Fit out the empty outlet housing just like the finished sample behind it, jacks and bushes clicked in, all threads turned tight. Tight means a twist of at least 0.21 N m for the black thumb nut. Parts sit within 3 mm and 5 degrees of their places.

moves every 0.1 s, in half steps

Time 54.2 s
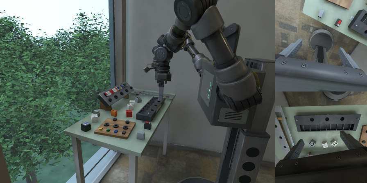C517 R538565555500600499482499402110e592486586 L531565444500600500518500598110e543468386

hold
R500496500 L500496500
R500490500e500490500 L500490500e500490500
R500480500e500480500 L500480500e500480500
R500468498e500468500 L500468500e498468500
R500458498e500460500 L500458498e500460500
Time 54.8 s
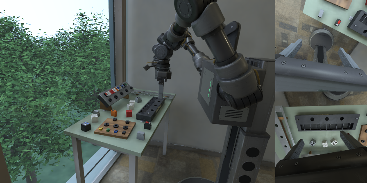C517 R538561555500600499482499402110e592483586 L531562444500600500518500598110e543465386

R500450500e500452498 L500450500e502452498
R500444500e502450498 L500444500e505450497
R502446500e502450498 L502446500e505450497
R500450500e500452500 L502450500e502452498
R500454500e500454500 L500454498e500454500
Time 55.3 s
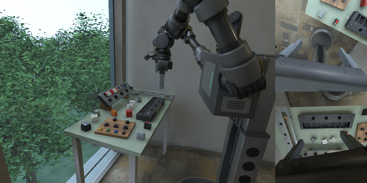C517 R538549555500600499482499402110e592471586 L531549444500600500518500598110e544453385

R500452500e500454500 L500454500e500454500
R500454500e500454500 L500456500e500454500
R500454500e500454500 L500454500e500454500
R500456500e500454500 L500456498e498454500
R500454498e500454500 L500454500e500454500
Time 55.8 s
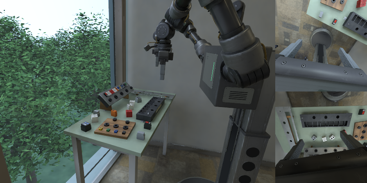C517 R538538555500600499482499402110e592460586 L531538444500600500518500598110e544442385

R500454498e500454500 L500456500e500454500
R500456500e500456500 L500456500e500454502
R500456500e500454500 L500454500e498454500
R500452500e500454500 L500452500e500454500
R500454500e500454500 L500454500e500454500
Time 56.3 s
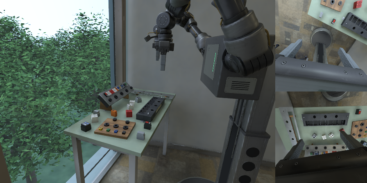C517 R538527555500600499482499402110e592449586 L531527444500600500518500598110e544431385

R500456500e500456502 L500456498e500456500
R500456500e500456502 L500456500e498454500
R500454498e500454500 L500454500e498454500
R500454500e500454500 L500454500e500454500
R502454500e500454500 L500452500e500454500
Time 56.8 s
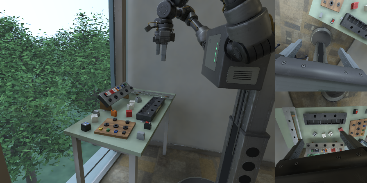C517 R538516555500600499482499402110e592438586 L531516444500600500518500598110e544420385

R502454500e500454500 L500454500e500454500
R500454498e500454500 L502456500e500454500
R500460500e498456502 L500462500e498456502
R500470500e497464503 L500470498e493462503
R500482500e497476503 L500482500e495476503
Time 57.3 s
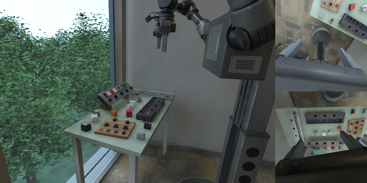C517 R538506555500600499482499402110e592428586 L531506444500600500518500598110e543409386

L500492500
hold
hold
hold
hold
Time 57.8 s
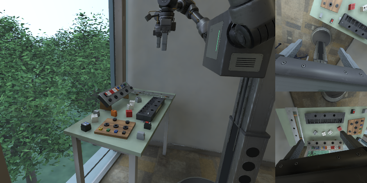C517 R538505555500600499482499402110e592427586 L531506444500600500518500598110e543408386

L504498493496498499500
L515496471484494498500
L531490435464486496500
L549476400444474496500e555462545
L565456373429460498500e577456560
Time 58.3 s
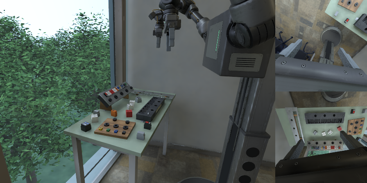C517 R538505555500600499482499402110e592427586 L538503430504597474506526596110e549404390

L579434366420448502500e589454569
L587420376421442507500e591462570
L586418400430442509500e586472566
L575430431444448510500
L552452460463464508500
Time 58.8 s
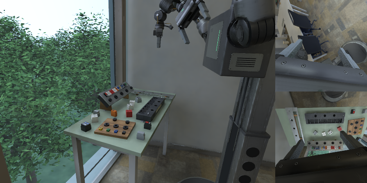C517 R538505555500600499482499402110e591427586 L557486406520571432466570563110e569396404

L527476481481482504500
L508492492492494500500
hold
hold
hold
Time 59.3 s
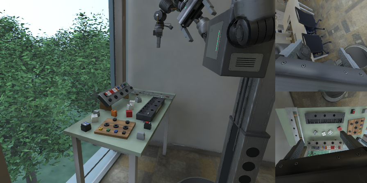C517 R538505555500600499482499402110e592427586 L558484405523567430463573557110e571395406

B501500502
B504500510
B508500524
B513500539
R491500496 B518501552
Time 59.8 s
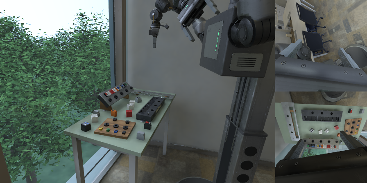C517 R527505549500600499489499401110e580427584 L559484401528567431458573554110e571395404

L493502494 B522501561
R493500494 B526502570
B527502575
R501500496 L500500498500498500500 B528502577
B528502576
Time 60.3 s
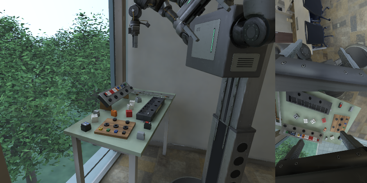C517 R490505519500600499515499401110e535426568 L560484385546567442446573541110e572395392

B527502575
B524502568
B521501559
B518501548
B513501537
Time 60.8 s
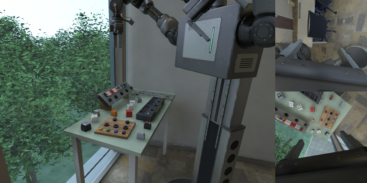C517 R467505488501600500537499407110e499426545 L565484372558567453438573529110e575395381

R505498505 B508500523
hold
R505498507 L503498505500502500500
hold
hold
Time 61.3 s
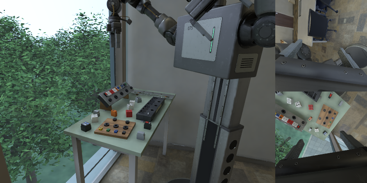C517 R466505485500600499539499408110e493426540 L566484371558567454438573527110e575395379

hold
hold
R497510497500498500460
R494522501500496500460
R485544505500490500460
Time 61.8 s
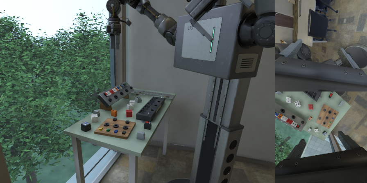C517 R465508485500600499541499409092e492428540 L566484371558567454438573528110e575395379

R476564507500482500460
R466590507500470500469
R460608505500458500500
R456618506500450500500
R456622506500446500500e446588494
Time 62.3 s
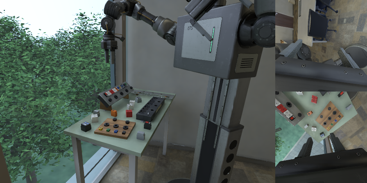C517 R456531486501600500566499425053e483439539 L566484371558567454438573528110e576395379

R456622506500444502500e448596493
R457622507500444502500e454602496
R455622508500444502500e461592489
R456622506500446502500e466594488
R454622504500444502500e469596483
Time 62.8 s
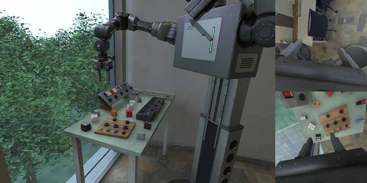C517 R445561488501600500593499462053e472462536 L566484371558567454438573527110e576395379

R456622504500444502500e474596480
R456622506500444502500
R456622506500446502500e481588473
R456622506500444502500
R456618504498446502500
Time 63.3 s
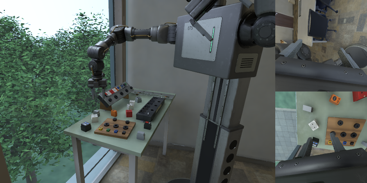C517 R435590490501600500600499507053e466484529 L566484371558567454438573527110e575395379

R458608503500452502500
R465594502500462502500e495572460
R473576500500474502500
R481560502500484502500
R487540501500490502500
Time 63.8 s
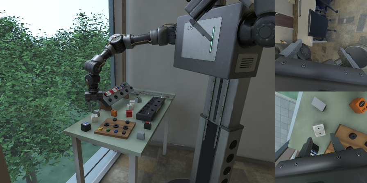C517 R428610491500600500595500532053e465499520 L566484371558567454438573528110e575395379

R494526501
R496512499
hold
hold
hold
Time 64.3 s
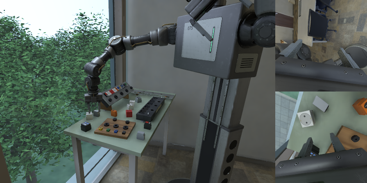C517 R427613491500600500594500533053e465502518 L566484371558567454438573528110e575395379

hold
hold
R492500506
R482500515
R465500527500502500500
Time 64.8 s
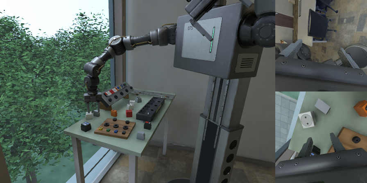C517 R425613493500600500594500533053e465502518 L566484371558567454438573527110e575395379

R453500537498504500500e501518488
R450500540e502524484
R454500539500504500500
R467500527
R480500518
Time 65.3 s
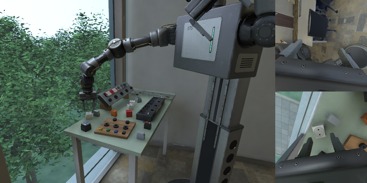C517 R415613501500600500595500530053e465507513 L566484371558567454438573527110e575395379

R490498506
R496498501
hold
hold
R498508502
R495516503
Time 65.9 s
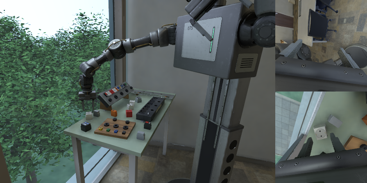C517 R414613502500600500595500530053e465508512 L566484371558567454438573527110e575395379

R496530501
R498538502
R500536500
R500528500
R500520500
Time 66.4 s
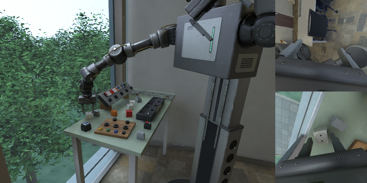C517 R413621502500600500595500530053e467516506 L566484371558567454438573528110e575395379

R500516500
R500508500500500500500
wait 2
R500500500500500500460
R500500500500500500460
R500500500500500500460
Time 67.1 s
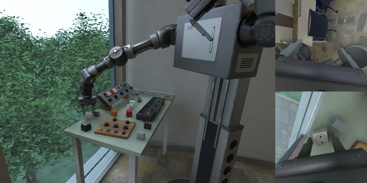C517 R413623502500600500595500530053e468519503 L566484371558567454438573527110e575395379

hold
hold
hold
hold
R500500500500500500460
R500500500500500500463
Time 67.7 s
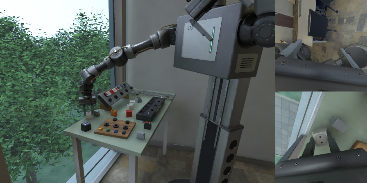C517 R413623502500600500595500530037e468519503 L566484371558567454438573527110e575395379

hold
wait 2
R500490500
R500478500
R500458500
R506442501500502500500
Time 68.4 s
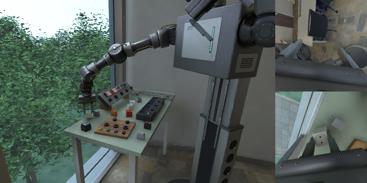C517 R413618502500600500595500530037e467515506 L566484371558567454438573527110e575395379

R521428505500506500500
R543426508500510498500
R575442511500516498500
R604460513498520500500
R625480518498526500500e535468617
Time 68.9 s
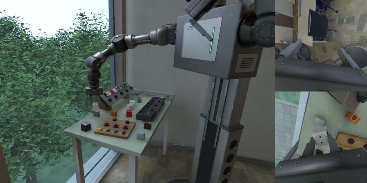C517 R429604504499600500598501519037e468499531 L566484371559567454438573527110e575395379

R633492518498528500500
R641500519498530498500
R642502517500528498500
R641502519500528498500
R641502519500528498500
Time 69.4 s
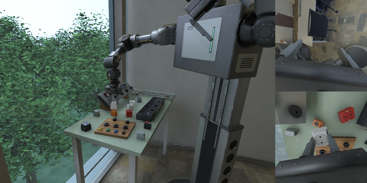C517 R461604509499600500600501495037e478497552 L566484371559567454438573527110e575395379

R639502519498530498500e541506554
R642500517498530498500e537504545
R640500517498528498500
R635500518500528498500
R628502516500526498500
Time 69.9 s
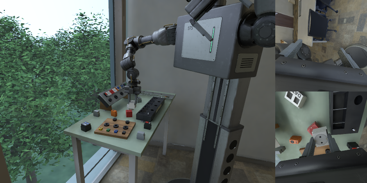C517 R495604513500600500596500471037e488500563 L566484371558567454438573527110e575395379

R612502513500522500500
R592506512498514500500
R574510510498510498500
R546512506
R526512502500502500500
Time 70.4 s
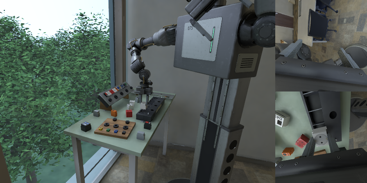C517 R513606515500600500592500462037e493504567 L566484371558567454438573527110e575395379

R510510502
hold
R500500500
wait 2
R498500502
R493500503
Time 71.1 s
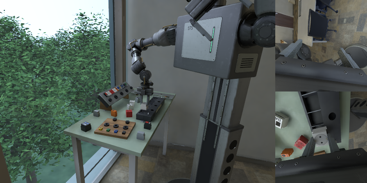C517 R513607516500600500592500462037e493505567 L566484371558567454438573527110e575395379

R490500506500502500500
R492502506
R497506503
R500510500e493500494
R500510500e494502490
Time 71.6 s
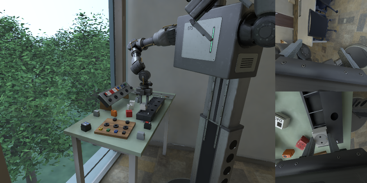C517 R512608517500600500592500461037e494505568 L566484371558567454438573527110e575395379

R500510500
R500510500
R500512500
R500512500
R502512498
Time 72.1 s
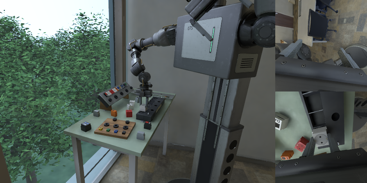C517 R512611517500600500592500461037e493506567 L566484371558567454438573527110e575395379

R500510498
R500510500
R500510500
R502512500
R500512500
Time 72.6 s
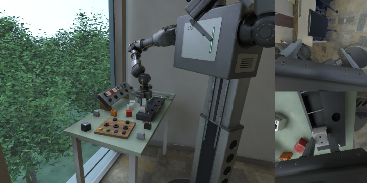C517 R512613517500600500592500461037e493508567 L566484371558567454438573527110e575395379

R500510500
R500510500
R502510500
R500510500
R500510498
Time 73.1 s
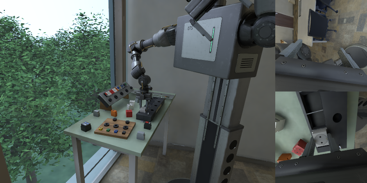C517 R512616517500600500592500461037e493509566 L566484371558567454438573527110e575395379

R500512498
R500512500
R500512500
hold
hold
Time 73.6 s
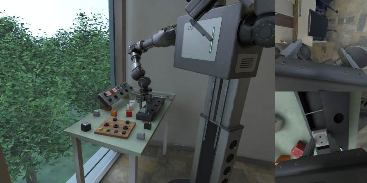C517 R512619517500600500592500461037e493511565 L566484371558567454438573527110e575395379

R500500500
hold
hold
R500500500500500500510
R500500500500500500509
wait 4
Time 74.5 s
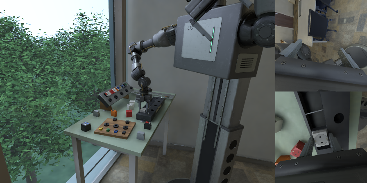C517 R512619517500600500592500461046e493511565 L566484371558567454438573527110e575395379

R502488500
R500474498
R501458486
R504452466
R507458432
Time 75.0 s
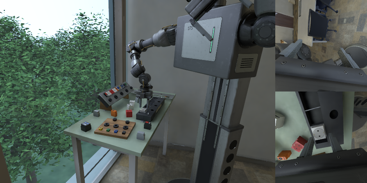C517 R513611513500600499592500461046e491509565 L566484371558567454438573527110e575395379

R510472402502502500507e404530370
R511486377
R513496368
R514502374
R515504389500502500500
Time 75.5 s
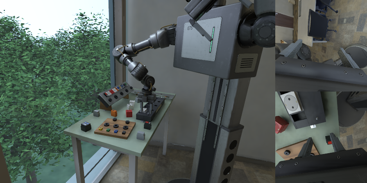C517 R515609484500600500592500460053e471517525 L565484371558567454438573528110e575395379

R512508410
R511514435e492512406
R505518458
R503516478
R502510492
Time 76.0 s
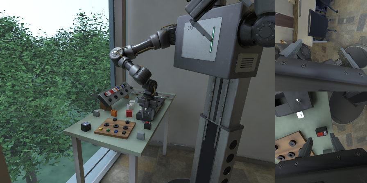C517 R517612472500600500591500459053e469521504 L566484371558567454438573528110e575395379

R500504498
hold
hold
hold
R502508500
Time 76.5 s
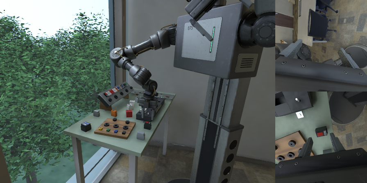C517 R517613472500600500591500459053e469521504 L566484371558567454438573527110e575395379

R504518501
R504530501
R502536500
R502534500
R500530500
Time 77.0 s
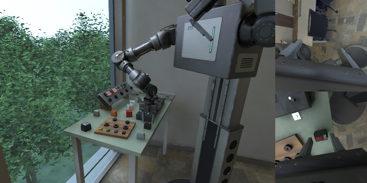C517 R518620472500600500591500459053e472526506 L566484371558567454438573527110e575395379

R500522500
R500514500
R500508500
hold
hold
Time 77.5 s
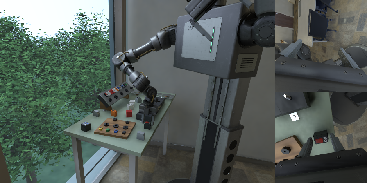C517 R518623472500600500591500459053e473528508 L566484371558567454438573527110e575395379

R500498500500500500460
R500498500500500500460
R500500500500500500460
hold
R502500500500500500462
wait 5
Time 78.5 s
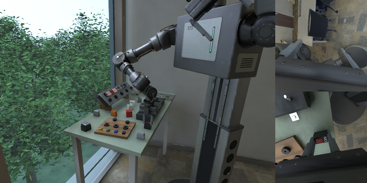C517 R518623472500600500591500459037e473528508 L566484371558567454438573527110e575395379

R500492500
R500482500
R498466500
R498452502
R498438510
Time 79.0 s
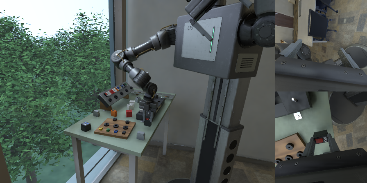C517 R518615472500600499591500459037e471525507 L566484371558567454438573527110e575395379

R494430525
R487436550e481444539
R481454576502498498500e492450588
R476474599e515460645
R476490609500498500500e542468679
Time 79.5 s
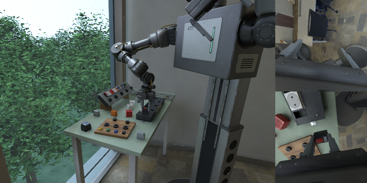C517 R514604488500600500592500460037e469513521 L566484371558567454438573528110e576395379

R476500605e558468679
R479504592
R481506574
R485508556
R490512535
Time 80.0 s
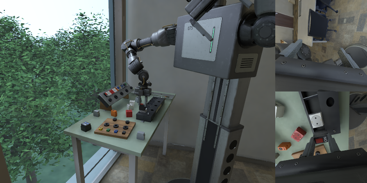C517 R509605507500600500592500461037e483507555 L566484371558567454438573527110e575395379

R494512519
R498508508
hold
hold
R500500498
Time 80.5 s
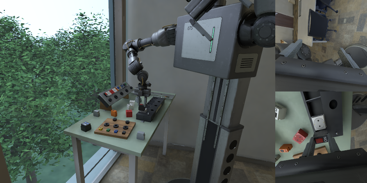C517 R509606509500600500592500461037e486506559 L566484371558567454438573527110e575395379

hold
hold
hold
R500504498500498500500
R502508498
R502510498
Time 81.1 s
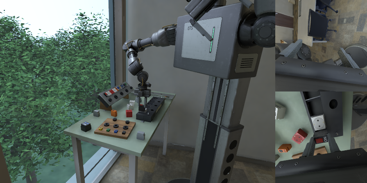C517 R509608508500600500592500462037e485507559 L566484371558567454438573527110e575395379

R500510498
R500512500
R500512500
R500512500
R500510500
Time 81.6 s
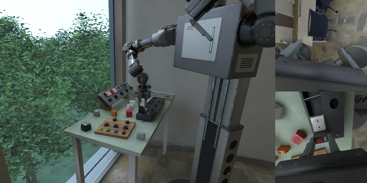C517 R509610508500600500592500462037e486509558 L566484371558567454438573527110e575395379

R500510500
R500510498
R500512498
R500512500
R500512500
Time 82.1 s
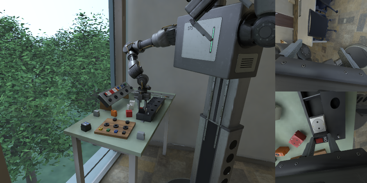C517 R509613508500600500592500462037e486511558 L566484371558567454438573527110e575395379

R500510500
R500510498
R500510498
R500512498
R500512500
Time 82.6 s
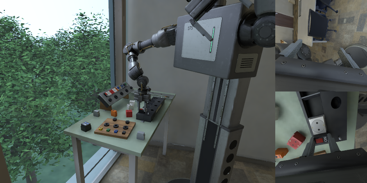C517 R509616508500600500592500461037e486512558 L566484371558567454438573527110e575395379

R500512500
R500510498
R500510498
R500510498
hold
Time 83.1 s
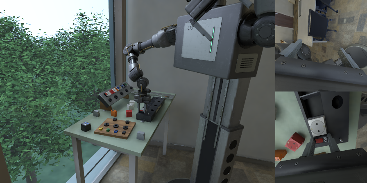C517 R509619508500600500592500461037e487514557 L566484371558567454438573527110e575395379

hold
hold
R500500498500500498510
R500500498500500498509
hold
R500500500
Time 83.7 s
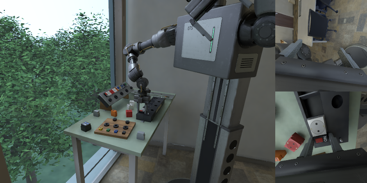C517 R509619508500600500592500461046e487514557 L566484371558567454438573527110e575395379

hold
hold
hold
R500488500
R498476500500502500500
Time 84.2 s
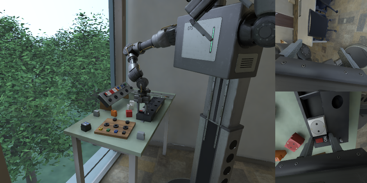C517 R509618508501600500592500461046e487514557 L566484371558567454438573527110e575395379

R487460503500516502500
R473452510500536500500e498458516
R453458516500560500500e503454521
R438474521500576500507e507460522
R427490523500584500500
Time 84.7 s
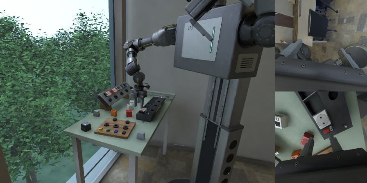C517 R501609511500600500573500432046e487505562 L566484371558567454438573527110e575395379

R425500524500586500500
R431508524500578500500
R442514520500568500500
R460518512500546500500
R478518505500524500500
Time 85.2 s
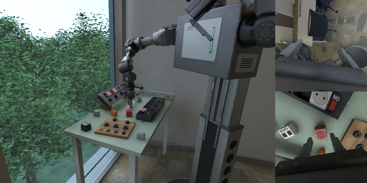C517 R486611516500600499522499402053e489503564 L566484371558567454438573527110e576395379

R493512503502508500500
hold
hold
hold
R500506498
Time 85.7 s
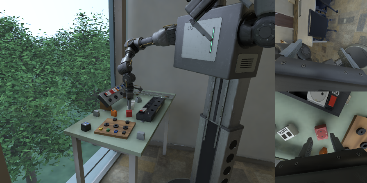C517 R485613516500600500518500402053e488504563 L566484371558567454438573527110e576395379

R500516498
R500530498
R500538498
R500536498e493516486
R500528500e494512488
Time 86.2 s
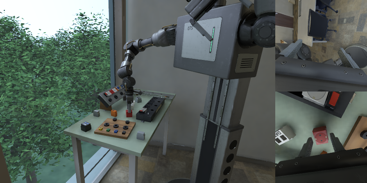C517 R485620516500600500519500402053e487507561 L566484371558567454438573527110e576395379

R500520500e497510493
R500516500e499510496
Re498504498
hold
hold
R500500498498500500460
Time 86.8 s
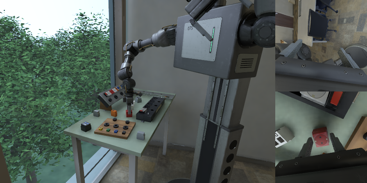C517 R485623516500600500519500402053e487509560 L566484371558567454438573527110e576395379

R500500498498500500460
R500500500500500500460
R500500500500500500460
R500500500500500500490
R500500500500500500490
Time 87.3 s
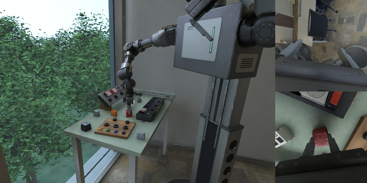C517 R485623516500600500519500402037e487509560 L566484371558567454438573527110e576395379

R500500500500500500490
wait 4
R500490500
R502476500
R502456500500498500500
R504440501500492500500
R519428506500472500500
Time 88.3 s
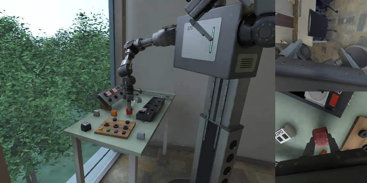C517 R485616516500600499520499402037e488505563 L566484371558567454438573527110e576395379

R540426515500448500500
R568444525502428500500
R591464535502418500500
R604486538500416500500
R602496537498418498500
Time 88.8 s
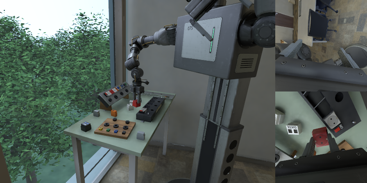C517 R501604522500600500569500428037e498499573 L566484371558567454438573527110e576395379

R589506532500430498500
R570510524500446500500
R546514514500468500500
R524512510500484500500
R509508504e498498500
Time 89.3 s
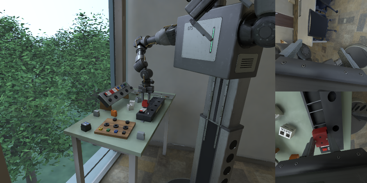C517 R516606528500600500592500461037e505499578 L566484371558567454438573527110e576395379

hold
hold
hold
R500502500
R500504500
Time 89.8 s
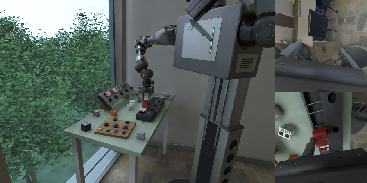C517 R517607528500600500592500461037e505499578 L566484371558567454438573527110e576395379

R498508500
R500510498
R500512498
R500512500
R500510500500498500500
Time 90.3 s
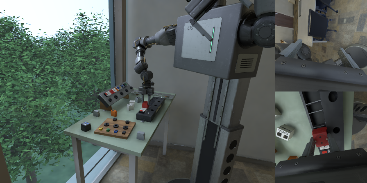C517 R516610528500600500592500461037e504500577 L566484371558567454438573527110e576395379

R500510500
R500510498
R500512500
R500512500
R500510500
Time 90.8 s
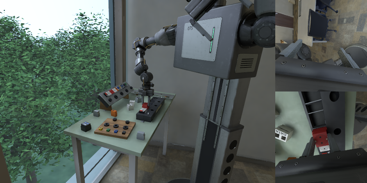C517 R516612528500600500592500462037e503502576 L566484371558567454438573527110e576395379

R500510500
R502510500
R502512500e504510501
R500512498e506512501
R500512500e502510498
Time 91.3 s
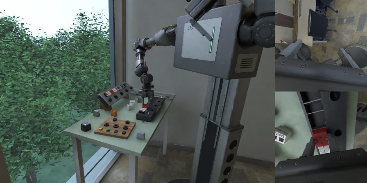C517 R516615528500600500592500462037e503504576 L566484371558567454438573527110e576395379

R500510500
R500510498
R500510498
R500510500
R500510500
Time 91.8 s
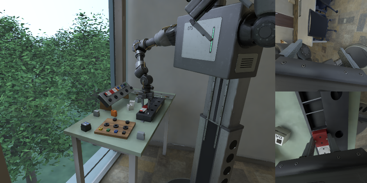C517 R516618528500600500592500462037e502506575 L566484371558567454438573527110e575395379

R500510500
hold
hold
hold
R500500500500500500510
R500500500500500500509
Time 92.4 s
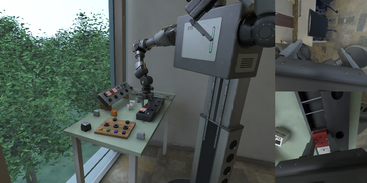C517 R516619528500600500592500462042e502506575 L566484371558567454438573527110e575395379

hold
hold
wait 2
R502492498
R500480500
R493464505500496500500
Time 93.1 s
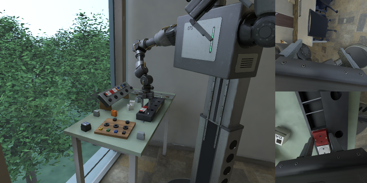C517 R516617528500600500593500462046e502506575 L566484371558567454438573527110e575395379

R481454512500486500500
R459456528500466500500
R435468543500448500507
R416482555500434500500
R409494558500428500500
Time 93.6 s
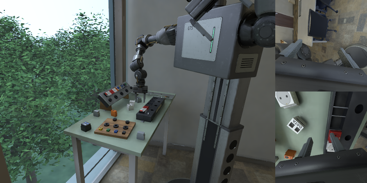C517 R503609536500600500600500498053e508496581 L566484371558567454438573527110e575395379

R412500556500432500500
R422506548500440500500
R438510539500452500500
R452514530500464500500
R471516518502478500500
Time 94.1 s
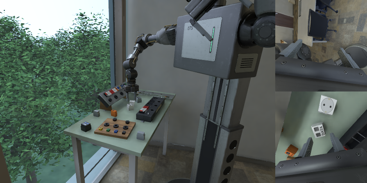C517 R487611547501600500592499539053e508494581 L566484371558567454438573527110e575395379

R486514509
R495510503
R500504502
hold
hold
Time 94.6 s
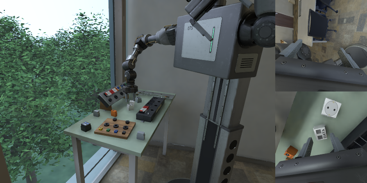C517 R486613547500600500591499541053e507496580 L566484371558567454438573527110e575395379

hold
R500508498
R498516498
R498530498
R498536498
R500536500
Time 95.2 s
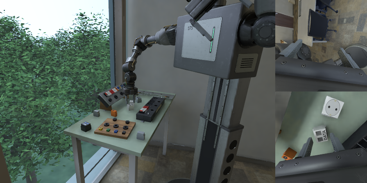C517 R486618547501600501591499541053e505498578 L566484371558567454438573527110e575395379

R500528500
R500520500e490508492
R500514498e490506492
R500508498e493504494
Re500502500
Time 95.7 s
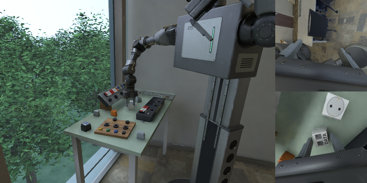C517 R486623547500600501591499541053e502501576 L566484371558567454438573528110e575395379

R500500500
R500498500500500500460
R500500500500500500460
R500500500500500500460
hold
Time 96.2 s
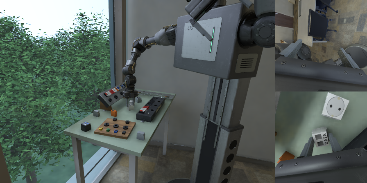C517 R486623547500600500591500541038e502501576 L566484371558567454438573527110e576395379

R500498500500500500462
hold
hold
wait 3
R500492498
R502480500
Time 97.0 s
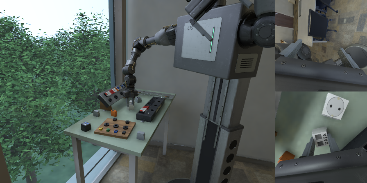C517 R486622547500600500591500541037e503501576 L566484371558567454438573527110e576395379

R502462500
R504446501500502500500
R514432501500514500500
R534428505500528500500
R563440512500544500500
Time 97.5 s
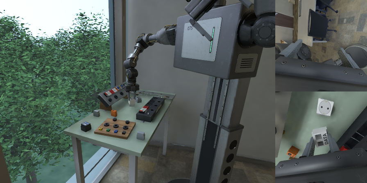C517 R490608548500600500595500530037e510493582 L566484371558567454438573527110e575395379

R590458518500554500500
R614478521500562500500
R622492523498566500500
R616500522498562500500e560472524 Le498500500
R604502521500554500500e551478520
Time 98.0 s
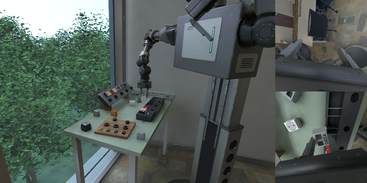C517 R516604553500600500598500480037e525485590 L566484371558567454438573527110e575395379

R583504514500542500500e531484509
R567508513500530500500e510488502
R543512508500518500500e494496499
R524512503
R508508500
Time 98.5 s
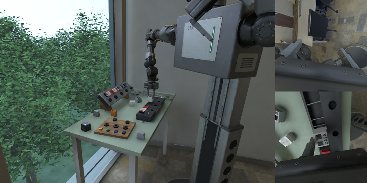C517 R528606555500600500592500462037e528483591 L566484371558567454438573527110e575395379

R502504500
hold
hold
hold
R498502500
R496506499
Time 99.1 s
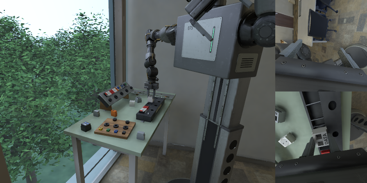C517 R528607555500600500592500462037e528483590 L566484371558567454438573527110e575395379

R496510499498502500500
R496510499
R498510500
R500512498
R502512500
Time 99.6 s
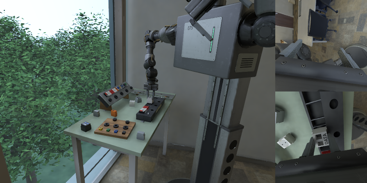C517 R527609555500600499592500461037e525485590 L566484371558567454438573527110e575395379

R502512500
R500510500
R500512498
R500512500
R500512500
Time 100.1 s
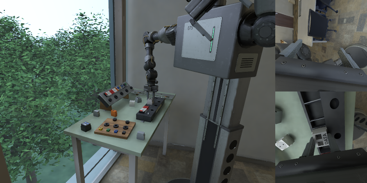C517 R528612555500600499592500461037e523488589 L566484371558567454438573527110e575395379

R500510500
R500510498
R500510498
R500512500
R500512500
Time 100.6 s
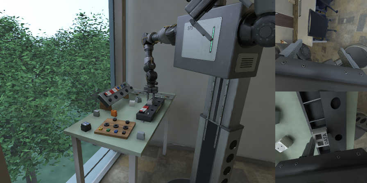C517 R528615555500600500592500461037e520490588 L566484371558567454438573527110e575395379

R500512500
R500510498
R500510498
R500512500
R500512500
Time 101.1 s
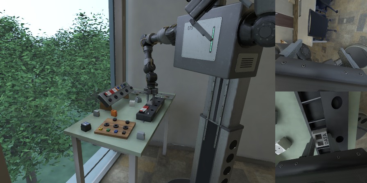C517 R528618555500600500592500461037e518493586 L566484371558567454438573527110e575395379

R500510500
hold
hold
hold
R502502498500500500510
R502502498500500500509
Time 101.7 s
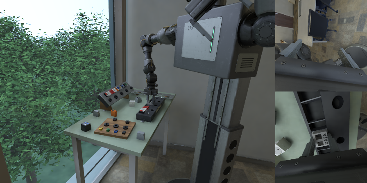C517 R527619555500600500592500461037e517494586 L566484371558567454438573527110e575395379

hold
R500502500
hold
hold
R500492500
R498480500
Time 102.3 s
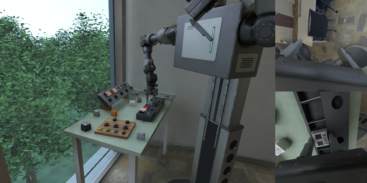C517 R528619555500600500592500461046e517494586 L566484371558567454438573527110e575395379

R491462502500508500500
R480452508500520500500
R458454513500542500500
R438466521500562500507
R421480525500574500500
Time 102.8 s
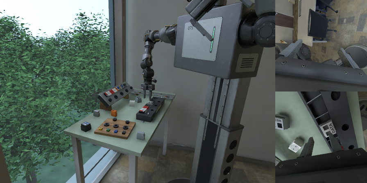C517 R519609558500600500576500435048e525485589 L566484371558567454438573527110e575395379

R416492528500578498500
R414498528500580498500
R414500526500580500500
R418502527502580500500
R421506525502576500500
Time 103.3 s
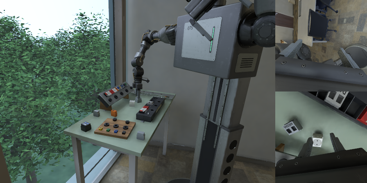C517 R499609565500600500520500402053e522486589 L566484371558567454438573527110e575395379

R434510522500562500500
R447514517500546500500
R467516511500528500500
R483516504502514500500
R496510501
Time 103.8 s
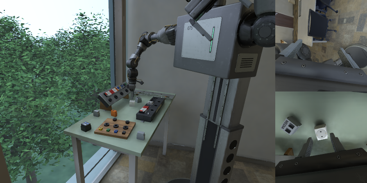C517 R489612568500600500491500400053e517490586 L566484371558567454438573527110e575395379

hold
hold
hold
hold
R500508500
R500516498
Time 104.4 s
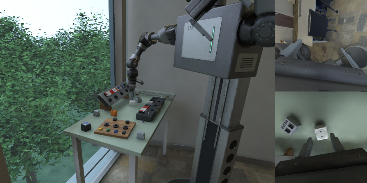C517 R489613568500600500491500400053e516490586 L566484371558567454438573527110e575395379

R500530498
R500538498
R500536500
R500528498
R500520500
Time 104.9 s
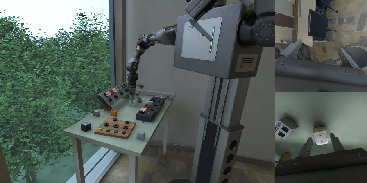C517 R489621568500600500491500400053e512495583 L566484371558567454438573527110e575395379

R500514498
R502508500
hold
hold
R498500500500500500460
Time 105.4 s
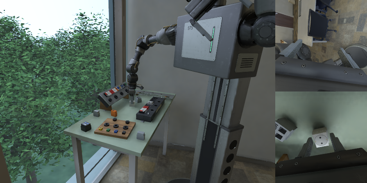C517 R489623568500600500491500400053e510496582 L566484371558567454438573527110e575395379

R500500500500500500460
R500498500500500500460
hold
R500498498500500500462
R500500498
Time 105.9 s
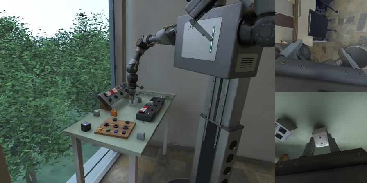C517 R489623567500600500491500400037e511496582 L566484371558567454438573527110e575395379

hold
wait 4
R500490500
R500478500
R500456500
R502442498500494500500
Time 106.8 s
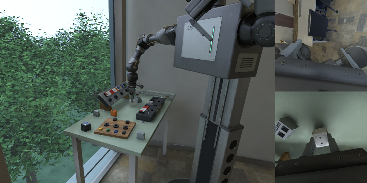C517 R489619567500600500491500400037e512494583 L566484371558567454438573527110e575395379

R515428487500472500500
R531426472498450500500
R551442454498430500500
R569464440500418500500
R579484430500412500500
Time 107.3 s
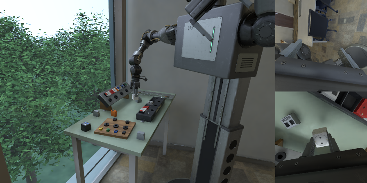C517 R498604560500600500534500406037e522485588 L566484371558567454438573527110e575395379

R580494428500412500500
R579500430498416498500
R577502431498418498500
R566504441500432500500
R554508453500450500500
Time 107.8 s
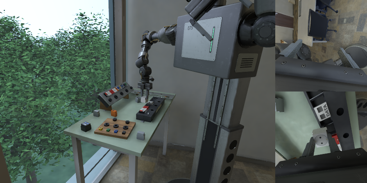C517 R516604543500600500586500449037e519488587 L566484371558567454438573527110e575395379

R536512469500470500500
R520514482498484500500
R508510494
hold
hold
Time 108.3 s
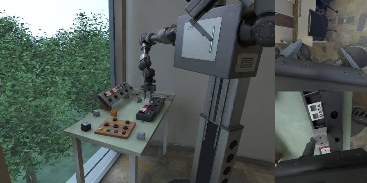C517 R521607539500600500592500462037e516492586 L566484371558567454438573527110e575395379

hold
hold
R500504498502500502500
R500508498
R502512500
R502510500
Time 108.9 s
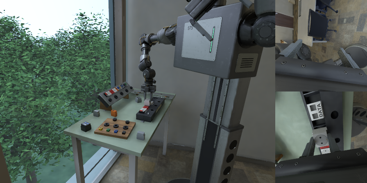C517 R521608539499600500592501462037e515493585 L566484371558567454438573527110e575395379

R500510500
R500512498
R500512500
R500512500
R500510500
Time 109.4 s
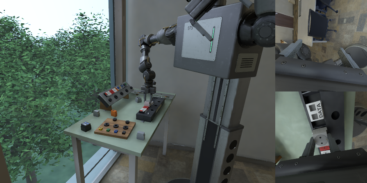C517 R521611539499600500592501462037e514495584 L566484371558567454438573527110e575395379

R500512500
R500512500
R500512500
R500510498
R500510498
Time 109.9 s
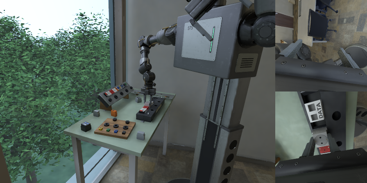C517 R521614539499600500592501462037e513497583 L566484371558567454438573527110e575395379

R500510500
R500512500
R500512500e489506493
R502512500
R500510498
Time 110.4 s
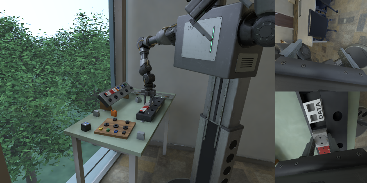C517 R521617539499600500592501462037e511499582 L566484371558567454438573527110e575395379

R502512500
R500512500
R500510500
R500506498
hold
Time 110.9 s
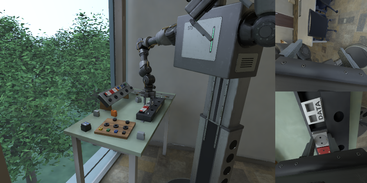C517 R521619539499600500592501462037e510501581 L566484371558567454438573527110e575395379

hold
R500500500500500502510
R500500500500500502509
hold
hold
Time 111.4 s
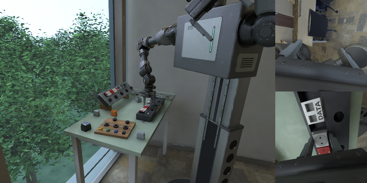C517 R521619539498600500592501462046e510501581 L566484371558567454438573527110e575395379

hold
R500500500
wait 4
R500490500
R498476498
R488458491500498500500
R476448480500492500500
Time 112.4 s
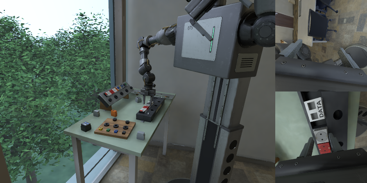C517 R520614538498600500593501462046e511498582 L566484371558567454438573527110e575395379

R447454462500484500500
R421470441500474498507
R399488428500464498500
R387496419500458498500e412532433
R385500417500454500500e410526425
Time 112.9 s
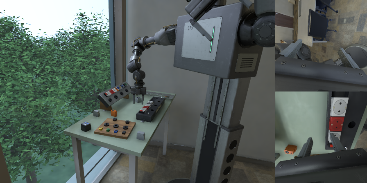C517 R499609523499600499599500488053e501501575 L566484371558567454438573527110e575395379

R387500417502454500500e412520419
R389500420502452500500e420516417
R389500418502452500500e425514414
R387498417500454500500e432510411
R387500417500454500500e435504407
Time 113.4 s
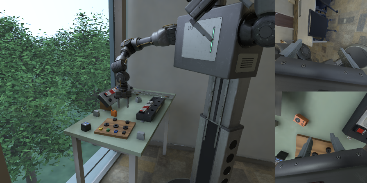C517 R472609503500600500596500527053e482505555 L566484371558567454438573527110e575395379

R385498417500454500500
R387500417500452500500
R389498418500454500500
R389498418502454502500
R387500419502454502500
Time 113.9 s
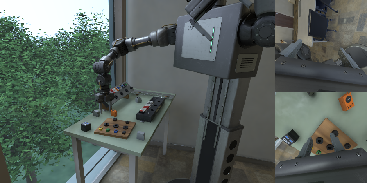C517 R445609483501600500579500562053e469505530 L566484371558567454438573527110e575395379

R390500422502454502500e467496374
R398502426500460500500
R408502434500466500500
R426508447500476502500
R444514459502484502500
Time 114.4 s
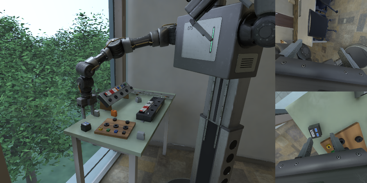C517 R423610467501600500558500581053e464506500 L566484371558567454438573528110e575395379

R466518476502492502500
R480518487
R492512498500500502500
hold
hold
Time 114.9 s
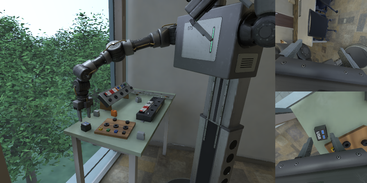C517 R420613465500600500556500583053e466511490 L566484371558567454438573527110e575395379

hold
hold
R502506498
R505516497
R505530497
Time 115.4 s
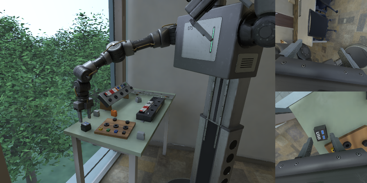C517 R420615465500600500556500583053e466512489 L566484371558567454438573527110e575395379

R505538497
R502536498
R500528498
R500520498
R500516500
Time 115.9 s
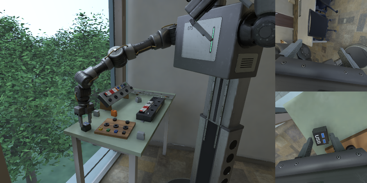C517 R421622464500600500556500583053e470518484 L566484371558567454438573528110e575395379

R500508500
hold
hold
R500500500500500500460
R500500500500500500460
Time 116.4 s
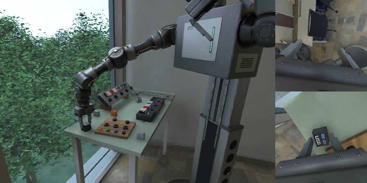C517 R420623464500600500556500583043e470520482 L566484371558567454438573527110e575395379

R500500500500500500460
R500500500500500500462
hold
hold
R502490500
R502478500
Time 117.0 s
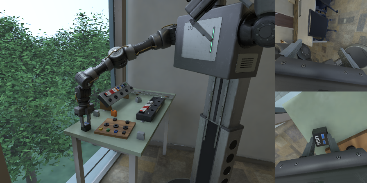C517 R421622464500600500556500583037e470519483 L566484371558567454438573528110e575395379

R500458502
R503442505500498500500
R515428516500492500500
R532424530500486500500
R556440553500476498500
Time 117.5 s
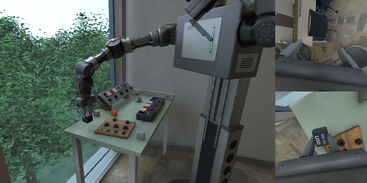C517 R424607468499600500551500586037e464506499 L566484371558567454438573528110e575395379

R578462575500468498500e500446629
R596484591500460498500
R601494596498456498500
R605500597498452498500
R603500597500452498500
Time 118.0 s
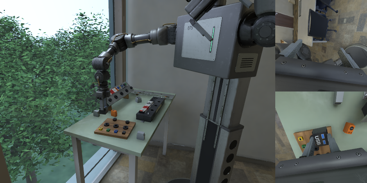C517 R447603489499600500518500598037e468497530 L566484371558567454438573527110e575395379

R604502595500452498500
R605502597500452498500e550484606
R605500597500452498500
R604500595500452498500
R604500595500452498500e582504609
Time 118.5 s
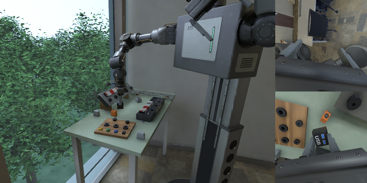C517 R472604512500600500478500598037e480494555 L566484371558567454438573527110e575395379

R603500597500452500500e591500605
R603500599500452500500e599492600
R602500595498452500500e607488592
R604500595500452498500e612486585
R602500595500452498500
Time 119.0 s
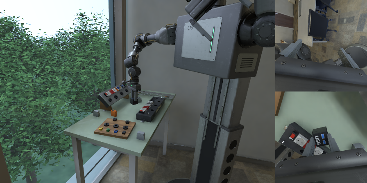C517 R496604536500600500441500581037e504493579 L566484371558567454438573527110e575395379

R604500595500452500500
R604500595498452500500
R602498595498452500500
R602500595500454500500e590444528
R595500587500460500500e564446516
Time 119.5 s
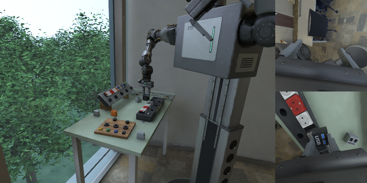C517 R521604559500600500415500553037e531483591 L566484371558567454438573527110e575395379

R583500578500468500500e534450505
R566504562500476500500e510466500
R553508549500484500500e489482495
R536512533e481500494
R520514519500496500500e480506496
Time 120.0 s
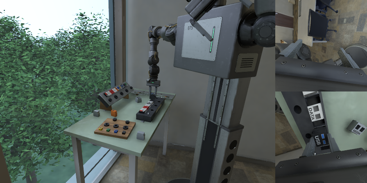C517 R534606572500600500408500539037e533476592 L566484371558567454438573527110e575395379

R508510508
hold
hold
hold
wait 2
R500502498
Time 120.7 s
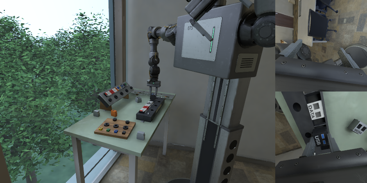C517 R535607572500600500408500539037e532477591 L566484371558567454438573527110e575395379

R498506498502500498500
R498510498504498499500e480512496
R498510500e480510496
R500510500e481514494
R500510498e486510497
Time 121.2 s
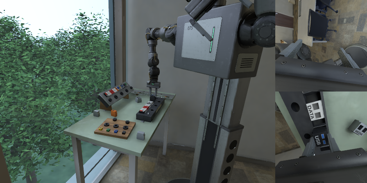C517 R534609572500600502407499538037e528479590 L566484371558567454438573527110e575395379

R502512498e486510497
R500512500e488510497
R500512500e487514495
R500510500
R502510498
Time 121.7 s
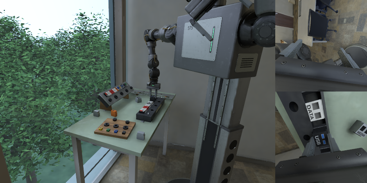C517 R534612572500600502407499538037e525482590 L566484371558567454438573527110e575395379

R500510498
R502512498
R502512498
R502512498
R500510498
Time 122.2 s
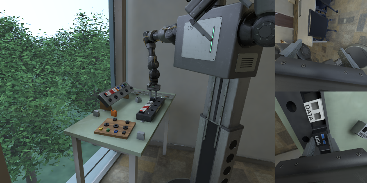C517 R534615572500600502407499538037e524485589 L566484371558567454438573527110e575395379

R500510498
R500510498
R500512498
R500512498
R500512498
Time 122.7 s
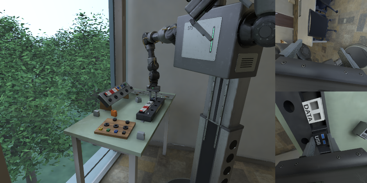C517 R534617572500600502408499538037e522488588 L566484371558567454438573527110e575395379

R500510498
R500508498
hold
hold
R500500498
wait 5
R500500498500500500510
R500500498500500500509
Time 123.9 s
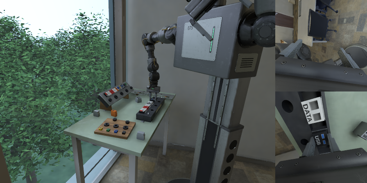C517 R534619572500600502408499538037e521489588 L566484371558567454438573527110e575395379

hold
hold
hold
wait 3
R500488500
R498474498500502500500
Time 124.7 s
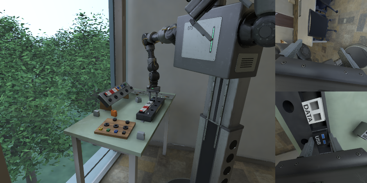C517 R534618572500600502408499538046e522489588 L566484371558567454438573527110e575395379

R488458489498508500500
R476452480498520502500
R451460462495544503500
R434474448493564505505
R423488440490578508500
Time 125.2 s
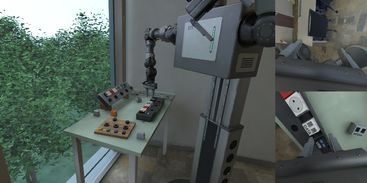C517 R524609564498600499424499565049e525481590 L566484371558567454438573527110e575395379

R422496444492584510500
R426500445492588510500
R426500447493588511500
R428498447495586513500
R425498448499588514500
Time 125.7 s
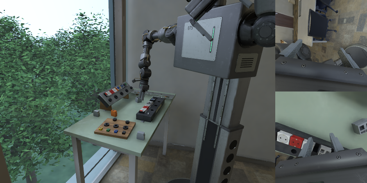C517 R507609551486599498486500599051e521486588 L566484371558567454438573527110e575395379

R429500449501586513500
R427500451501586513500
R429500451503586513500
R429498451506586512500
R430498454508586512500e407564430
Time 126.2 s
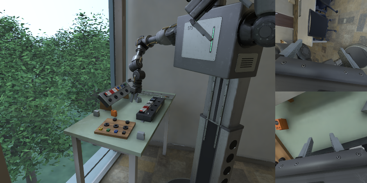C517 R490608539480597513555500584051e509498581 L566484371558567454438573527110e575395379

R432498456510584510500
R432498456512586509500
R435500453513588507500e395548382
R437500453515588505500e395522374
R439498453516586503500e398494369
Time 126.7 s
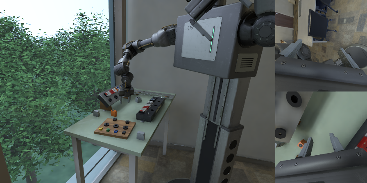C517 R474608528490594532596500528051e485509558 L566484371558567454438573528110e575395379

R439496453516588502500e407476366
R439496452515588499500e421466369
R438498449515586497500e437474371
R436500447513582497500e452486376
R443504450511564496500e469504391
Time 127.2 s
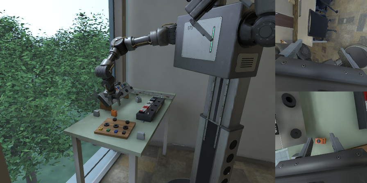C517 R459608516519590540591500459051e468504527 L566484371558567454438573528110e575395379

R450508456507546497500e480512407
R468514470502528498500e490516436
R481514483502514500500e495510458
R493510494e499504479
hold
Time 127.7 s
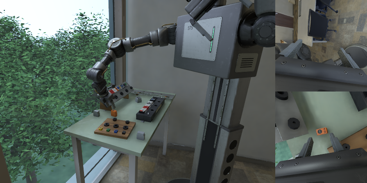C517 R453611510527588539583500444051e465506512 L566484371558567454438573527110e575395379

hold
hold
R503508503
R509518506
R514532511
R515540516498502500500
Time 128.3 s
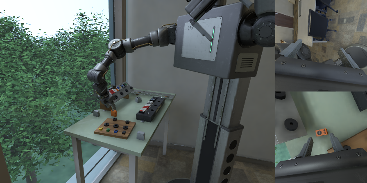C517 R454614511526588539583500444051e466508512 L566484371558567454438573528110e575395379

R515538516
R511532513
R508522508
R506516508
hold
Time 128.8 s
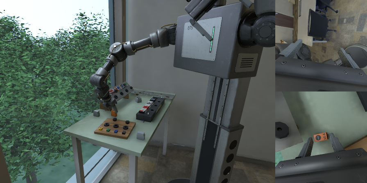C517 R457621514527588538582499443051e467513513 L566484371558567454438573527110e575395379

hold
R500500500
R500500500500500500460
R500500500500500500460
R500500500500500500460
hold
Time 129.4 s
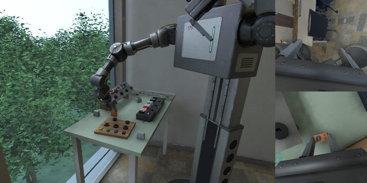C517 R457622515527589538582500443037e467513513 L566484371558567454438573527110e575395379

R500500500500500500462
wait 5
R499492496
R494480490
R487462483
R487448477
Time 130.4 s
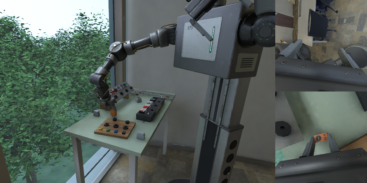C517 R456618513527589538582500443037e467511513 L566484371558567454438573527110e575395379

R491434475502498500500
R502428482
R527438500500496500500e494452536
R557456521500494498500e504460556
R588478544500492498500e514474577
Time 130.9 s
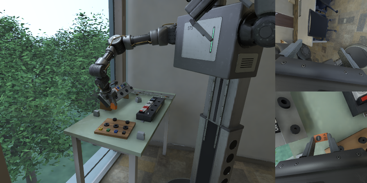C517 R459604511525589539584500445037e465500519 L566484371558567454438573527110e575395379

R608490559500492498500e523488589
R620498568498492498500e529498591
R622498566498490498500e533504583
R624500567500490498500e535504582
R624500567500490500500e537512572
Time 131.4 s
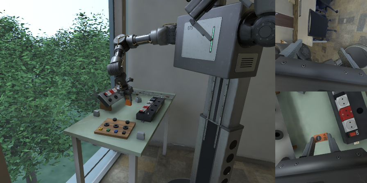C517 R487603526523588541588500452037e472499540 L566484371558567454438573527110e575395379

R624500569500490500500e538512568
R622500566498490498500
R613500562498492498500
R600502555500492500500
R582506545500494500500
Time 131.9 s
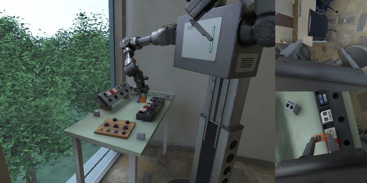C517 R514603542519589542591499459037e481504554 L566484371558567454438573527110e575395379

R564508535
R540510521500498498500
R524512513
R509510504
hold
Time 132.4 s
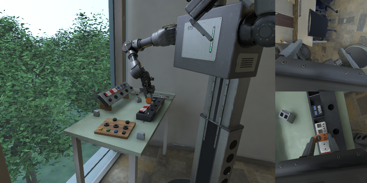C517 R524606547519588543592499461037e485507558 L566484371558567454438573527110e575395379

hold
hold
R502502498
R503506497
R503510497
R502510498
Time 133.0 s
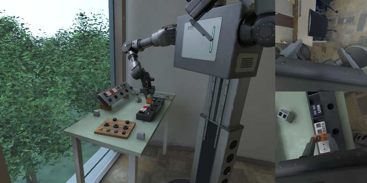C517 R524607547519588543592499461037e485508557 L566484371558567454438573527110e575395379

R502510498
R500510500e509512504
R500512500
R500512500
R500512500500500502500
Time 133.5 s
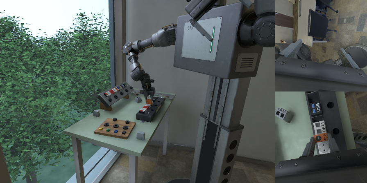C517 R525609547519588543592499461037e486511557 L566484371558567454438573527110e575395379

R500510498
R500510500
R500510500
R500512500
R500512498
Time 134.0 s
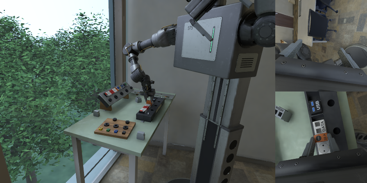C517 R525612547518588543592500461037e486512557 L566484371558567454438573527110e575395379

R500512498
R500510498
R500510500
R500510498
R500512498e509510506
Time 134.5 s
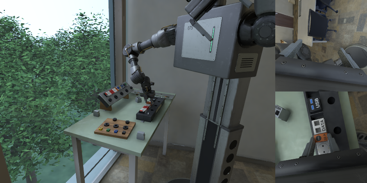C517 R525615547518588543592500461037e486514556 L566484371558567454438573527110e575395379

R500512498e511512507
R500512498e510510508
R500510498
R500508498
R500506498
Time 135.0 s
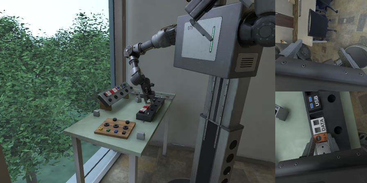C517 R525617547518588543592500461037e488516557 L566484371558567454438573527110e575395379

R500500498
hold
hold
hold
hold
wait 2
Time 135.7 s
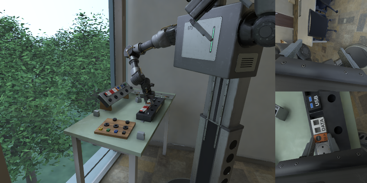C517 R525617547518588543592500461037e488516557 L566484371558567454438573527110e575395379

hold
R500502498
hold
R500504498
R500506498
hold
hold
R500506498
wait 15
R500500500
hold
hold
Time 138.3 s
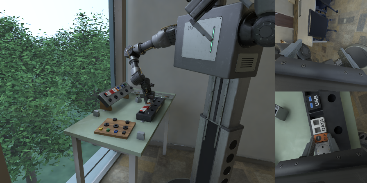C517 R525617547518589543592500461037e488516557 L566484371558567454438573528110e575395379

hold
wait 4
R500500500500500500510
R500500500500500500509
hold
hold
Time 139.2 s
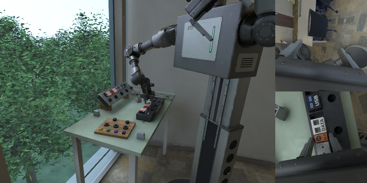C517 R524617547518589542592500461046e488516557 L566484371558567454438573527110e575395379

hold
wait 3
R501496496493500503500
R499488494487500505500
R500470492466500513500
R499456487451500520500
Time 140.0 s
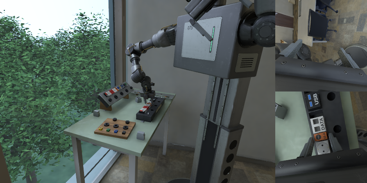C517 R524615545515593534592499461046e493511565 L565484371559567454438573528110e575395379

R498446489445500525500
R494450488450500524500
R492460492465500517500
R491472494479500510500
R494486492491500504500
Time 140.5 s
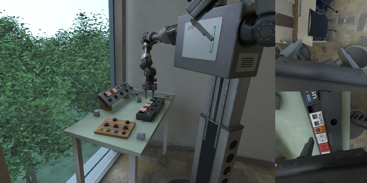C517 R524605544501600502592500462046e520489587 L566484371558567454438573527110e575395379

hold
hold
R502500502
hold
hold
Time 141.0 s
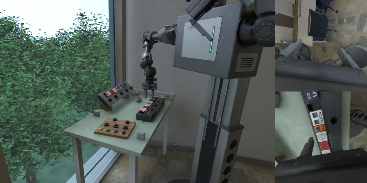C517 R523604543500600500592500461046e521488588 L566484371558567454438573527110e575395379

B500500499
B500500489
B500500471
R502500502 B500500454
R503500505 B500500447
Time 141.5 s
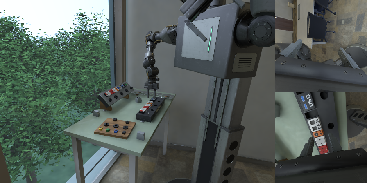C517 R530604548500600500589500455046e531488593 L560484373555567450440573532110e570395380

L501498504 B500500450
R502500500 B500500463
B500500482
R497498495 L499502494
hold
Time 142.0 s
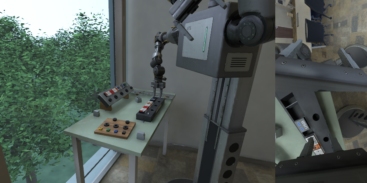C517 R542604556500600500584500445046e548488600 L553484378549567444444573538110e563395384

hold
hold
hold
hold
hold
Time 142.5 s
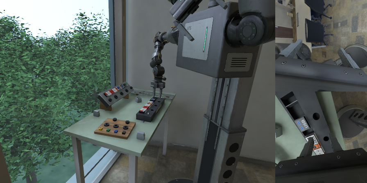C517 R541604555500600500584500446046e547488599 L553484378549567444444573538110e563395384

hold
R492500506500498500507
R482500518500492500500
R461500538500478500500
R443500555500462500500
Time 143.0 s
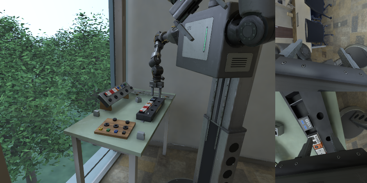C517 R538604559500600500587500451053e548487600 L553484378549567445444573538110e563395384

R422500573500442500500
R409500586500428500500
R401500593500420500500
R401500595500420500500
R409506586502426500500
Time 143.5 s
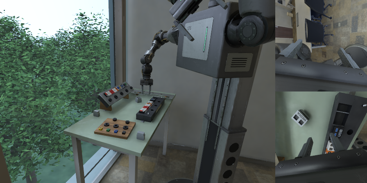C517 R517604579501600499600499506053e548485600 L553484378549567445444573538110e563395384

R420514574502434502500
R438528556502448502500
R459536538500462500500
R479536520500478500500
R492526510502490500500
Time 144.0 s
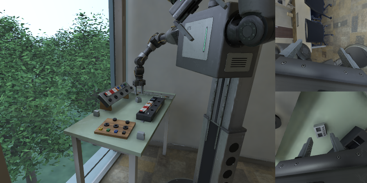C517 R503611591500600499590500544053e539491597 L553484378549567444444573538110e563395384

R499514504
hold
R502500498500500500500
hold
hold
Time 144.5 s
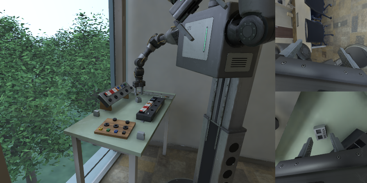C517 R503612592500600500589500546053e538492597 L553484378549567444444573538110e563395384

R498508498
R498516498
R499530496
R500536498
R500536498
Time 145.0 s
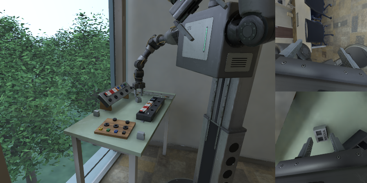C517 R503617591500600500589500546053e535495595 L553484378549567444444573538110e563395384

R502528500
R500520500
R500514500
R500508500
hold
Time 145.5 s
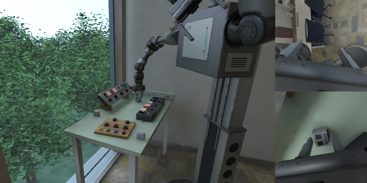C517 R503622591500600500589500546053e533498594 L553484378549567444444573538110e563395384

hold
R500500498500500500460
R500500498500500500460
R500500500500500500460
R500500500500500500460
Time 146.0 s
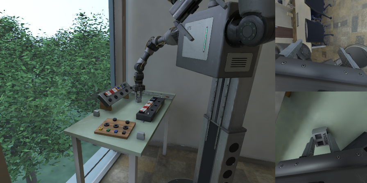C517 R503623591500600500589500546037e533499594 L553484378549567444444573538110e563395384

hold
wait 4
R500492500
R500482500
R500464500
R502452498500502500500
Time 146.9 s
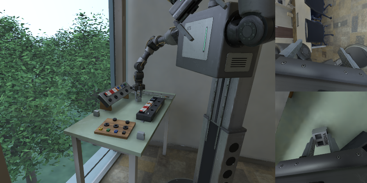C517 R503620591500600500589500546037e534497595 L553484378549567444444573538110e563395384

R513436499500514500500
R524428495500528500500
R550436489500546500500
R572452481500556500500
R597474479500566500500e568464515 Le500500500
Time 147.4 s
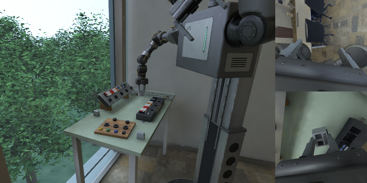C517 R511605589500600500598500520037e546486599 L553484378549567444444573538110e563395384

R608488475500570500500
R604498474500568500500
R593502478498558500500
R573506484498544500500
R558510488500532500500
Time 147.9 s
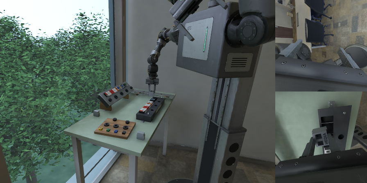C517 R534604584500600500595500470037e558480601 L553484378549567444444573538110e563395384

R537512492500518500500
R520512494500510500500
hold
R502502500
hold
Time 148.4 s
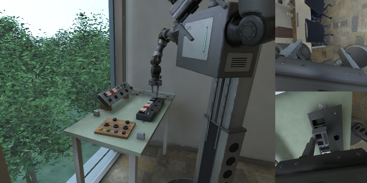C517 R539607583500600500592500461037e558480601 L553484378549567444444573538110e563395384

hold
hold
R500502498
R498506498
R497510497
R498512498
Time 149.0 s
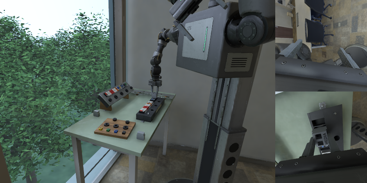C517 R539608583500600500592500461037e557481601 L553484378549567444444573538110e563395384

R500512498
R500512500
R498510500
R500510500
R500512498
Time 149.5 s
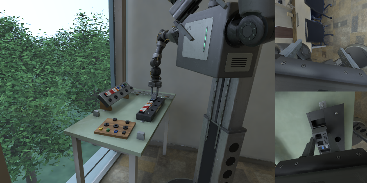C517 R539611583500600500592500461037e554483601 L553484378549567444444573538110e563395384

R500512500
R500512500
R500510500
R500512498
R500512500
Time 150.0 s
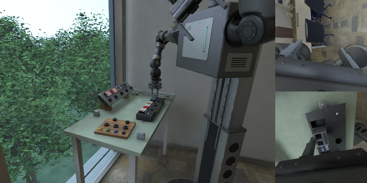C517 R539614583500600500592500462037e552485600 L553484378549567444444573538110e563395384

R500512500
R500510500
R500510498
R500512500
R500512500
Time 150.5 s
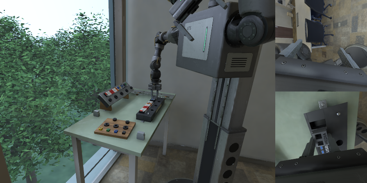C517 R539617583500600500592500462037e549487600 L553484378549567444444573538110e563395384

R500512500
R500510498
R500512500
R500508500
hold
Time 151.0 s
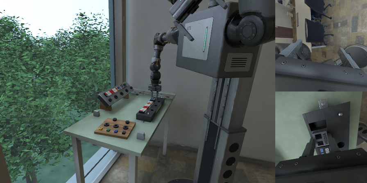C517 R539619583500600500592500462037e547489599 L553484378549567444444573538110e563395384

R500500500
hold
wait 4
R500500500500500500510
R500500500500500500509
hold
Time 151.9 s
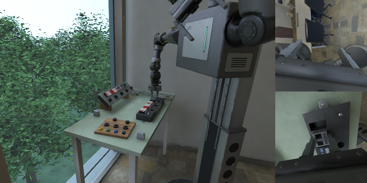C517 R539619583500600500592500462045e547489599 L553484378549567444444573538110e563395384

hold
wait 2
R500490498
R501476496
R498460489
R495450474
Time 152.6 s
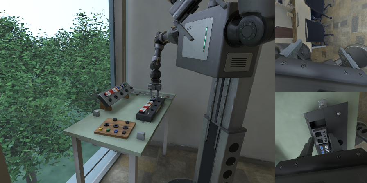C517 R539615582500600500592500461046e550486600 L553484378549567444444573538110e563395384

R486456444
R478468413500500500507
R472484387
R468494378
R467500374500498500500
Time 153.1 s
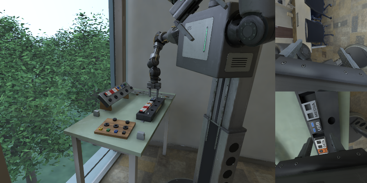C517 R534608561500600500592500461053e545489599 L553484378549567444444573538110e563395384

R467500372
R468500370
R468500368
R470500370
R468498370500498500500
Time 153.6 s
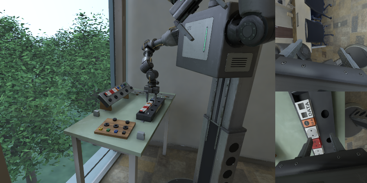C517 R526609531500600500593500462053e519507585 L553484378549567444443573538110e563395384

R468500370
R467500372
R470500370e381538334
R470498370e398522332
R470500370e414506333
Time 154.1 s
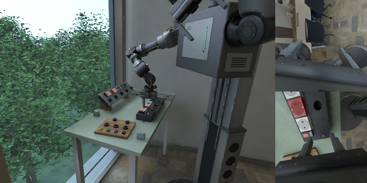C517 R519609499500600500593500463053e489519549 L553484378549567444444573538110e563395384

R469500372e430490337
R469500372500498500500e447484345
R470498370e466490359
R469498372
R473500375e488486378
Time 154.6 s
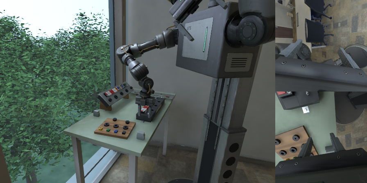C517 R511609468500600500593500464053e478517514 L553484378549567444444573538110e563395384

R472502385e491474383
R475504400
R481508420
R485512437
R492516463
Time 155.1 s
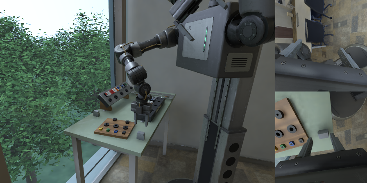C517 R506610446500600500593500464053e478515492 L553484378549567445444573538110e563395384

R496516483
R497510493
hold
hold
R502500500
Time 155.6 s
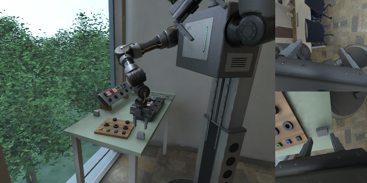C517 R505612443500600500593500464053e479516490 L553484378549567444444573538110e563395384

hold
hold
R502508500
R506516499
R509528498
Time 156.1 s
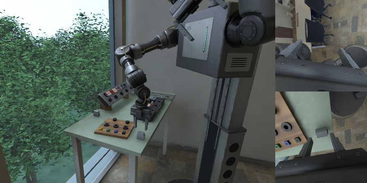C517 R506614443500600500593500464053e479518490 L553484378549567445444573538110e563395384

R507536497
R502536498
R500530500
R500522502
R502516500
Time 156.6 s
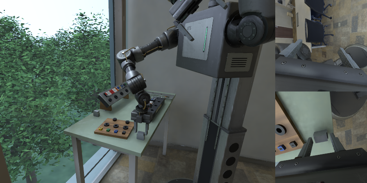C517 R506622443500600500593500464053e482523490 L553484378549567445444573538110e563395384

R500508500
hold
hold
R500500500500498500460
R500500500500498500460e497492493
R500500500502500500460e497494493
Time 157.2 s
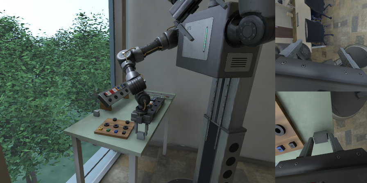C517 R506622443500600500594500465040e482523490 L553484378549567444444573538110e563395384

R500500500500500500460e499496496
R502500500500500500490
R500500500500500500490
R500500500500500500490
hold
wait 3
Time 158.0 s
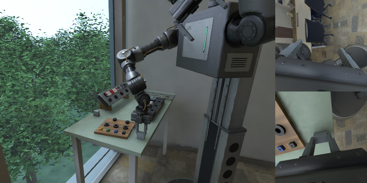C517 R506622443500600500593500464037e482523489 L553484378549567445444573538110e563395384

R500490500
R500478500
R500460500
R501446504
R502432517
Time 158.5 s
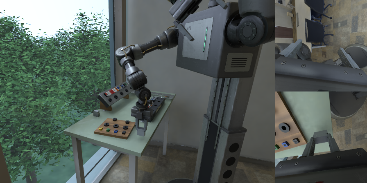C517 R506614443500600500594500465037e480519490 L553484378549567445444573538110e563395384

R508428537
R513440569
R519460597
R523482618e491486594
R526494629500502500500e499494606
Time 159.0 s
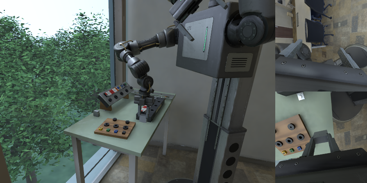C517 R510603463500600500593500464037e476511504 L553484378549567445444573538110e563395384

R527500635
R529502634
R528500633502502498500
R529500634
R529500634
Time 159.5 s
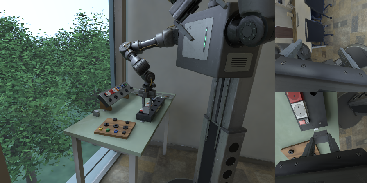C517 R517604495500600500593500463037e481512536 L553484378549567445444573538110e563395384

R529500634
R528500631
R528500631e629464674
R528500631500502500500e648450662
R528500631e658438644
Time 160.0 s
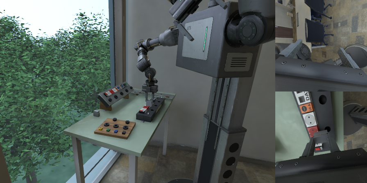C517 R524604527500600501593500462037e507505577 L553484378549567445444573538110e563395384

R528500633
R528500631
R525500618
R522502605
R516504584500500500500
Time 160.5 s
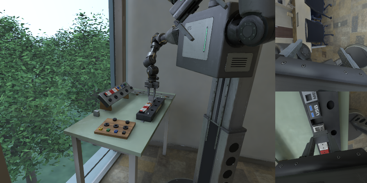C517 R529604556500600500593500462037e541491598 L553484378549567445443573538110e563395384

R514508567
R509512541
R505514524
hold
hold
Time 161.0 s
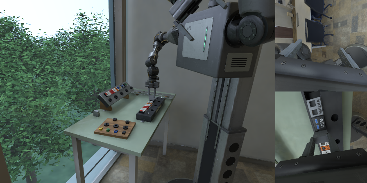C517 R531606564500600500593500462037e548487599 L553484378549567444444573538110e563395384

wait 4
R500500498
hold
hold
hold
R502500500489500504500
R502500500480500508500
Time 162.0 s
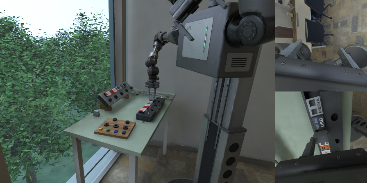C517 R531607564500600499593500462037e548487600 L553484378549567444444573538110e563395384

R503498503471502512500
R503498503468502515500
R503498505465502517500e530476503
R502496502465500517500
R502496502464500514500e502486500
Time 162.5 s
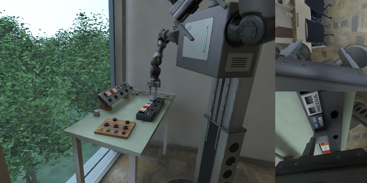C517 R532606565488596473592501461037e556482601 L553484378549567444443573538110e563395384

R500496502466500515500
R503496505470500514500e480502498 Le498500500
R503496505477500511500
R503496503484500507500
R500498500493500503500
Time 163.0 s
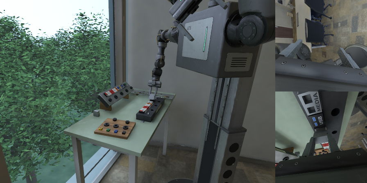C517 R532605565479586453592501462037e554482601 L553484378549567444444573538110e563395384

hold
hold
R498502498509500496500
R497502495520500492500
R499502496529500488500
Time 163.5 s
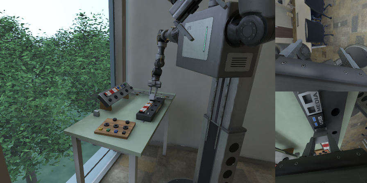C517 R532606565481588457592501462037e554482601 L553484378549567444444573538110e563395384

R499502496534500485500
R499502496535500483500
R499502496534500485500
R498502498534500485500
R498502498534498485500
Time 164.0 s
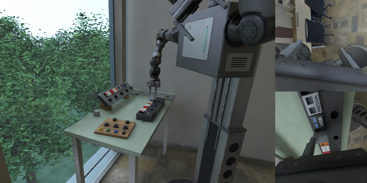C517 R532606564492598483592500461037e552482600 L553484378549567444444573538110e563395384

R497500497530498486500
R497498495525500489500
hold
R500500498507500497500
hold
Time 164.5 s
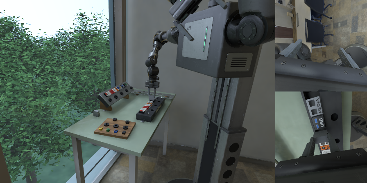C517 R531606564500600500592500462037e546486599 L553484378549567444444573538110e563395384

hold
hold
R500502500
R500506500
R500510500
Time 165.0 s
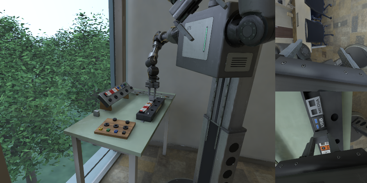C517 R531607564500600500592500462037e546487599 L553484378549567444444573538110e563395384

R500512498
R500512500
R500510500
R500510500
R500510498
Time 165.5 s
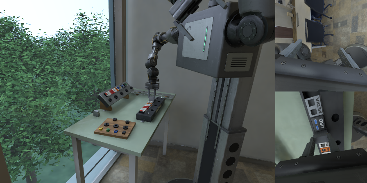C517 R531610564500600500592500462037e544489599 L553484378549567444444573538110e563395384

R500510500
R500510500
R502512500
R502512498
R500512500
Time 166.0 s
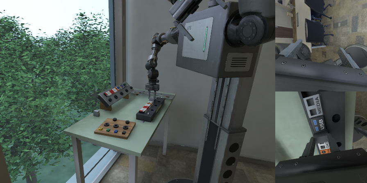C517 R531612564500600500592500462037e543491598 L553484378549567444444573538110e563395384

R500510500
R500510500
R500510498
R500512500
R500512500
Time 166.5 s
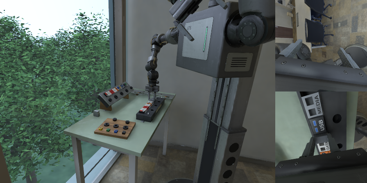C517 R531615564500600500592500462037e541493598 L553484378549567444444573538110e563395384

R500510500
R500510498
R500512500
R500512500
R500508500
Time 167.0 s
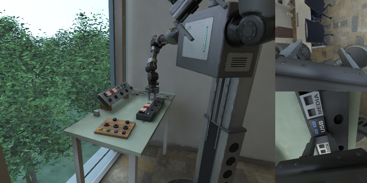C517 R531618564500600500592500462037e540495597 L553484378549567444444573538110e563395384

hold
hold
hold
R500500500500500500510
R500500500500500500509
hold
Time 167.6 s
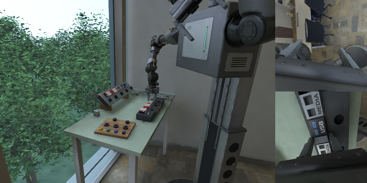C517 R531619564500600500592500462046e539495597 L553484378549567444444573538110e563395384

hold
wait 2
R500488498
R500476498
R493454494500494500500
R482440488500486500500
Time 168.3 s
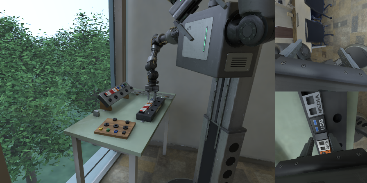C517 R530613563500600500593500464046e541492598 L553484378549567444444573538110e563395384

R462440469500468500500
R439454452500452500507
R420474437500434500500
R409490430500422500500
R407498428500416500500
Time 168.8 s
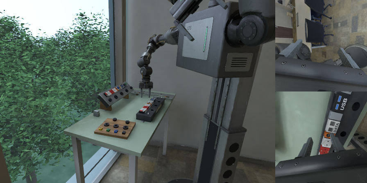C517 R514605550500600500599500512053e535494595 L553484378549567444444573538110e563395384

R406500426500414500500
R409498428500416500500
R410498427500416500500e410534443
R411500429502416500500e411526439
R407500428502414500500e411520433
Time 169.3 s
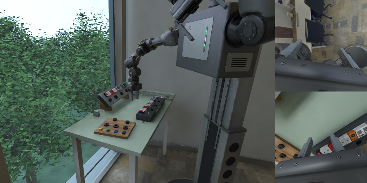C517 R492605533500600500567500574053e514504583 L553484378549567444444573538110e563395384

R409500432500416500500
R406500434500416500500
R408500436500416500500
R403498437500416502500
R400498443500416502500
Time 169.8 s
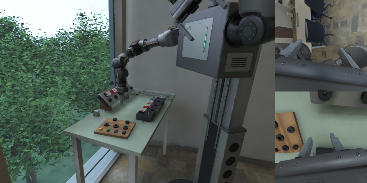C517 R469605518500600500503500600053e496507566 L553484378549567444444573538110e563395384

R397498448500416502500
R395500458500414500500e443490417
R391500467500414500500e447484416
R387498485500414500500e451482415
R387500501500416502500e459486419
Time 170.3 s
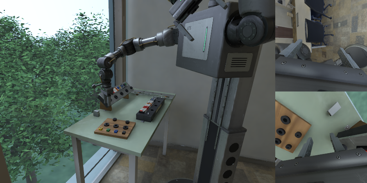C517 R443605510501600500437501578053e483505546 L553484378549567444444573538110e563395384

R394506515500426502500
R403514521500436502500
R424526520502452502500
R446534514502468502500
R474534508502484500500
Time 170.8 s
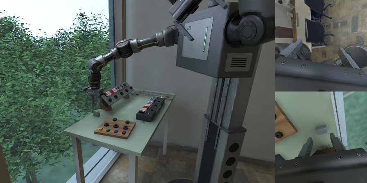C517 R424610513500600500411501545053e477508525 L553484378549567444444573538110e563395384

R489524504
R500514502500498500500
hold
hold
R500500500
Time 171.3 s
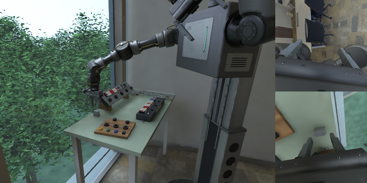C517 R424612514501600500410501543053e477511520 L553484378549567444444573538110e563395384

hold
R500504498
R503510497
R505522495
R505534497
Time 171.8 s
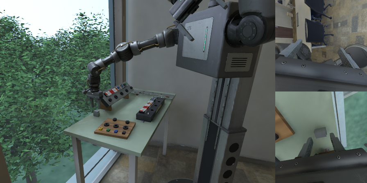C517 R424615513501600500410501544053e477513519 L553484378549567444444573538110e563395384

R503540497
R501534496
R500526498
R500518500
R500512500
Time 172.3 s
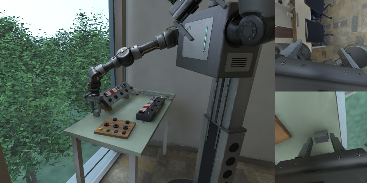C517 R425622513501600500410501543053e479520511 L553484378549567445444573538110e563395384

hold
hold
hold
R500500500500500502460
R500500500500500502460
R500500500500500500460
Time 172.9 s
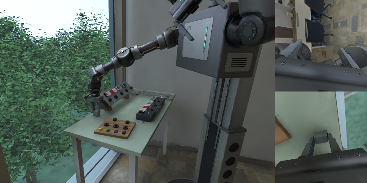C517 R424622513500600500410500544038e479521512 L553484378549567445444573538110e563395384

R500500500500500500490
R500500500500500500490
R500500500500500500490
hold
hold
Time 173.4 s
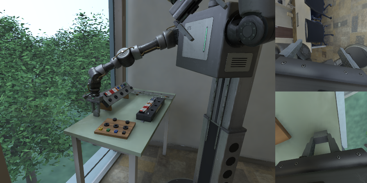C517 R424622513500600500410500543037e479521511 L553484378549567444444573538110e563395384

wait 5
R502500502
hold
hold
hold
R502492500
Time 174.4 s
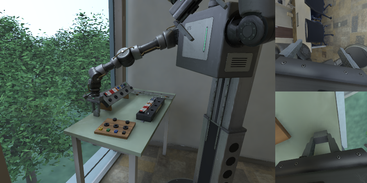C517 R424622513500600500410500543037e479521511 L553484378549567444444573538110e563395384

R502480500
R500458500500502500500
R504440499500504500500
R516420500500514500500
R533412497500526500500
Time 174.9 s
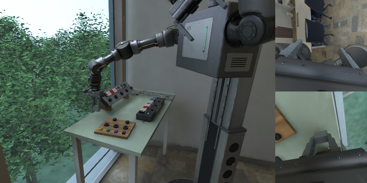C517 R426610513499600500413499549037e477510524 L553484378549567445444573538110e563395384

R561422493500542498500
R588444491500554498500
R612470496498566498500
R622488505498574500500
R628500525498580500500
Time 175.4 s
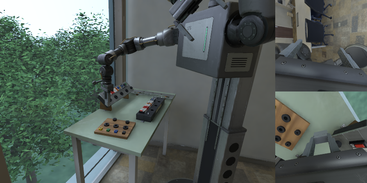C517 R449599512499600500447499585037e484503550 L553484378549567445444573538110e563395384

R629502545500584498500
R625504565498586498500
R621504574498586498500e577494595
R617504582498586498500
R614502587500586498500
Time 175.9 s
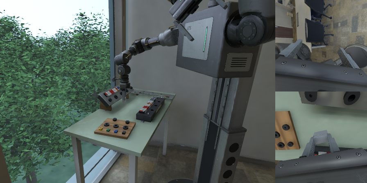C517 R477600529499600500515500599037e502503573 L553484378549567445444573538110e563395384

R609500590500586498500
R606500593500586498500
R604500595498586500500
R601500596498586500500
R599500596500584500500
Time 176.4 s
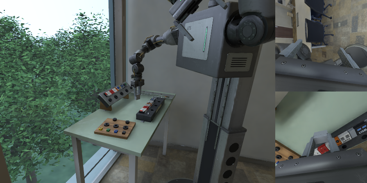C517 R502600551500600500576500565037e527496592 L553484378549567445444573538110e563395384

R599500598500586498500
R599500598500584500500
R599500596500584500500
R601498596500584500500e594442521
R597500596500580500500
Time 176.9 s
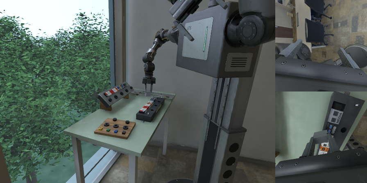C517 R526600575500600500600500500037e551482600 L553484378549567445444573538110e563395384

R589504590500570500500
R579508577500554500500
R562518561500538500500
R545526545500524500500
R525528524500514500500
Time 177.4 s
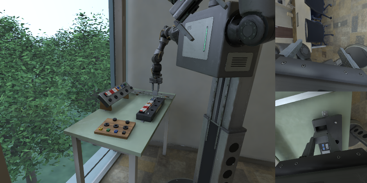C517 R542604591500600500593500463037e561475601 L553484378549567445443573538110e562395383

R512524511
hold
R500504500
hold
hold
hold
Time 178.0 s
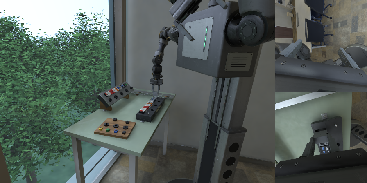C517 R543606591500600500592500462037e559477601 L553484378549567445443573538110e563395383

hold
R498500500
hold
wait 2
R500502498
R498506498
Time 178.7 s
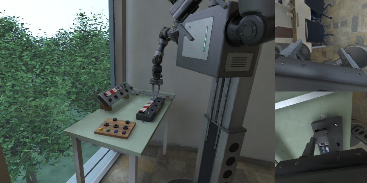C517 R542607591500600500592500462037e559477601 L553484378549567444444573538110e563395384

R498510500
R498510500
R500510500
R500510500
R500512500
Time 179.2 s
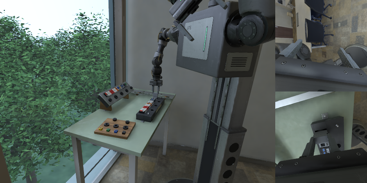C517 R542609591500600500592500462037e557479601 L553484378549567444444573538110e563395384

R500512500
R500512498
R500510500
R500510500
R500510500
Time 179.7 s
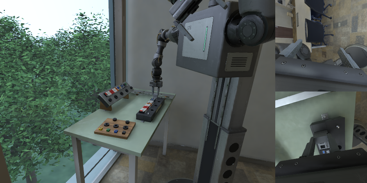C517 R542612591500600500592500462037e555481601 L553484378549567444444573538110e563395383

R500512500
R498512500
R500512500
R500512500
R500510498
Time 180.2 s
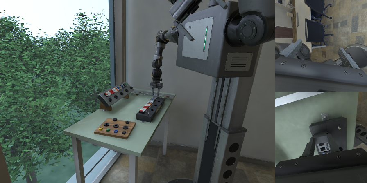C517 R542615591500600500592500462037e552484600 L553484378549567444444573538110e563395383

R498510498
R498510500
R498512500
R500512500
R500512498
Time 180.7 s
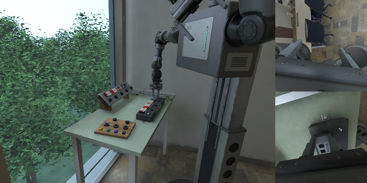C517 R542618591500600500592500462037e550486600 L553484378549567445443573538110e563395383

R500508498
hold
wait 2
R500500498500500500510
R500500498500500500509
hold
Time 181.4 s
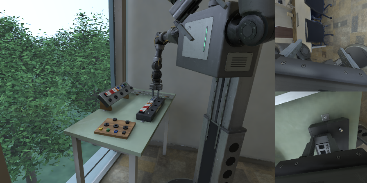C517 R542619591500600500592500462038e549487600 L553484378549567444444573538110e563395383

hold
R500500500
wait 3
R500488500
R502474502500496500500
R503460515500480500500e526462504 Le500502500
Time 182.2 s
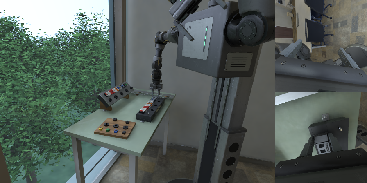C517 R542617591500600500593500462046e550485600 L553484378549567444444573538110e563395384

R506454526500460500500
R510460539500438500500
R510474545500422500540
R511488550500414500540
R511494550500412500540
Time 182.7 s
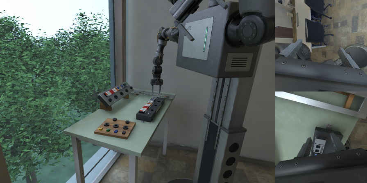C517 R544609600500600500599500513064e555478601 L553484378549567445444573538110e563395383

R509498549500412500500
R511498550500410500500
R512500548500410500500
R512500548500410500500
R512500548500412500500
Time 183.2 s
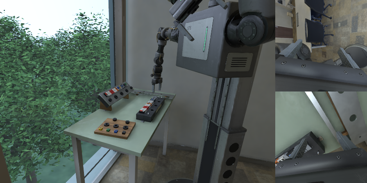C517 R547609612500600500564500577090e553477600 L553484378549567445444573538110e563395383

R511500550500412500500
R511500550500412500500
R512500548500410500500
R512500548500410500500
R512500548500410500500
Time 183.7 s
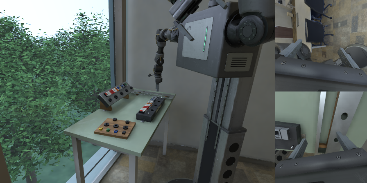C517 R549609624500600500495500600090e551480600 L553484378549567445444573538110e563395383

R511500550500412500500
R511502550500412500500
R511506550500412500500
R512512548500412500500
R511524543500416502500
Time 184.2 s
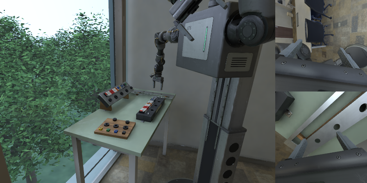C517 R552610636500600500429500571090e548487600 L553484378549567445444573538110e563395383

R510532537500424502500
R507532524500448500500
R503524513500472500500
R502514502500490500500
hold
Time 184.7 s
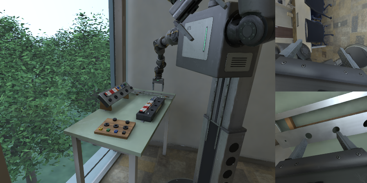C517 R554616641500600499408501538090e547499598 L553484378549567444444573538110e563395383

hold
R498498500
hold
R498504500
R498512500
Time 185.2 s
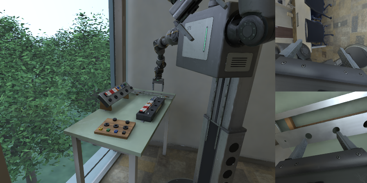C517 R553616641500600500408500538090e547499598 L553484378549567444444573538110e563395383

R498522500
R498534502
R500538500
R498534500
R500524500502500500500
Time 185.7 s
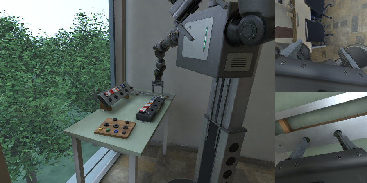C517 R553623641500600499408500538090e548508596 L553484378549567444444573538110e563395383

R500516500
R502510498
R500504500
R500502500
hold
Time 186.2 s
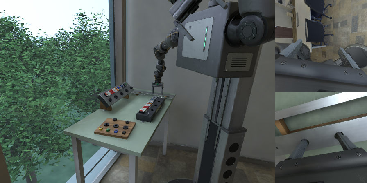C517 R553626642500600500408500538090e548511596 L553484378549567444444573538110e563395383

R500500500500500500460
R500500500500500500460
R500500498500500500460
R500500498500500500460
R500500498500500500490
R500500498500500500490
R500500498500500500490
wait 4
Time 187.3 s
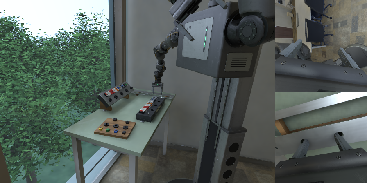C517 R553626642500600500408500538075e548511596 L553484378549567444444573538110e563395383

R500492500
R500484500
R500468500
R498452498
R501438486502502502500
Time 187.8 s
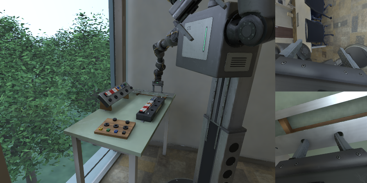C517 R553621641501600500407501538075e547505597 L553484379549567444444573538110e563395384

R505432468502506502500
R510442445500514502500
R513458425500524502500
R518476403500536502500
R516486391500546502500
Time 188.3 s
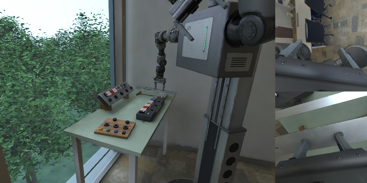C517 R556611625501600501417500556075e549484600 L553484378549567444444573538110e563395384

R512494384498550502500
R502496384498550502500
R493496384498550502500
R485494382500552502500
R477494382500552502500
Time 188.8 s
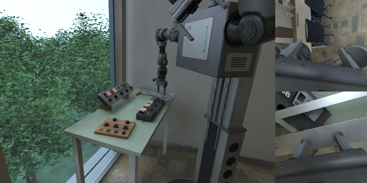C517 R555611598500600501450499587075e550479600 L553484378549567444444573538110e563395384

R472494385500550502500
R468496386498550500500
R464496385498550500500
R460496386500550502500
R461496389500550502500
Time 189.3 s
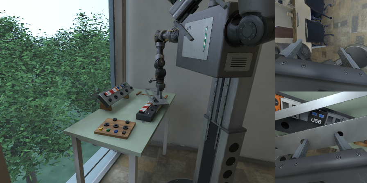C517 R547611571501600501493499600075e548484600 L553484378549567444444573538110e563395383

R457496388500552502500
R459496390500550502500
R458498394500544502500
R463498401500538502500
R466500414500528500500
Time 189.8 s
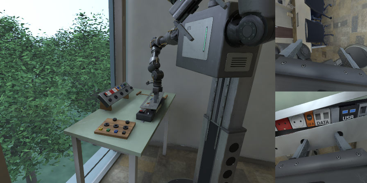C517 R538611546500600500533500595075e539498596 L553484378549567444444573538110e563395383

R470500426500520500500e443558469
R476502441
R482502453
R491504469
R496506483
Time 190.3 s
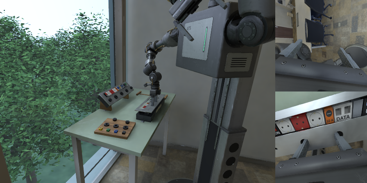C517 R533613534501600499538500592075e529510590 L553484378549567444444573538110e563395384

R499504494
hold
R502496500504500501500
hold
hold
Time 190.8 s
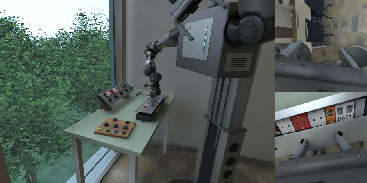C517 R533613533500600500538500592075e528511589 L553484378549567444444573538110e563395384

hold
hold
hold
R503498503
hold
hold
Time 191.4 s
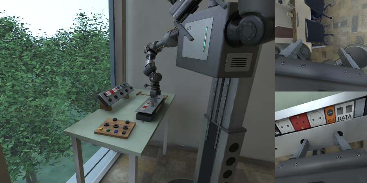C517 R533614533500600500538500592075e528511589 L553484378549567444444573538110e563395384

hold
R502496500504502501500
R502500500505502503500
R502504498509502506500
R502506500507500506500
R500506500
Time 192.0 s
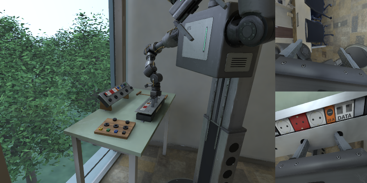C517 R534615533497600503539498592075e527514588 L553484378549567444444573538110e563395384

R499504504
R502504500
R504502499
R506502499504500501500
R504502501
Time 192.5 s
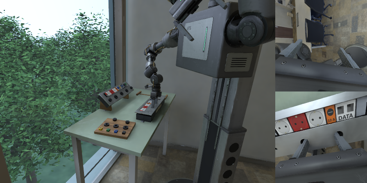C517 R534616533497600503539498592075e527514587 L553484378549567444444573538110e563395384

R502504502
R500504502
R498506502
R500504502
R502504500
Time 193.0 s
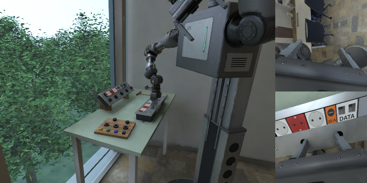C517 R533618533497600503539498592075e527515587 L553484378549567444444573538110e563395384

R504502501
R504500499
R504500501
R502500500
R502502502
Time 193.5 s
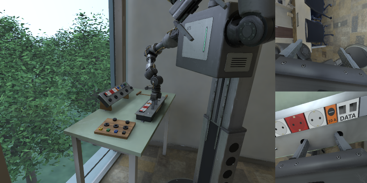C517 R534619533497600504539498592075e527516587 L553484378549567444444573538110e563395384

R500504502
hold
hold
hold
R500496500502500500500
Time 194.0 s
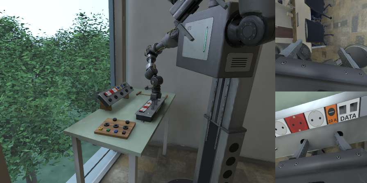C517 R534619533497600503539499592075e528516587 L553484378549567444444573538110e563395384

hold
hold
hold
hold
R500500500500500500513
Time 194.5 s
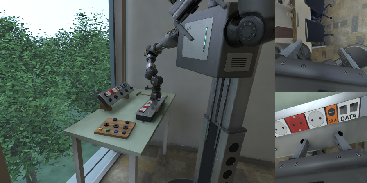C517 R534619533496600503539499592075e528516587 L553484378549567444444573538110e563395384

hold
R500500500
hold
hold
hold
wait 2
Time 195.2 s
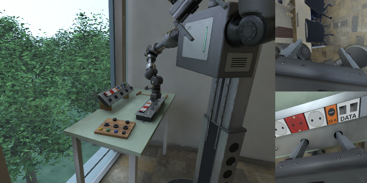C517 R534619533497600503539498592088e528516587 L553484378549567444444573538110e563395384

hold
hold
hold
R498498498
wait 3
R502492502
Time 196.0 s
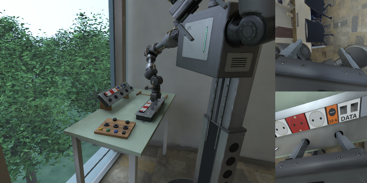C517 R533619533497600503539498592088e527516587 L553484378549567444444573538110e563395384

R500480500
R492460490
R481448473
R459452446
R438468420500500498460
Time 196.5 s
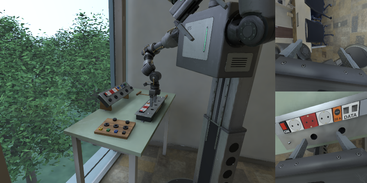C517 R529610526496600502539499592088e522515584 L553484378549567444443573538110e563395384

R418484400500500498460e371536389
R412494390500500498460e367518372
R410498388500500498466e372494367
R413500386500500498500e386478368
R413500386e405472374
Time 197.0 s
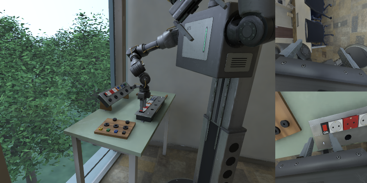C517 R508609500498600502539499592047e493518556 L553484378549567444444573538110e563395384

R415498387498500498500e430478384
R414498389
R414500389
R421504394498500500500
R432510409498500500500
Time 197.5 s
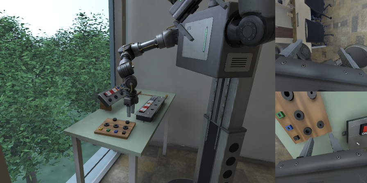C517 R488609474500600501539499592047e480515529 L553484378549567444444573538110e563395384

R448522431
R464534451
R481534473
R492526490
R498514500
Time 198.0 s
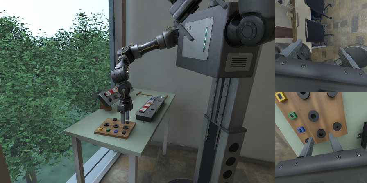C517 R482616465500600501539499592047e479519519 L553484378549567444444573538110e563395384

hold
R500500500
hold
hold
R502508498
R505516497
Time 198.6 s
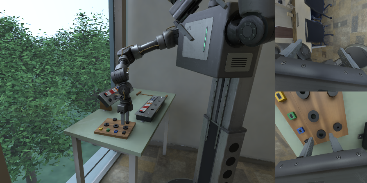C517 R482617465500600500539500592047e479520519 L553484378549567445444573538110e563395384

R505530497
R503536497
R502536498
R502530498
R502522500
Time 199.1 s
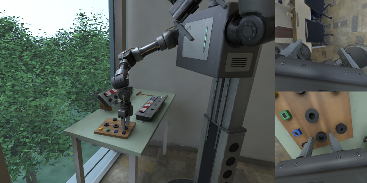C517 R482625465500600500539500592047e481524517 L553484378549567445444573538110e563395384

R502516500
R500508500
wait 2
R500498500500500500460
R500498500500500500460
R500500500500500500460
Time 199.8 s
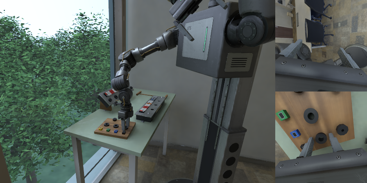C517 R482626465500600500539500592047e482526517 L553484378549567445444573538110e563395384

R500500500
R500500500500500500467
hold
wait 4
R500490500
R500478500
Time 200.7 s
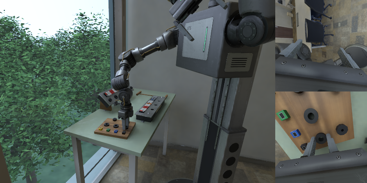C517 R482625465500600500539500592032e482526517 L553484378549567444444573538110e563395384

R500460502e488472508
R505446505e485462513
R516430520e484452527
R531424536e490458543
R548440560500500498500e500468566
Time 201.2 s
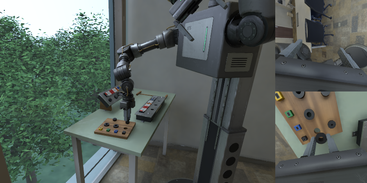C517 R486610469499600500539500592032e479517522 L553484378549567445444573538110e563395383

R566462580e511482578
R579484598
R585496605
R589502608
R587500608
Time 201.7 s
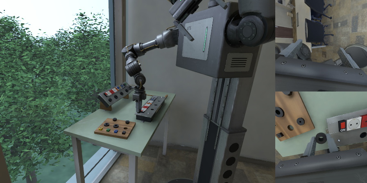C517 R505607493500600500539500592032e485516543 L553484378549567445444573538110e563395384

R587500606
R586500603
R581502596
R571504588e578490599
R556510570e571488584
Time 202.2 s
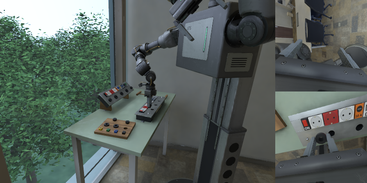C517 R524608516500600500539500592032e501516568 L553484378549567445443573538110e563395383

R542514552
R528516531
R515516518
hold
hold
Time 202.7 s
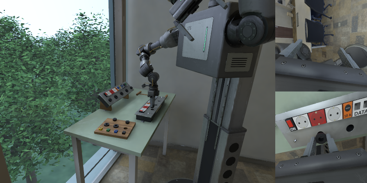C517 R529611522500600501539500592032e511515577 L553484378549567445444573538110e563395383

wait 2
R500502498
R503506497
R503512495
R501512496
R500512498
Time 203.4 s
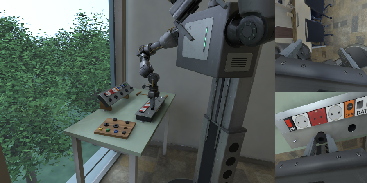C517 R529613521500600501539499592032e511517576 L553484378549567444444573538110e563395384

R500512500498500500500
R502512500
R502512502
R500512500
R500512500
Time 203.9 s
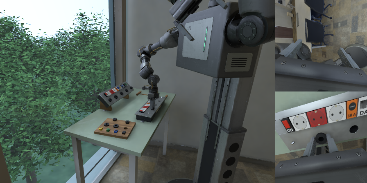C517 R529616522500600500539500592032e513518577 L553484378549567444444573538110e563395384

R500512498
R500512498
R500512500
R500516500
R500518500
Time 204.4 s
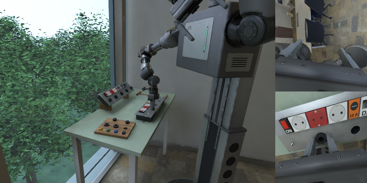C517 R529617521500600500539500592033e513519577 L553484378549567445443573538110e563395383

hold
R498512500
R498508500
R498502500
R498496500
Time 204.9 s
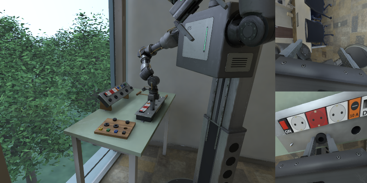C517 R529618521500600500539500592032e513519577 L553484378549567445444573538110e563395383

R498494500
hold
R498492500
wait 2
R500500500
hold
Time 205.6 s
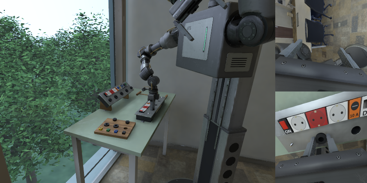C517 R529618521500600500539500592032e513519577 L553484378549567444444573538110e563395384

hold
hold
R500500500500500500510
R500500500500500500509
hold
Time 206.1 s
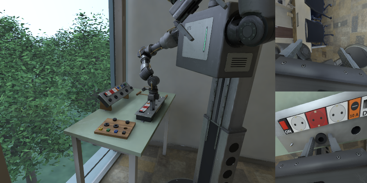C517 R529618522500600500539500592042e513519577 L553484378549567444444573538110e563395383

hold
hold
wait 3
R500484498
R497470497
R486458489
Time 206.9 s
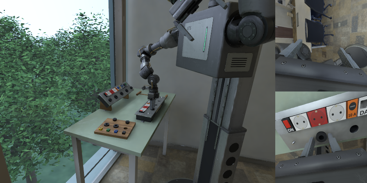C517 R529614521500600500539500592041e513518577 L553484378549567444444573538110e563395384

R470458477
R446466455
R424480438502500500506
R406492424
R396498415e420494408
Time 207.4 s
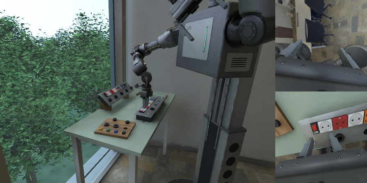C517 R513609508500600500539500592047e499516565 L553484378549567444444573538110e563395384

R394500415
R396500415
R396498413
R395498411
R395500413
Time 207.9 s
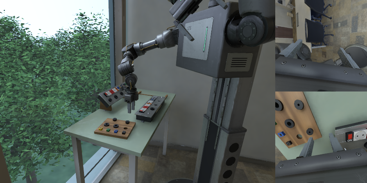C517 R487609487500600500540500592047e485515544 L553484378549567444444573538110e563395384

R396500415
R407506422e470494415
R419512433e477496421
R440524450
R460532467
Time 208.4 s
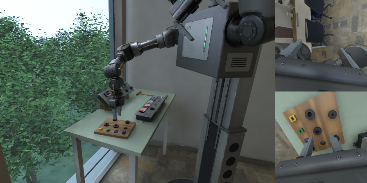C517 R468612471501600500539500592047e478514524 L553484378549567444444573538110e563395384

R479534483
R491526494
R496514499
hold
hold
hold
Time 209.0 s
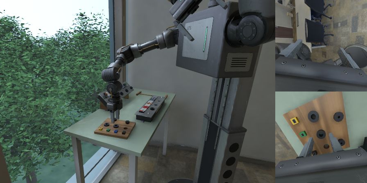C517 R466616470500600500539500592047e479517520 L553484378549567444444573538110e563395383

R503508497
R505516495
R507530495
R504536499
R502536500
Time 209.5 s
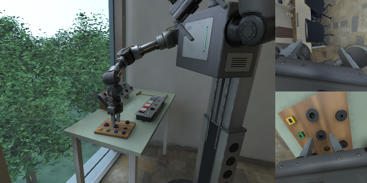C517 R467622469500600500539500592047e480520519 L553484378549567445444573538110e563395383

R500528500
R500522500
R500516500
hold
hold
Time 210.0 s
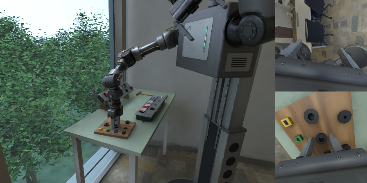C517 R467626469500600500539500592047e481523517 L553484378549567445444573538110e563395383

hold
R500500500500500500460
R500500500500500500460
R500500500500500500460
R502500500500500500462
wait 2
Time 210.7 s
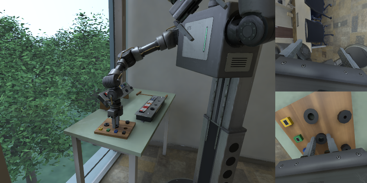C517 R467626469500600500539500592032e481523517 L553484378549567444444573538110e563395383

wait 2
R500490500
R500478500
R500456500
R505440505
R518426518
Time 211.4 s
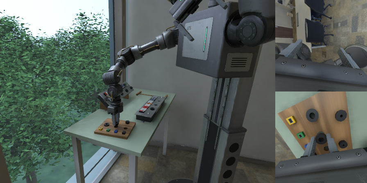C517 R467619469500600500539500592032e480520520 L553484378549567445444573538110e563395383

R534426538
R558442562
R576466583e517476590
R591488596
R596496601
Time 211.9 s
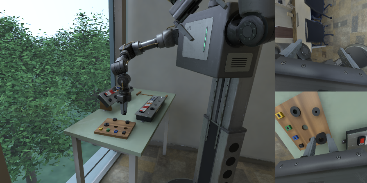C517 R481607484499600500539500592032e482513538 L553484378549567445444573538110e563395384

R600500604
R598500604
R598502602
R600500602
R600500602
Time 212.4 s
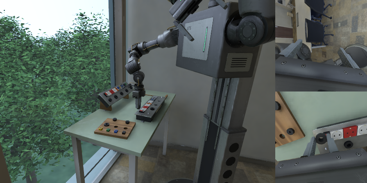C517 R504607509500600500539500592032e497513564 L553484378549567445444573538110e563395384

R598500602
R596502601e606472602
R596502601e617458602
R590500594
R580502583
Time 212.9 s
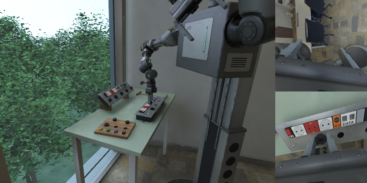C517 R527608533500600500539500592032e522506587 L553484378549567445444573538110e563395384

R565508568
R550514552
R530516531
R516516518
R505512505
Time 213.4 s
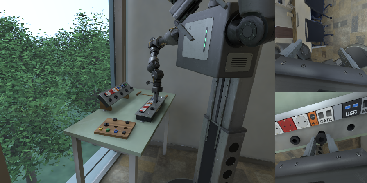C517 R538611545500600500539500592032e535499595 L553484378549567445443573538110e563395384

hold
hold
hold
R500502498
R498506498
R498510498
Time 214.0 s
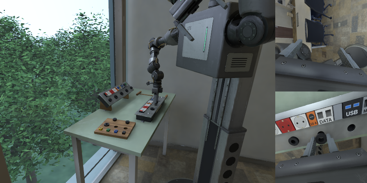C517 R538612545500600500539500592032e535500595 L553484378549567444444573538110e563395384

R498512500
R500514500
R500512500
R502512498
R502512500
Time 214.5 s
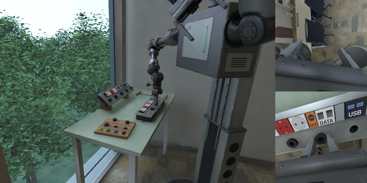C517 R538615545500600500539500592032e534502594 L553484378549567444444573538110e563395384

R500512500
R498512500
R500512498
R500512498
R500512498
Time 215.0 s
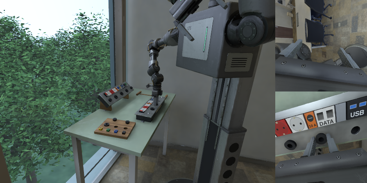C517 R538617545500600501539500592032e533504593 L553484378549567444443573538110e563395384

R500518500
R500520500
hold
R500512498
R500508498
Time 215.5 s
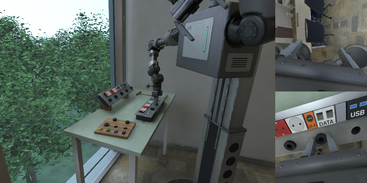C517 R538618545499600501540500592032e533504593 L553484378549567445444573538110e563395383

R500504498
R500498498
R500496498
hold
R500494498
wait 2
R500498498
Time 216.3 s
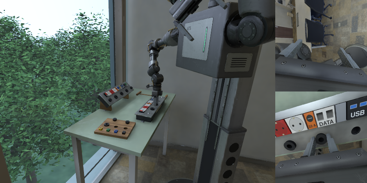C517 R538618545500600500539500592032e533504593 L553484378549567444444573538110e563395384

hold
hold
hold
R500500500
hold
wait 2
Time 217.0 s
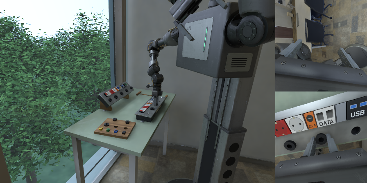C517 R538618545500600500539500592032e533504593 L553484378549567444444573538110e563395384

R500500500500500500510
R500500500500500500509
hold
hold
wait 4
R500486498
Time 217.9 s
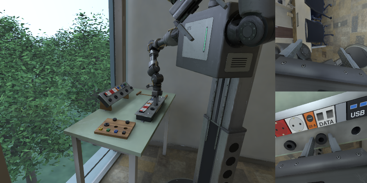C517 R538618545500600500539500592041e533504593 L553484378549567444444573538110e563395384

R497470497
R484458488
R469458473
R443468450
R416480434500500500506
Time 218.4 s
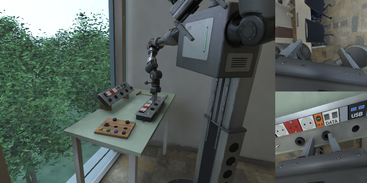C517 R533610540500600500539500592041e531502593 L553484378549567444443573538110e563395384

R397492420
R392498416
R389500410e385532411
R389500410
R391500412
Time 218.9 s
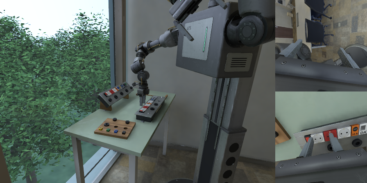C517 R507609520500600500540500592047e506511575 L553484378549567444444573538110e563395384

R393500412
R393500412
R391500412
R389498410e436500402
R391498412e441496399
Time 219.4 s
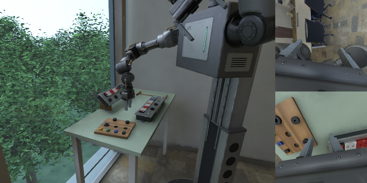C517 R481609499500600500540500592047e489513552 L553484378549567444444573538110e563395384

R393498410
R393500412
R401504418
R413510431
R434524446
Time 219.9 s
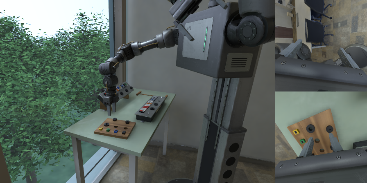C517 R457610479501600500540500592047e479514528 L553484378549567444444573538110e563395384

R453534463
R476536480
R491528494
R498514500
hold
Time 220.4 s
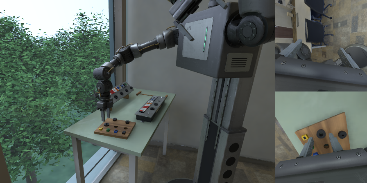C517 R450616474500600500540500592047e478517518 L553484378549567444444573538110e563395384

hold
hold
R502508498
R505516497
R505530497
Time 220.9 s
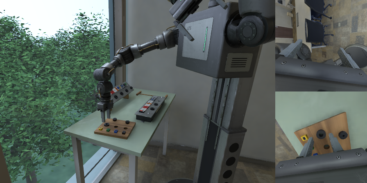C517 R451618473500600500540500592047e479518517 L553484378549567445444573538110e563395384

R503538497
R502538498
R502528500
R502520500
R500516500
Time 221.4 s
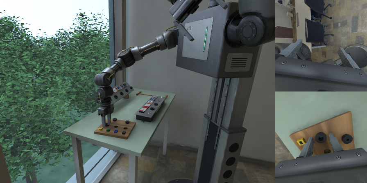C517 R451626473500600500539500592047e480523515 L553484378549567445444573538110e563395384

hold
hold
hold
R500500500500500500460
R500500500500500500460
R500500500500500500460
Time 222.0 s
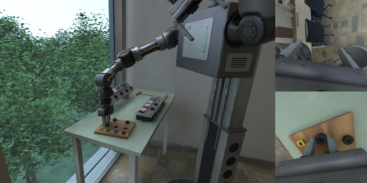C517 R451626473500600500540500592033e481523514 L553484378549567445444573538110e563395384

R500500500500500500467
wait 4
R502490498
R502478500
R502460500
R503446505
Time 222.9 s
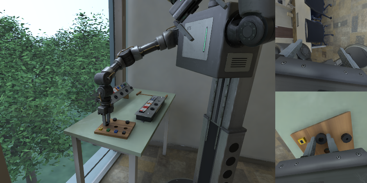C517 R451623473500600500540500592032e480521516 L553484378549567445444573538110e563395384

R515432516
R530426531e492452562
R552438551
R571460569
R587482585
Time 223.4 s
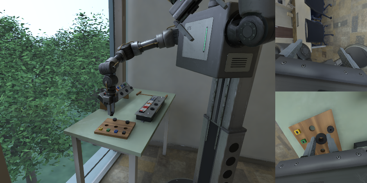C517 R460608482499600500540500592032e480513532 L553484378549567445444573538110e563395384

R594494593
R597500596
R597502596
R598502594
R598502594
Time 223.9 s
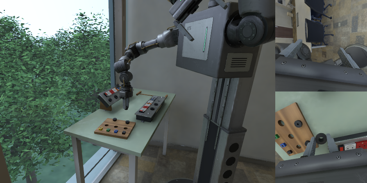C517 R483608504500600500540500592032e492512558 L553484378549567445444573538110e563395384

R596500593
R597500596e577478593
R598500594
R598500594
R596500593
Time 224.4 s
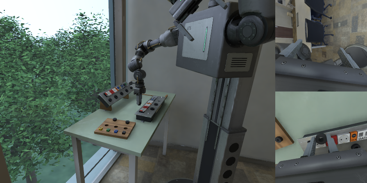C517 R506608527500600500540500592032e511508580 L553484378549567445444573538110e563395383

R596500593
R596500593
R596500593
R597500596
R594500591
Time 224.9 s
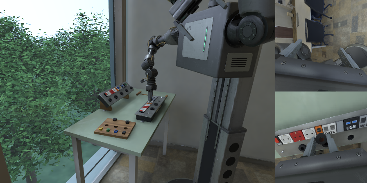C517 R529608550500600500539500592032e537495596 L553484378549567445444573538110e563395383

R586500583
R576502574
R559508558
R545516545
R529518527
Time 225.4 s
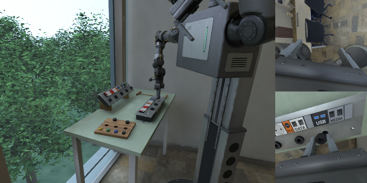C517 R546609566500600500539500592032e549485600 L553484378549567445443573538110e563395383

R515518516
hold
R502504500
hold
hold
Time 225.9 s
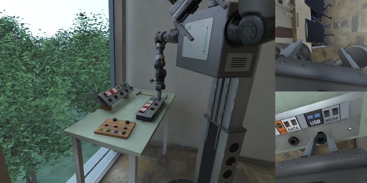C517 R548612568500600500539500592032e548486600 L553484378549567444444573538110e563395383

hold
R500502500
R498508498
R498512498
R498512498
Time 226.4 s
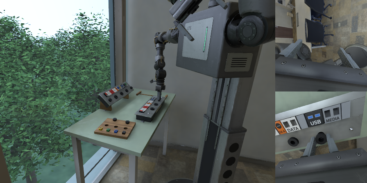C517 R547613568500600500539500592032e547487599 L553484378549567444444573538110e563395383

R500512500
R500512500
R502512500
R500512498
R500512498
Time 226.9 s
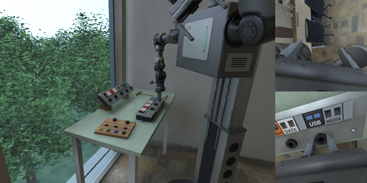C517 R548616568500600500539500592032e546490599 L553484378549567444444573538110e563395383

R500512500
R500510500
R500512500
R500512498
R500518500
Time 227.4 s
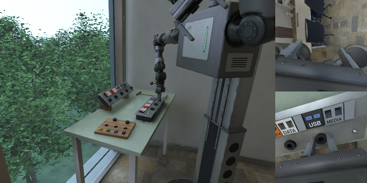C517 R548617568499600501539500592032e545492599 L553484377549567445443573538110e563395383

R500520500498500498500
hold
R500514498
R500510500
R500504500
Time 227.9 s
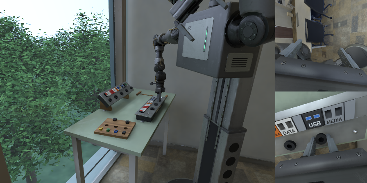C517 R548618568500600500539500592032e545492599 L553484378549567445444573538110e563395383

R500500500
R500496500
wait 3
R500500498
hold
hold
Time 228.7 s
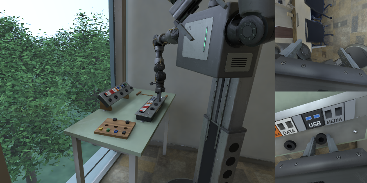C517 R548618568500600500539500592032e545492599 L553484378549567444444573538110e563395384

hold
R500500498500500500510
R500500498500500500509
hold
hold
R500502500
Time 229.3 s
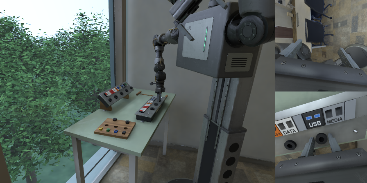C517 R548618568500600500539500592041e545492599 L553484378549567444444573538110e563395383

hold
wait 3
R500486500
R498472498
R489460485
R478458469
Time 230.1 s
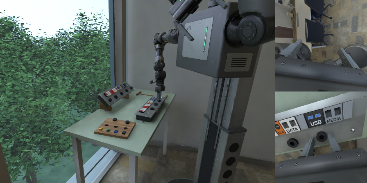C517 R547614567500600500539500592041e547488599 L553484378549567444444573538110e563395384

R458466439500498500500
R439478415500498500492
R425492395500496500500
R420498390500496500500
R417500385500496500500
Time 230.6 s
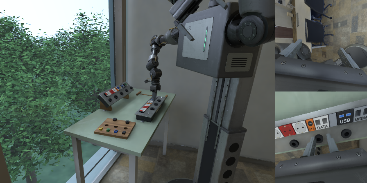C517 R533609547500600500538500593033e537497596 L553484378549567444444573538110e563395384

R419500386500496500500
R420500384502494500500e368574413
R421500384e367562398
R420498384502496500500
R421500386500496498500
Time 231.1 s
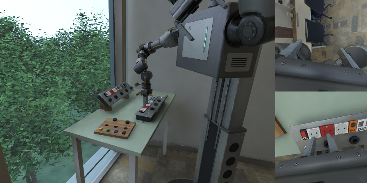C517 R514609519500600500534500594033e508514575 L553484378549567444444573538110e563395384

R421500386500496498500
R421500386500496500500e412516382
R420498384502496500500e411498374
R420500384502496500500e422490374
R420498384500496500500e437490377
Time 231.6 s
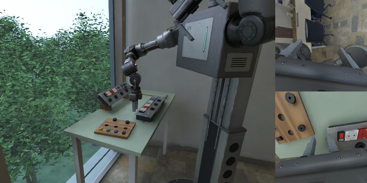C517 R494609492500600500531500595033e487516546 L553484378549567444444573538110e563395384

R421500386500494500500
R421498386
R423500388500496502500
R429504396500496502500
R437510408
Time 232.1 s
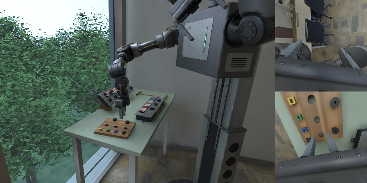C517 R476609465501600500528499596033e478516519 L553484378549567444444573538110e563395384

R451524427
R464534449
R483534476
R492526490
hold
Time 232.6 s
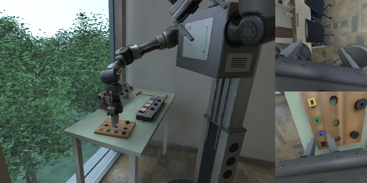C517 R468615453501600501527499596033e478519506 L553484378549567444444573538110e563395384

hold
hold
hold
R502508498
R505518497
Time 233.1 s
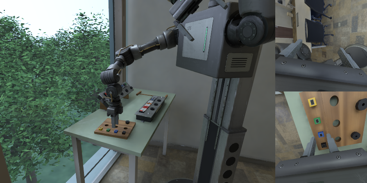C517 R468616453500600500527500596033e479520506 L553484378549567445444573538110e563395384

R507530497
R505536497500498500500
R502536498
R502530500
R500520500
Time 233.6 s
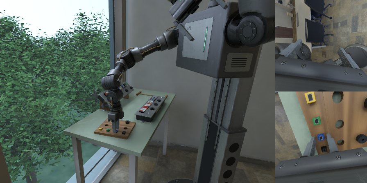C517 R469624453500600500526499597033e481524503 L553484378549567445444573538110e563395384

R500514500
R500508500
hold
hold
R500500500500500500467
hold
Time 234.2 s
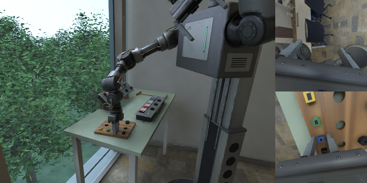C517 R469626453500600500526500597033e481525503 L553484378549567445444573538110e563395384

hold
hold
hold
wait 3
R500490500
R500478500
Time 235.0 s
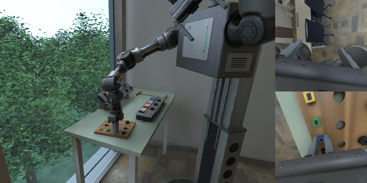C517 R469626453500600500526500597019e481525503 L553484378549567445444573538110e563395384

R502458500
R503442505500496500500
R510424521500486500500
R522420540500478500500
R537436566500468498500e487452577
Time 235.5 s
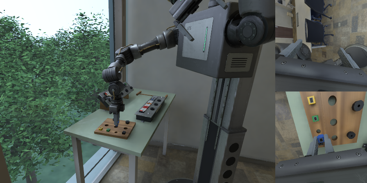C517 R471611456499600500519500598019e478517510 L553484378549567445444573538110e563395384

R550460589500460498500
R561484610500454498500
R567496620500450498500
R571500624500450498500
R571500624500448498500
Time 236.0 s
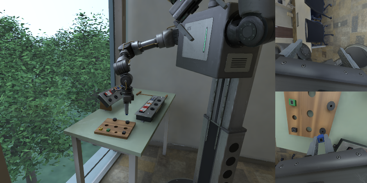C517 R485606481500600500481500598019e481512536 L553484378549567445444573538110e563395384

R569500620500450498500
R569500622500448500500
R569500622500448500500
R571500622500448500500e580478616
R569500620500450498500
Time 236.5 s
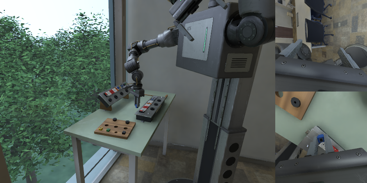C517 R501606511500600500442500581019e496509565 L553484378549567445444573538110e563395384

R569500620500450498500
R569502622500450498500
R567500620500450500500
R563500611500454500500
R556500599500462502500
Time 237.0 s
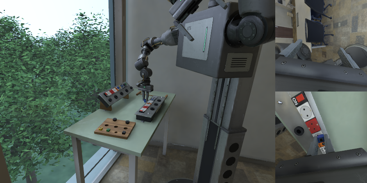C517 R517606539500600500414500552019e523500589 L553484378549567445444573538110e563395383

R546504580500472500500
R537506564500482500500
R524510540498490500500
R513512523
R504508509500498500500
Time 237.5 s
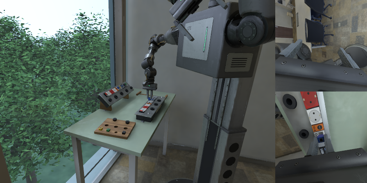C517 R525608553500600500408500539019e537494596 L553484378549567445444573538110e563395384

hold
R500500500
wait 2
R500500498
R499500494
R499502494
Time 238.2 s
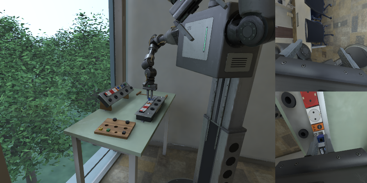C517 R525608553500600500408500539019e537494596 L553484378549567444444573538110e563395384

R499506496
R500510498
R500512498
R502512500
R500512500
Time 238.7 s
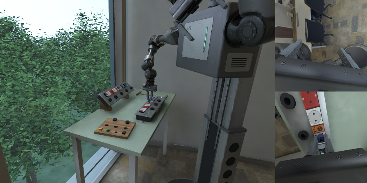C517 R525611553500600500408500539019e535496595 L553484378549567444444573538110e563395384

R500512500
R500512498
R502512500
R500512500
R500512498
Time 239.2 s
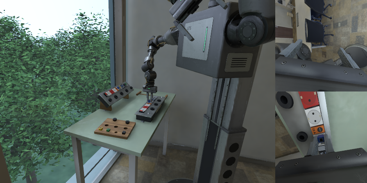C517 R525614553500600500408500539019e534497595 L553484378549567444444573538110e563395384

R500512498
R498512498
R498512498
R498512500
hold
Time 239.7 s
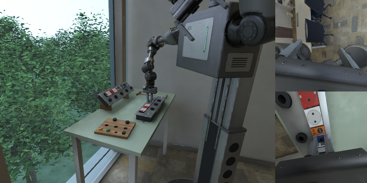C517 R526615553500600501408500538019e533498594 L553484378549567445443573538110e563395383

R498510500
R498504500
R498500500
R498496500
R498494500
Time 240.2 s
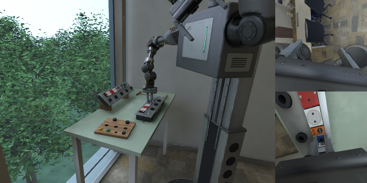C517 R525615553500600500408500538019e533498594 L553484378549567444444573538110e563395384

hold
R500496498
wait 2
R500498498
hold
R500496498
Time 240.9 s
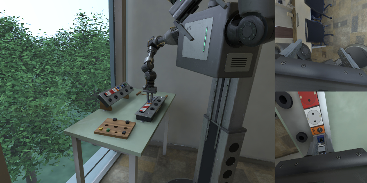C517 R525614553500600500408500539019e534498595 L553484378549567444444573538110e563395384

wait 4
R498498498
hold
hold
R500498498
hold
hold
R500496498
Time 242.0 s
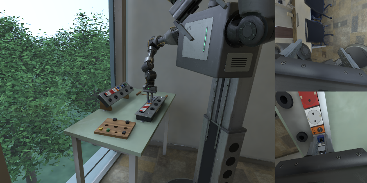C517 R525614553500600500408500539019e534497595 L553484378549567444444573538110e563395384

hold
hold
R498498500
hold
hold
R500494498
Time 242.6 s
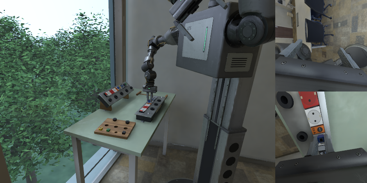C517 R525613553500600500408500538019e534497595 L553484378549567444444573538110e563395384

R500486498
R500478498
R500476500
R500478500
R500484502
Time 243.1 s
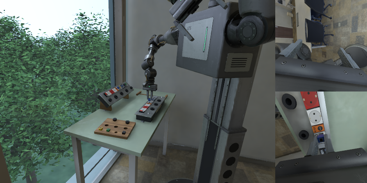C517 R525609553500600500408500539019e536494596 L553484378549567444444573538110e563395384

R500492500
hold
hold
hold
R502504500
R502508500
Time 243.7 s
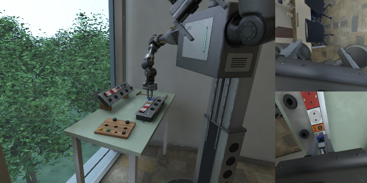C517 R525608553500600500408500539019e537494596 L553484378549567444444573538110e563395384

R500512500
R500512500
R500512500
R500512500
R500512500
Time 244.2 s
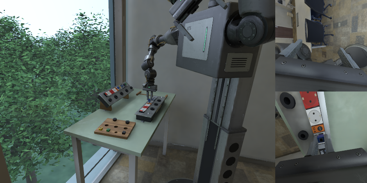C517 R525611553500600500408500539019e535496595 L553484378549567444444573538110e563395384

R500510498
R500510498
R500512500
R500512500
R500516500
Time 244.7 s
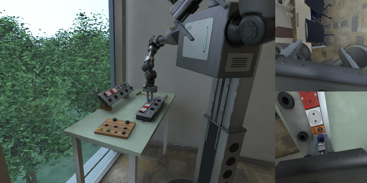C517 R525612553500600500408500539019e535497595 L553484378549567445443573538110e563395383

R500522500
R500526500
R500530500
R498502502
R498498500
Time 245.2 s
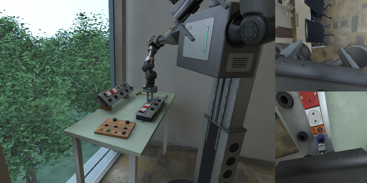C517 R526613553500600501408500539019e534497595 L553484378549567445443573538110e563395383

hold
hold
hold
hold
R502488500
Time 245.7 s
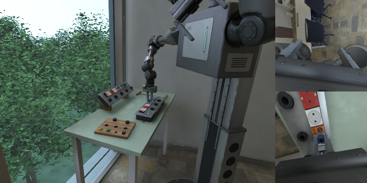C517 R525613553500600500408500539019e534497595 L553484378549567445443573538110e563395384

R500478500
R500472500
R500474500
R500484500
hold
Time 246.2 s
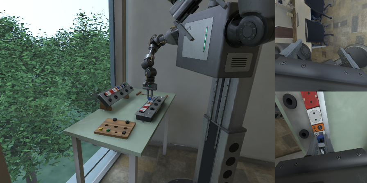C517 R525608553500600500408500539019e537494596 L553484378549567444444573538110e563395384

hold
R500500500
hold
R502500500506500499500
R500500498515500497500
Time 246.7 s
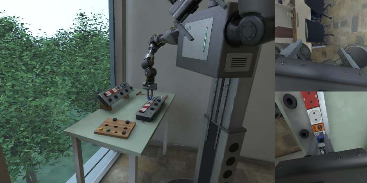C517 R525608553500600501408500539019e537494596 L553484378549567444444573538110e563395384

R498502498519500498500
R496506499
R498510502
R500512500
R502512500
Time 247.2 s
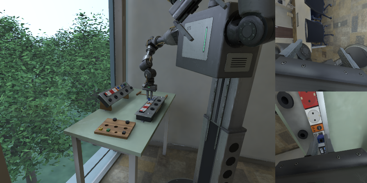C517 R525609553501600510408498538019e531498593 L552484378549567445444573538110e563395384

R502510500
R502510500
R500510498
R500512498
R498512500
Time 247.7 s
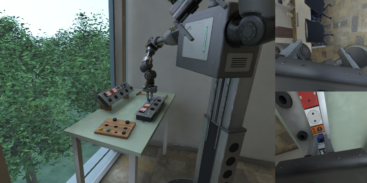C517 R525612553501600510408497538019e530500593 L553484378549567445444573538110e563395384

R500512500
R500510500
R502512498
R502516498
R502520500
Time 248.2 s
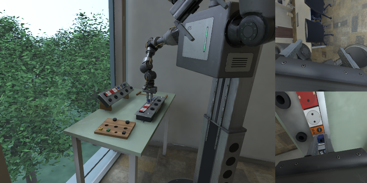C517 R525613553501599510408497538019e530501592 L553484378549567445443573538110e563395383

R502526500
R502530500
R502534498
R502532498
hold
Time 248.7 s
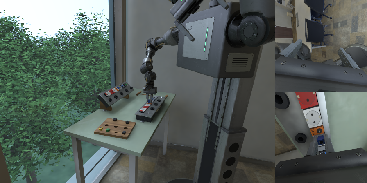C517 R525615553500599510408496538020e529502592 L553484377549567445443573538110e563395383

R500500502
hold
hold
L500500500
hold
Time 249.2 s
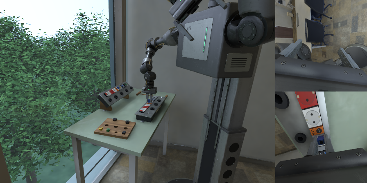C517 R525615553501600509408497538019e529501592 L553484378549567444443573538110e563395384

hold
R502492498
R502484498
R500474498
R500472498
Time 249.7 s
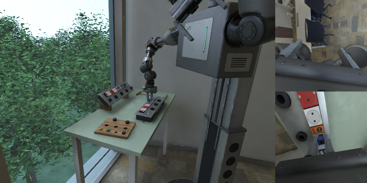C517 R525612553501600509408497539019e530500593 L553484378549567444444573538110e563395383

R500474498
R500482500
R500490500 L500500500
hold
R500500500
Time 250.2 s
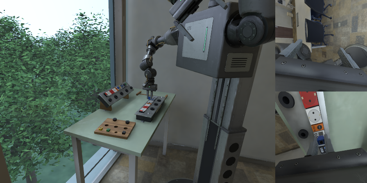C517 R525608553501600509408497539019e532498594 L553484378549567444444573538110e563395383

hold
hold
R502500500503500497500
R502500500508500492500
R502502502508500492500
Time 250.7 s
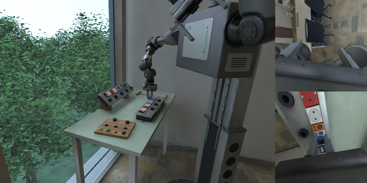C517 R526608553504599512408499538019e530499593 L553484378549567444443573538110e563395383

R500506502
R500510502503500497500
R500512500
R502510498
R502510498
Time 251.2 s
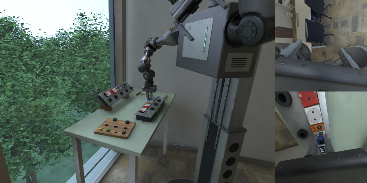C517 R526611553507599514408501538019e527502591 L553484378549567444444573538110e563395383

R500512500
R500512500
R500512500
R500510498
R500512500
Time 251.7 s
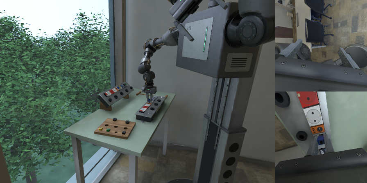C517 R526613553507599514408501538019e526503590 L553484378549567444444573538110e563395383

R500512500
R500512500
R500510498
R500508500
R500504500
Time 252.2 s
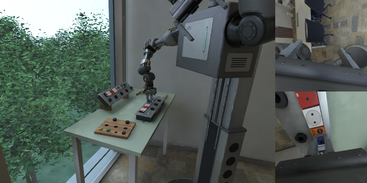C517 R526616553506599514408501538019e525505590 L553484378549567445444573538110e563395383

R500500500
hold
hold
hold
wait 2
R500500500500500500510
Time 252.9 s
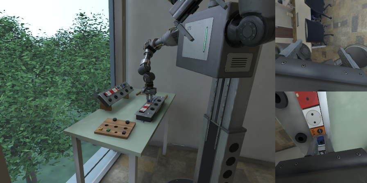C517 R526616553506599514408501538019e525505590 L553484378549567445444573538110e563395383

R500500500500500500507
hold
hold
hold
hold
R502496500493500505500
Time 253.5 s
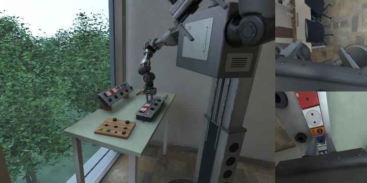C517 R526616553506599514408501538026e525504590 L553484378549567444444573538110e563395383

R502492500484500507500
R502492502480500508500
R502496500480500508500
R500498500486502507500
hold
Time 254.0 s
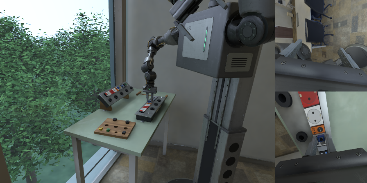C517 R526615553501600501408500539026e534498595 L553484378549567444443573538110e563395383

R498500500498500502500
R500500500
hold
hold
R500502500
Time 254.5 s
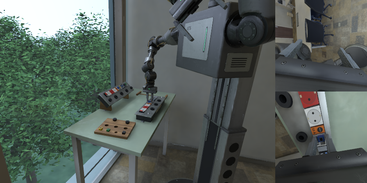C517 R526614553500600500408500539026e535498595 L553484378549567444444573538110e563395383

R500504500500500500474
hold
hold
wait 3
R500504500
R500508500
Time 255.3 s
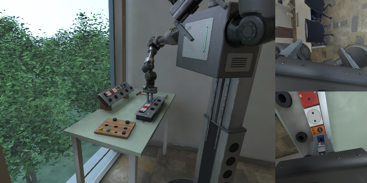C517 R526615553500600500408500539019e535498595 L553484378549567444444573538110e563395383

R500512500
R500516500
R500518500
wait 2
R500512500
R500508500
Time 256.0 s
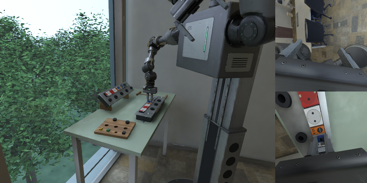C517 R526615553500600500408500539019e534498595 L553484378549567445443573538110e562395383

R500504500
R500500500
R500498500
R500496500
hold
hold
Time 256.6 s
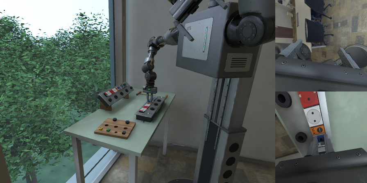C517 R526615553500600500408500539019e535498595 L553484378549567444444573538110e563395383

hold
R500500500
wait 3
R500498498500500500510
R500498498500500500509
hold
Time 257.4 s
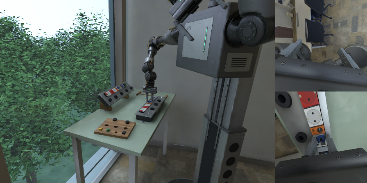C517 R525615553500600500408500539029e535498595 L553484378549567444444573538110e563395383

hold
hold
hold
R502488500
R500474498
R489460487500502500500
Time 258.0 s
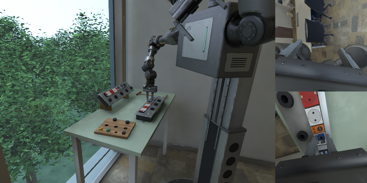C517 R526612553500600500408500539028e536497595 L553484378549567444444573538110e563395383

R474458470500508500500
R449466444500518500500
R430480421500528500505
R415494403500536500500
R409498395502544498500
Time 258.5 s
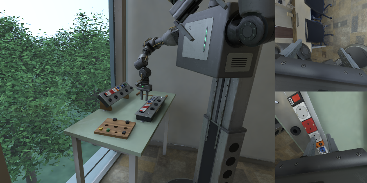C517 R511606537500600499417500556033e524502590 L553484378549567444444573538110e563395383

R405500393502548498500e380546414
R405498393502550500500e388536407
R409500394500550500500e399528402
R411500394500550500500
R411500396500550500500
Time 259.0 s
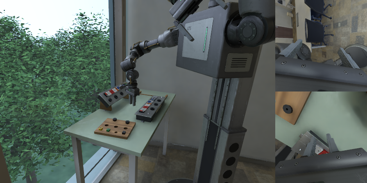C517 R489606511500600500447501585033e499511568 L553484378549567444444573538110e563395384

R407498393502550502500
R407500393502550500500
R409498394500548500500e439506388
R411500396500548500500e442490384
R409498394500548502500e449488380
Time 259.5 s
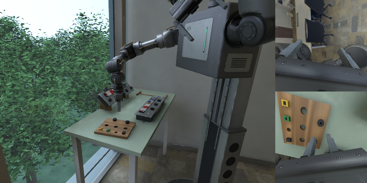C517 R467606486501600500486500599033e483513541 L553484378549567444444573538110e563396384

R407498393500550502500
R411500396500548502500
R417510405500542502500
R428520418502534502500
R450536442502526502500
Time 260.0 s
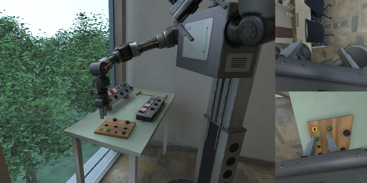C517 R447609463500600500521500598033e477514511 L553484378549567444444573538110e563395384

R468544462500516502500
R485542484500508502500
R493530496
hold
R500506502500500500500
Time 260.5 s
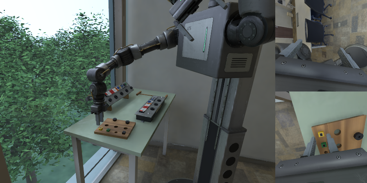C517 R444616459500600500526500597033e478518500 L553484378549567444444573538110e563395383

hold
hold
hold
R502508498
R504516499
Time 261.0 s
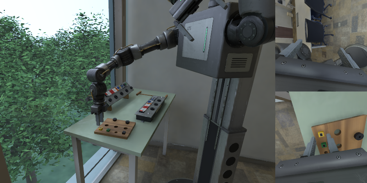C517 R444617459500600500526500597033e478519500 L553484378549567445444573538110e563395383

R504530499
R502536498
R502536498
R500528500
R500522500
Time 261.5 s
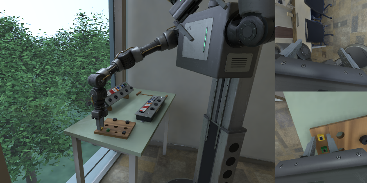C517 R445624459500600500526500597033e481523496 L553484378549567445444573538110e563395383

R500516500
R500508500
hold
hold
R500500500500500500467
hold
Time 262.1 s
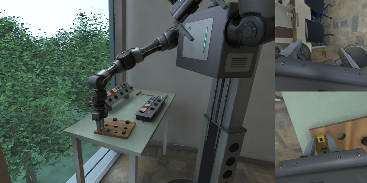C517 R445626459500600500526500597027e481524495 L553484378549567445444573538110e563395383

hold
hold
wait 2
R500490500
R500478500
R502458502
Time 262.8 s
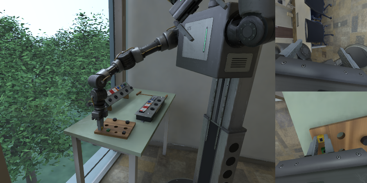C517 R445624459500600500526500597019e481523496 L553484378549567445444573538110e563395383

R505442505500496500500
R516426518500488500500
R529420535500480500500
R550436560500472498500
R566460580500466498500
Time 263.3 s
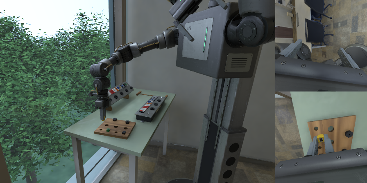C517 R450608465499600500515500599019e477514513 L553484378549567445444573538110e563395383

R581484596500460498500
R587494604500456498500e523484624
R592500609500454498500
R592500609500454498500
R592502609500452498500
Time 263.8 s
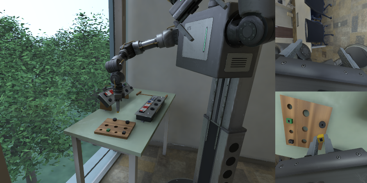C517 R470606489499600500479500598019e483511542 L553484378549567445444573538110e563395383

R591502606500452498500
R592502609500454498500
R591500606498454498500
R592500609500454498500
R591500606500454498500
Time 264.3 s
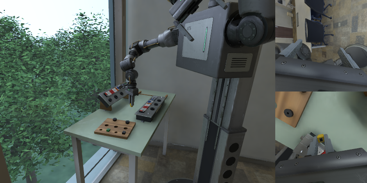C517 R492606515500600500443500582019e499508568 L553484378549567445444573538110e563395383

R591500606500454500500
R591500606500454500500
R591500606500454500500
R587500604500456500500
R581500596498462500500
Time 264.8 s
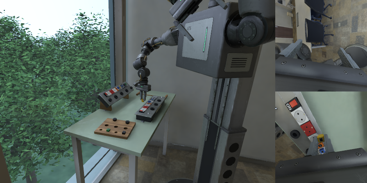C517 R513606541500600500417500555019e524500590 L553484378549567445444573538110e563395383

R573502586498468500500
R560504571500476500500
R547506556500484500500
R531510536500492500500
R518510522500496500500
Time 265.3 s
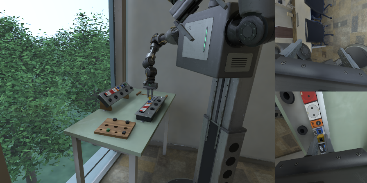C517 R527607557500600500408500539019e541491598 L553484378549567445444573538110e563395383

R508508510
hold
hold
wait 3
R498500498
hold
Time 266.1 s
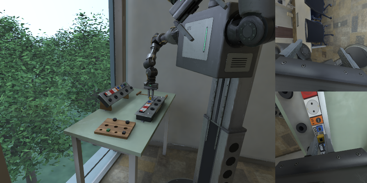C517 R528608558500600500408500539019e541491598 L553484378549567444444573538110e563395383

hold
hold
R500502500
R500506500
R500510498
R500510498
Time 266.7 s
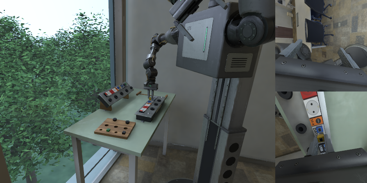C517 R528609558500600500408500539019e541492598 L553484378549567444444573538110e563395383

R500512500
R500512502
R500512500
R500510498
R500510498
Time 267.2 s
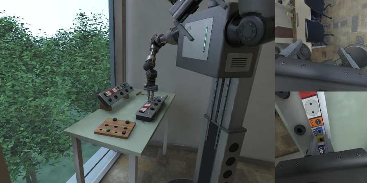C517 R527612558500600500408500539019e539494597 L553484378549567444444573538110e563395383

R500512500
R500516500
R500520500
R500524500
R500528500
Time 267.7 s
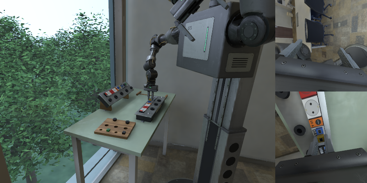C517 R528612558499600500408499539019e539494597 L553484377549567445443573538110e562395383

R497502503
R500500502
R498500502
hold
hold
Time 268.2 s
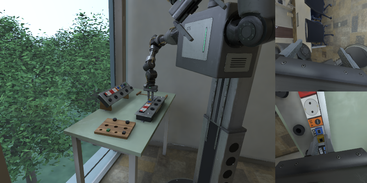C517 R527613558500600500408500539019e539494597 L553484378549567444444573538110e563396384

hold
hold
hold
R500502500
R502502498
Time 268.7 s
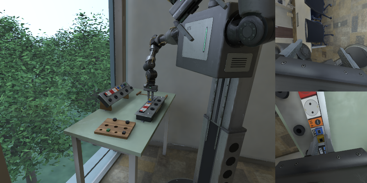C517 R527613558500600500408500539019e539494597 L553484378549567444444573538110e563395383

R502504498
hold
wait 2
R502506498
hold
R500506500
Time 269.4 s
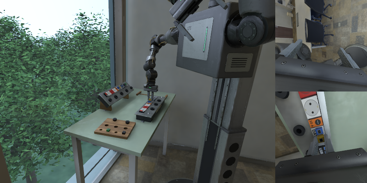C517 R527613558499600500408499539019e539494597 L553484378549567445444573538110e563395383

R500504500
R502504500
hold
R504506501
hold
R504504499
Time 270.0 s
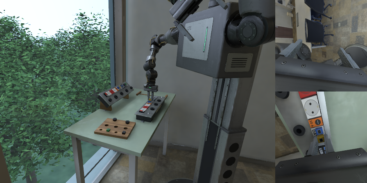C517 R527613558499600500408499539019e539494597 L553484378549567445443573538110e563395383

R505504497
R503506497
hold
R500506498
R498504498
R497504497
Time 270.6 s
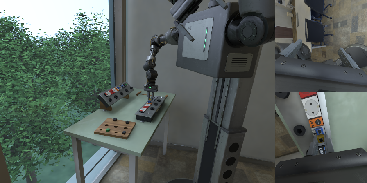C517 R528613558499600500408499539019e539494597 L553484378549567445443573538110e563395383

hold
R496506501
R496506501
R495504503
R495504505500500500500
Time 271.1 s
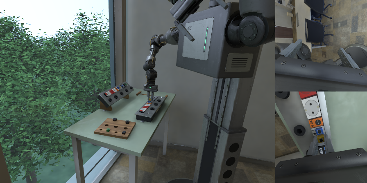C517 R527613558500600500408500539019e539494597 L553484378549567445443573538110e563395383

R497506505
R501506506
hold
R503504507
R505506507
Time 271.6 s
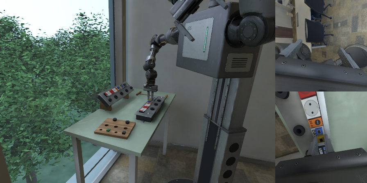C517 R527613558500600499408500538019e539494597 L553484378549567445443573538110e563395383

R507506506
R507506504
R508506502
R508506500
R509506498
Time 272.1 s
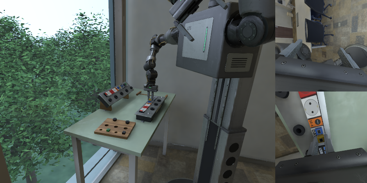C517 R527613558499600500408499539019e539494597 L553484378549567445444573538110e563395383

R509504496
R507506495
R501506494
R499504494
R497504493
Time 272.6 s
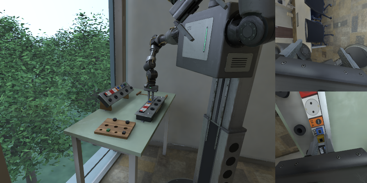C517 R528613558499600501408499539019e539494597 L553484378549567444444573538110e563395383

R495504495
R495506497
R494504499
R492504500
R493506503
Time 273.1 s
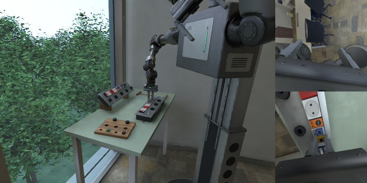C517 R527613557500600500408500539019e538495597 L553484378549567445443573538110e563395383

R495506505
R498504508
R498506510
R500506510
R502506511
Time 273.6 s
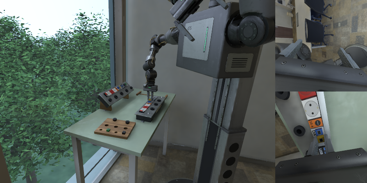C517 R527613558500600499408501538019e539494597 L553484378549567445443573538110e563395383

R503506513
R504506511
R505506507
hold
R503506503
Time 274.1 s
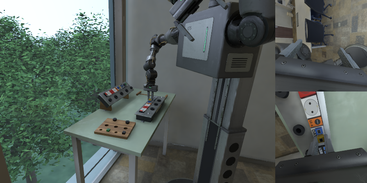C517 R527613558499600499408500538019e539494597 L553484378549567445443573538110e563395383

R504506501
hold
R504506501500502498500
R504504499500504498500
R504506499500502498500
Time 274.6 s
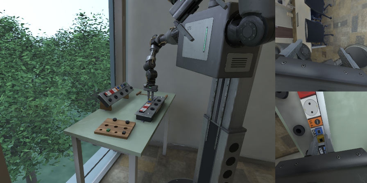C517 R527613558499600500408499540019e539494597 L553484378549567445444573538110e563395383

R505506497500496498500
R502504498500492498500
hold
R502506498498502498500
R500506498498508500500
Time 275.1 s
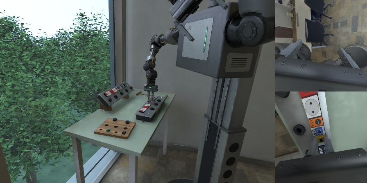C517 R527613558500600500408500539019e539494597 L553484378549567445444573538110e563395383

hold
R500504498500498498500
R500504500500492498500
hold
R500504498500500500500
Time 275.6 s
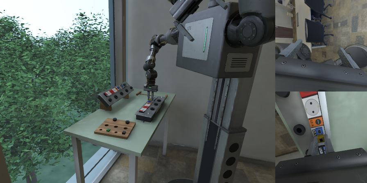C517 R527613558500600500407500537019e539494597 L553484378549567445444573538110e563395383

R500506498500506500500
R500506498500506500500
R500504498498502500500
R500504498498494500500
R499504496
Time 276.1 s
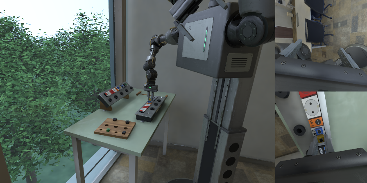C517 R527613558500600500407500538019e539494597 L553484378549567444444573538110e563395383

hold
R498506498500504500500
R498504498500508500500
R497504497498504500500
R496504499498496500500
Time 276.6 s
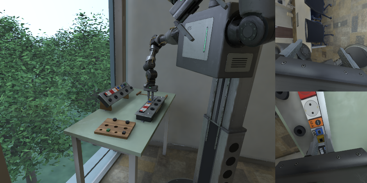C517 R527613558500600500408500540019e539494597 L553484378549567445443573538110e563395383

R496506501500492500500
R497506503500496500500
R497504503500504500500
R497504505500508500500
hold
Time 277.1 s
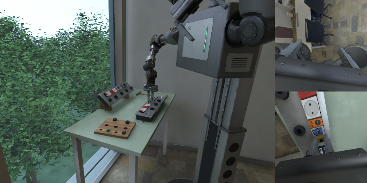C517 R527613558500600500408500540019e539494597 L553484378549567445444573538110e563395383

R501506506500498500500
R503506505502492500500
hold
R503504503502500498500
R505504503500508498500
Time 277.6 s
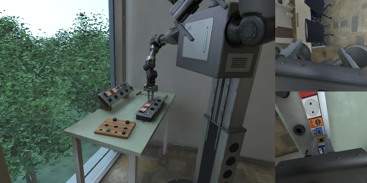C517 R527613558500600500408500538019e539494597 L553484378549567445444573538110e563395383

R506506501
R504506499500500500500
R503504497500492498500
hold
R502506498500498498500
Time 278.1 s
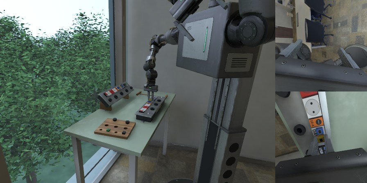C517 R528613558500600500407500537019e539494597 L553484378549567444444573538110e563395383

R498506498498506500500
R497504497498508500500
R497504497498502500500
R494504499500494500500
R494506501500492500500
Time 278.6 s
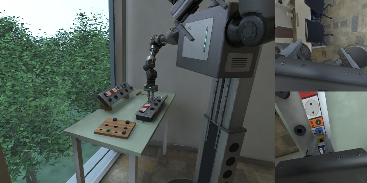C517 R527613558500600500407500538019e539494597 L553484378549567444444573538110e563395383

R493504503500498500500
R493504503500504500500
R495506503500508500500
R497506503500504500500
R499504506500498502500
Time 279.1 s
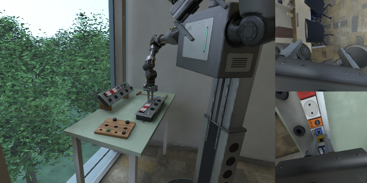C517 R527613558501600500408501540019e539494597 L553484378549567445443573538110e563395383

R501504506500492502500
R503506507502496500500
R503506507502502500500
R503506507502508500500
R505504507
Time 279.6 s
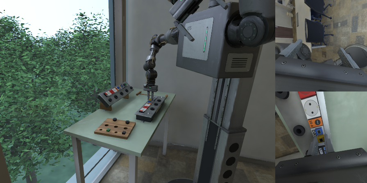C517 R527613558499600499408500540019e539494597 L553484378549567445443573538110e563395383

R507504506502498498500
R507506504500492498500
R508506502
R500502498
R500502498
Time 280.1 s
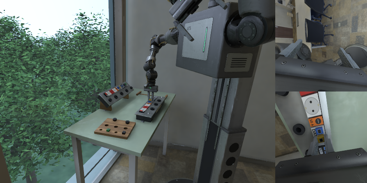C517 R528614559500600500407500537019e539494597 L553484378549567445444573538110e563395383

R500502500500502500500
R500504500
R500506500
R500510500
R500512500
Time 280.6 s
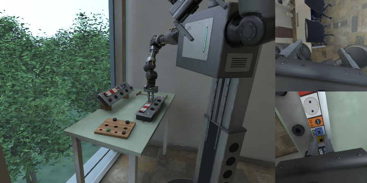C517 R528615559500600499407500538019e539495597 L553484378549567444444573538110e563395383

R500514500
R500514500
R500516500
R500516500
R500518500
hold
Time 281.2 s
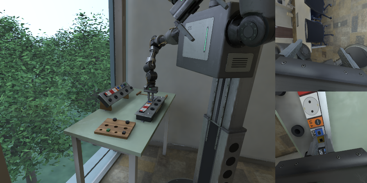C517 R528616558500600500408500538019e538496596 L553484377549567445443573538110e562395383

R500518502500500498500
hold
R500518502502500498500
R497502503500500500500
hold
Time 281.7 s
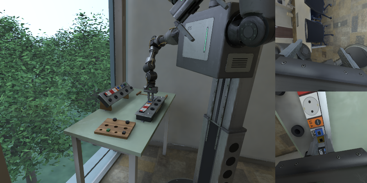C517 R528616558501600502408500538019e537497596 L553484378549567445444573538110e563395383

hold
hold
hold
R500500502
R500498502
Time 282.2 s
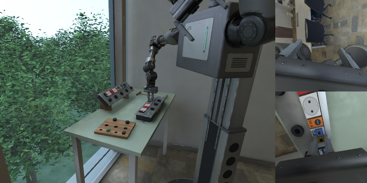C517 R528616559500600502408500538019e537497596 L553484378549567445443573538110e563395383

hold
hold
hold
R500500500
hold
hold
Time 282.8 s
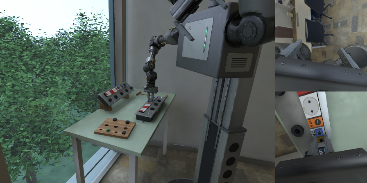C517 R528616559500600502408500538019e537497596 L553484378549567445444573538110e563395383

hold
R500500500500500500510
R500500500500500500509
hold
hold
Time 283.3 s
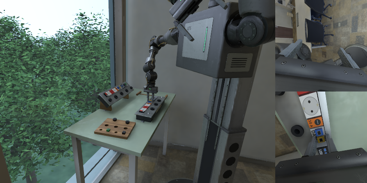C517 R528616559500600502408500538028e537497596 L553484378549567444444573538110e563395383

hold
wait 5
R502500500
R502500500498500500500
hold
hold
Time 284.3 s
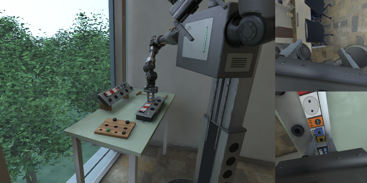C517 R528616559501600501408500538028e538496596 L553484378549567444444573538110e563395383

hold
R500488502
R498474500
R492462488500502500500
R485458466500506500500
R471466436500516500500
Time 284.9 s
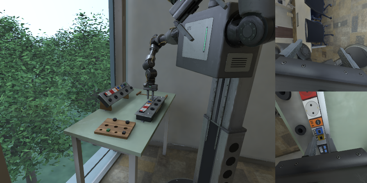C517 R527610556500600501408500540028e539493597 L553484378549567444444573538110e563395383

R459480409500526500505
R449492390500538500500
R445498381500544500500
R446500377500548500500
R446500375502550500500e375562400
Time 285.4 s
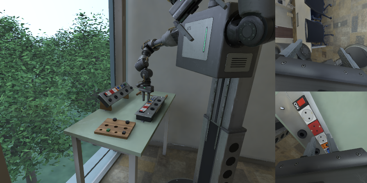C517 R515607531501600500424501565033e519507585 L553484378549567444444573538110e563395383

R446498373502552500500
R444498375502552500500
R444500375500552500500e399530375
R446500375500550500500e402508369
R446500375500550500500e406488362
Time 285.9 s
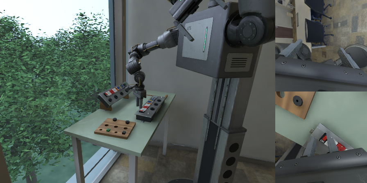C517 R502607501500600500457500591033e493516557 L553484378549567444444573538110e563395383

R447498378500550500500e423486366
R447498378500552500500e438482367
R448498376500552502500e451486370
R446500377500550502500e464492375
R449502382500548502500
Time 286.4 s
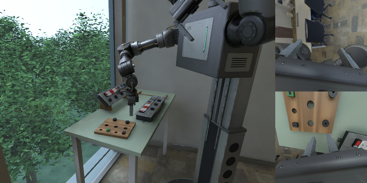C517 R489607471500600500499500600033e478513525 L553484378549567444444573538110e563395383

R453510391500542500500
R459520407500534500500
R472534434500524500500
R483542457500516502500
R492538480
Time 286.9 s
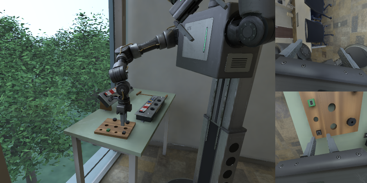C517 R480613451500600501525499597033e478518505 L553484378549567445444573538110e563396384

R495528493
hold
R500504500
hold
R502500500500502500500
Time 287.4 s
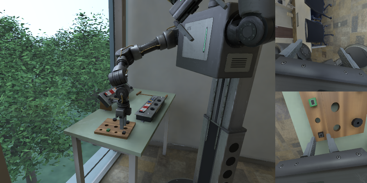C517 R480616450500600500526500597033e479520503 L553484378549567444444573538110e563396384

R500500500
hold
R502504500
R504510499
R507522497
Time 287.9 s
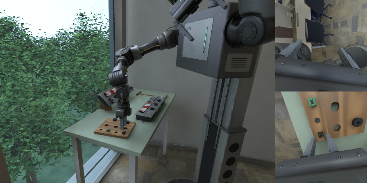C517 R480617450500600500527500596033e479521503 L553484378549567444444573538110e563396383

R505534497
R504536499
R500532500
R500524500
R500518500
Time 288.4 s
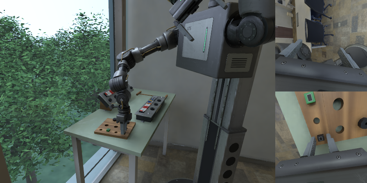C517 R481625450500600501527500596033e481525502 L553484378549567445444573538110e563396383

R500510500
hold
R500502500
hold
R500500500498502500467
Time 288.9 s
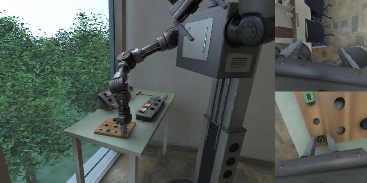C517 R481626450500600500527500596033e482526502 L553484378549567445444573538110e563396383

hold
R500500500500500500500
hold
hold
hold
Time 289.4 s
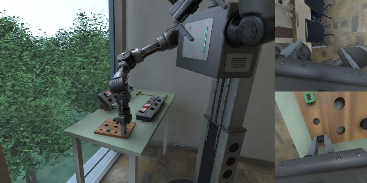C517 R481626450500600500527500596019e482526502 L553484378549567445444573538110e563396383

hold
hold
R500490500
R500478500
R500458502500502500500
R503442507500504500500
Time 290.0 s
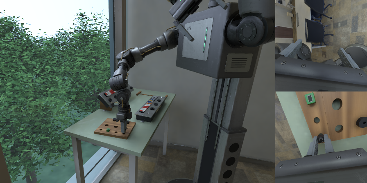C517 R481621450500600500528500596019e480524503 L553484378549567445444573538110e563396383

R509426523500512500500
R518420541500520498500e478442544
R529436570500530498500e481442565
R540460595500536498500e493460585
R552484616500542498500
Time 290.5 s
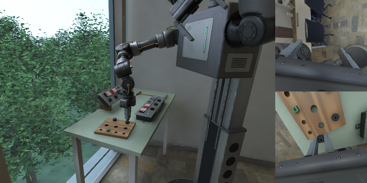C517 R487607464499600500547500588019e477513516 L553484378549567445444573538110e563396383

R554494625500546498500
R557500632500550500500
R557502630500550500500
R555500629500550500500
R556500627500550498500
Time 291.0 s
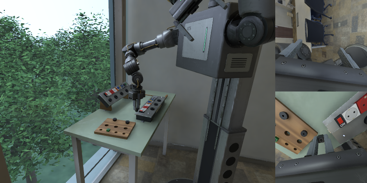C517 R500606495499600500579501562019e486514546 L553484378549567445444573538110e563396383

R555500629500550498500
R557502628500548498500
R556500627500548500500
R556500627500550500500
R557500630500550500500
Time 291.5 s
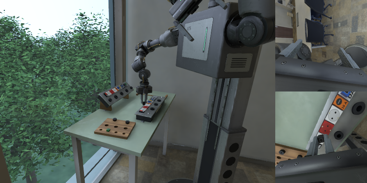C517 R513606526500600500597500524019e509508578 L553484378549567445444573538110e563396383

R557500628500550500500
R557500628500550500500
R556500627500550500500
R554500627500548500500
R554498627500546500500
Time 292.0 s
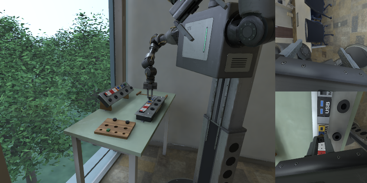C517 R527606557500600500599500484019e539493597 L553484378549567445444573538110e563396383

R549500618500542500500
R544500604500534500500
R537504584500524500500
R530506568500516500500e532480505
R519510543e520494504
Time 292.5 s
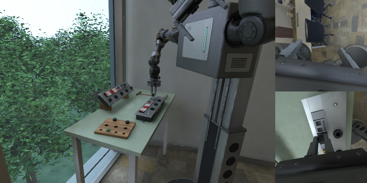C517 R536607579500600500592500462019e553481600 L553484378549567445444573538110e563396383

R511510525
R504508509
hold
hold
hold
R500506500
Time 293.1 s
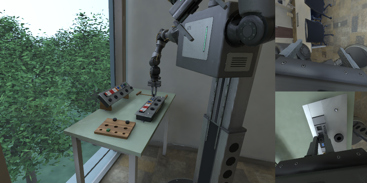C517 R537609581500600500592500462019e554482601 L553484378549567444444573538110e562395383

R498512500500502500500
R498518500
R498516500
R500512500
R500508500
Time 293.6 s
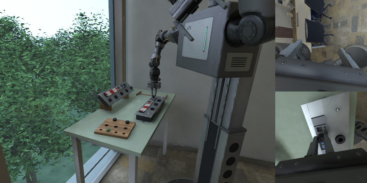C517 R537612581500600500592500461019e551484600 L553484378549567444444573538110e562395383

hold
hold
hold
hold
R500502500
R500504498
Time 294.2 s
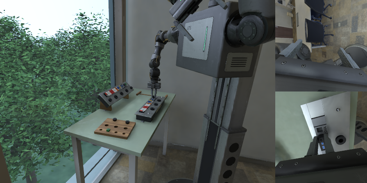C517 R537613581500600500592500461019e551485600 L553484378549567444444573538110e562395383

R500508498
R500510498
R500510500
R500510500
R500510500
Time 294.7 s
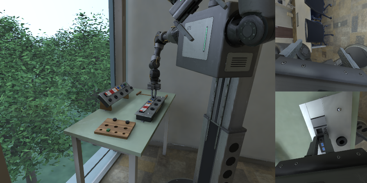C517 R537615581500600500592500461019e549486600 L553484378549567444444573538110e562395383

R500510500
R500512500
R500516500
R500518500
hold
R500514498
R500510500
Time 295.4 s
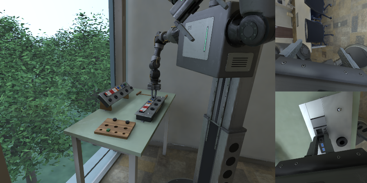C517 R537615581500600500592501461019e548487600 L553484377549567445443573538110e562395383

R500504500
R500500500
R500496498
hold
hold
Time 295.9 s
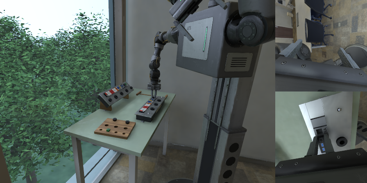C517 R537615581500600500592500461019e549487600 L553484378549567444444573538110e562395383

hold
R500496498500500500510
R500496498500500500509
hold
hold
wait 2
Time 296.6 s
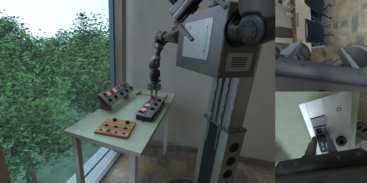C517 R537615581500600500592500461028e549486600 L553484378549567444444573538110e562395383

R500490502
R498476498
R491464486500498500500
R479460467500494500500
R460468440500484500500
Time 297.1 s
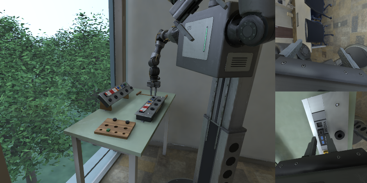C517 R534608577500600500593500463028e552483600 L553484378549567444443573538110e562395383

R444480414500476500505
R431492394500464500500
R426498389500458500500
R423500384500454500500
R423500384500452500500
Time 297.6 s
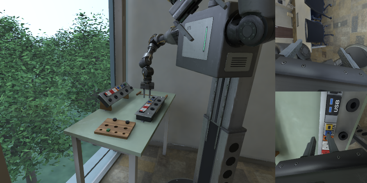C517 R518607552500600500600500494033e537493596 L553484378549567444444573538110e562395383

R423498384500452500500
R424498383500452500500
R424500383502452500500e377550417
R423500384502452500500e381540408
R423500384502452500500e387532399
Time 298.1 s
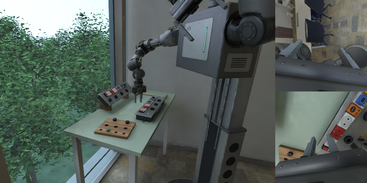C517 R499606524500600500594500534033e509506579 L553484378549567444444573538110e563396383

R426498383500452500500e400526396
R426500383500452500500e410520392
R425500385500452500500e419514387
R425500385500452500500
R425500385500450500500
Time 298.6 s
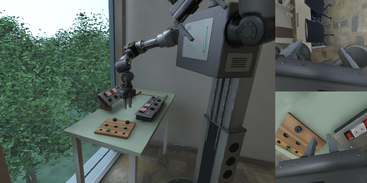C517 R481607496500600500573500569033e488511553 L553484378549567444444573538110e563395383

R425498385500452500500
R425498385500452500500
R424498383500452502500
R426502389500454502500
R433510397500460502500
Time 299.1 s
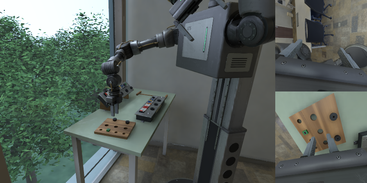C517 R463607469500600500540500591033e477511524 L553484378549567444444573538110e563395383

R442520411500468502500
R459534436500478502500
R474542459500486502500
R487540483
R495528495500498500500
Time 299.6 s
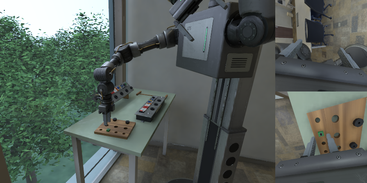C517 R456615457500600500527500596033e477515505 L553484378549567444444573538110e563395383

R500516500
R500506500
hold
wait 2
R504506499e499498496
R507516497
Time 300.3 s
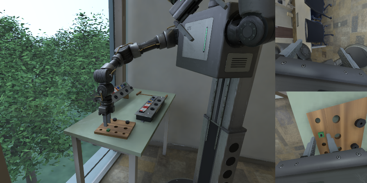C517 R456616456500600500527500596033e477516503 L553484378549567445444573538110e563395383

R507528495
R505536497
R502536498
R502530500
R500522498
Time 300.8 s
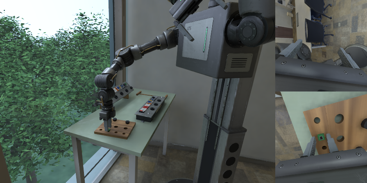C517 R457624456500600500527500596033e479520500 L553484378549567445444573538110e563395383

R500516500
hold
hold
hold
R500500500500500502467
hold
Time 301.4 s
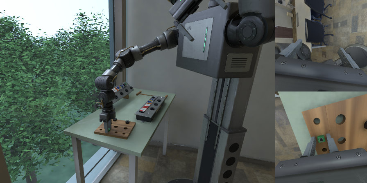C517 R457626456500600500527500596033e480521500 L553484378549567445444573538110e563395383

R500500500500500500500
hold
hold
hold
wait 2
R502490500
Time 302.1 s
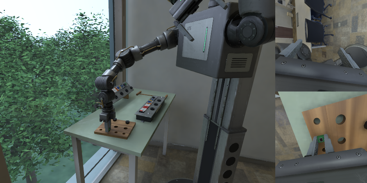C517 R457626456500600500527500596019e480521500 L553484378549567445444573538110e563395383

R502478500
R502458502500502500500
R503444505500504500500
R510426519500510500500
R525422536500516498500
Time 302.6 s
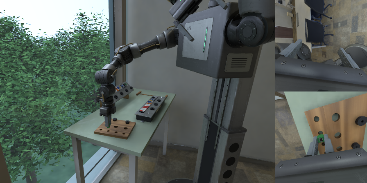C517 R458616457499600500530500596019e477515505 L553484378549567445444573538110e563395383

R539436564500524498500
R553458586500532498500
R565480605500540500500e516492618
R573494615500544500500e528498623
R576502617500546498500
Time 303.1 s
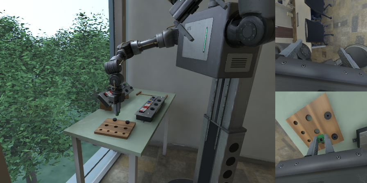C517 R470606477499600500554501584019e479511531 L553484378549567445444573538110e563396383

R576502619500546498500
R576502617500546498500
R576500617500546500500
R574500617500546498500
R574500617500546498500
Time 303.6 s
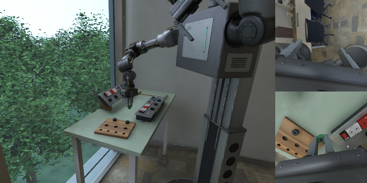C517 R488606505499600500582500557019e493511560 L553484378549567445444573538110e563395383

R574500617500546500500
R576500617500546500500
R574500617500546500500e604462601
R575500615498544500500e609452590
R575500615500544500500
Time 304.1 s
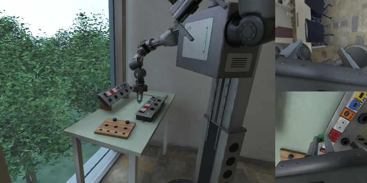C517 R506606534500600500597500523019e516504584 L553484378549567445444573538110e563395383

R576500617500546498500
R574500617500546500500
R574500617500546500500
R574500617500546500500
R571498612500542500500
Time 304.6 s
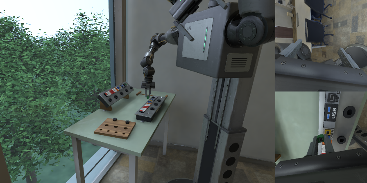C517 R524606562500600500599500484019e543490598 L553484378549567445444573538110e563395383

R569500606500536500500
R561500596500530500500
R548504578500522500500
R538506560500514500500
R526508539
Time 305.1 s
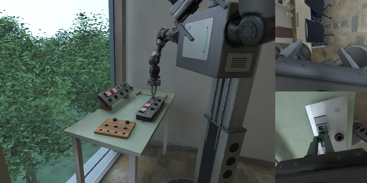C517 R537607583500600500593500462019e555480601 L553484378549567445444573538110e563395383

R513508523
R506508510
hold
hold
hold
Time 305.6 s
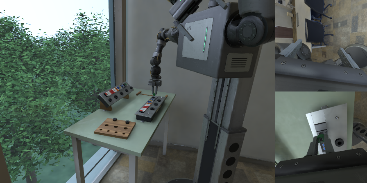C517 R539608586500600500592500462019e555480601 L553484378549567444444573538110e563395383

R500506498
R498514498
R498518498
R500518500
R500512498
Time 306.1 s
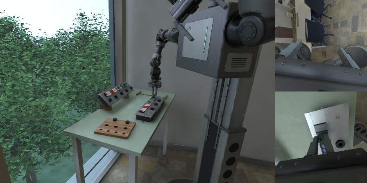C517 R539612586500600500592500462019e552482600 L553484378549567444444573538110e563395383

R500508500
hold
hold
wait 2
R500504498
R500508498
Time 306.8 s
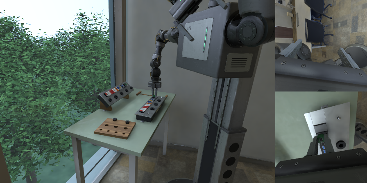C517 R539613586500600500592500462019e551483600 L553484378549567444444573538110e563395383

R500510498
R500510498
R500510498
R500510498
R498510500
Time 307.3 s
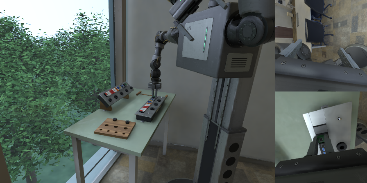C517 R539615586500600500592500462019e550485600 L553484378549567444444573538110e563395383

R498512500
R498516500
R498518498
R498518498
hold
R498512498
R498508498
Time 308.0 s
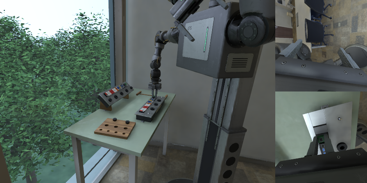C517 R539615586500600501592500461019e549486600 L553484377549567445443573538110e562396383

R498504498
R498498498
hold
hold
hold
R498496498
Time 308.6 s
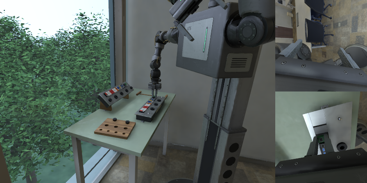C517 R539615586500600501592500462019e549485600 L553484378549567444443573538110e563396383

R498494498
hold
hold
hold
R500498498500500500500
hold
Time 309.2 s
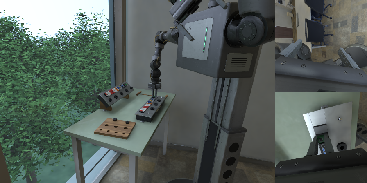C517 R539615586500600501592500462019e549485600 L553484378549567444444573538110e563395383

hold
hold
R500500498500500500500
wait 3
R500500500500500500510
R500500500500500500509
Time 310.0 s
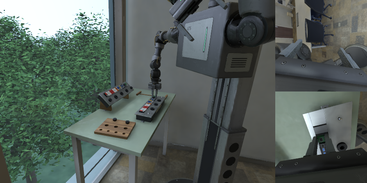C517 R539615586500600501592500462029e549485600 L553484378549567444444573538110e563395383

hold
hold
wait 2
R500486498
R499472496498500502500
R490460488498496502500
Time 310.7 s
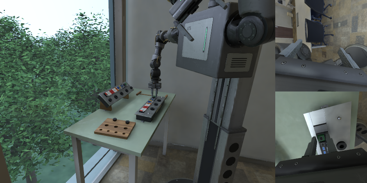C517 R539613586500600501592500462028e551483600 L553484378549567444444573538110e563395383

R481458475500490500500
R458466450500474500500
R440478427500458500514
R424490407500438500500
R419496402500424500500
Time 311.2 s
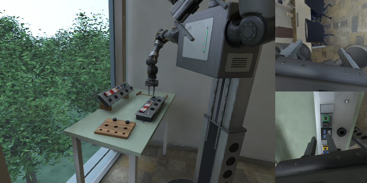C517 R529606573499600500599501486037e549484600 L553484378549567444443573538110e563395383

R418500400500418500500
R420500400500416500500
R420500398500416500500
R420500398500416500500
R420500400500416500500e400554445
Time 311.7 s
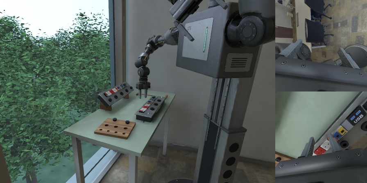C517 R509606549500600500584501554042e530498593 L553484378549567444443573538110e563395383

R419500402500416500500e398546436
R419498402502416500500e397538430
R422500401502418500500e401534422
R420500398500418500500
R420500398500416500500
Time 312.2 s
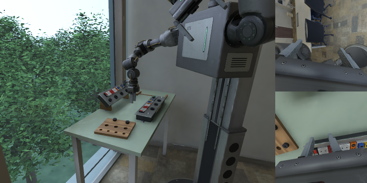C517 R490606525500600500530500595042e506508576 L553484378549567444443573538110e562395383

R420498400500416500500
R422498401500416500500
R421500402500418500500
R423502403500420502500
R429510412500430502500
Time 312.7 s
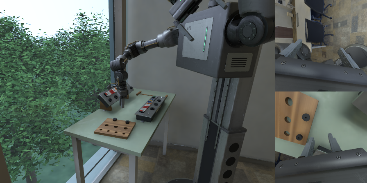C517 R471606501500600500462500592042e488511552 L553484378549567444444573538110e562395383

R439522425500442500500
R455536445500460500500
R473542465500474502500
R489538485500486502500e494514472
R495526495
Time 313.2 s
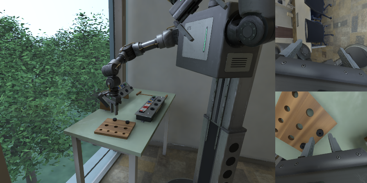C517 R461614489500600500434500575042e482515537 L553484378549567444444573538110e562395383

R500512500
hold
hold
hold
R504508499
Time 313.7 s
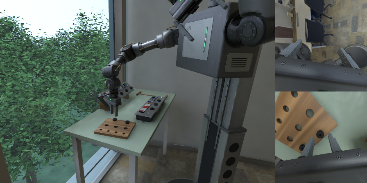C517 R461616489500600500434500575042e482515536 L553484378549567445444573538110e563395383

R507516497
R507530495
R505536495
R503536497
R500528498
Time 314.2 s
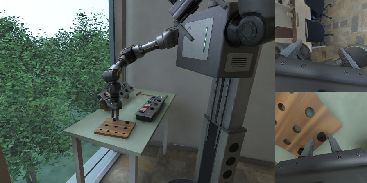C517 R462623488500600500434500575042e483519534 L553484378549567444444573538110e563395383

R500522500
R500516500
hold
R500502500
hold
R500500500500500500460
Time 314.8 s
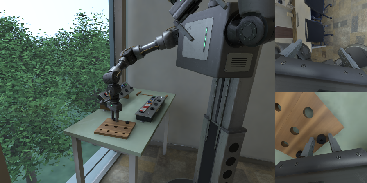C517 R462626488500600500434500575042e483521533 L553484378549567445444573538110e563395383

R500500500500500500460
R500500500500500500460
R502500500500500500466
hold
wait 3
R500490500
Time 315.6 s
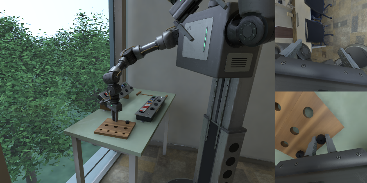C517 R462626488500600500434500575026e483521533 L553484378549567444444573538110e563395383

R500480500
R500464500500496500500
R504450501500488500500
R516430503500468500500
R532422505500446500500
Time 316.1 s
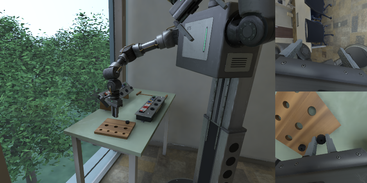C517 R463616488500600499428500569026e482516537 L553484378549567445444573538110e562395383

R555430512500430498500
R577450515500422498500
R592474521500418498500
R598492522500418500500
R600500520500418500500
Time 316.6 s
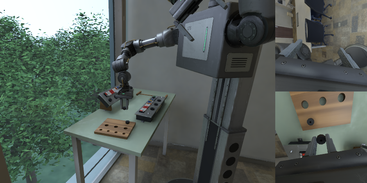C517 R481606492500600500401500513026e484509546 L553484378549567445444573538110e562395383

R602502521500418498500
R602502519502418498500e506508510
R600502520500418498500e507510504
R597502518500420500500
R590502518500428500500
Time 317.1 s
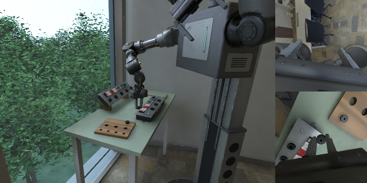C517 R505606497500600500415500447026e486511549 L553484378549567445444573538110e563395383

R577502515500444500500
R562502514500462498500
R543500510500478498500
R527500506
R514500501500496500500
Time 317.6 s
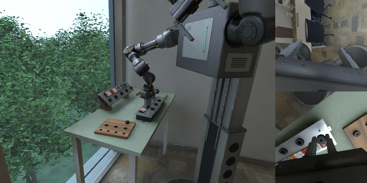C517 R519606500500600500435500424026e488516548 L553484378549567444444573538110e563395383

hold
hold
hold
R502500500
R507500497
R509502498
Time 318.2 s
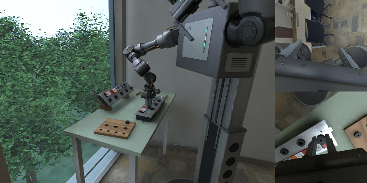C517 R520606499500600500436500423026e488517548 L553484378549567444444573538110e563395383

R507506497
R502510498
R500512500
R500512500
R500512500
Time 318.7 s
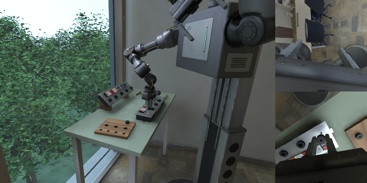C517 R520609499500600500436500423026e488518548 L553484378549567444444573538110e563395383

R500510500
R500510500
R500510500
R500512500
R500512500
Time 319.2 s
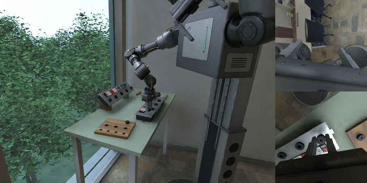C517 R520612499500600500436500423026e490520549 L553484378549567445444573538110e563395383

R500512500
R500510500
R500510500
R500512498
R500512498
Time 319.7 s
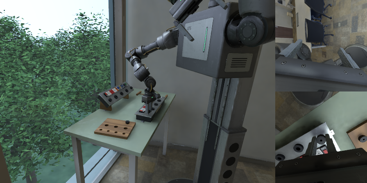C517 R520615499500600500436500423026e491522549 L553484378549567445444573538110e563395383

R500512500
R500510500
R502508500
hold
R500500500
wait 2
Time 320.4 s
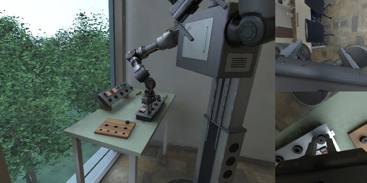C517 R520616499500600500436500423026e492523550 L553484378549567445444573538110e563395383

hold
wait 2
R500500500500546500500
R500500500500590500500
R500500500500618500500
R502500500500620500500
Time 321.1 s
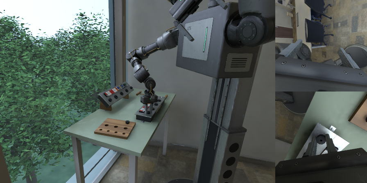C517 R520616499500600500405500470026e492524550 L553484378549567445444573538110e563395383

R502500500500622500500e502502500
R502500500500622500500
R502500500500622500500
R502500500500622500500
R502500500500622500500
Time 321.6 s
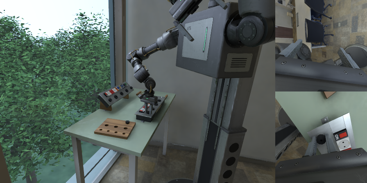C517 R520616499500600500424500565026e493525551 L553484378549567445444573538110e563395383

R502500498500620500500e500502500
R502500498500622500500
R502500498500624500500
R502500498500622500500
R504500499500622500500e502504500
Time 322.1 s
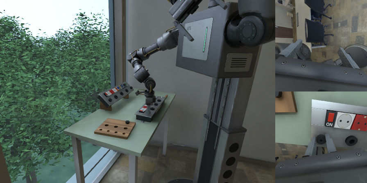C517 R520616499500600500515500599026e494526551 L553484378549567444444573538110e563395383

R504500499500622500500
R502500498500622500500
R503500497498622500500
R503500497498622500500e502502500
R503500497498622500500
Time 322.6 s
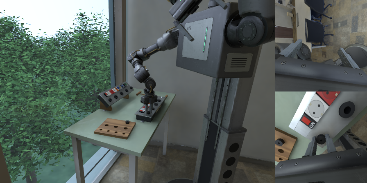C517 R520616500500600500592500540026e495527552 L553484378549567444444573538110e563395383

R503500497498622500500
R503500497498622500500
R503500497498620500500
R503500497498622500500e502500500
R501500496500622500500
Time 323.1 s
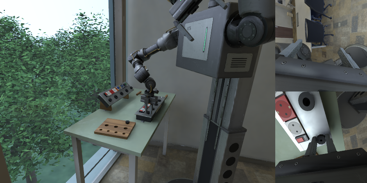C517 R520616500500600500582500443026e496528552 L553484378549567444444573538110e563396383

R501500496500622500500
R501500496500614500510
R500500498498576500500
R500500498500534500500
R500500500500508500500
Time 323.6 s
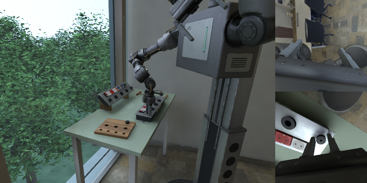C517 R520616499500600500531500405036e496528553 L553484378549567445444573538110e563395383

R500500498500492500500
R500500500500454500500
R500500500500412500500
R500500500500384500500e495494497
R500500500500378500500
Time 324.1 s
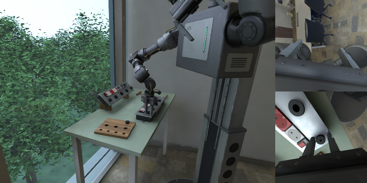C517 R520617499500600500578500437036e496528552 L553484378549567444444573538110e563395383

R500500500500378500500
R500500500500378500500
R500500500500378500500e496496501
R500500500500376500500
R500500500500376500500
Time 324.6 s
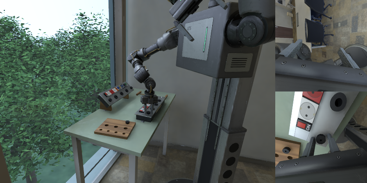C517 R520617499500600500594500534036e495527552 L553484378549567444444573538110e563395383

R500500500500378500500e494494499
R500500500500378500500
R500500500500376500500
R500498498500376500500
R500498500500376500500
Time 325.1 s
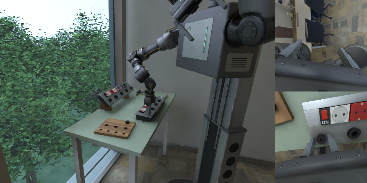C517 R520616499500600500520500598036e494526551 L553484378549567445444573538110e563395383

R500500500500378500500e496496499
R500500500500378500500
R500500500498378500500
R502500500498378500500e497492497
R502500500500376500500
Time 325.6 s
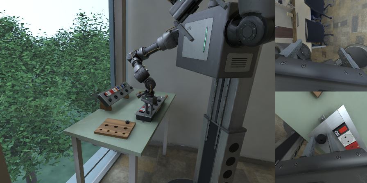C517 R520617499500600500427500569036e494525551 L553484378549567444444573538110e563395383

R500500500500376500500
R500500498500378500500
R500500500500378500500
R500500500500376500500
R500500500500376500500e495494497
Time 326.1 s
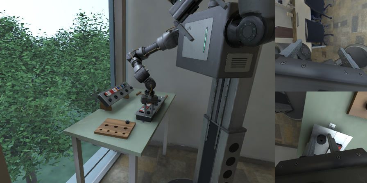C517 R520617499500600500404500473036e493525550 L553484378549567444444573538110e563396383

R500500500500376500500
R500498500500378500500
R500498500500378500500
R500500500500386500500e495492497
R500500500500424500500
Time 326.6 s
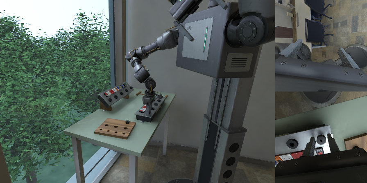C517 R520617499500600500469500405036e492524549 L553484378549567444444573538110e563395383

R500500500500464500500
hold
R500500500500500500464
hold
hold
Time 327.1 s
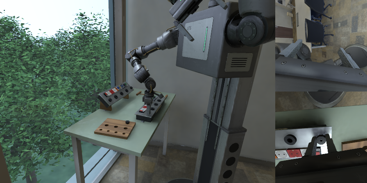C517 R520617499500600500476500403027e491523549 L553484378549567444444573538110e562395383

hold
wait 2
R500500500500546500500
R500500500500592500500
R500500500500620500500
R500500500500622500500
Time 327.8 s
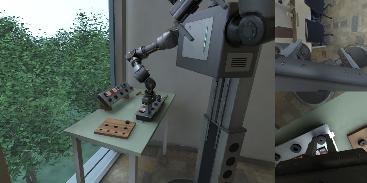C517 R520617499500600500435500424027e492524550 L553484378549567445444573538110e562395383

R500500500500624500500e502502502
R500500500500624500500
R502500500500622500500
R502500500500624500500
R502500500500622500500e501502504
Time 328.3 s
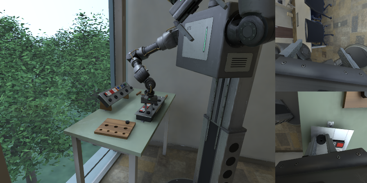C517 R520617499500600500401500516027e493525550 L553484378549567445444573538110e562395383

R502500500500624500500
R502500500500624500500
R502500500500624500500
R502500498500624500500
R504500499500622500500e502504500
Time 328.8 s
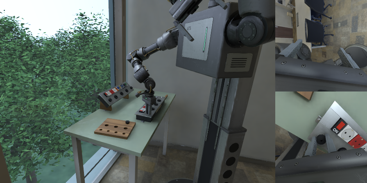C517 R520617499500600500463500593027e494526551 L553484378549567445444573538110e563395383

R504500499500622500500
R504500499500622500500
R504500499500622500500
R504500499500624500500e502504498
R503500497500624500500
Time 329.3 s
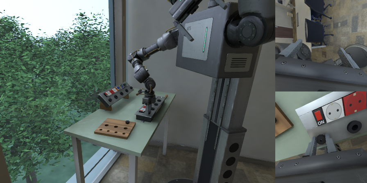C517 R520617500500600500560500580027e495527552 L553484378549567444444573538110e563395383

R503500497500624500500
R503500497500622500500
R503500497498622500500e502502500
R503500497498622500500
R503500497498624500500
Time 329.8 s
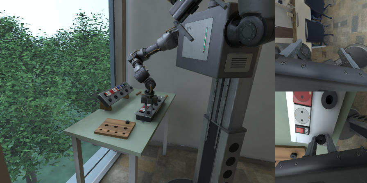C517 R520617500500600500600500491027e495527552 L553484378549567444444573538110e563396383

R503500497500624500500
R501500496500624500500
R501500496500622500500
R501500496500616500510e503502503
R501500496500578502500
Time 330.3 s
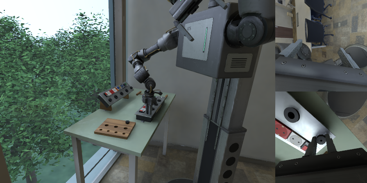C517 R520617500500600501545500411027e496529553 L553484378549567444444573538110e563396384

R500500498500536502500
hold
R500500500500492500500
R500500500500454500500
R500500500500412500500
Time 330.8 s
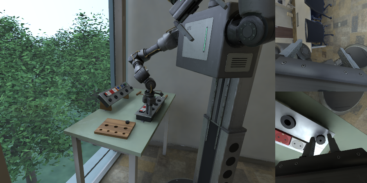C517 R520617499500600500540500408037e497529552 L553484378549567444444573538110e563395383

R500500500500384500500e494494499
R500500500500378500500
R500500500500376500500
R500500500500376500500
R500500500500376500500e495494497
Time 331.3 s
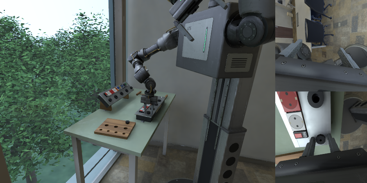C517 R520617499500600500599500483037e496528553 L553484378549567445444573538110e563396383

R500500500500378500500
R500500500500378500500
R500500500500378500500
R500500500500378500500
R500500500500378500500e495494495
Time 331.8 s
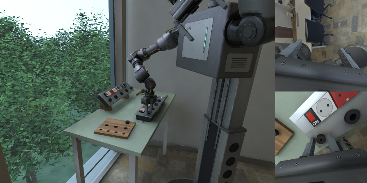C517 R520617499500600500566500575037e495527552 L553484378549567445444573538110e563396383

R500500500500378500500
R500498500500378502500
R500498500500376502500
R500500500500376500500e493494494
R500500500500376500500
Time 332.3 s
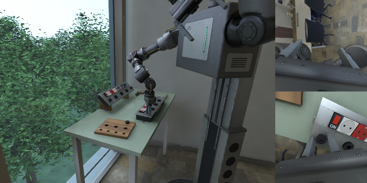C517 R520617499500600500470500595037e494526551 L553484378549567444444573538110e563395383

R500500500500378500500
R500500498500378500500
R500500498500378500500e493494494
R500500500500376500500
R500498500500376500500
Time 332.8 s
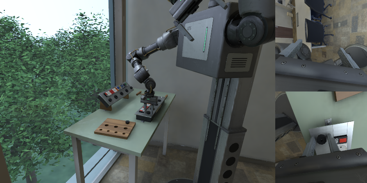C517 R520617499500600500403500524037e493525550 L553484378549567444444573538110e563395383

R500500500500378500500
R500500500500376500500
R500500500500376500500e495494497
R502500500500376500500
R502500500500378500500
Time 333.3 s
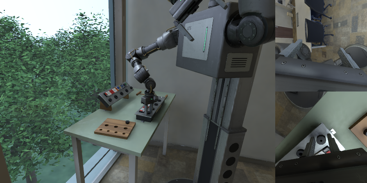C517 R520617499500600500429500430037e492524549 L553484378549567444444573538110e563395383

R500500500500386500500
R500498500500424500500
R500498500500466500500
R500500500
R500500500500500500463
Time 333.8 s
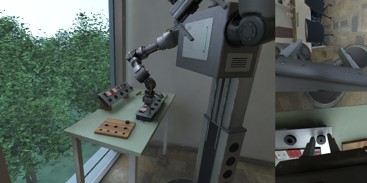C517 R520617499500600500476500403037e492524549 L553484378549567444444573538110e563395383

hold
R500500500
hold
hold
hold
R500500500500546500500e495496497
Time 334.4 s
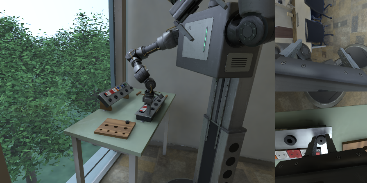C517 R520617499500600500474500403027e492524550 L553484378549567444444573538110e563395383

R500500500500590500500
R500500500500620500500
R500500500500622500500
R500500500500622500500
R500500500500622500500
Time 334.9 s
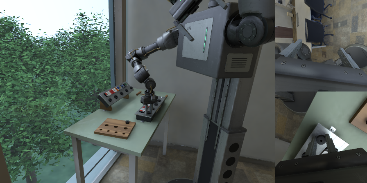C517 R520617499500600500406500466027e492524550 L553484378549567445444573538110e563396383

R500500500500624500500e503502505
R502500500500624500500
R502500500500624500500
R502500500500622500500
R502500500500622500500e503502505
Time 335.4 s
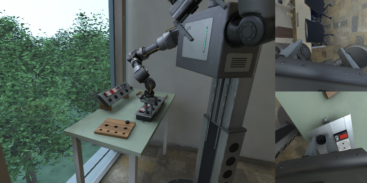C517 R520617499500600500422500563027e493525551 L553484378549567444444573538110e563395383

R504500501500624500500
R504500501500624500500
R504500499500624500500e503506505
R504500499500622500500
R504500499500622500500
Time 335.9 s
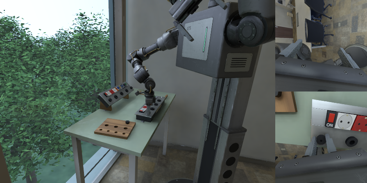C517 R520617499500600500514500599027e494526551 L553484378549567444444573538110e562395383

R504500499500622500500e503504503
R505500497500624500500
R505500497500624500500
R505500497500622500500e502504500
R503500497498622500500
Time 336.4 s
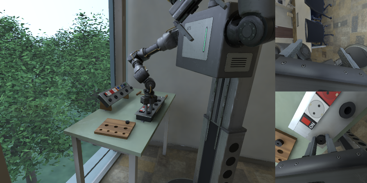C517 R520617500500600501592500540027e495527552 L553484378549567444444573538110e562395383

R503500497498622502500
R503500497500624502500
R503502497500624500500e500504498
R501502496500624500500
R501502496500624500500
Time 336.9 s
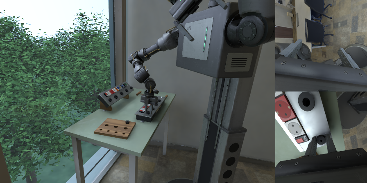C517 R520617500500600501582500443027e496528552 L553484378549567444444573538110e562395383

R501502496500624500500
R501502496500616500510
R501502496500578500500
hold
hold
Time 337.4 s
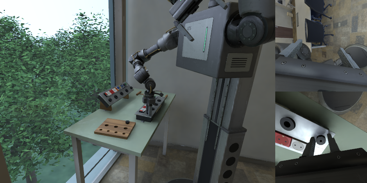C517 R520617499500600500530500405037e497529553 L553484378549567445444573538110e563395383

R500498500500492502500
R500498500500454502500e494494499
R500500500500412500500
R498500500500386500500
R500500500500378500500
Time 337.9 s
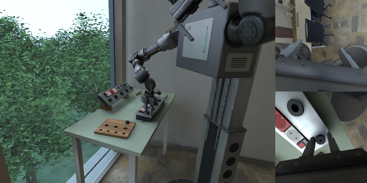C517 R520617499500600500577500436037e497529553 L553484378549567444444573538110e563395383

R500500500500378500500e495494497
R502500500500376500500
R500500500500378500500
R500498500500378500500
R500500500500378500500
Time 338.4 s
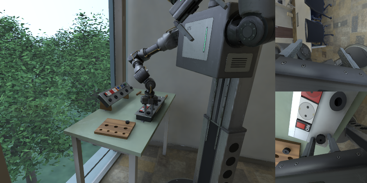C517 R520617499500600500595500532037e496528552 L553484378549567444444573538110e563395383

R500500500500376500500e493494494
R500500500500376500500
R500498500500376502500
R500500500500378500500
R500500500500378500500e495494495
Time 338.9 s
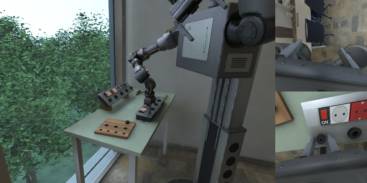C517 R520617499500600500521500598037e495527552 L553484378549567445444573538110e563396383

R500500500500376500500
R500500500500378502500
R500500500500378500500
R502500500500378500500e493494494
R500500500500376500500
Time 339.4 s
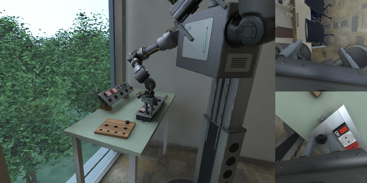C517 R520617499500600500428500569037e494526551 L553484378549567444444573538110e563396383

R500500500500378500500
R500498498500378500500
R500500500500378500500
R500500500500376500500e495492497
R500500500500376500500
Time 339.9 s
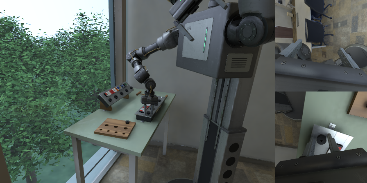C517 R520617499500600500403500474037e493525550 L553484378549567444444573538110e563396383

R500498500500376500500
R500500500500378500500
R500500500500378500500
R500500500500386500500e493494494
R500500500500422500500
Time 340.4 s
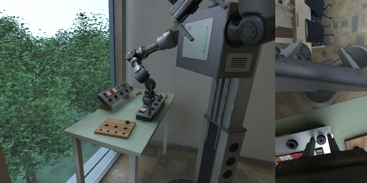C517 R520617499500600500468500405037e492524549 L553484378549567444444573538110e563395383

hold
hold
R500500500500500500463
hold
hold
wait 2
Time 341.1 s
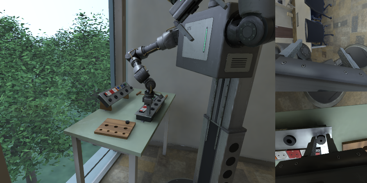C517 R520617499500600500475500403027e491523549 L553484378549567444444573538110e563396383

hold
hold
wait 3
R500500498500546500500
R500500498500592500500
R500500498500620500500
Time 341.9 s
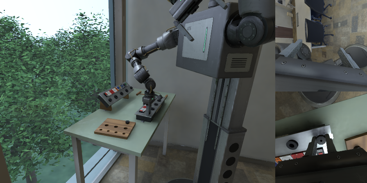C517 R520617499500600500450500413026e492524549 L553484378549567444444573538110e563396383

R500500498500622500500e503504503
R500500500500622500500
R502500500500624500500
R502500500500624500500e503502505
R502500500500624500500
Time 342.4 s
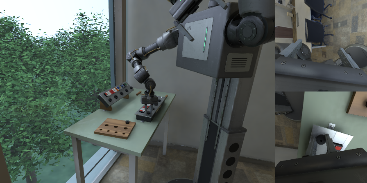C517 R520617499500600500400500498026e493525550 L553484378549567445444573538110e563395383

R502500500500622500500
R502500498498624500500
R502500498498624500500e505502505
R502500498500622500500
R502500498500622500500
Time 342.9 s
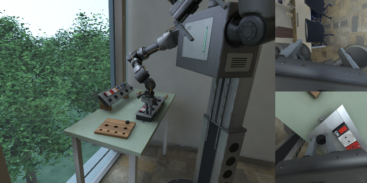C517 R520617499500600500446500584026e494525551 L553484378549567444444573538110e562395383

R502500498500622500500
R502500498500624500500
R502500498500624500500e503506503
R502500498500624500500
R502500498498622500500
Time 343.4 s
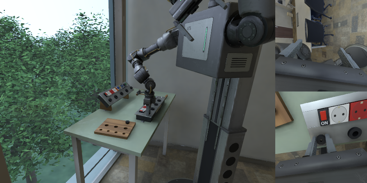C517 R520617500500600500543500590026e495527552 L553484378549567444444573538110e563395383

R503500497498622500500e502502502
R503500497498624500500
R503500497500624500500
R503500497500624500500
R503500497500624500500
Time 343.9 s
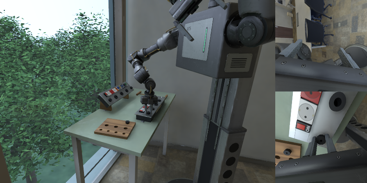C517 R520617500500600500600500510026e496528552 L553484378549567444444573538110e563396383

R503500497498622500500
R503500497498622500500e504500501
R503500497500622500500
R501500496500622500500
R501500496500616500511
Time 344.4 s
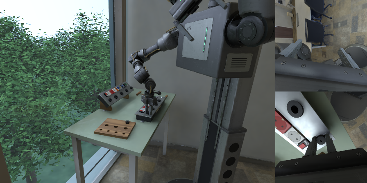C517 R520617500500600500560500420026e497529553 L553484378549567444444573538110e563396383

R500500498500578500500
hold
R500500498
R500500498500494500500
R500500500500456500500
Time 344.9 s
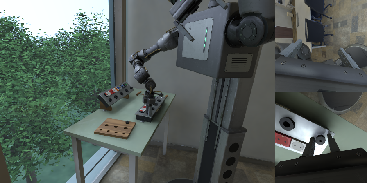C517 R520618499500600500531500405037e497530553 L553484378549567445444573538110e563396383

R500500502500416500500
R500500500500390500500e495494503
R500500500500382500500
R500500500500382500500
R500500500500382500500e494494499
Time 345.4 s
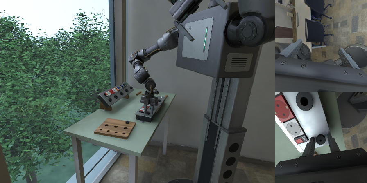C517 R520618499500600500591500458037e497529552 L553484378549567444444573538110e563395383

R500500500500382500500
R500498498500382500500
R502498500500384500500
R500500500500384500500e496494499
R500500500500384500500
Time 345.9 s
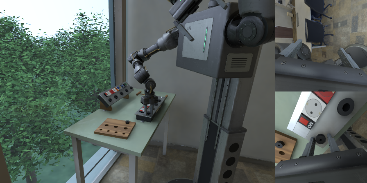C517 R520617499500600500585500552037e496528552 L553484378549567445444573538110e563395383

R498500500500382500500
R502500500500382500500
R500500500500384500500e495494497
R502500500500382500500
R500500500500382500500
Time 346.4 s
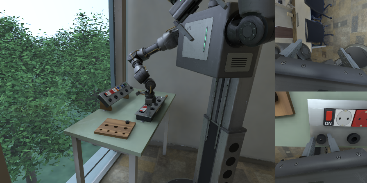C517 R520618499500600500504500600037e494526551 L553484378549567444444573538110e562395383

R500500500500384500500
R500500500500384500500e495494497
R500500500500382500500
R500500500500384500500
R500500498500384500500
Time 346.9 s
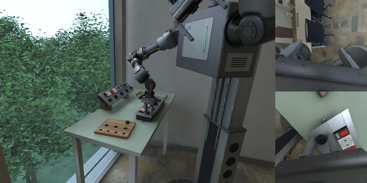C517 R520618499500600500420500560037e494526551 L553484378549567444444573538110e562395383

R500498500500384500500e495494497
R500498500500382500500
R500500500500390500500
R500500500500426500500
R500500500
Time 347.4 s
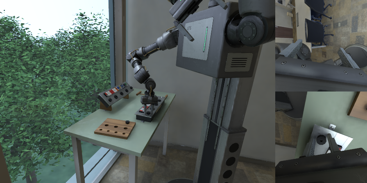C517 R520618499500600500403500476037e493525550 L553484378549567445444573538110e562395383

hold
R502500500500500500463
hold
hold
R502500500
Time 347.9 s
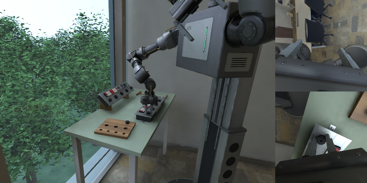C517 R520618499499600500404499473027e493525550 L553484378549567445444573538110e562395383

hold
hold
R502500500500548498500e498498500
R502500500498594498500
R502500500498624498500
R502500500500626500500
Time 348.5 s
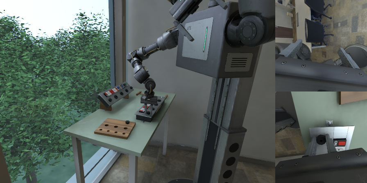C517 R520618499500600500405500531027e493525551 L553484378549567445444573538110e562395383

R502500500500626498500e502504500
R502500500500626498500
R502500498500626500500
R504500499500626500500e503506503
R504500499500626500500
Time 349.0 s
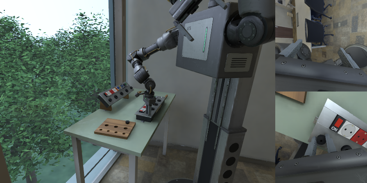C517 R520618499500600500479500598027e494526551 L553484378549567444444573538110e563395383

R504500499500624500500
R504500499500612500500e503504505
R504500499500598500500
R505500497498590500500
R503500497498588500500
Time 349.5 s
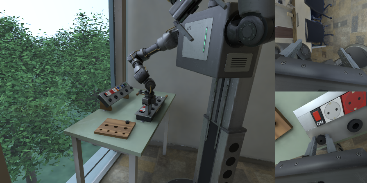C517 R520618500500600500561500579027e495527552 L553484378549567444444573538110e563395383

R503500497498586500500
R503500497498586500500e502500500
R503500497498586500500
R503500497500586500500
R503500497500588500500
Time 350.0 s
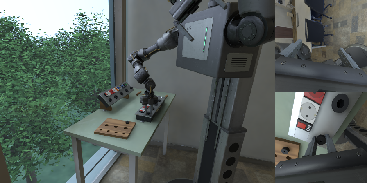C517 R520618500500600501598500519027e496528552 L553484378549567444444573538110e563395383

R503500497500584500500
R503500497498566500500
R500500500500478500500
hold
hold
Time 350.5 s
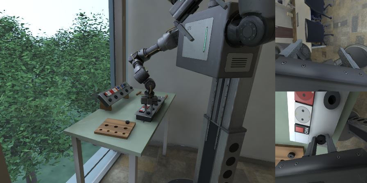C517 R520618500500600501600500508027e496528553 L553484378549567445444573538110e563395383

hold
R500500500500500500500
R500500500500510500500
R500500500500538500500
R500500500500554500500
R500500500500542500500
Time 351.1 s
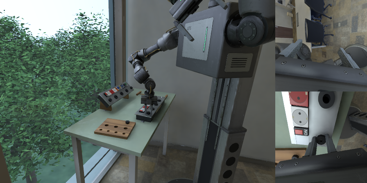C517 R520618500500600501599500490027e497529553 L553484378549567445444573538110e563395383

hold
hold
hold
R500500500500502500510
R500500500500502500509
hold
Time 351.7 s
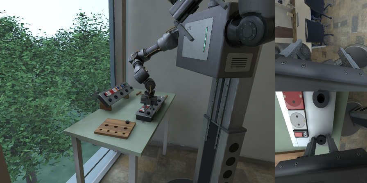C517 R520618500500600501598500482036e497529553 L553484378549567444444573538110e563395383

hold
hold
hold
R500488500
R498476498e482482490
R487462493500498500500e466464478
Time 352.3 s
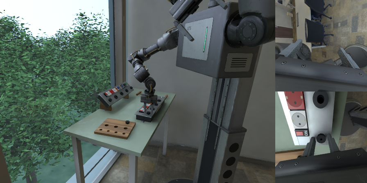C517 R520615500500600501598500482036e496528552 L553484378549567444444573538110e563395383

R471458483500496500500e456452470
R443464469500488500500e456452466
R418476453500482500506e462460461
R398488442500478500500e464466457
R391496439500476500500
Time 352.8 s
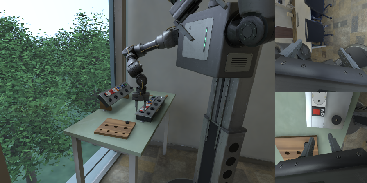C517 R503609490500600500600500494042e486517544 L553484378549567444443573538110e563395383

R396506442500476500500
R409512449500478500500
R431522462500484500500
R452530475500488502500
R474530486
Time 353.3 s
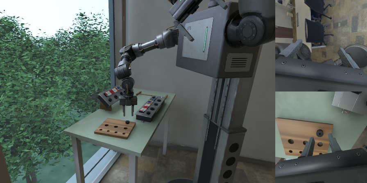C517 R485613480500600500600500509042e482517534 L553484378549567444444573538110e563395383

R489522493
R496512499
hold
hold
hold
R502508500
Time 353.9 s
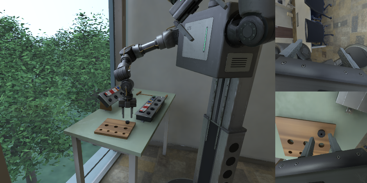C517 R484616480500600500600500509042e482518533 L553484378549567445444573538110e562395383

R502516500
R502530500
R502536498
R500536498
R500530500498500500500
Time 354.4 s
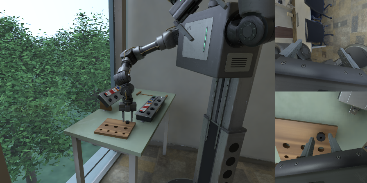C517 R484623480500600500600500509042e484523532 L553484378549567444444573538110e562395383

R500520500
R500514502
R502508500500500500500
hold
hold
R498500500500500500460
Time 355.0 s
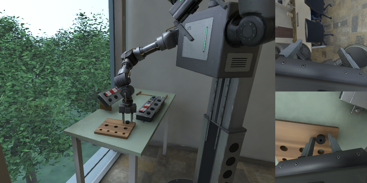C517 R485626480500600500600500509042e485525532 L553484378549567445444573538110e562395383

R498500500500500500460
R500500500500500500460
R500500500500500500469
hold
hold
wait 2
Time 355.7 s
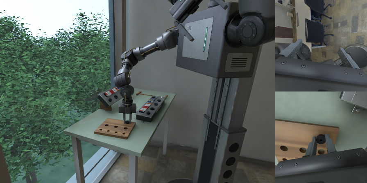C517 R484626480500600500600500509026e485525532 L553484378549567444444573538110e562395383

R500490500
R502478500e492482500
R502460500500498500500
R505446503500492500500
R509428514500478500500
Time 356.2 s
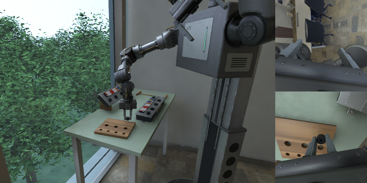C517 R485617480500600499599500512026e483520533 L553484378549567444444573538110e562395383

R520420529500466500500
R535432553500452498500
R549454573502440498500
R561478594502428498500
R569492604500420500500
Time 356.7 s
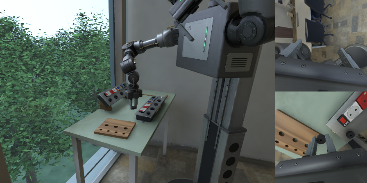C517 R495605496500600500583500556026e485511547 L553484378549567445444573538110e562395383

R574502609500416500500e560488606
R574502609500416500500e571486606
R574502609500416498500e583484607
R574500607500416498500e596480610
R572502606500416500500e609474606
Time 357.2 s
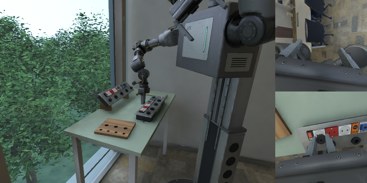C517 R513606522500600500527500596026e503507573 L553484378549567445444573538110e562395383

R574502609500414500500e622466605
R572502608498416500500e631456593
R574500607498414500500
R572500606498414500500
R572500606500414500500
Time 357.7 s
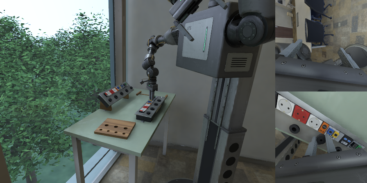C517 R530606548501600500458500591026e533496595 L553484378549567445444573538110e562395383

R571500606500416500500
R572500608500414500500
R572500608498414502500e592438521
R572502606498416502500e574442510
R566502597498428502500e544452504
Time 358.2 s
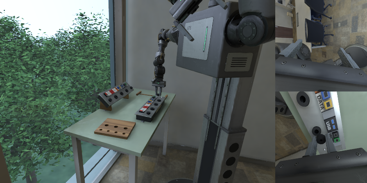C517 R547606574500600500410500543026e556481601 L553484378549567445443573538110e562395383

R561500585500442500500e513462499
R548500570500460500500e498474498
R537500555502474500500e492482498
R525500536502486500500
R518500522
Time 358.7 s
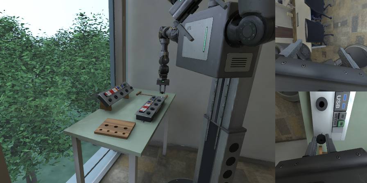C517 R557606588499600500402499518026e557475601 L553484378549567444444573538110e562395383

R508500510500498500500
hold
R500500500
hold
hold
R500502500
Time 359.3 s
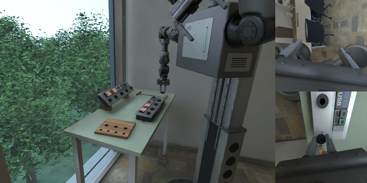C517 R558606589500600500401500517026e557475600 L553484378549567444444573538110e562395383

R498506500
R498510500
R498512500e484514498
R500512500e484514498
R502510498e486512499
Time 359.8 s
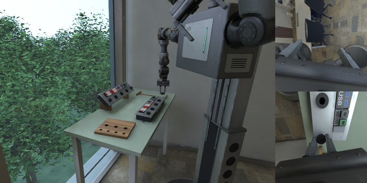C517 R558609589500600500401500517026e554477600 L553484378549567445444573538110e563396384

R500510498
R500510498
R500512500
R500510500
R500512500
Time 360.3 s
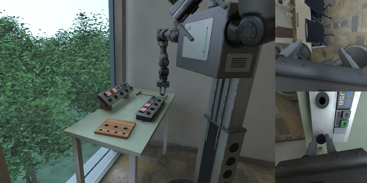C517 R557612589500600500401500517026e552480600 L553484378549567444444573538110e563396383

R500512500
R502512500
R502510500
R500510500
R498510500
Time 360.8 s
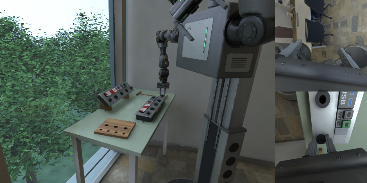C517 R558614589500600500401500517026e551483600 L553484378549567445443573538110e563396383

R500500500
hold
hold
hold
hold
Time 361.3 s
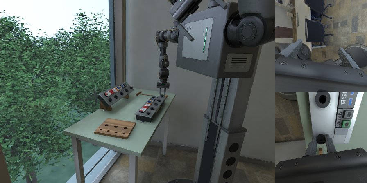C517 R558614589500600500401500517026e551483600 L553484378549567444444573538110e563396383

hold
R498490498
R498482500
R500472500
R502468500
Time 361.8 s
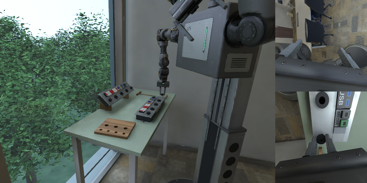C517 R557610589500600500401500517026e552480600 L553484378549567444444573538110e563396383

R500468498
R500476498
R500488498
hold
hold
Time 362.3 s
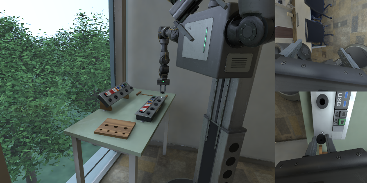C517 R557606589500600500401500517026e555475600 L553484378549567444444573538110e563396383

hold
hold
R500502500
R500506500498500500500
R500510500
R500512500
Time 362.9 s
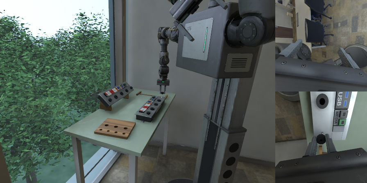C517 R557608589500600499401500517026e554476600 L553484378549567445444573538110e563396383

R500512500
R500510498
R502510498
R502510500
R500512500
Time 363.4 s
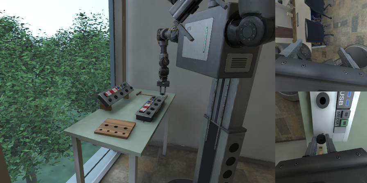C517 R558610589500600499401500517026e553479600 L553484378549567445444573538110e563396383

R498512500
R500512500
R500510500
R500510500
R500510500
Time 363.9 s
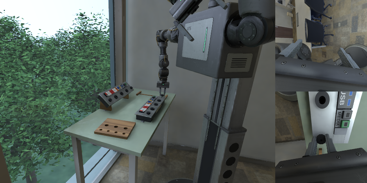C517 R557613589500600499401500517026e551482600 L553484378549567444444573538110e563396383

R502512500
R502512498
R500500500
hold
hold
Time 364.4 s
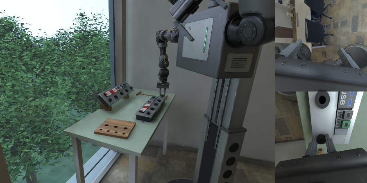C517 R557614589500600499401500517026e551483600 L553484378549567445444573538110e563396383

hold
hold
hold
R500500498
R502502498
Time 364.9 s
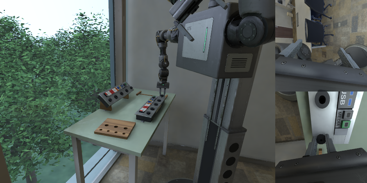C517 R557614589500600500401500517025e551483600 L553484378549567445444573538110e563396383

R502504498
hold
R502506498500500498500
hold
hold
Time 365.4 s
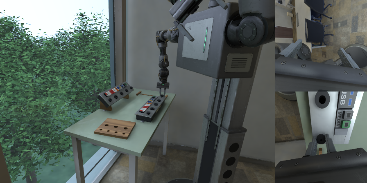C517 R557614589500600500402500517025e551483600 L553484378549567445444573538110e563396383

R500504498
hold
R502504500
R502506502
R502506500
R504504501
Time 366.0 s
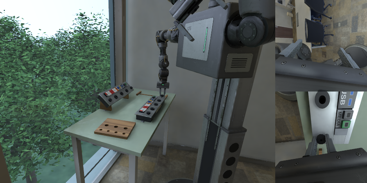C517 R557614589500600500402500517025e551483600 L553484378549567445444573538110e563396383

hold
R504506499
hold
hold
R503504497
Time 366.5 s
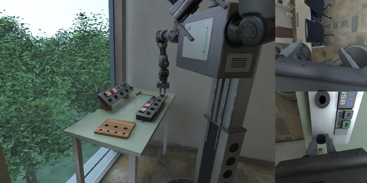C517 R557614589500600500402500517025e551483600 L553484378549567445444573538110e563396383

R501504496
hold
R498506500
R496506501
R494504501
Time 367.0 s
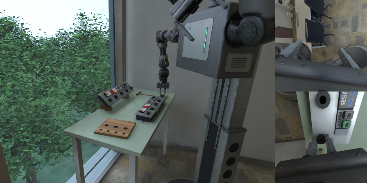C517 R558614589500600500402500517025e551483600 L553484378549567445443573538110e563396383

R493504503
R495506505
R494506507
R496506507
R498506508
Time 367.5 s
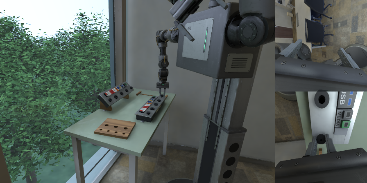C517 R557614590501600500402501517025e551483600 L553484378549567445443573538110e563396383

R501504506
R503506505
hold
R505506503
R508506500
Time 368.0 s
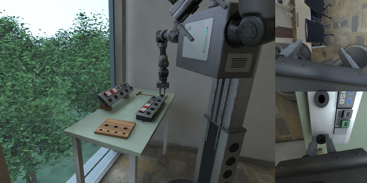C517 R557614590500600500402500517025e551483600 L553484378549567445444573538110e563396383

R511504498
hold
R505506495
R503506495
R502506492
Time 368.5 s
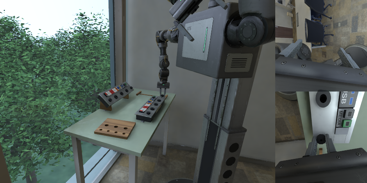C517 R558614590500600500402500517025e551483600 L553484378549567445444573538110e563396383

R500504492
R498504491
R493506494
R491506496
R488504497
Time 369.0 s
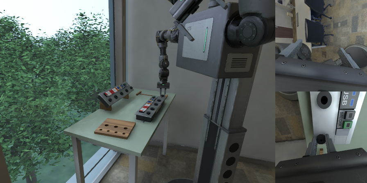C517 R558614589501600500402501517025e551483600 L553484378549567444444573538110e563396383

R488506499
R487506501
R489504504
R490506506
R494506507
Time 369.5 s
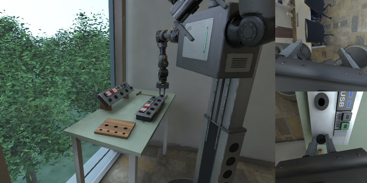C517 R557614589501600500402501517025e551483600 L553484378549567445443573538110e563396383

R496506509
R500506508
R500506508
R502506509
R504506511
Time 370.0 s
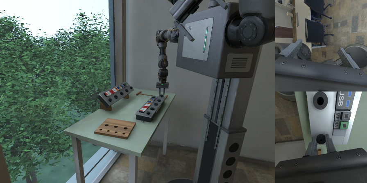C517 R556614589500600499402500517025e550483600 L553484378549567445444573538110e563396383

R506506510
R508506508
R503504505
R499502504
R500502502
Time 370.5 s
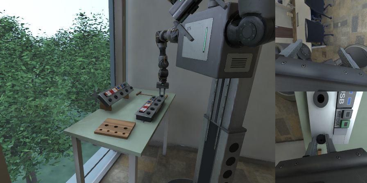C517 R557615590500600499401500517025e550483600 L553484378549567445444573538110e563396383

R500502502500500500500
R500504502
hold
R500506500500500500500
hold
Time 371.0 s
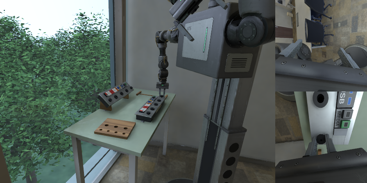C517 R557615590500600499402500517025e550484600 L553484378549567444444573538110e563396383

R500506500
R500504500
R500504500
R500506500498500502500
R500508500
hold
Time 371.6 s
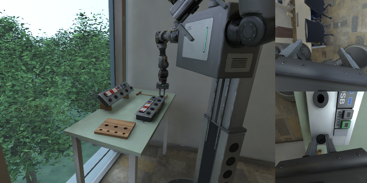C517 R557616590500600498402500517025e550485600 L553484378549567445444573538110e563396383

R498508498
R498506498500500500500
R498506498500500498500
hold
R500500500500500500500
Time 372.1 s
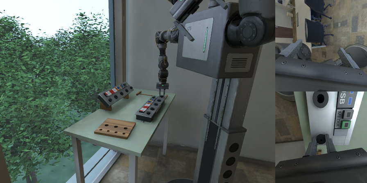C517 R557616590500600499402500517025e550484600 L553484378549567445444573538110e563396383

hold
hold
hold
hold
R500500500500544500500
R500500500500590500500
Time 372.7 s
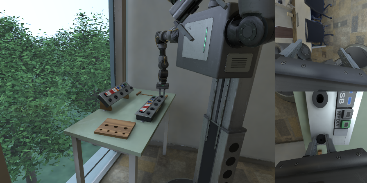C517 R557616590500600498403500525025e550484600 L553484378549567445443573538110e563396383

R500500500500618500500
R500500500500622498500
R500500502500622498500
R500500502500622498500
R500500502500622498500
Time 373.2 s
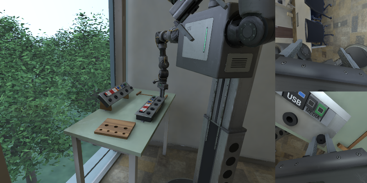C517 R557616590499600499468501595025e550485600 L553484378549567445444573538110e563396383

R500500502500624498500
R500500502500622498500
R500500502500622498500
R500500502500622498500
R500500502502622498500
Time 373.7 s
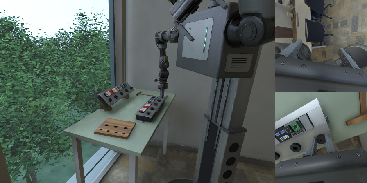C517 R557616590498600500564501577025e549485600 L553484378549567445444573538110e563396383

R500500502502622498500
R500500502502622498500
R500500502502622498500
R500500502500622498500
R500500502500622498500
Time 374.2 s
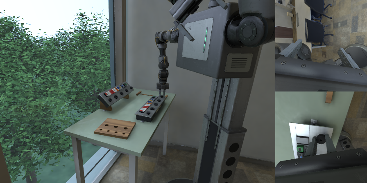C517 R557616590500600501599501486025e549485600 L553484378549567444444573538110e563396383

R500500502500622498500
R500500502500622498500
R500500502500622498500
R500502502500622498500e508500502 Le500500500
R500502502500620498500
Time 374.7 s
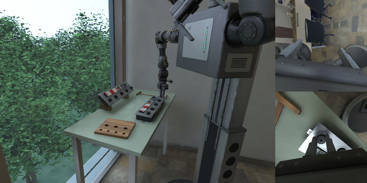C517 R557616590501600501541500409025e550485600 L553484378549567445444573538110e563396383

R500502502500620498500
R500502502500622498500
R500502500500624498500
R500502500500622498500
R500502500500620500500
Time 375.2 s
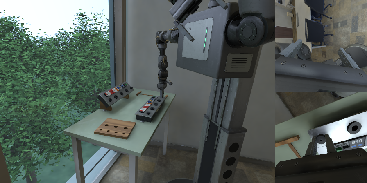C517 R557616590501600500444500417025e550485600 L553484378549567445444573538110e563396383

R500502500500614500512
R500502500500578500500
hold
hold
hold
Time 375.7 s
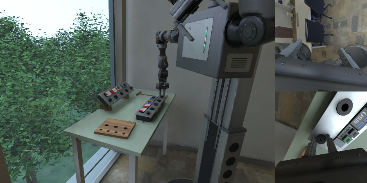C517 R557616590500600499409500458036e550485600 L553484378549567445444573538110e563396383

hold
R500498500500492498500
R500498500500454500500
R500498500500412500500
R502500498500384500500
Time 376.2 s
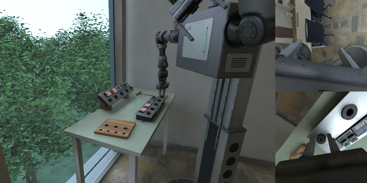C517 R557616590501600499424500435037e550485600 L553484378549567444444573538110e563396383

R500500498500378500500
R500500500500378500500
R500500502500378500500
R500500500500378500500
R500500500500378500500
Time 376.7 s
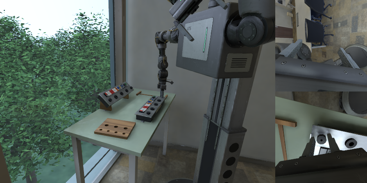C517 R557616590501600501515501401037e549485600 L553484378549567444444573538110e563396383

R500500500500376500500
R500500500500376500500
R500500500500378500500
R500498500500378500500
R500498500500376500500
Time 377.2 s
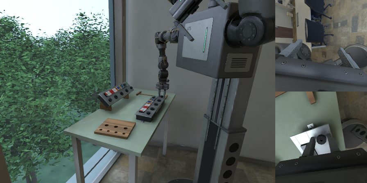C517 R556616590500600502592501461037e549485600 L553484378549567444444573538110e563396383

R500500500500376500500
R500500500500378500500
R500500500500378500500
R500500500498378500500
R500500500498376500500
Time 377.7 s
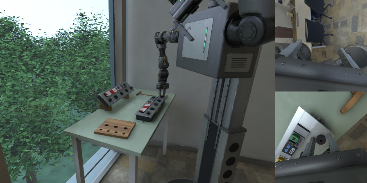C517 R557616590499600501581500558037e548485600 L553484378549567444444573538110e563396383

R500500498500376500500
R500498498500378502500
R500500498500378502500
R500500500500378500500
R500500498500376500500
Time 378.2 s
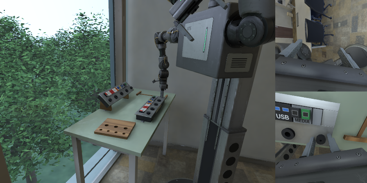C517 R557616590498600500492500600037e548485600 L553484378549567444444573538110e563396383

R500498500498378500500e506498501 Le500500500
R500498500498378500500
R500500500500378500500
R502500498500376500500
R500500498500384500500
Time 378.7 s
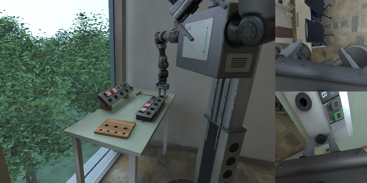C517 R557616590500600499411500545037e548485600 L553484378549567444444573538110e563396383

R500500498498422500500
hold
R500500500500494500500
R500500500500500500463
hold
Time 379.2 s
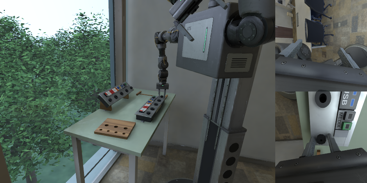C517 R557616590500600498401501512037e548485600 L553484378549567444444573538110e563396383

hold
hold
hold
hold
R500498500500546500500
R500498500502590500500
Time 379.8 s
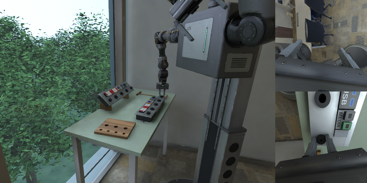C517 R557616590500600498402501520027e548485600 L553484378549567444444573538110e563396383

R500500500502620500500
R500500500502622500500
R500500500500624500500
R500500500500622500500
R500500502500624500500
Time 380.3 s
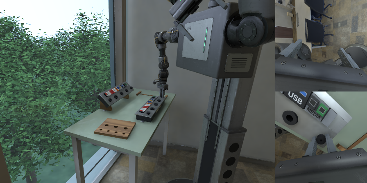C517 R557616590499600499464501593027e548485600 L553484378549567444444573538110e563396383

R500500502500622498500
R500500502502622498500
R500500502502622498500
R500500502502624500500
R500500502502624500500e508498502 Le500500500
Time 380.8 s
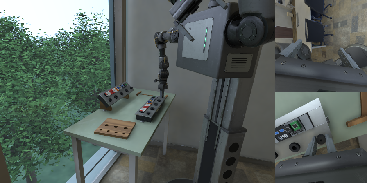C517 R557616590499600500561501579027e548486600 L553484378549567444444573538110e563396383

R500500502500622500500
R500500502500622498500
R500500502502622498500
R500500502502624498500
R500500502502624498500
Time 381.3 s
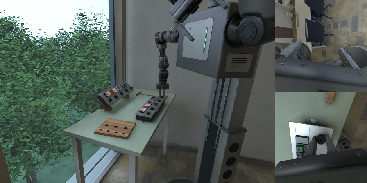C517 R557617590500600501599501490026e549485600 L553484378549567444444573538110e563396383

R500500502500622500500
R502500502500622500500
R502500502500622498500
R500500502500622498500
R500500502500622498500
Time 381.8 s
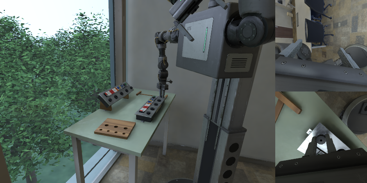C517 R557617590501600501544500410026e549485600 L553484378549567445444573538110e563396383

R500500502500624500500
R500500502500622500500
R500500500500624500500
R500500500500622498500
R500500500500622498500
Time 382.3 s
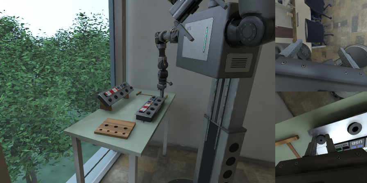C517 R557617590501600499446500416026e549485600 L553484378549567445444573538110e563396383

R500500500500616500510e508500502 Le500500500
R500500500502578500500
R500500500502534500500
hold
R500500500500492500500
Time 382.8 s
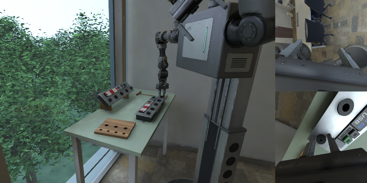C517 R557617590501600499410500457036e550485600 L553484378549567444444573538110e563396383

R500500500500454500500
R500500500500412500500
R502498498500384500500
R500498500500378500500
R500500500500376500500
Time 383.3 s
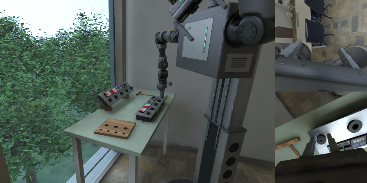C517 R557617590501600500457500410036e549485600 L553484378549567444444573538110e563396383

R500500500500376500500
R500500500500378500500
R500500500500378500500
R500500500500378500500
R500500500500378500500
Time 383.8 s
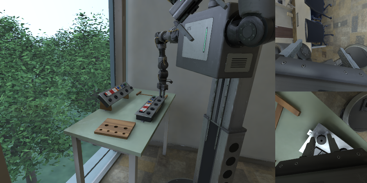C517 R557617590501600501555501416036e549485600 L553484378549567444444573538110e563396383

R500498500500378500500
R500500500500378500500
R498500500500376500500
R500500500500376500500
R500498500500378500500
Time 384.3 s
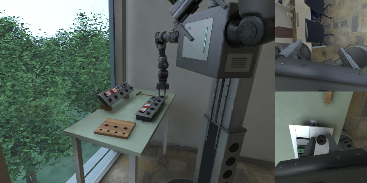C517 R556617590500600502600500503036e548486600 L553484378549567444444573538110e563396383

R500500498500378500500
R500500498500376500500
R500500498500376500500
R500500500498376500500
R498500500498376500500
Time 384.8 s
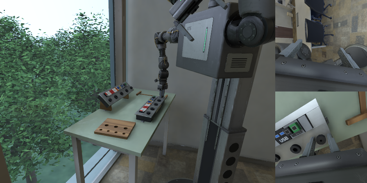C517 R556617590499600501549500587036e548486600 L553484378549567444444573538110e563396383

R500500500498378500500
R502498498500378502500e506498501 Le500500500
R500498500500378502500
R500500498500378502500
R502500500500378500500
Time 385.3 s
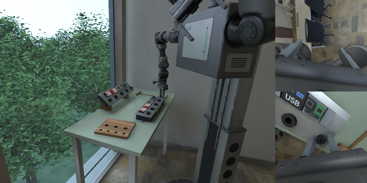C517 R556617590499600499451500587036e548485600 L553484378549567444444573538110e563396383

R502500498500378500500
R500500500500376500500
R500500500498384500500
R500500500500422500500
R500498500500466500500
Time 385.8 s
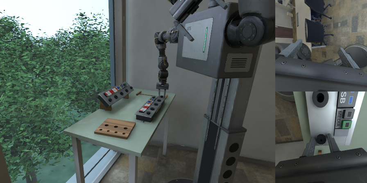C517 R557617590500600498401500514036e548485600 L553484378549567444444573538110e563396383

hold
R500500498500500500464
hold
hold
hold
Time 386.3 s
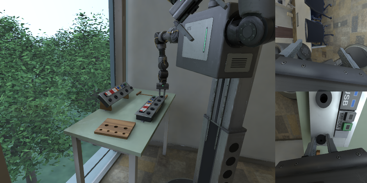C517 R557617590500600499401500511028e548486600 L553484378549567444444573538110e563396383

R500498500
hold
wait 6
R500496500500546500500
R500498500500592500500
R500498500500620500500
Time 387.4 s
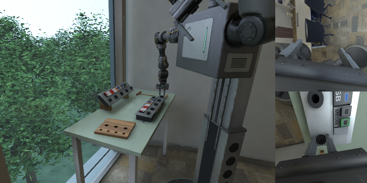C517 R557617590500600499407500538027e548486600 L553484378549567444444573538110e563396383

R500498500500620500500
R500498500500622500500
R500498502500622498500
R500498502500622498500
R500498502500622500500
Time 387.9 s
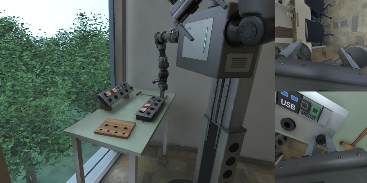C517 R557617590499600499483500598027e548486600 L553484378549567444444573538110e563396383

R500498502500624500500
R500498502500624500500e508496502 Le500500500
R500498502500624500500
R500498502500624498500
R500498502500622498500
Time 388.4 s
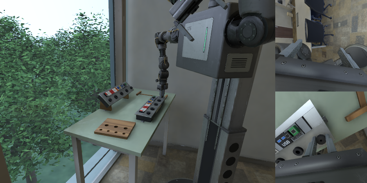C517 R557617590498600500576501566027e549486600 L553484378549567445444573538110e563396383

R500498502500622498500
R500498502502622498500
R500498502502622498500
R500498502502624498500
R500498502500624498500
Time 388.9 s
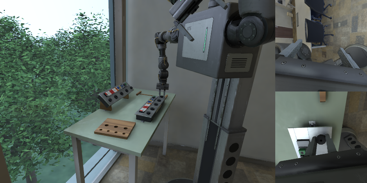C517 R557617590500600501595501470027e549486600 L553484378549567444444573538110e563396383

R500498502500622498500
R500498502500622498500
R500498502500622498500
R500498502500622498500
R500498502500624498500
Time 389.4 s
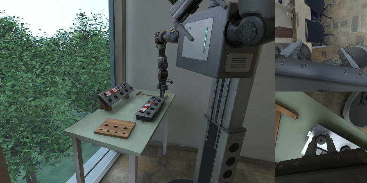C517 R557617590501600500524500403027e548486600 L553484378549567444444573538110e563396383

R500498502500624500500
R500498502502624500500
R500498502502624498500e510498502 Le500500502
R500498502502624498500
R500498502502614498510
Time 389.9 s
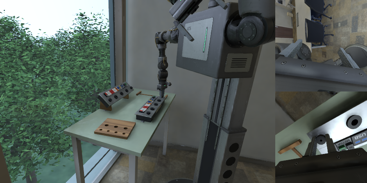C517 R557617590501600499430500429027e550485600 L553484378549567444444573538110e563396384

R500498502502578500500
hold
hold
R500500498500492500500
R500500498500454500500
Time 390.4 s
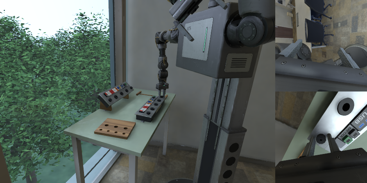C517 R557617590501600499410500456037e550485600 L553484378549567444444573538110e563396384

R502500498500412500500
R502500500500384500500
R500500500500378500500
R500500500500378500500
R500498498500376500500
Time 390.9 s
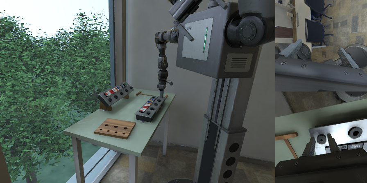C517 R557617590501600500476500403037e549485600 L553484378549567444444573538110e563396384

R500498500500378500500
R500498500500376500500
R500500500500378500500
R500500500500376500500
R498500500500376500500
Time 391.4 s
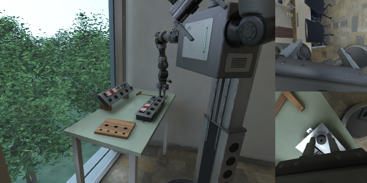C517 R557617590501600501570501429037e549486600 L553484378549567444444573538110e563396384

R500500500500378500500
R500500498500378500500
R500500500500378500500
R500500500500376500500
R500500500500376500500
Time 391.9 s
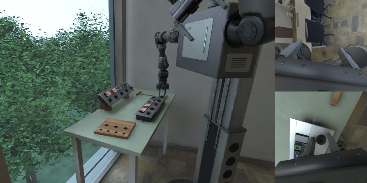C517 R557617590499600502597500523037e548486600 L553484378549567444444573538110e563396384

R500500498498376500500
R498500498498378500500
R500498500500378500500
R500498500500378502500
R500500498500378502500
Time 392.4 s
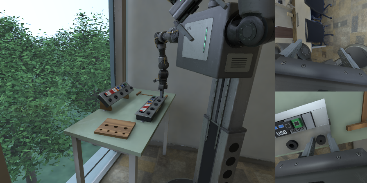C517 R556617590499600500531500595037e548486600 L553484378549567444444573538110e563396384

R500500498498376500500
R500500498500376500500e506498501 Le500500500
R500498500500378500500
R500500500500376502500
R502500500498376500500
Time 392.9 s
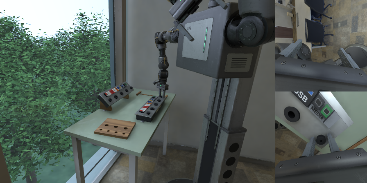C517 R556617590499600499436500576037e548486600 L553484378549567444444573538110e563396384

R502500500498376500500
R500500500500386500500
R500498500500424500500
R500500498500464500500
hold
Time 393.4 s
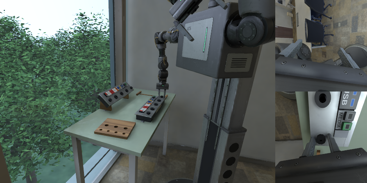C517 R557617590500600498401501511037e548485600 L553484378549567444444573538110e563396384

R500500500500500500463
hold
hold
hold
hold
hold
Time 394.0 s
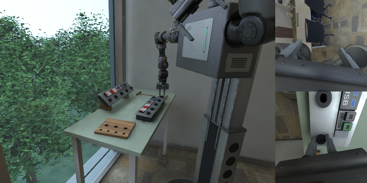C517 R557617590500600498401501511026e548486600 L553484378549567444444573538110e563396384

R500500500500546500500
R500500500500592500500
R500500500500620500500
R500500500502622500500
R500500500502622498500
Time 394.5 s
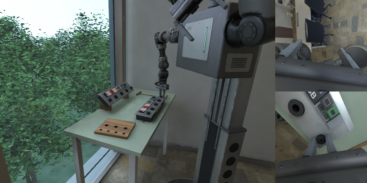C517 R557617590499600499437500578026e548486600 L553484378549567444444573538110e563396384

R500500500500622498500
R500500502500624500500
R500500502500624500500
R500500502502622500500
R500500502502624500500
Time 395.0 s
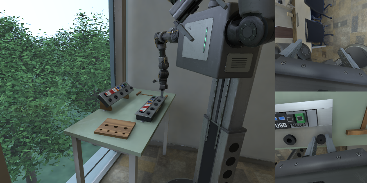C517 R557617590498600500533501594026e548486600 L553484378549567445444573538110e563396384

R500500502502624500500
R500500502500622498500
R500500502500622498500
R500500502502622498500e508498502 Le500500498
R500500502502622498500
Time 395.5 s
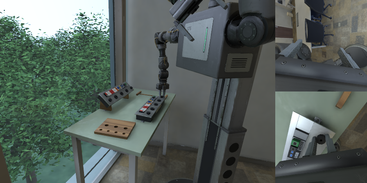C517 R557617590499600501598500521026e548486600 L553484378549567445443573538110e563396383

R500500502502624498500
R500500502500622500500
R500500502500624500500
R502500502500624500500
R502500502500624498500
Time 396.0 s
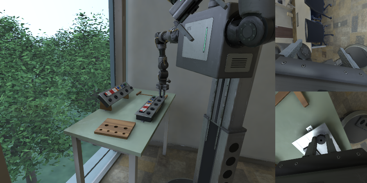C517 R557617590500600501568501427026e549486600 L553484378549567445444573538110e563396383

R502500502500622498500
R502500502500622498500
R502500502500622500500
R502500502500622498500
R500500502500622498500
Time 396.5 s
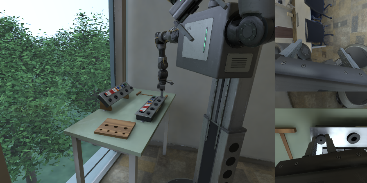C517 R557617590502600499474500403026e549486600 L553484378549567445444573538110e563396383

R500500500502624498500
R500500500502624500500
R500500500502616500511
R500500500500578500500
R500500500
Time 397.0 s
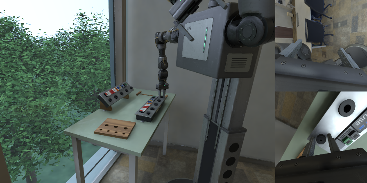C517 R557617590501600499410500456037e549486600 L553484378549567444444573538110e563396383

R500500500500508500500
R500500500500494500500
R500500500500456500500
R500500500500414500500
R500500500500388500500
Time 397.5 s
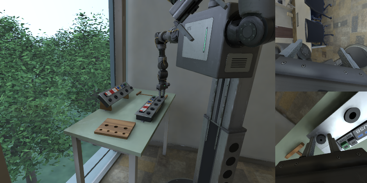C517 R556617590501600499431500428037e548486600 L553484378549567444444573538110e563396383

R502500498500384500500
R502498498500384500500
R500498500500384500500e506500501 Le500500500
R500498500500382500500
R498500500500382500500
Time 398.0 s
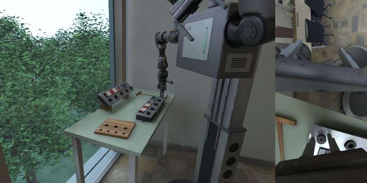C517 R557617590501600501521500402037e549486600 L553484378549567444444573538110e563396383

R502500500500382500500
R500500500500382500500
R500500500500384500500
R500500500500384500500
R500500500498384500500
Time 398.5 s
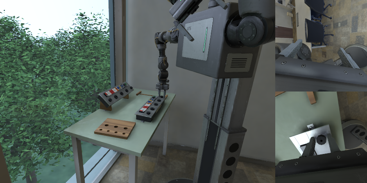C517 R557617590500600502593500463037e548486600 L553484378549567444444573538110e563396383

R500500500500382500500
R500500498500382500500
R498500498500382502500
R500500500498382500500
R500500500500382500500
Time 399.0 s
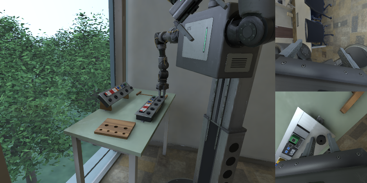C517 R556617590499600501583500556037e548486600 L553484378549567444444573538110e563396383

R500498498500382500500
R498498498500384502500
R500500500498384500500
R502500500500390500500
R500500500500424500500
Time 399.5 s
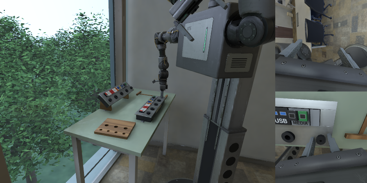C517 R556617590499600500503500600037e548486600 L553484378549567444444573538110e563396383

hold
hold
R500500498500500500463
hold
hold
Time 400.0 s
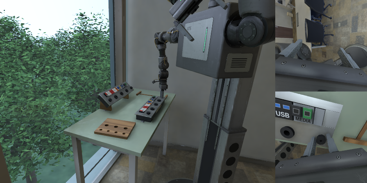C517 R556617590499600500496500600026e548486600 L553484378549567444444573538110e563396383

hold
hold
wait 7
R502500502500546500500
R502500502500594500500
R502500502500624500500
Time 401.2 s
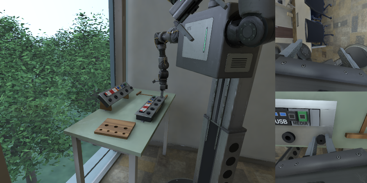C517 R556617590498600500523500597025e548486600 L553484378549567445444573538110e563396383

R502500502500626500500
R500502502500626500500
R500502502500626500500
R500502502500626498500
R500502500500626498500
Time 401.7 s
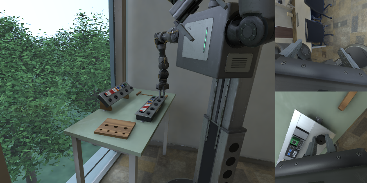C517 R556617590499600501596501529025e548486600 L553484378549567445443573538110e563396383

R502502500500626498500
R502502500500622498500
R502502500500610498500
R500502500500596498500
R500500500500586498500
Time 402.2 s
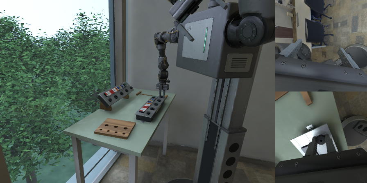C517 R557617590500600501579501438025e548486599 L553484378549567445444573538110e563396383

R500500500500582498500
R500500500500582498500
R500500500500580498500
R500500502500564498500
R500500502500546500500
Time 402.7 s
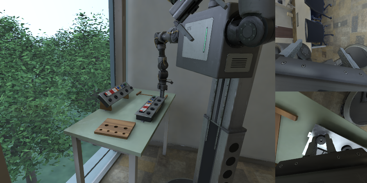C517 R557617590501600501526501403025e547486599 L553484378549567445444573538110e563396383

R500500500500486500500
hold
hold
hold
hold
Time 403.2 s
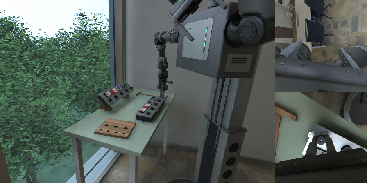C517 R557617590501600501531501405025e547486599 L553484378549567444444573538110e563396383

R500500500500526500500
R500500500500550500500
R500500500500548500500
hold
hold
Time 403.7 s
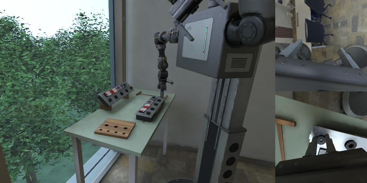C517 R557617590501600501508500400025e547486599 L553484378549567444444573538110e563396383

hold
R500500500500504500511
hold
hold
hold
hold
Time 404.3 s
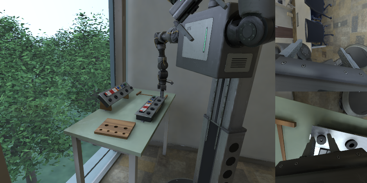C517 R557617590502600501506500400036e547486599 L553484378549567444444573538110e563396383

hold
R500490500
R500478500
R500456500
R502436498500500502540
R507420495500500502540
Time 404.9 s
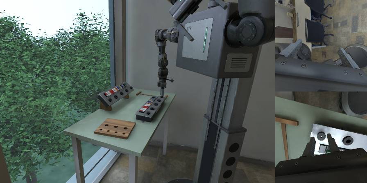C517 R557610590501600501506500400038e549479600 L553484378549567444444573538110e563396383

R514414493500500502540
R521414490500500502540
R525418489500500502540e525418487
R523430491500500500528e528430486
R520444492e520444486
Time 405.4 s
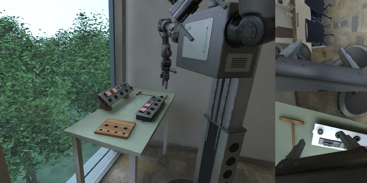C517 R561590588500600501506501400110e554459597 L553484378549567444444573538110e563396383

R516464493498500500500
R511476496
hold
hold
R500500500
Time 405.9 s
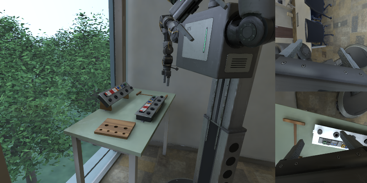C517 R564585587500600500506500400110e556453595 L553484378549567444444573538110e563396384

hold
hold
hold
hold
hold
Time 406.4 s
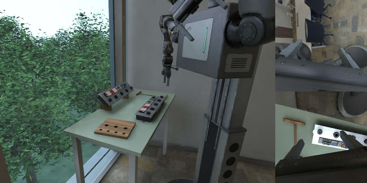C517 R564585587500600500506500400110e556453595 L553484378549567444444573538110e563396384

hold
hold
hold
hold
hold
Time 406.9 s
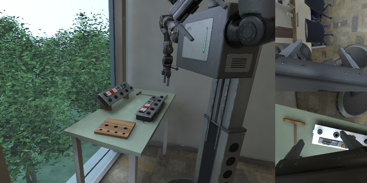C517 R564585587500600500506500400110e556453595 L553484378549567444444573538110e563396384

done
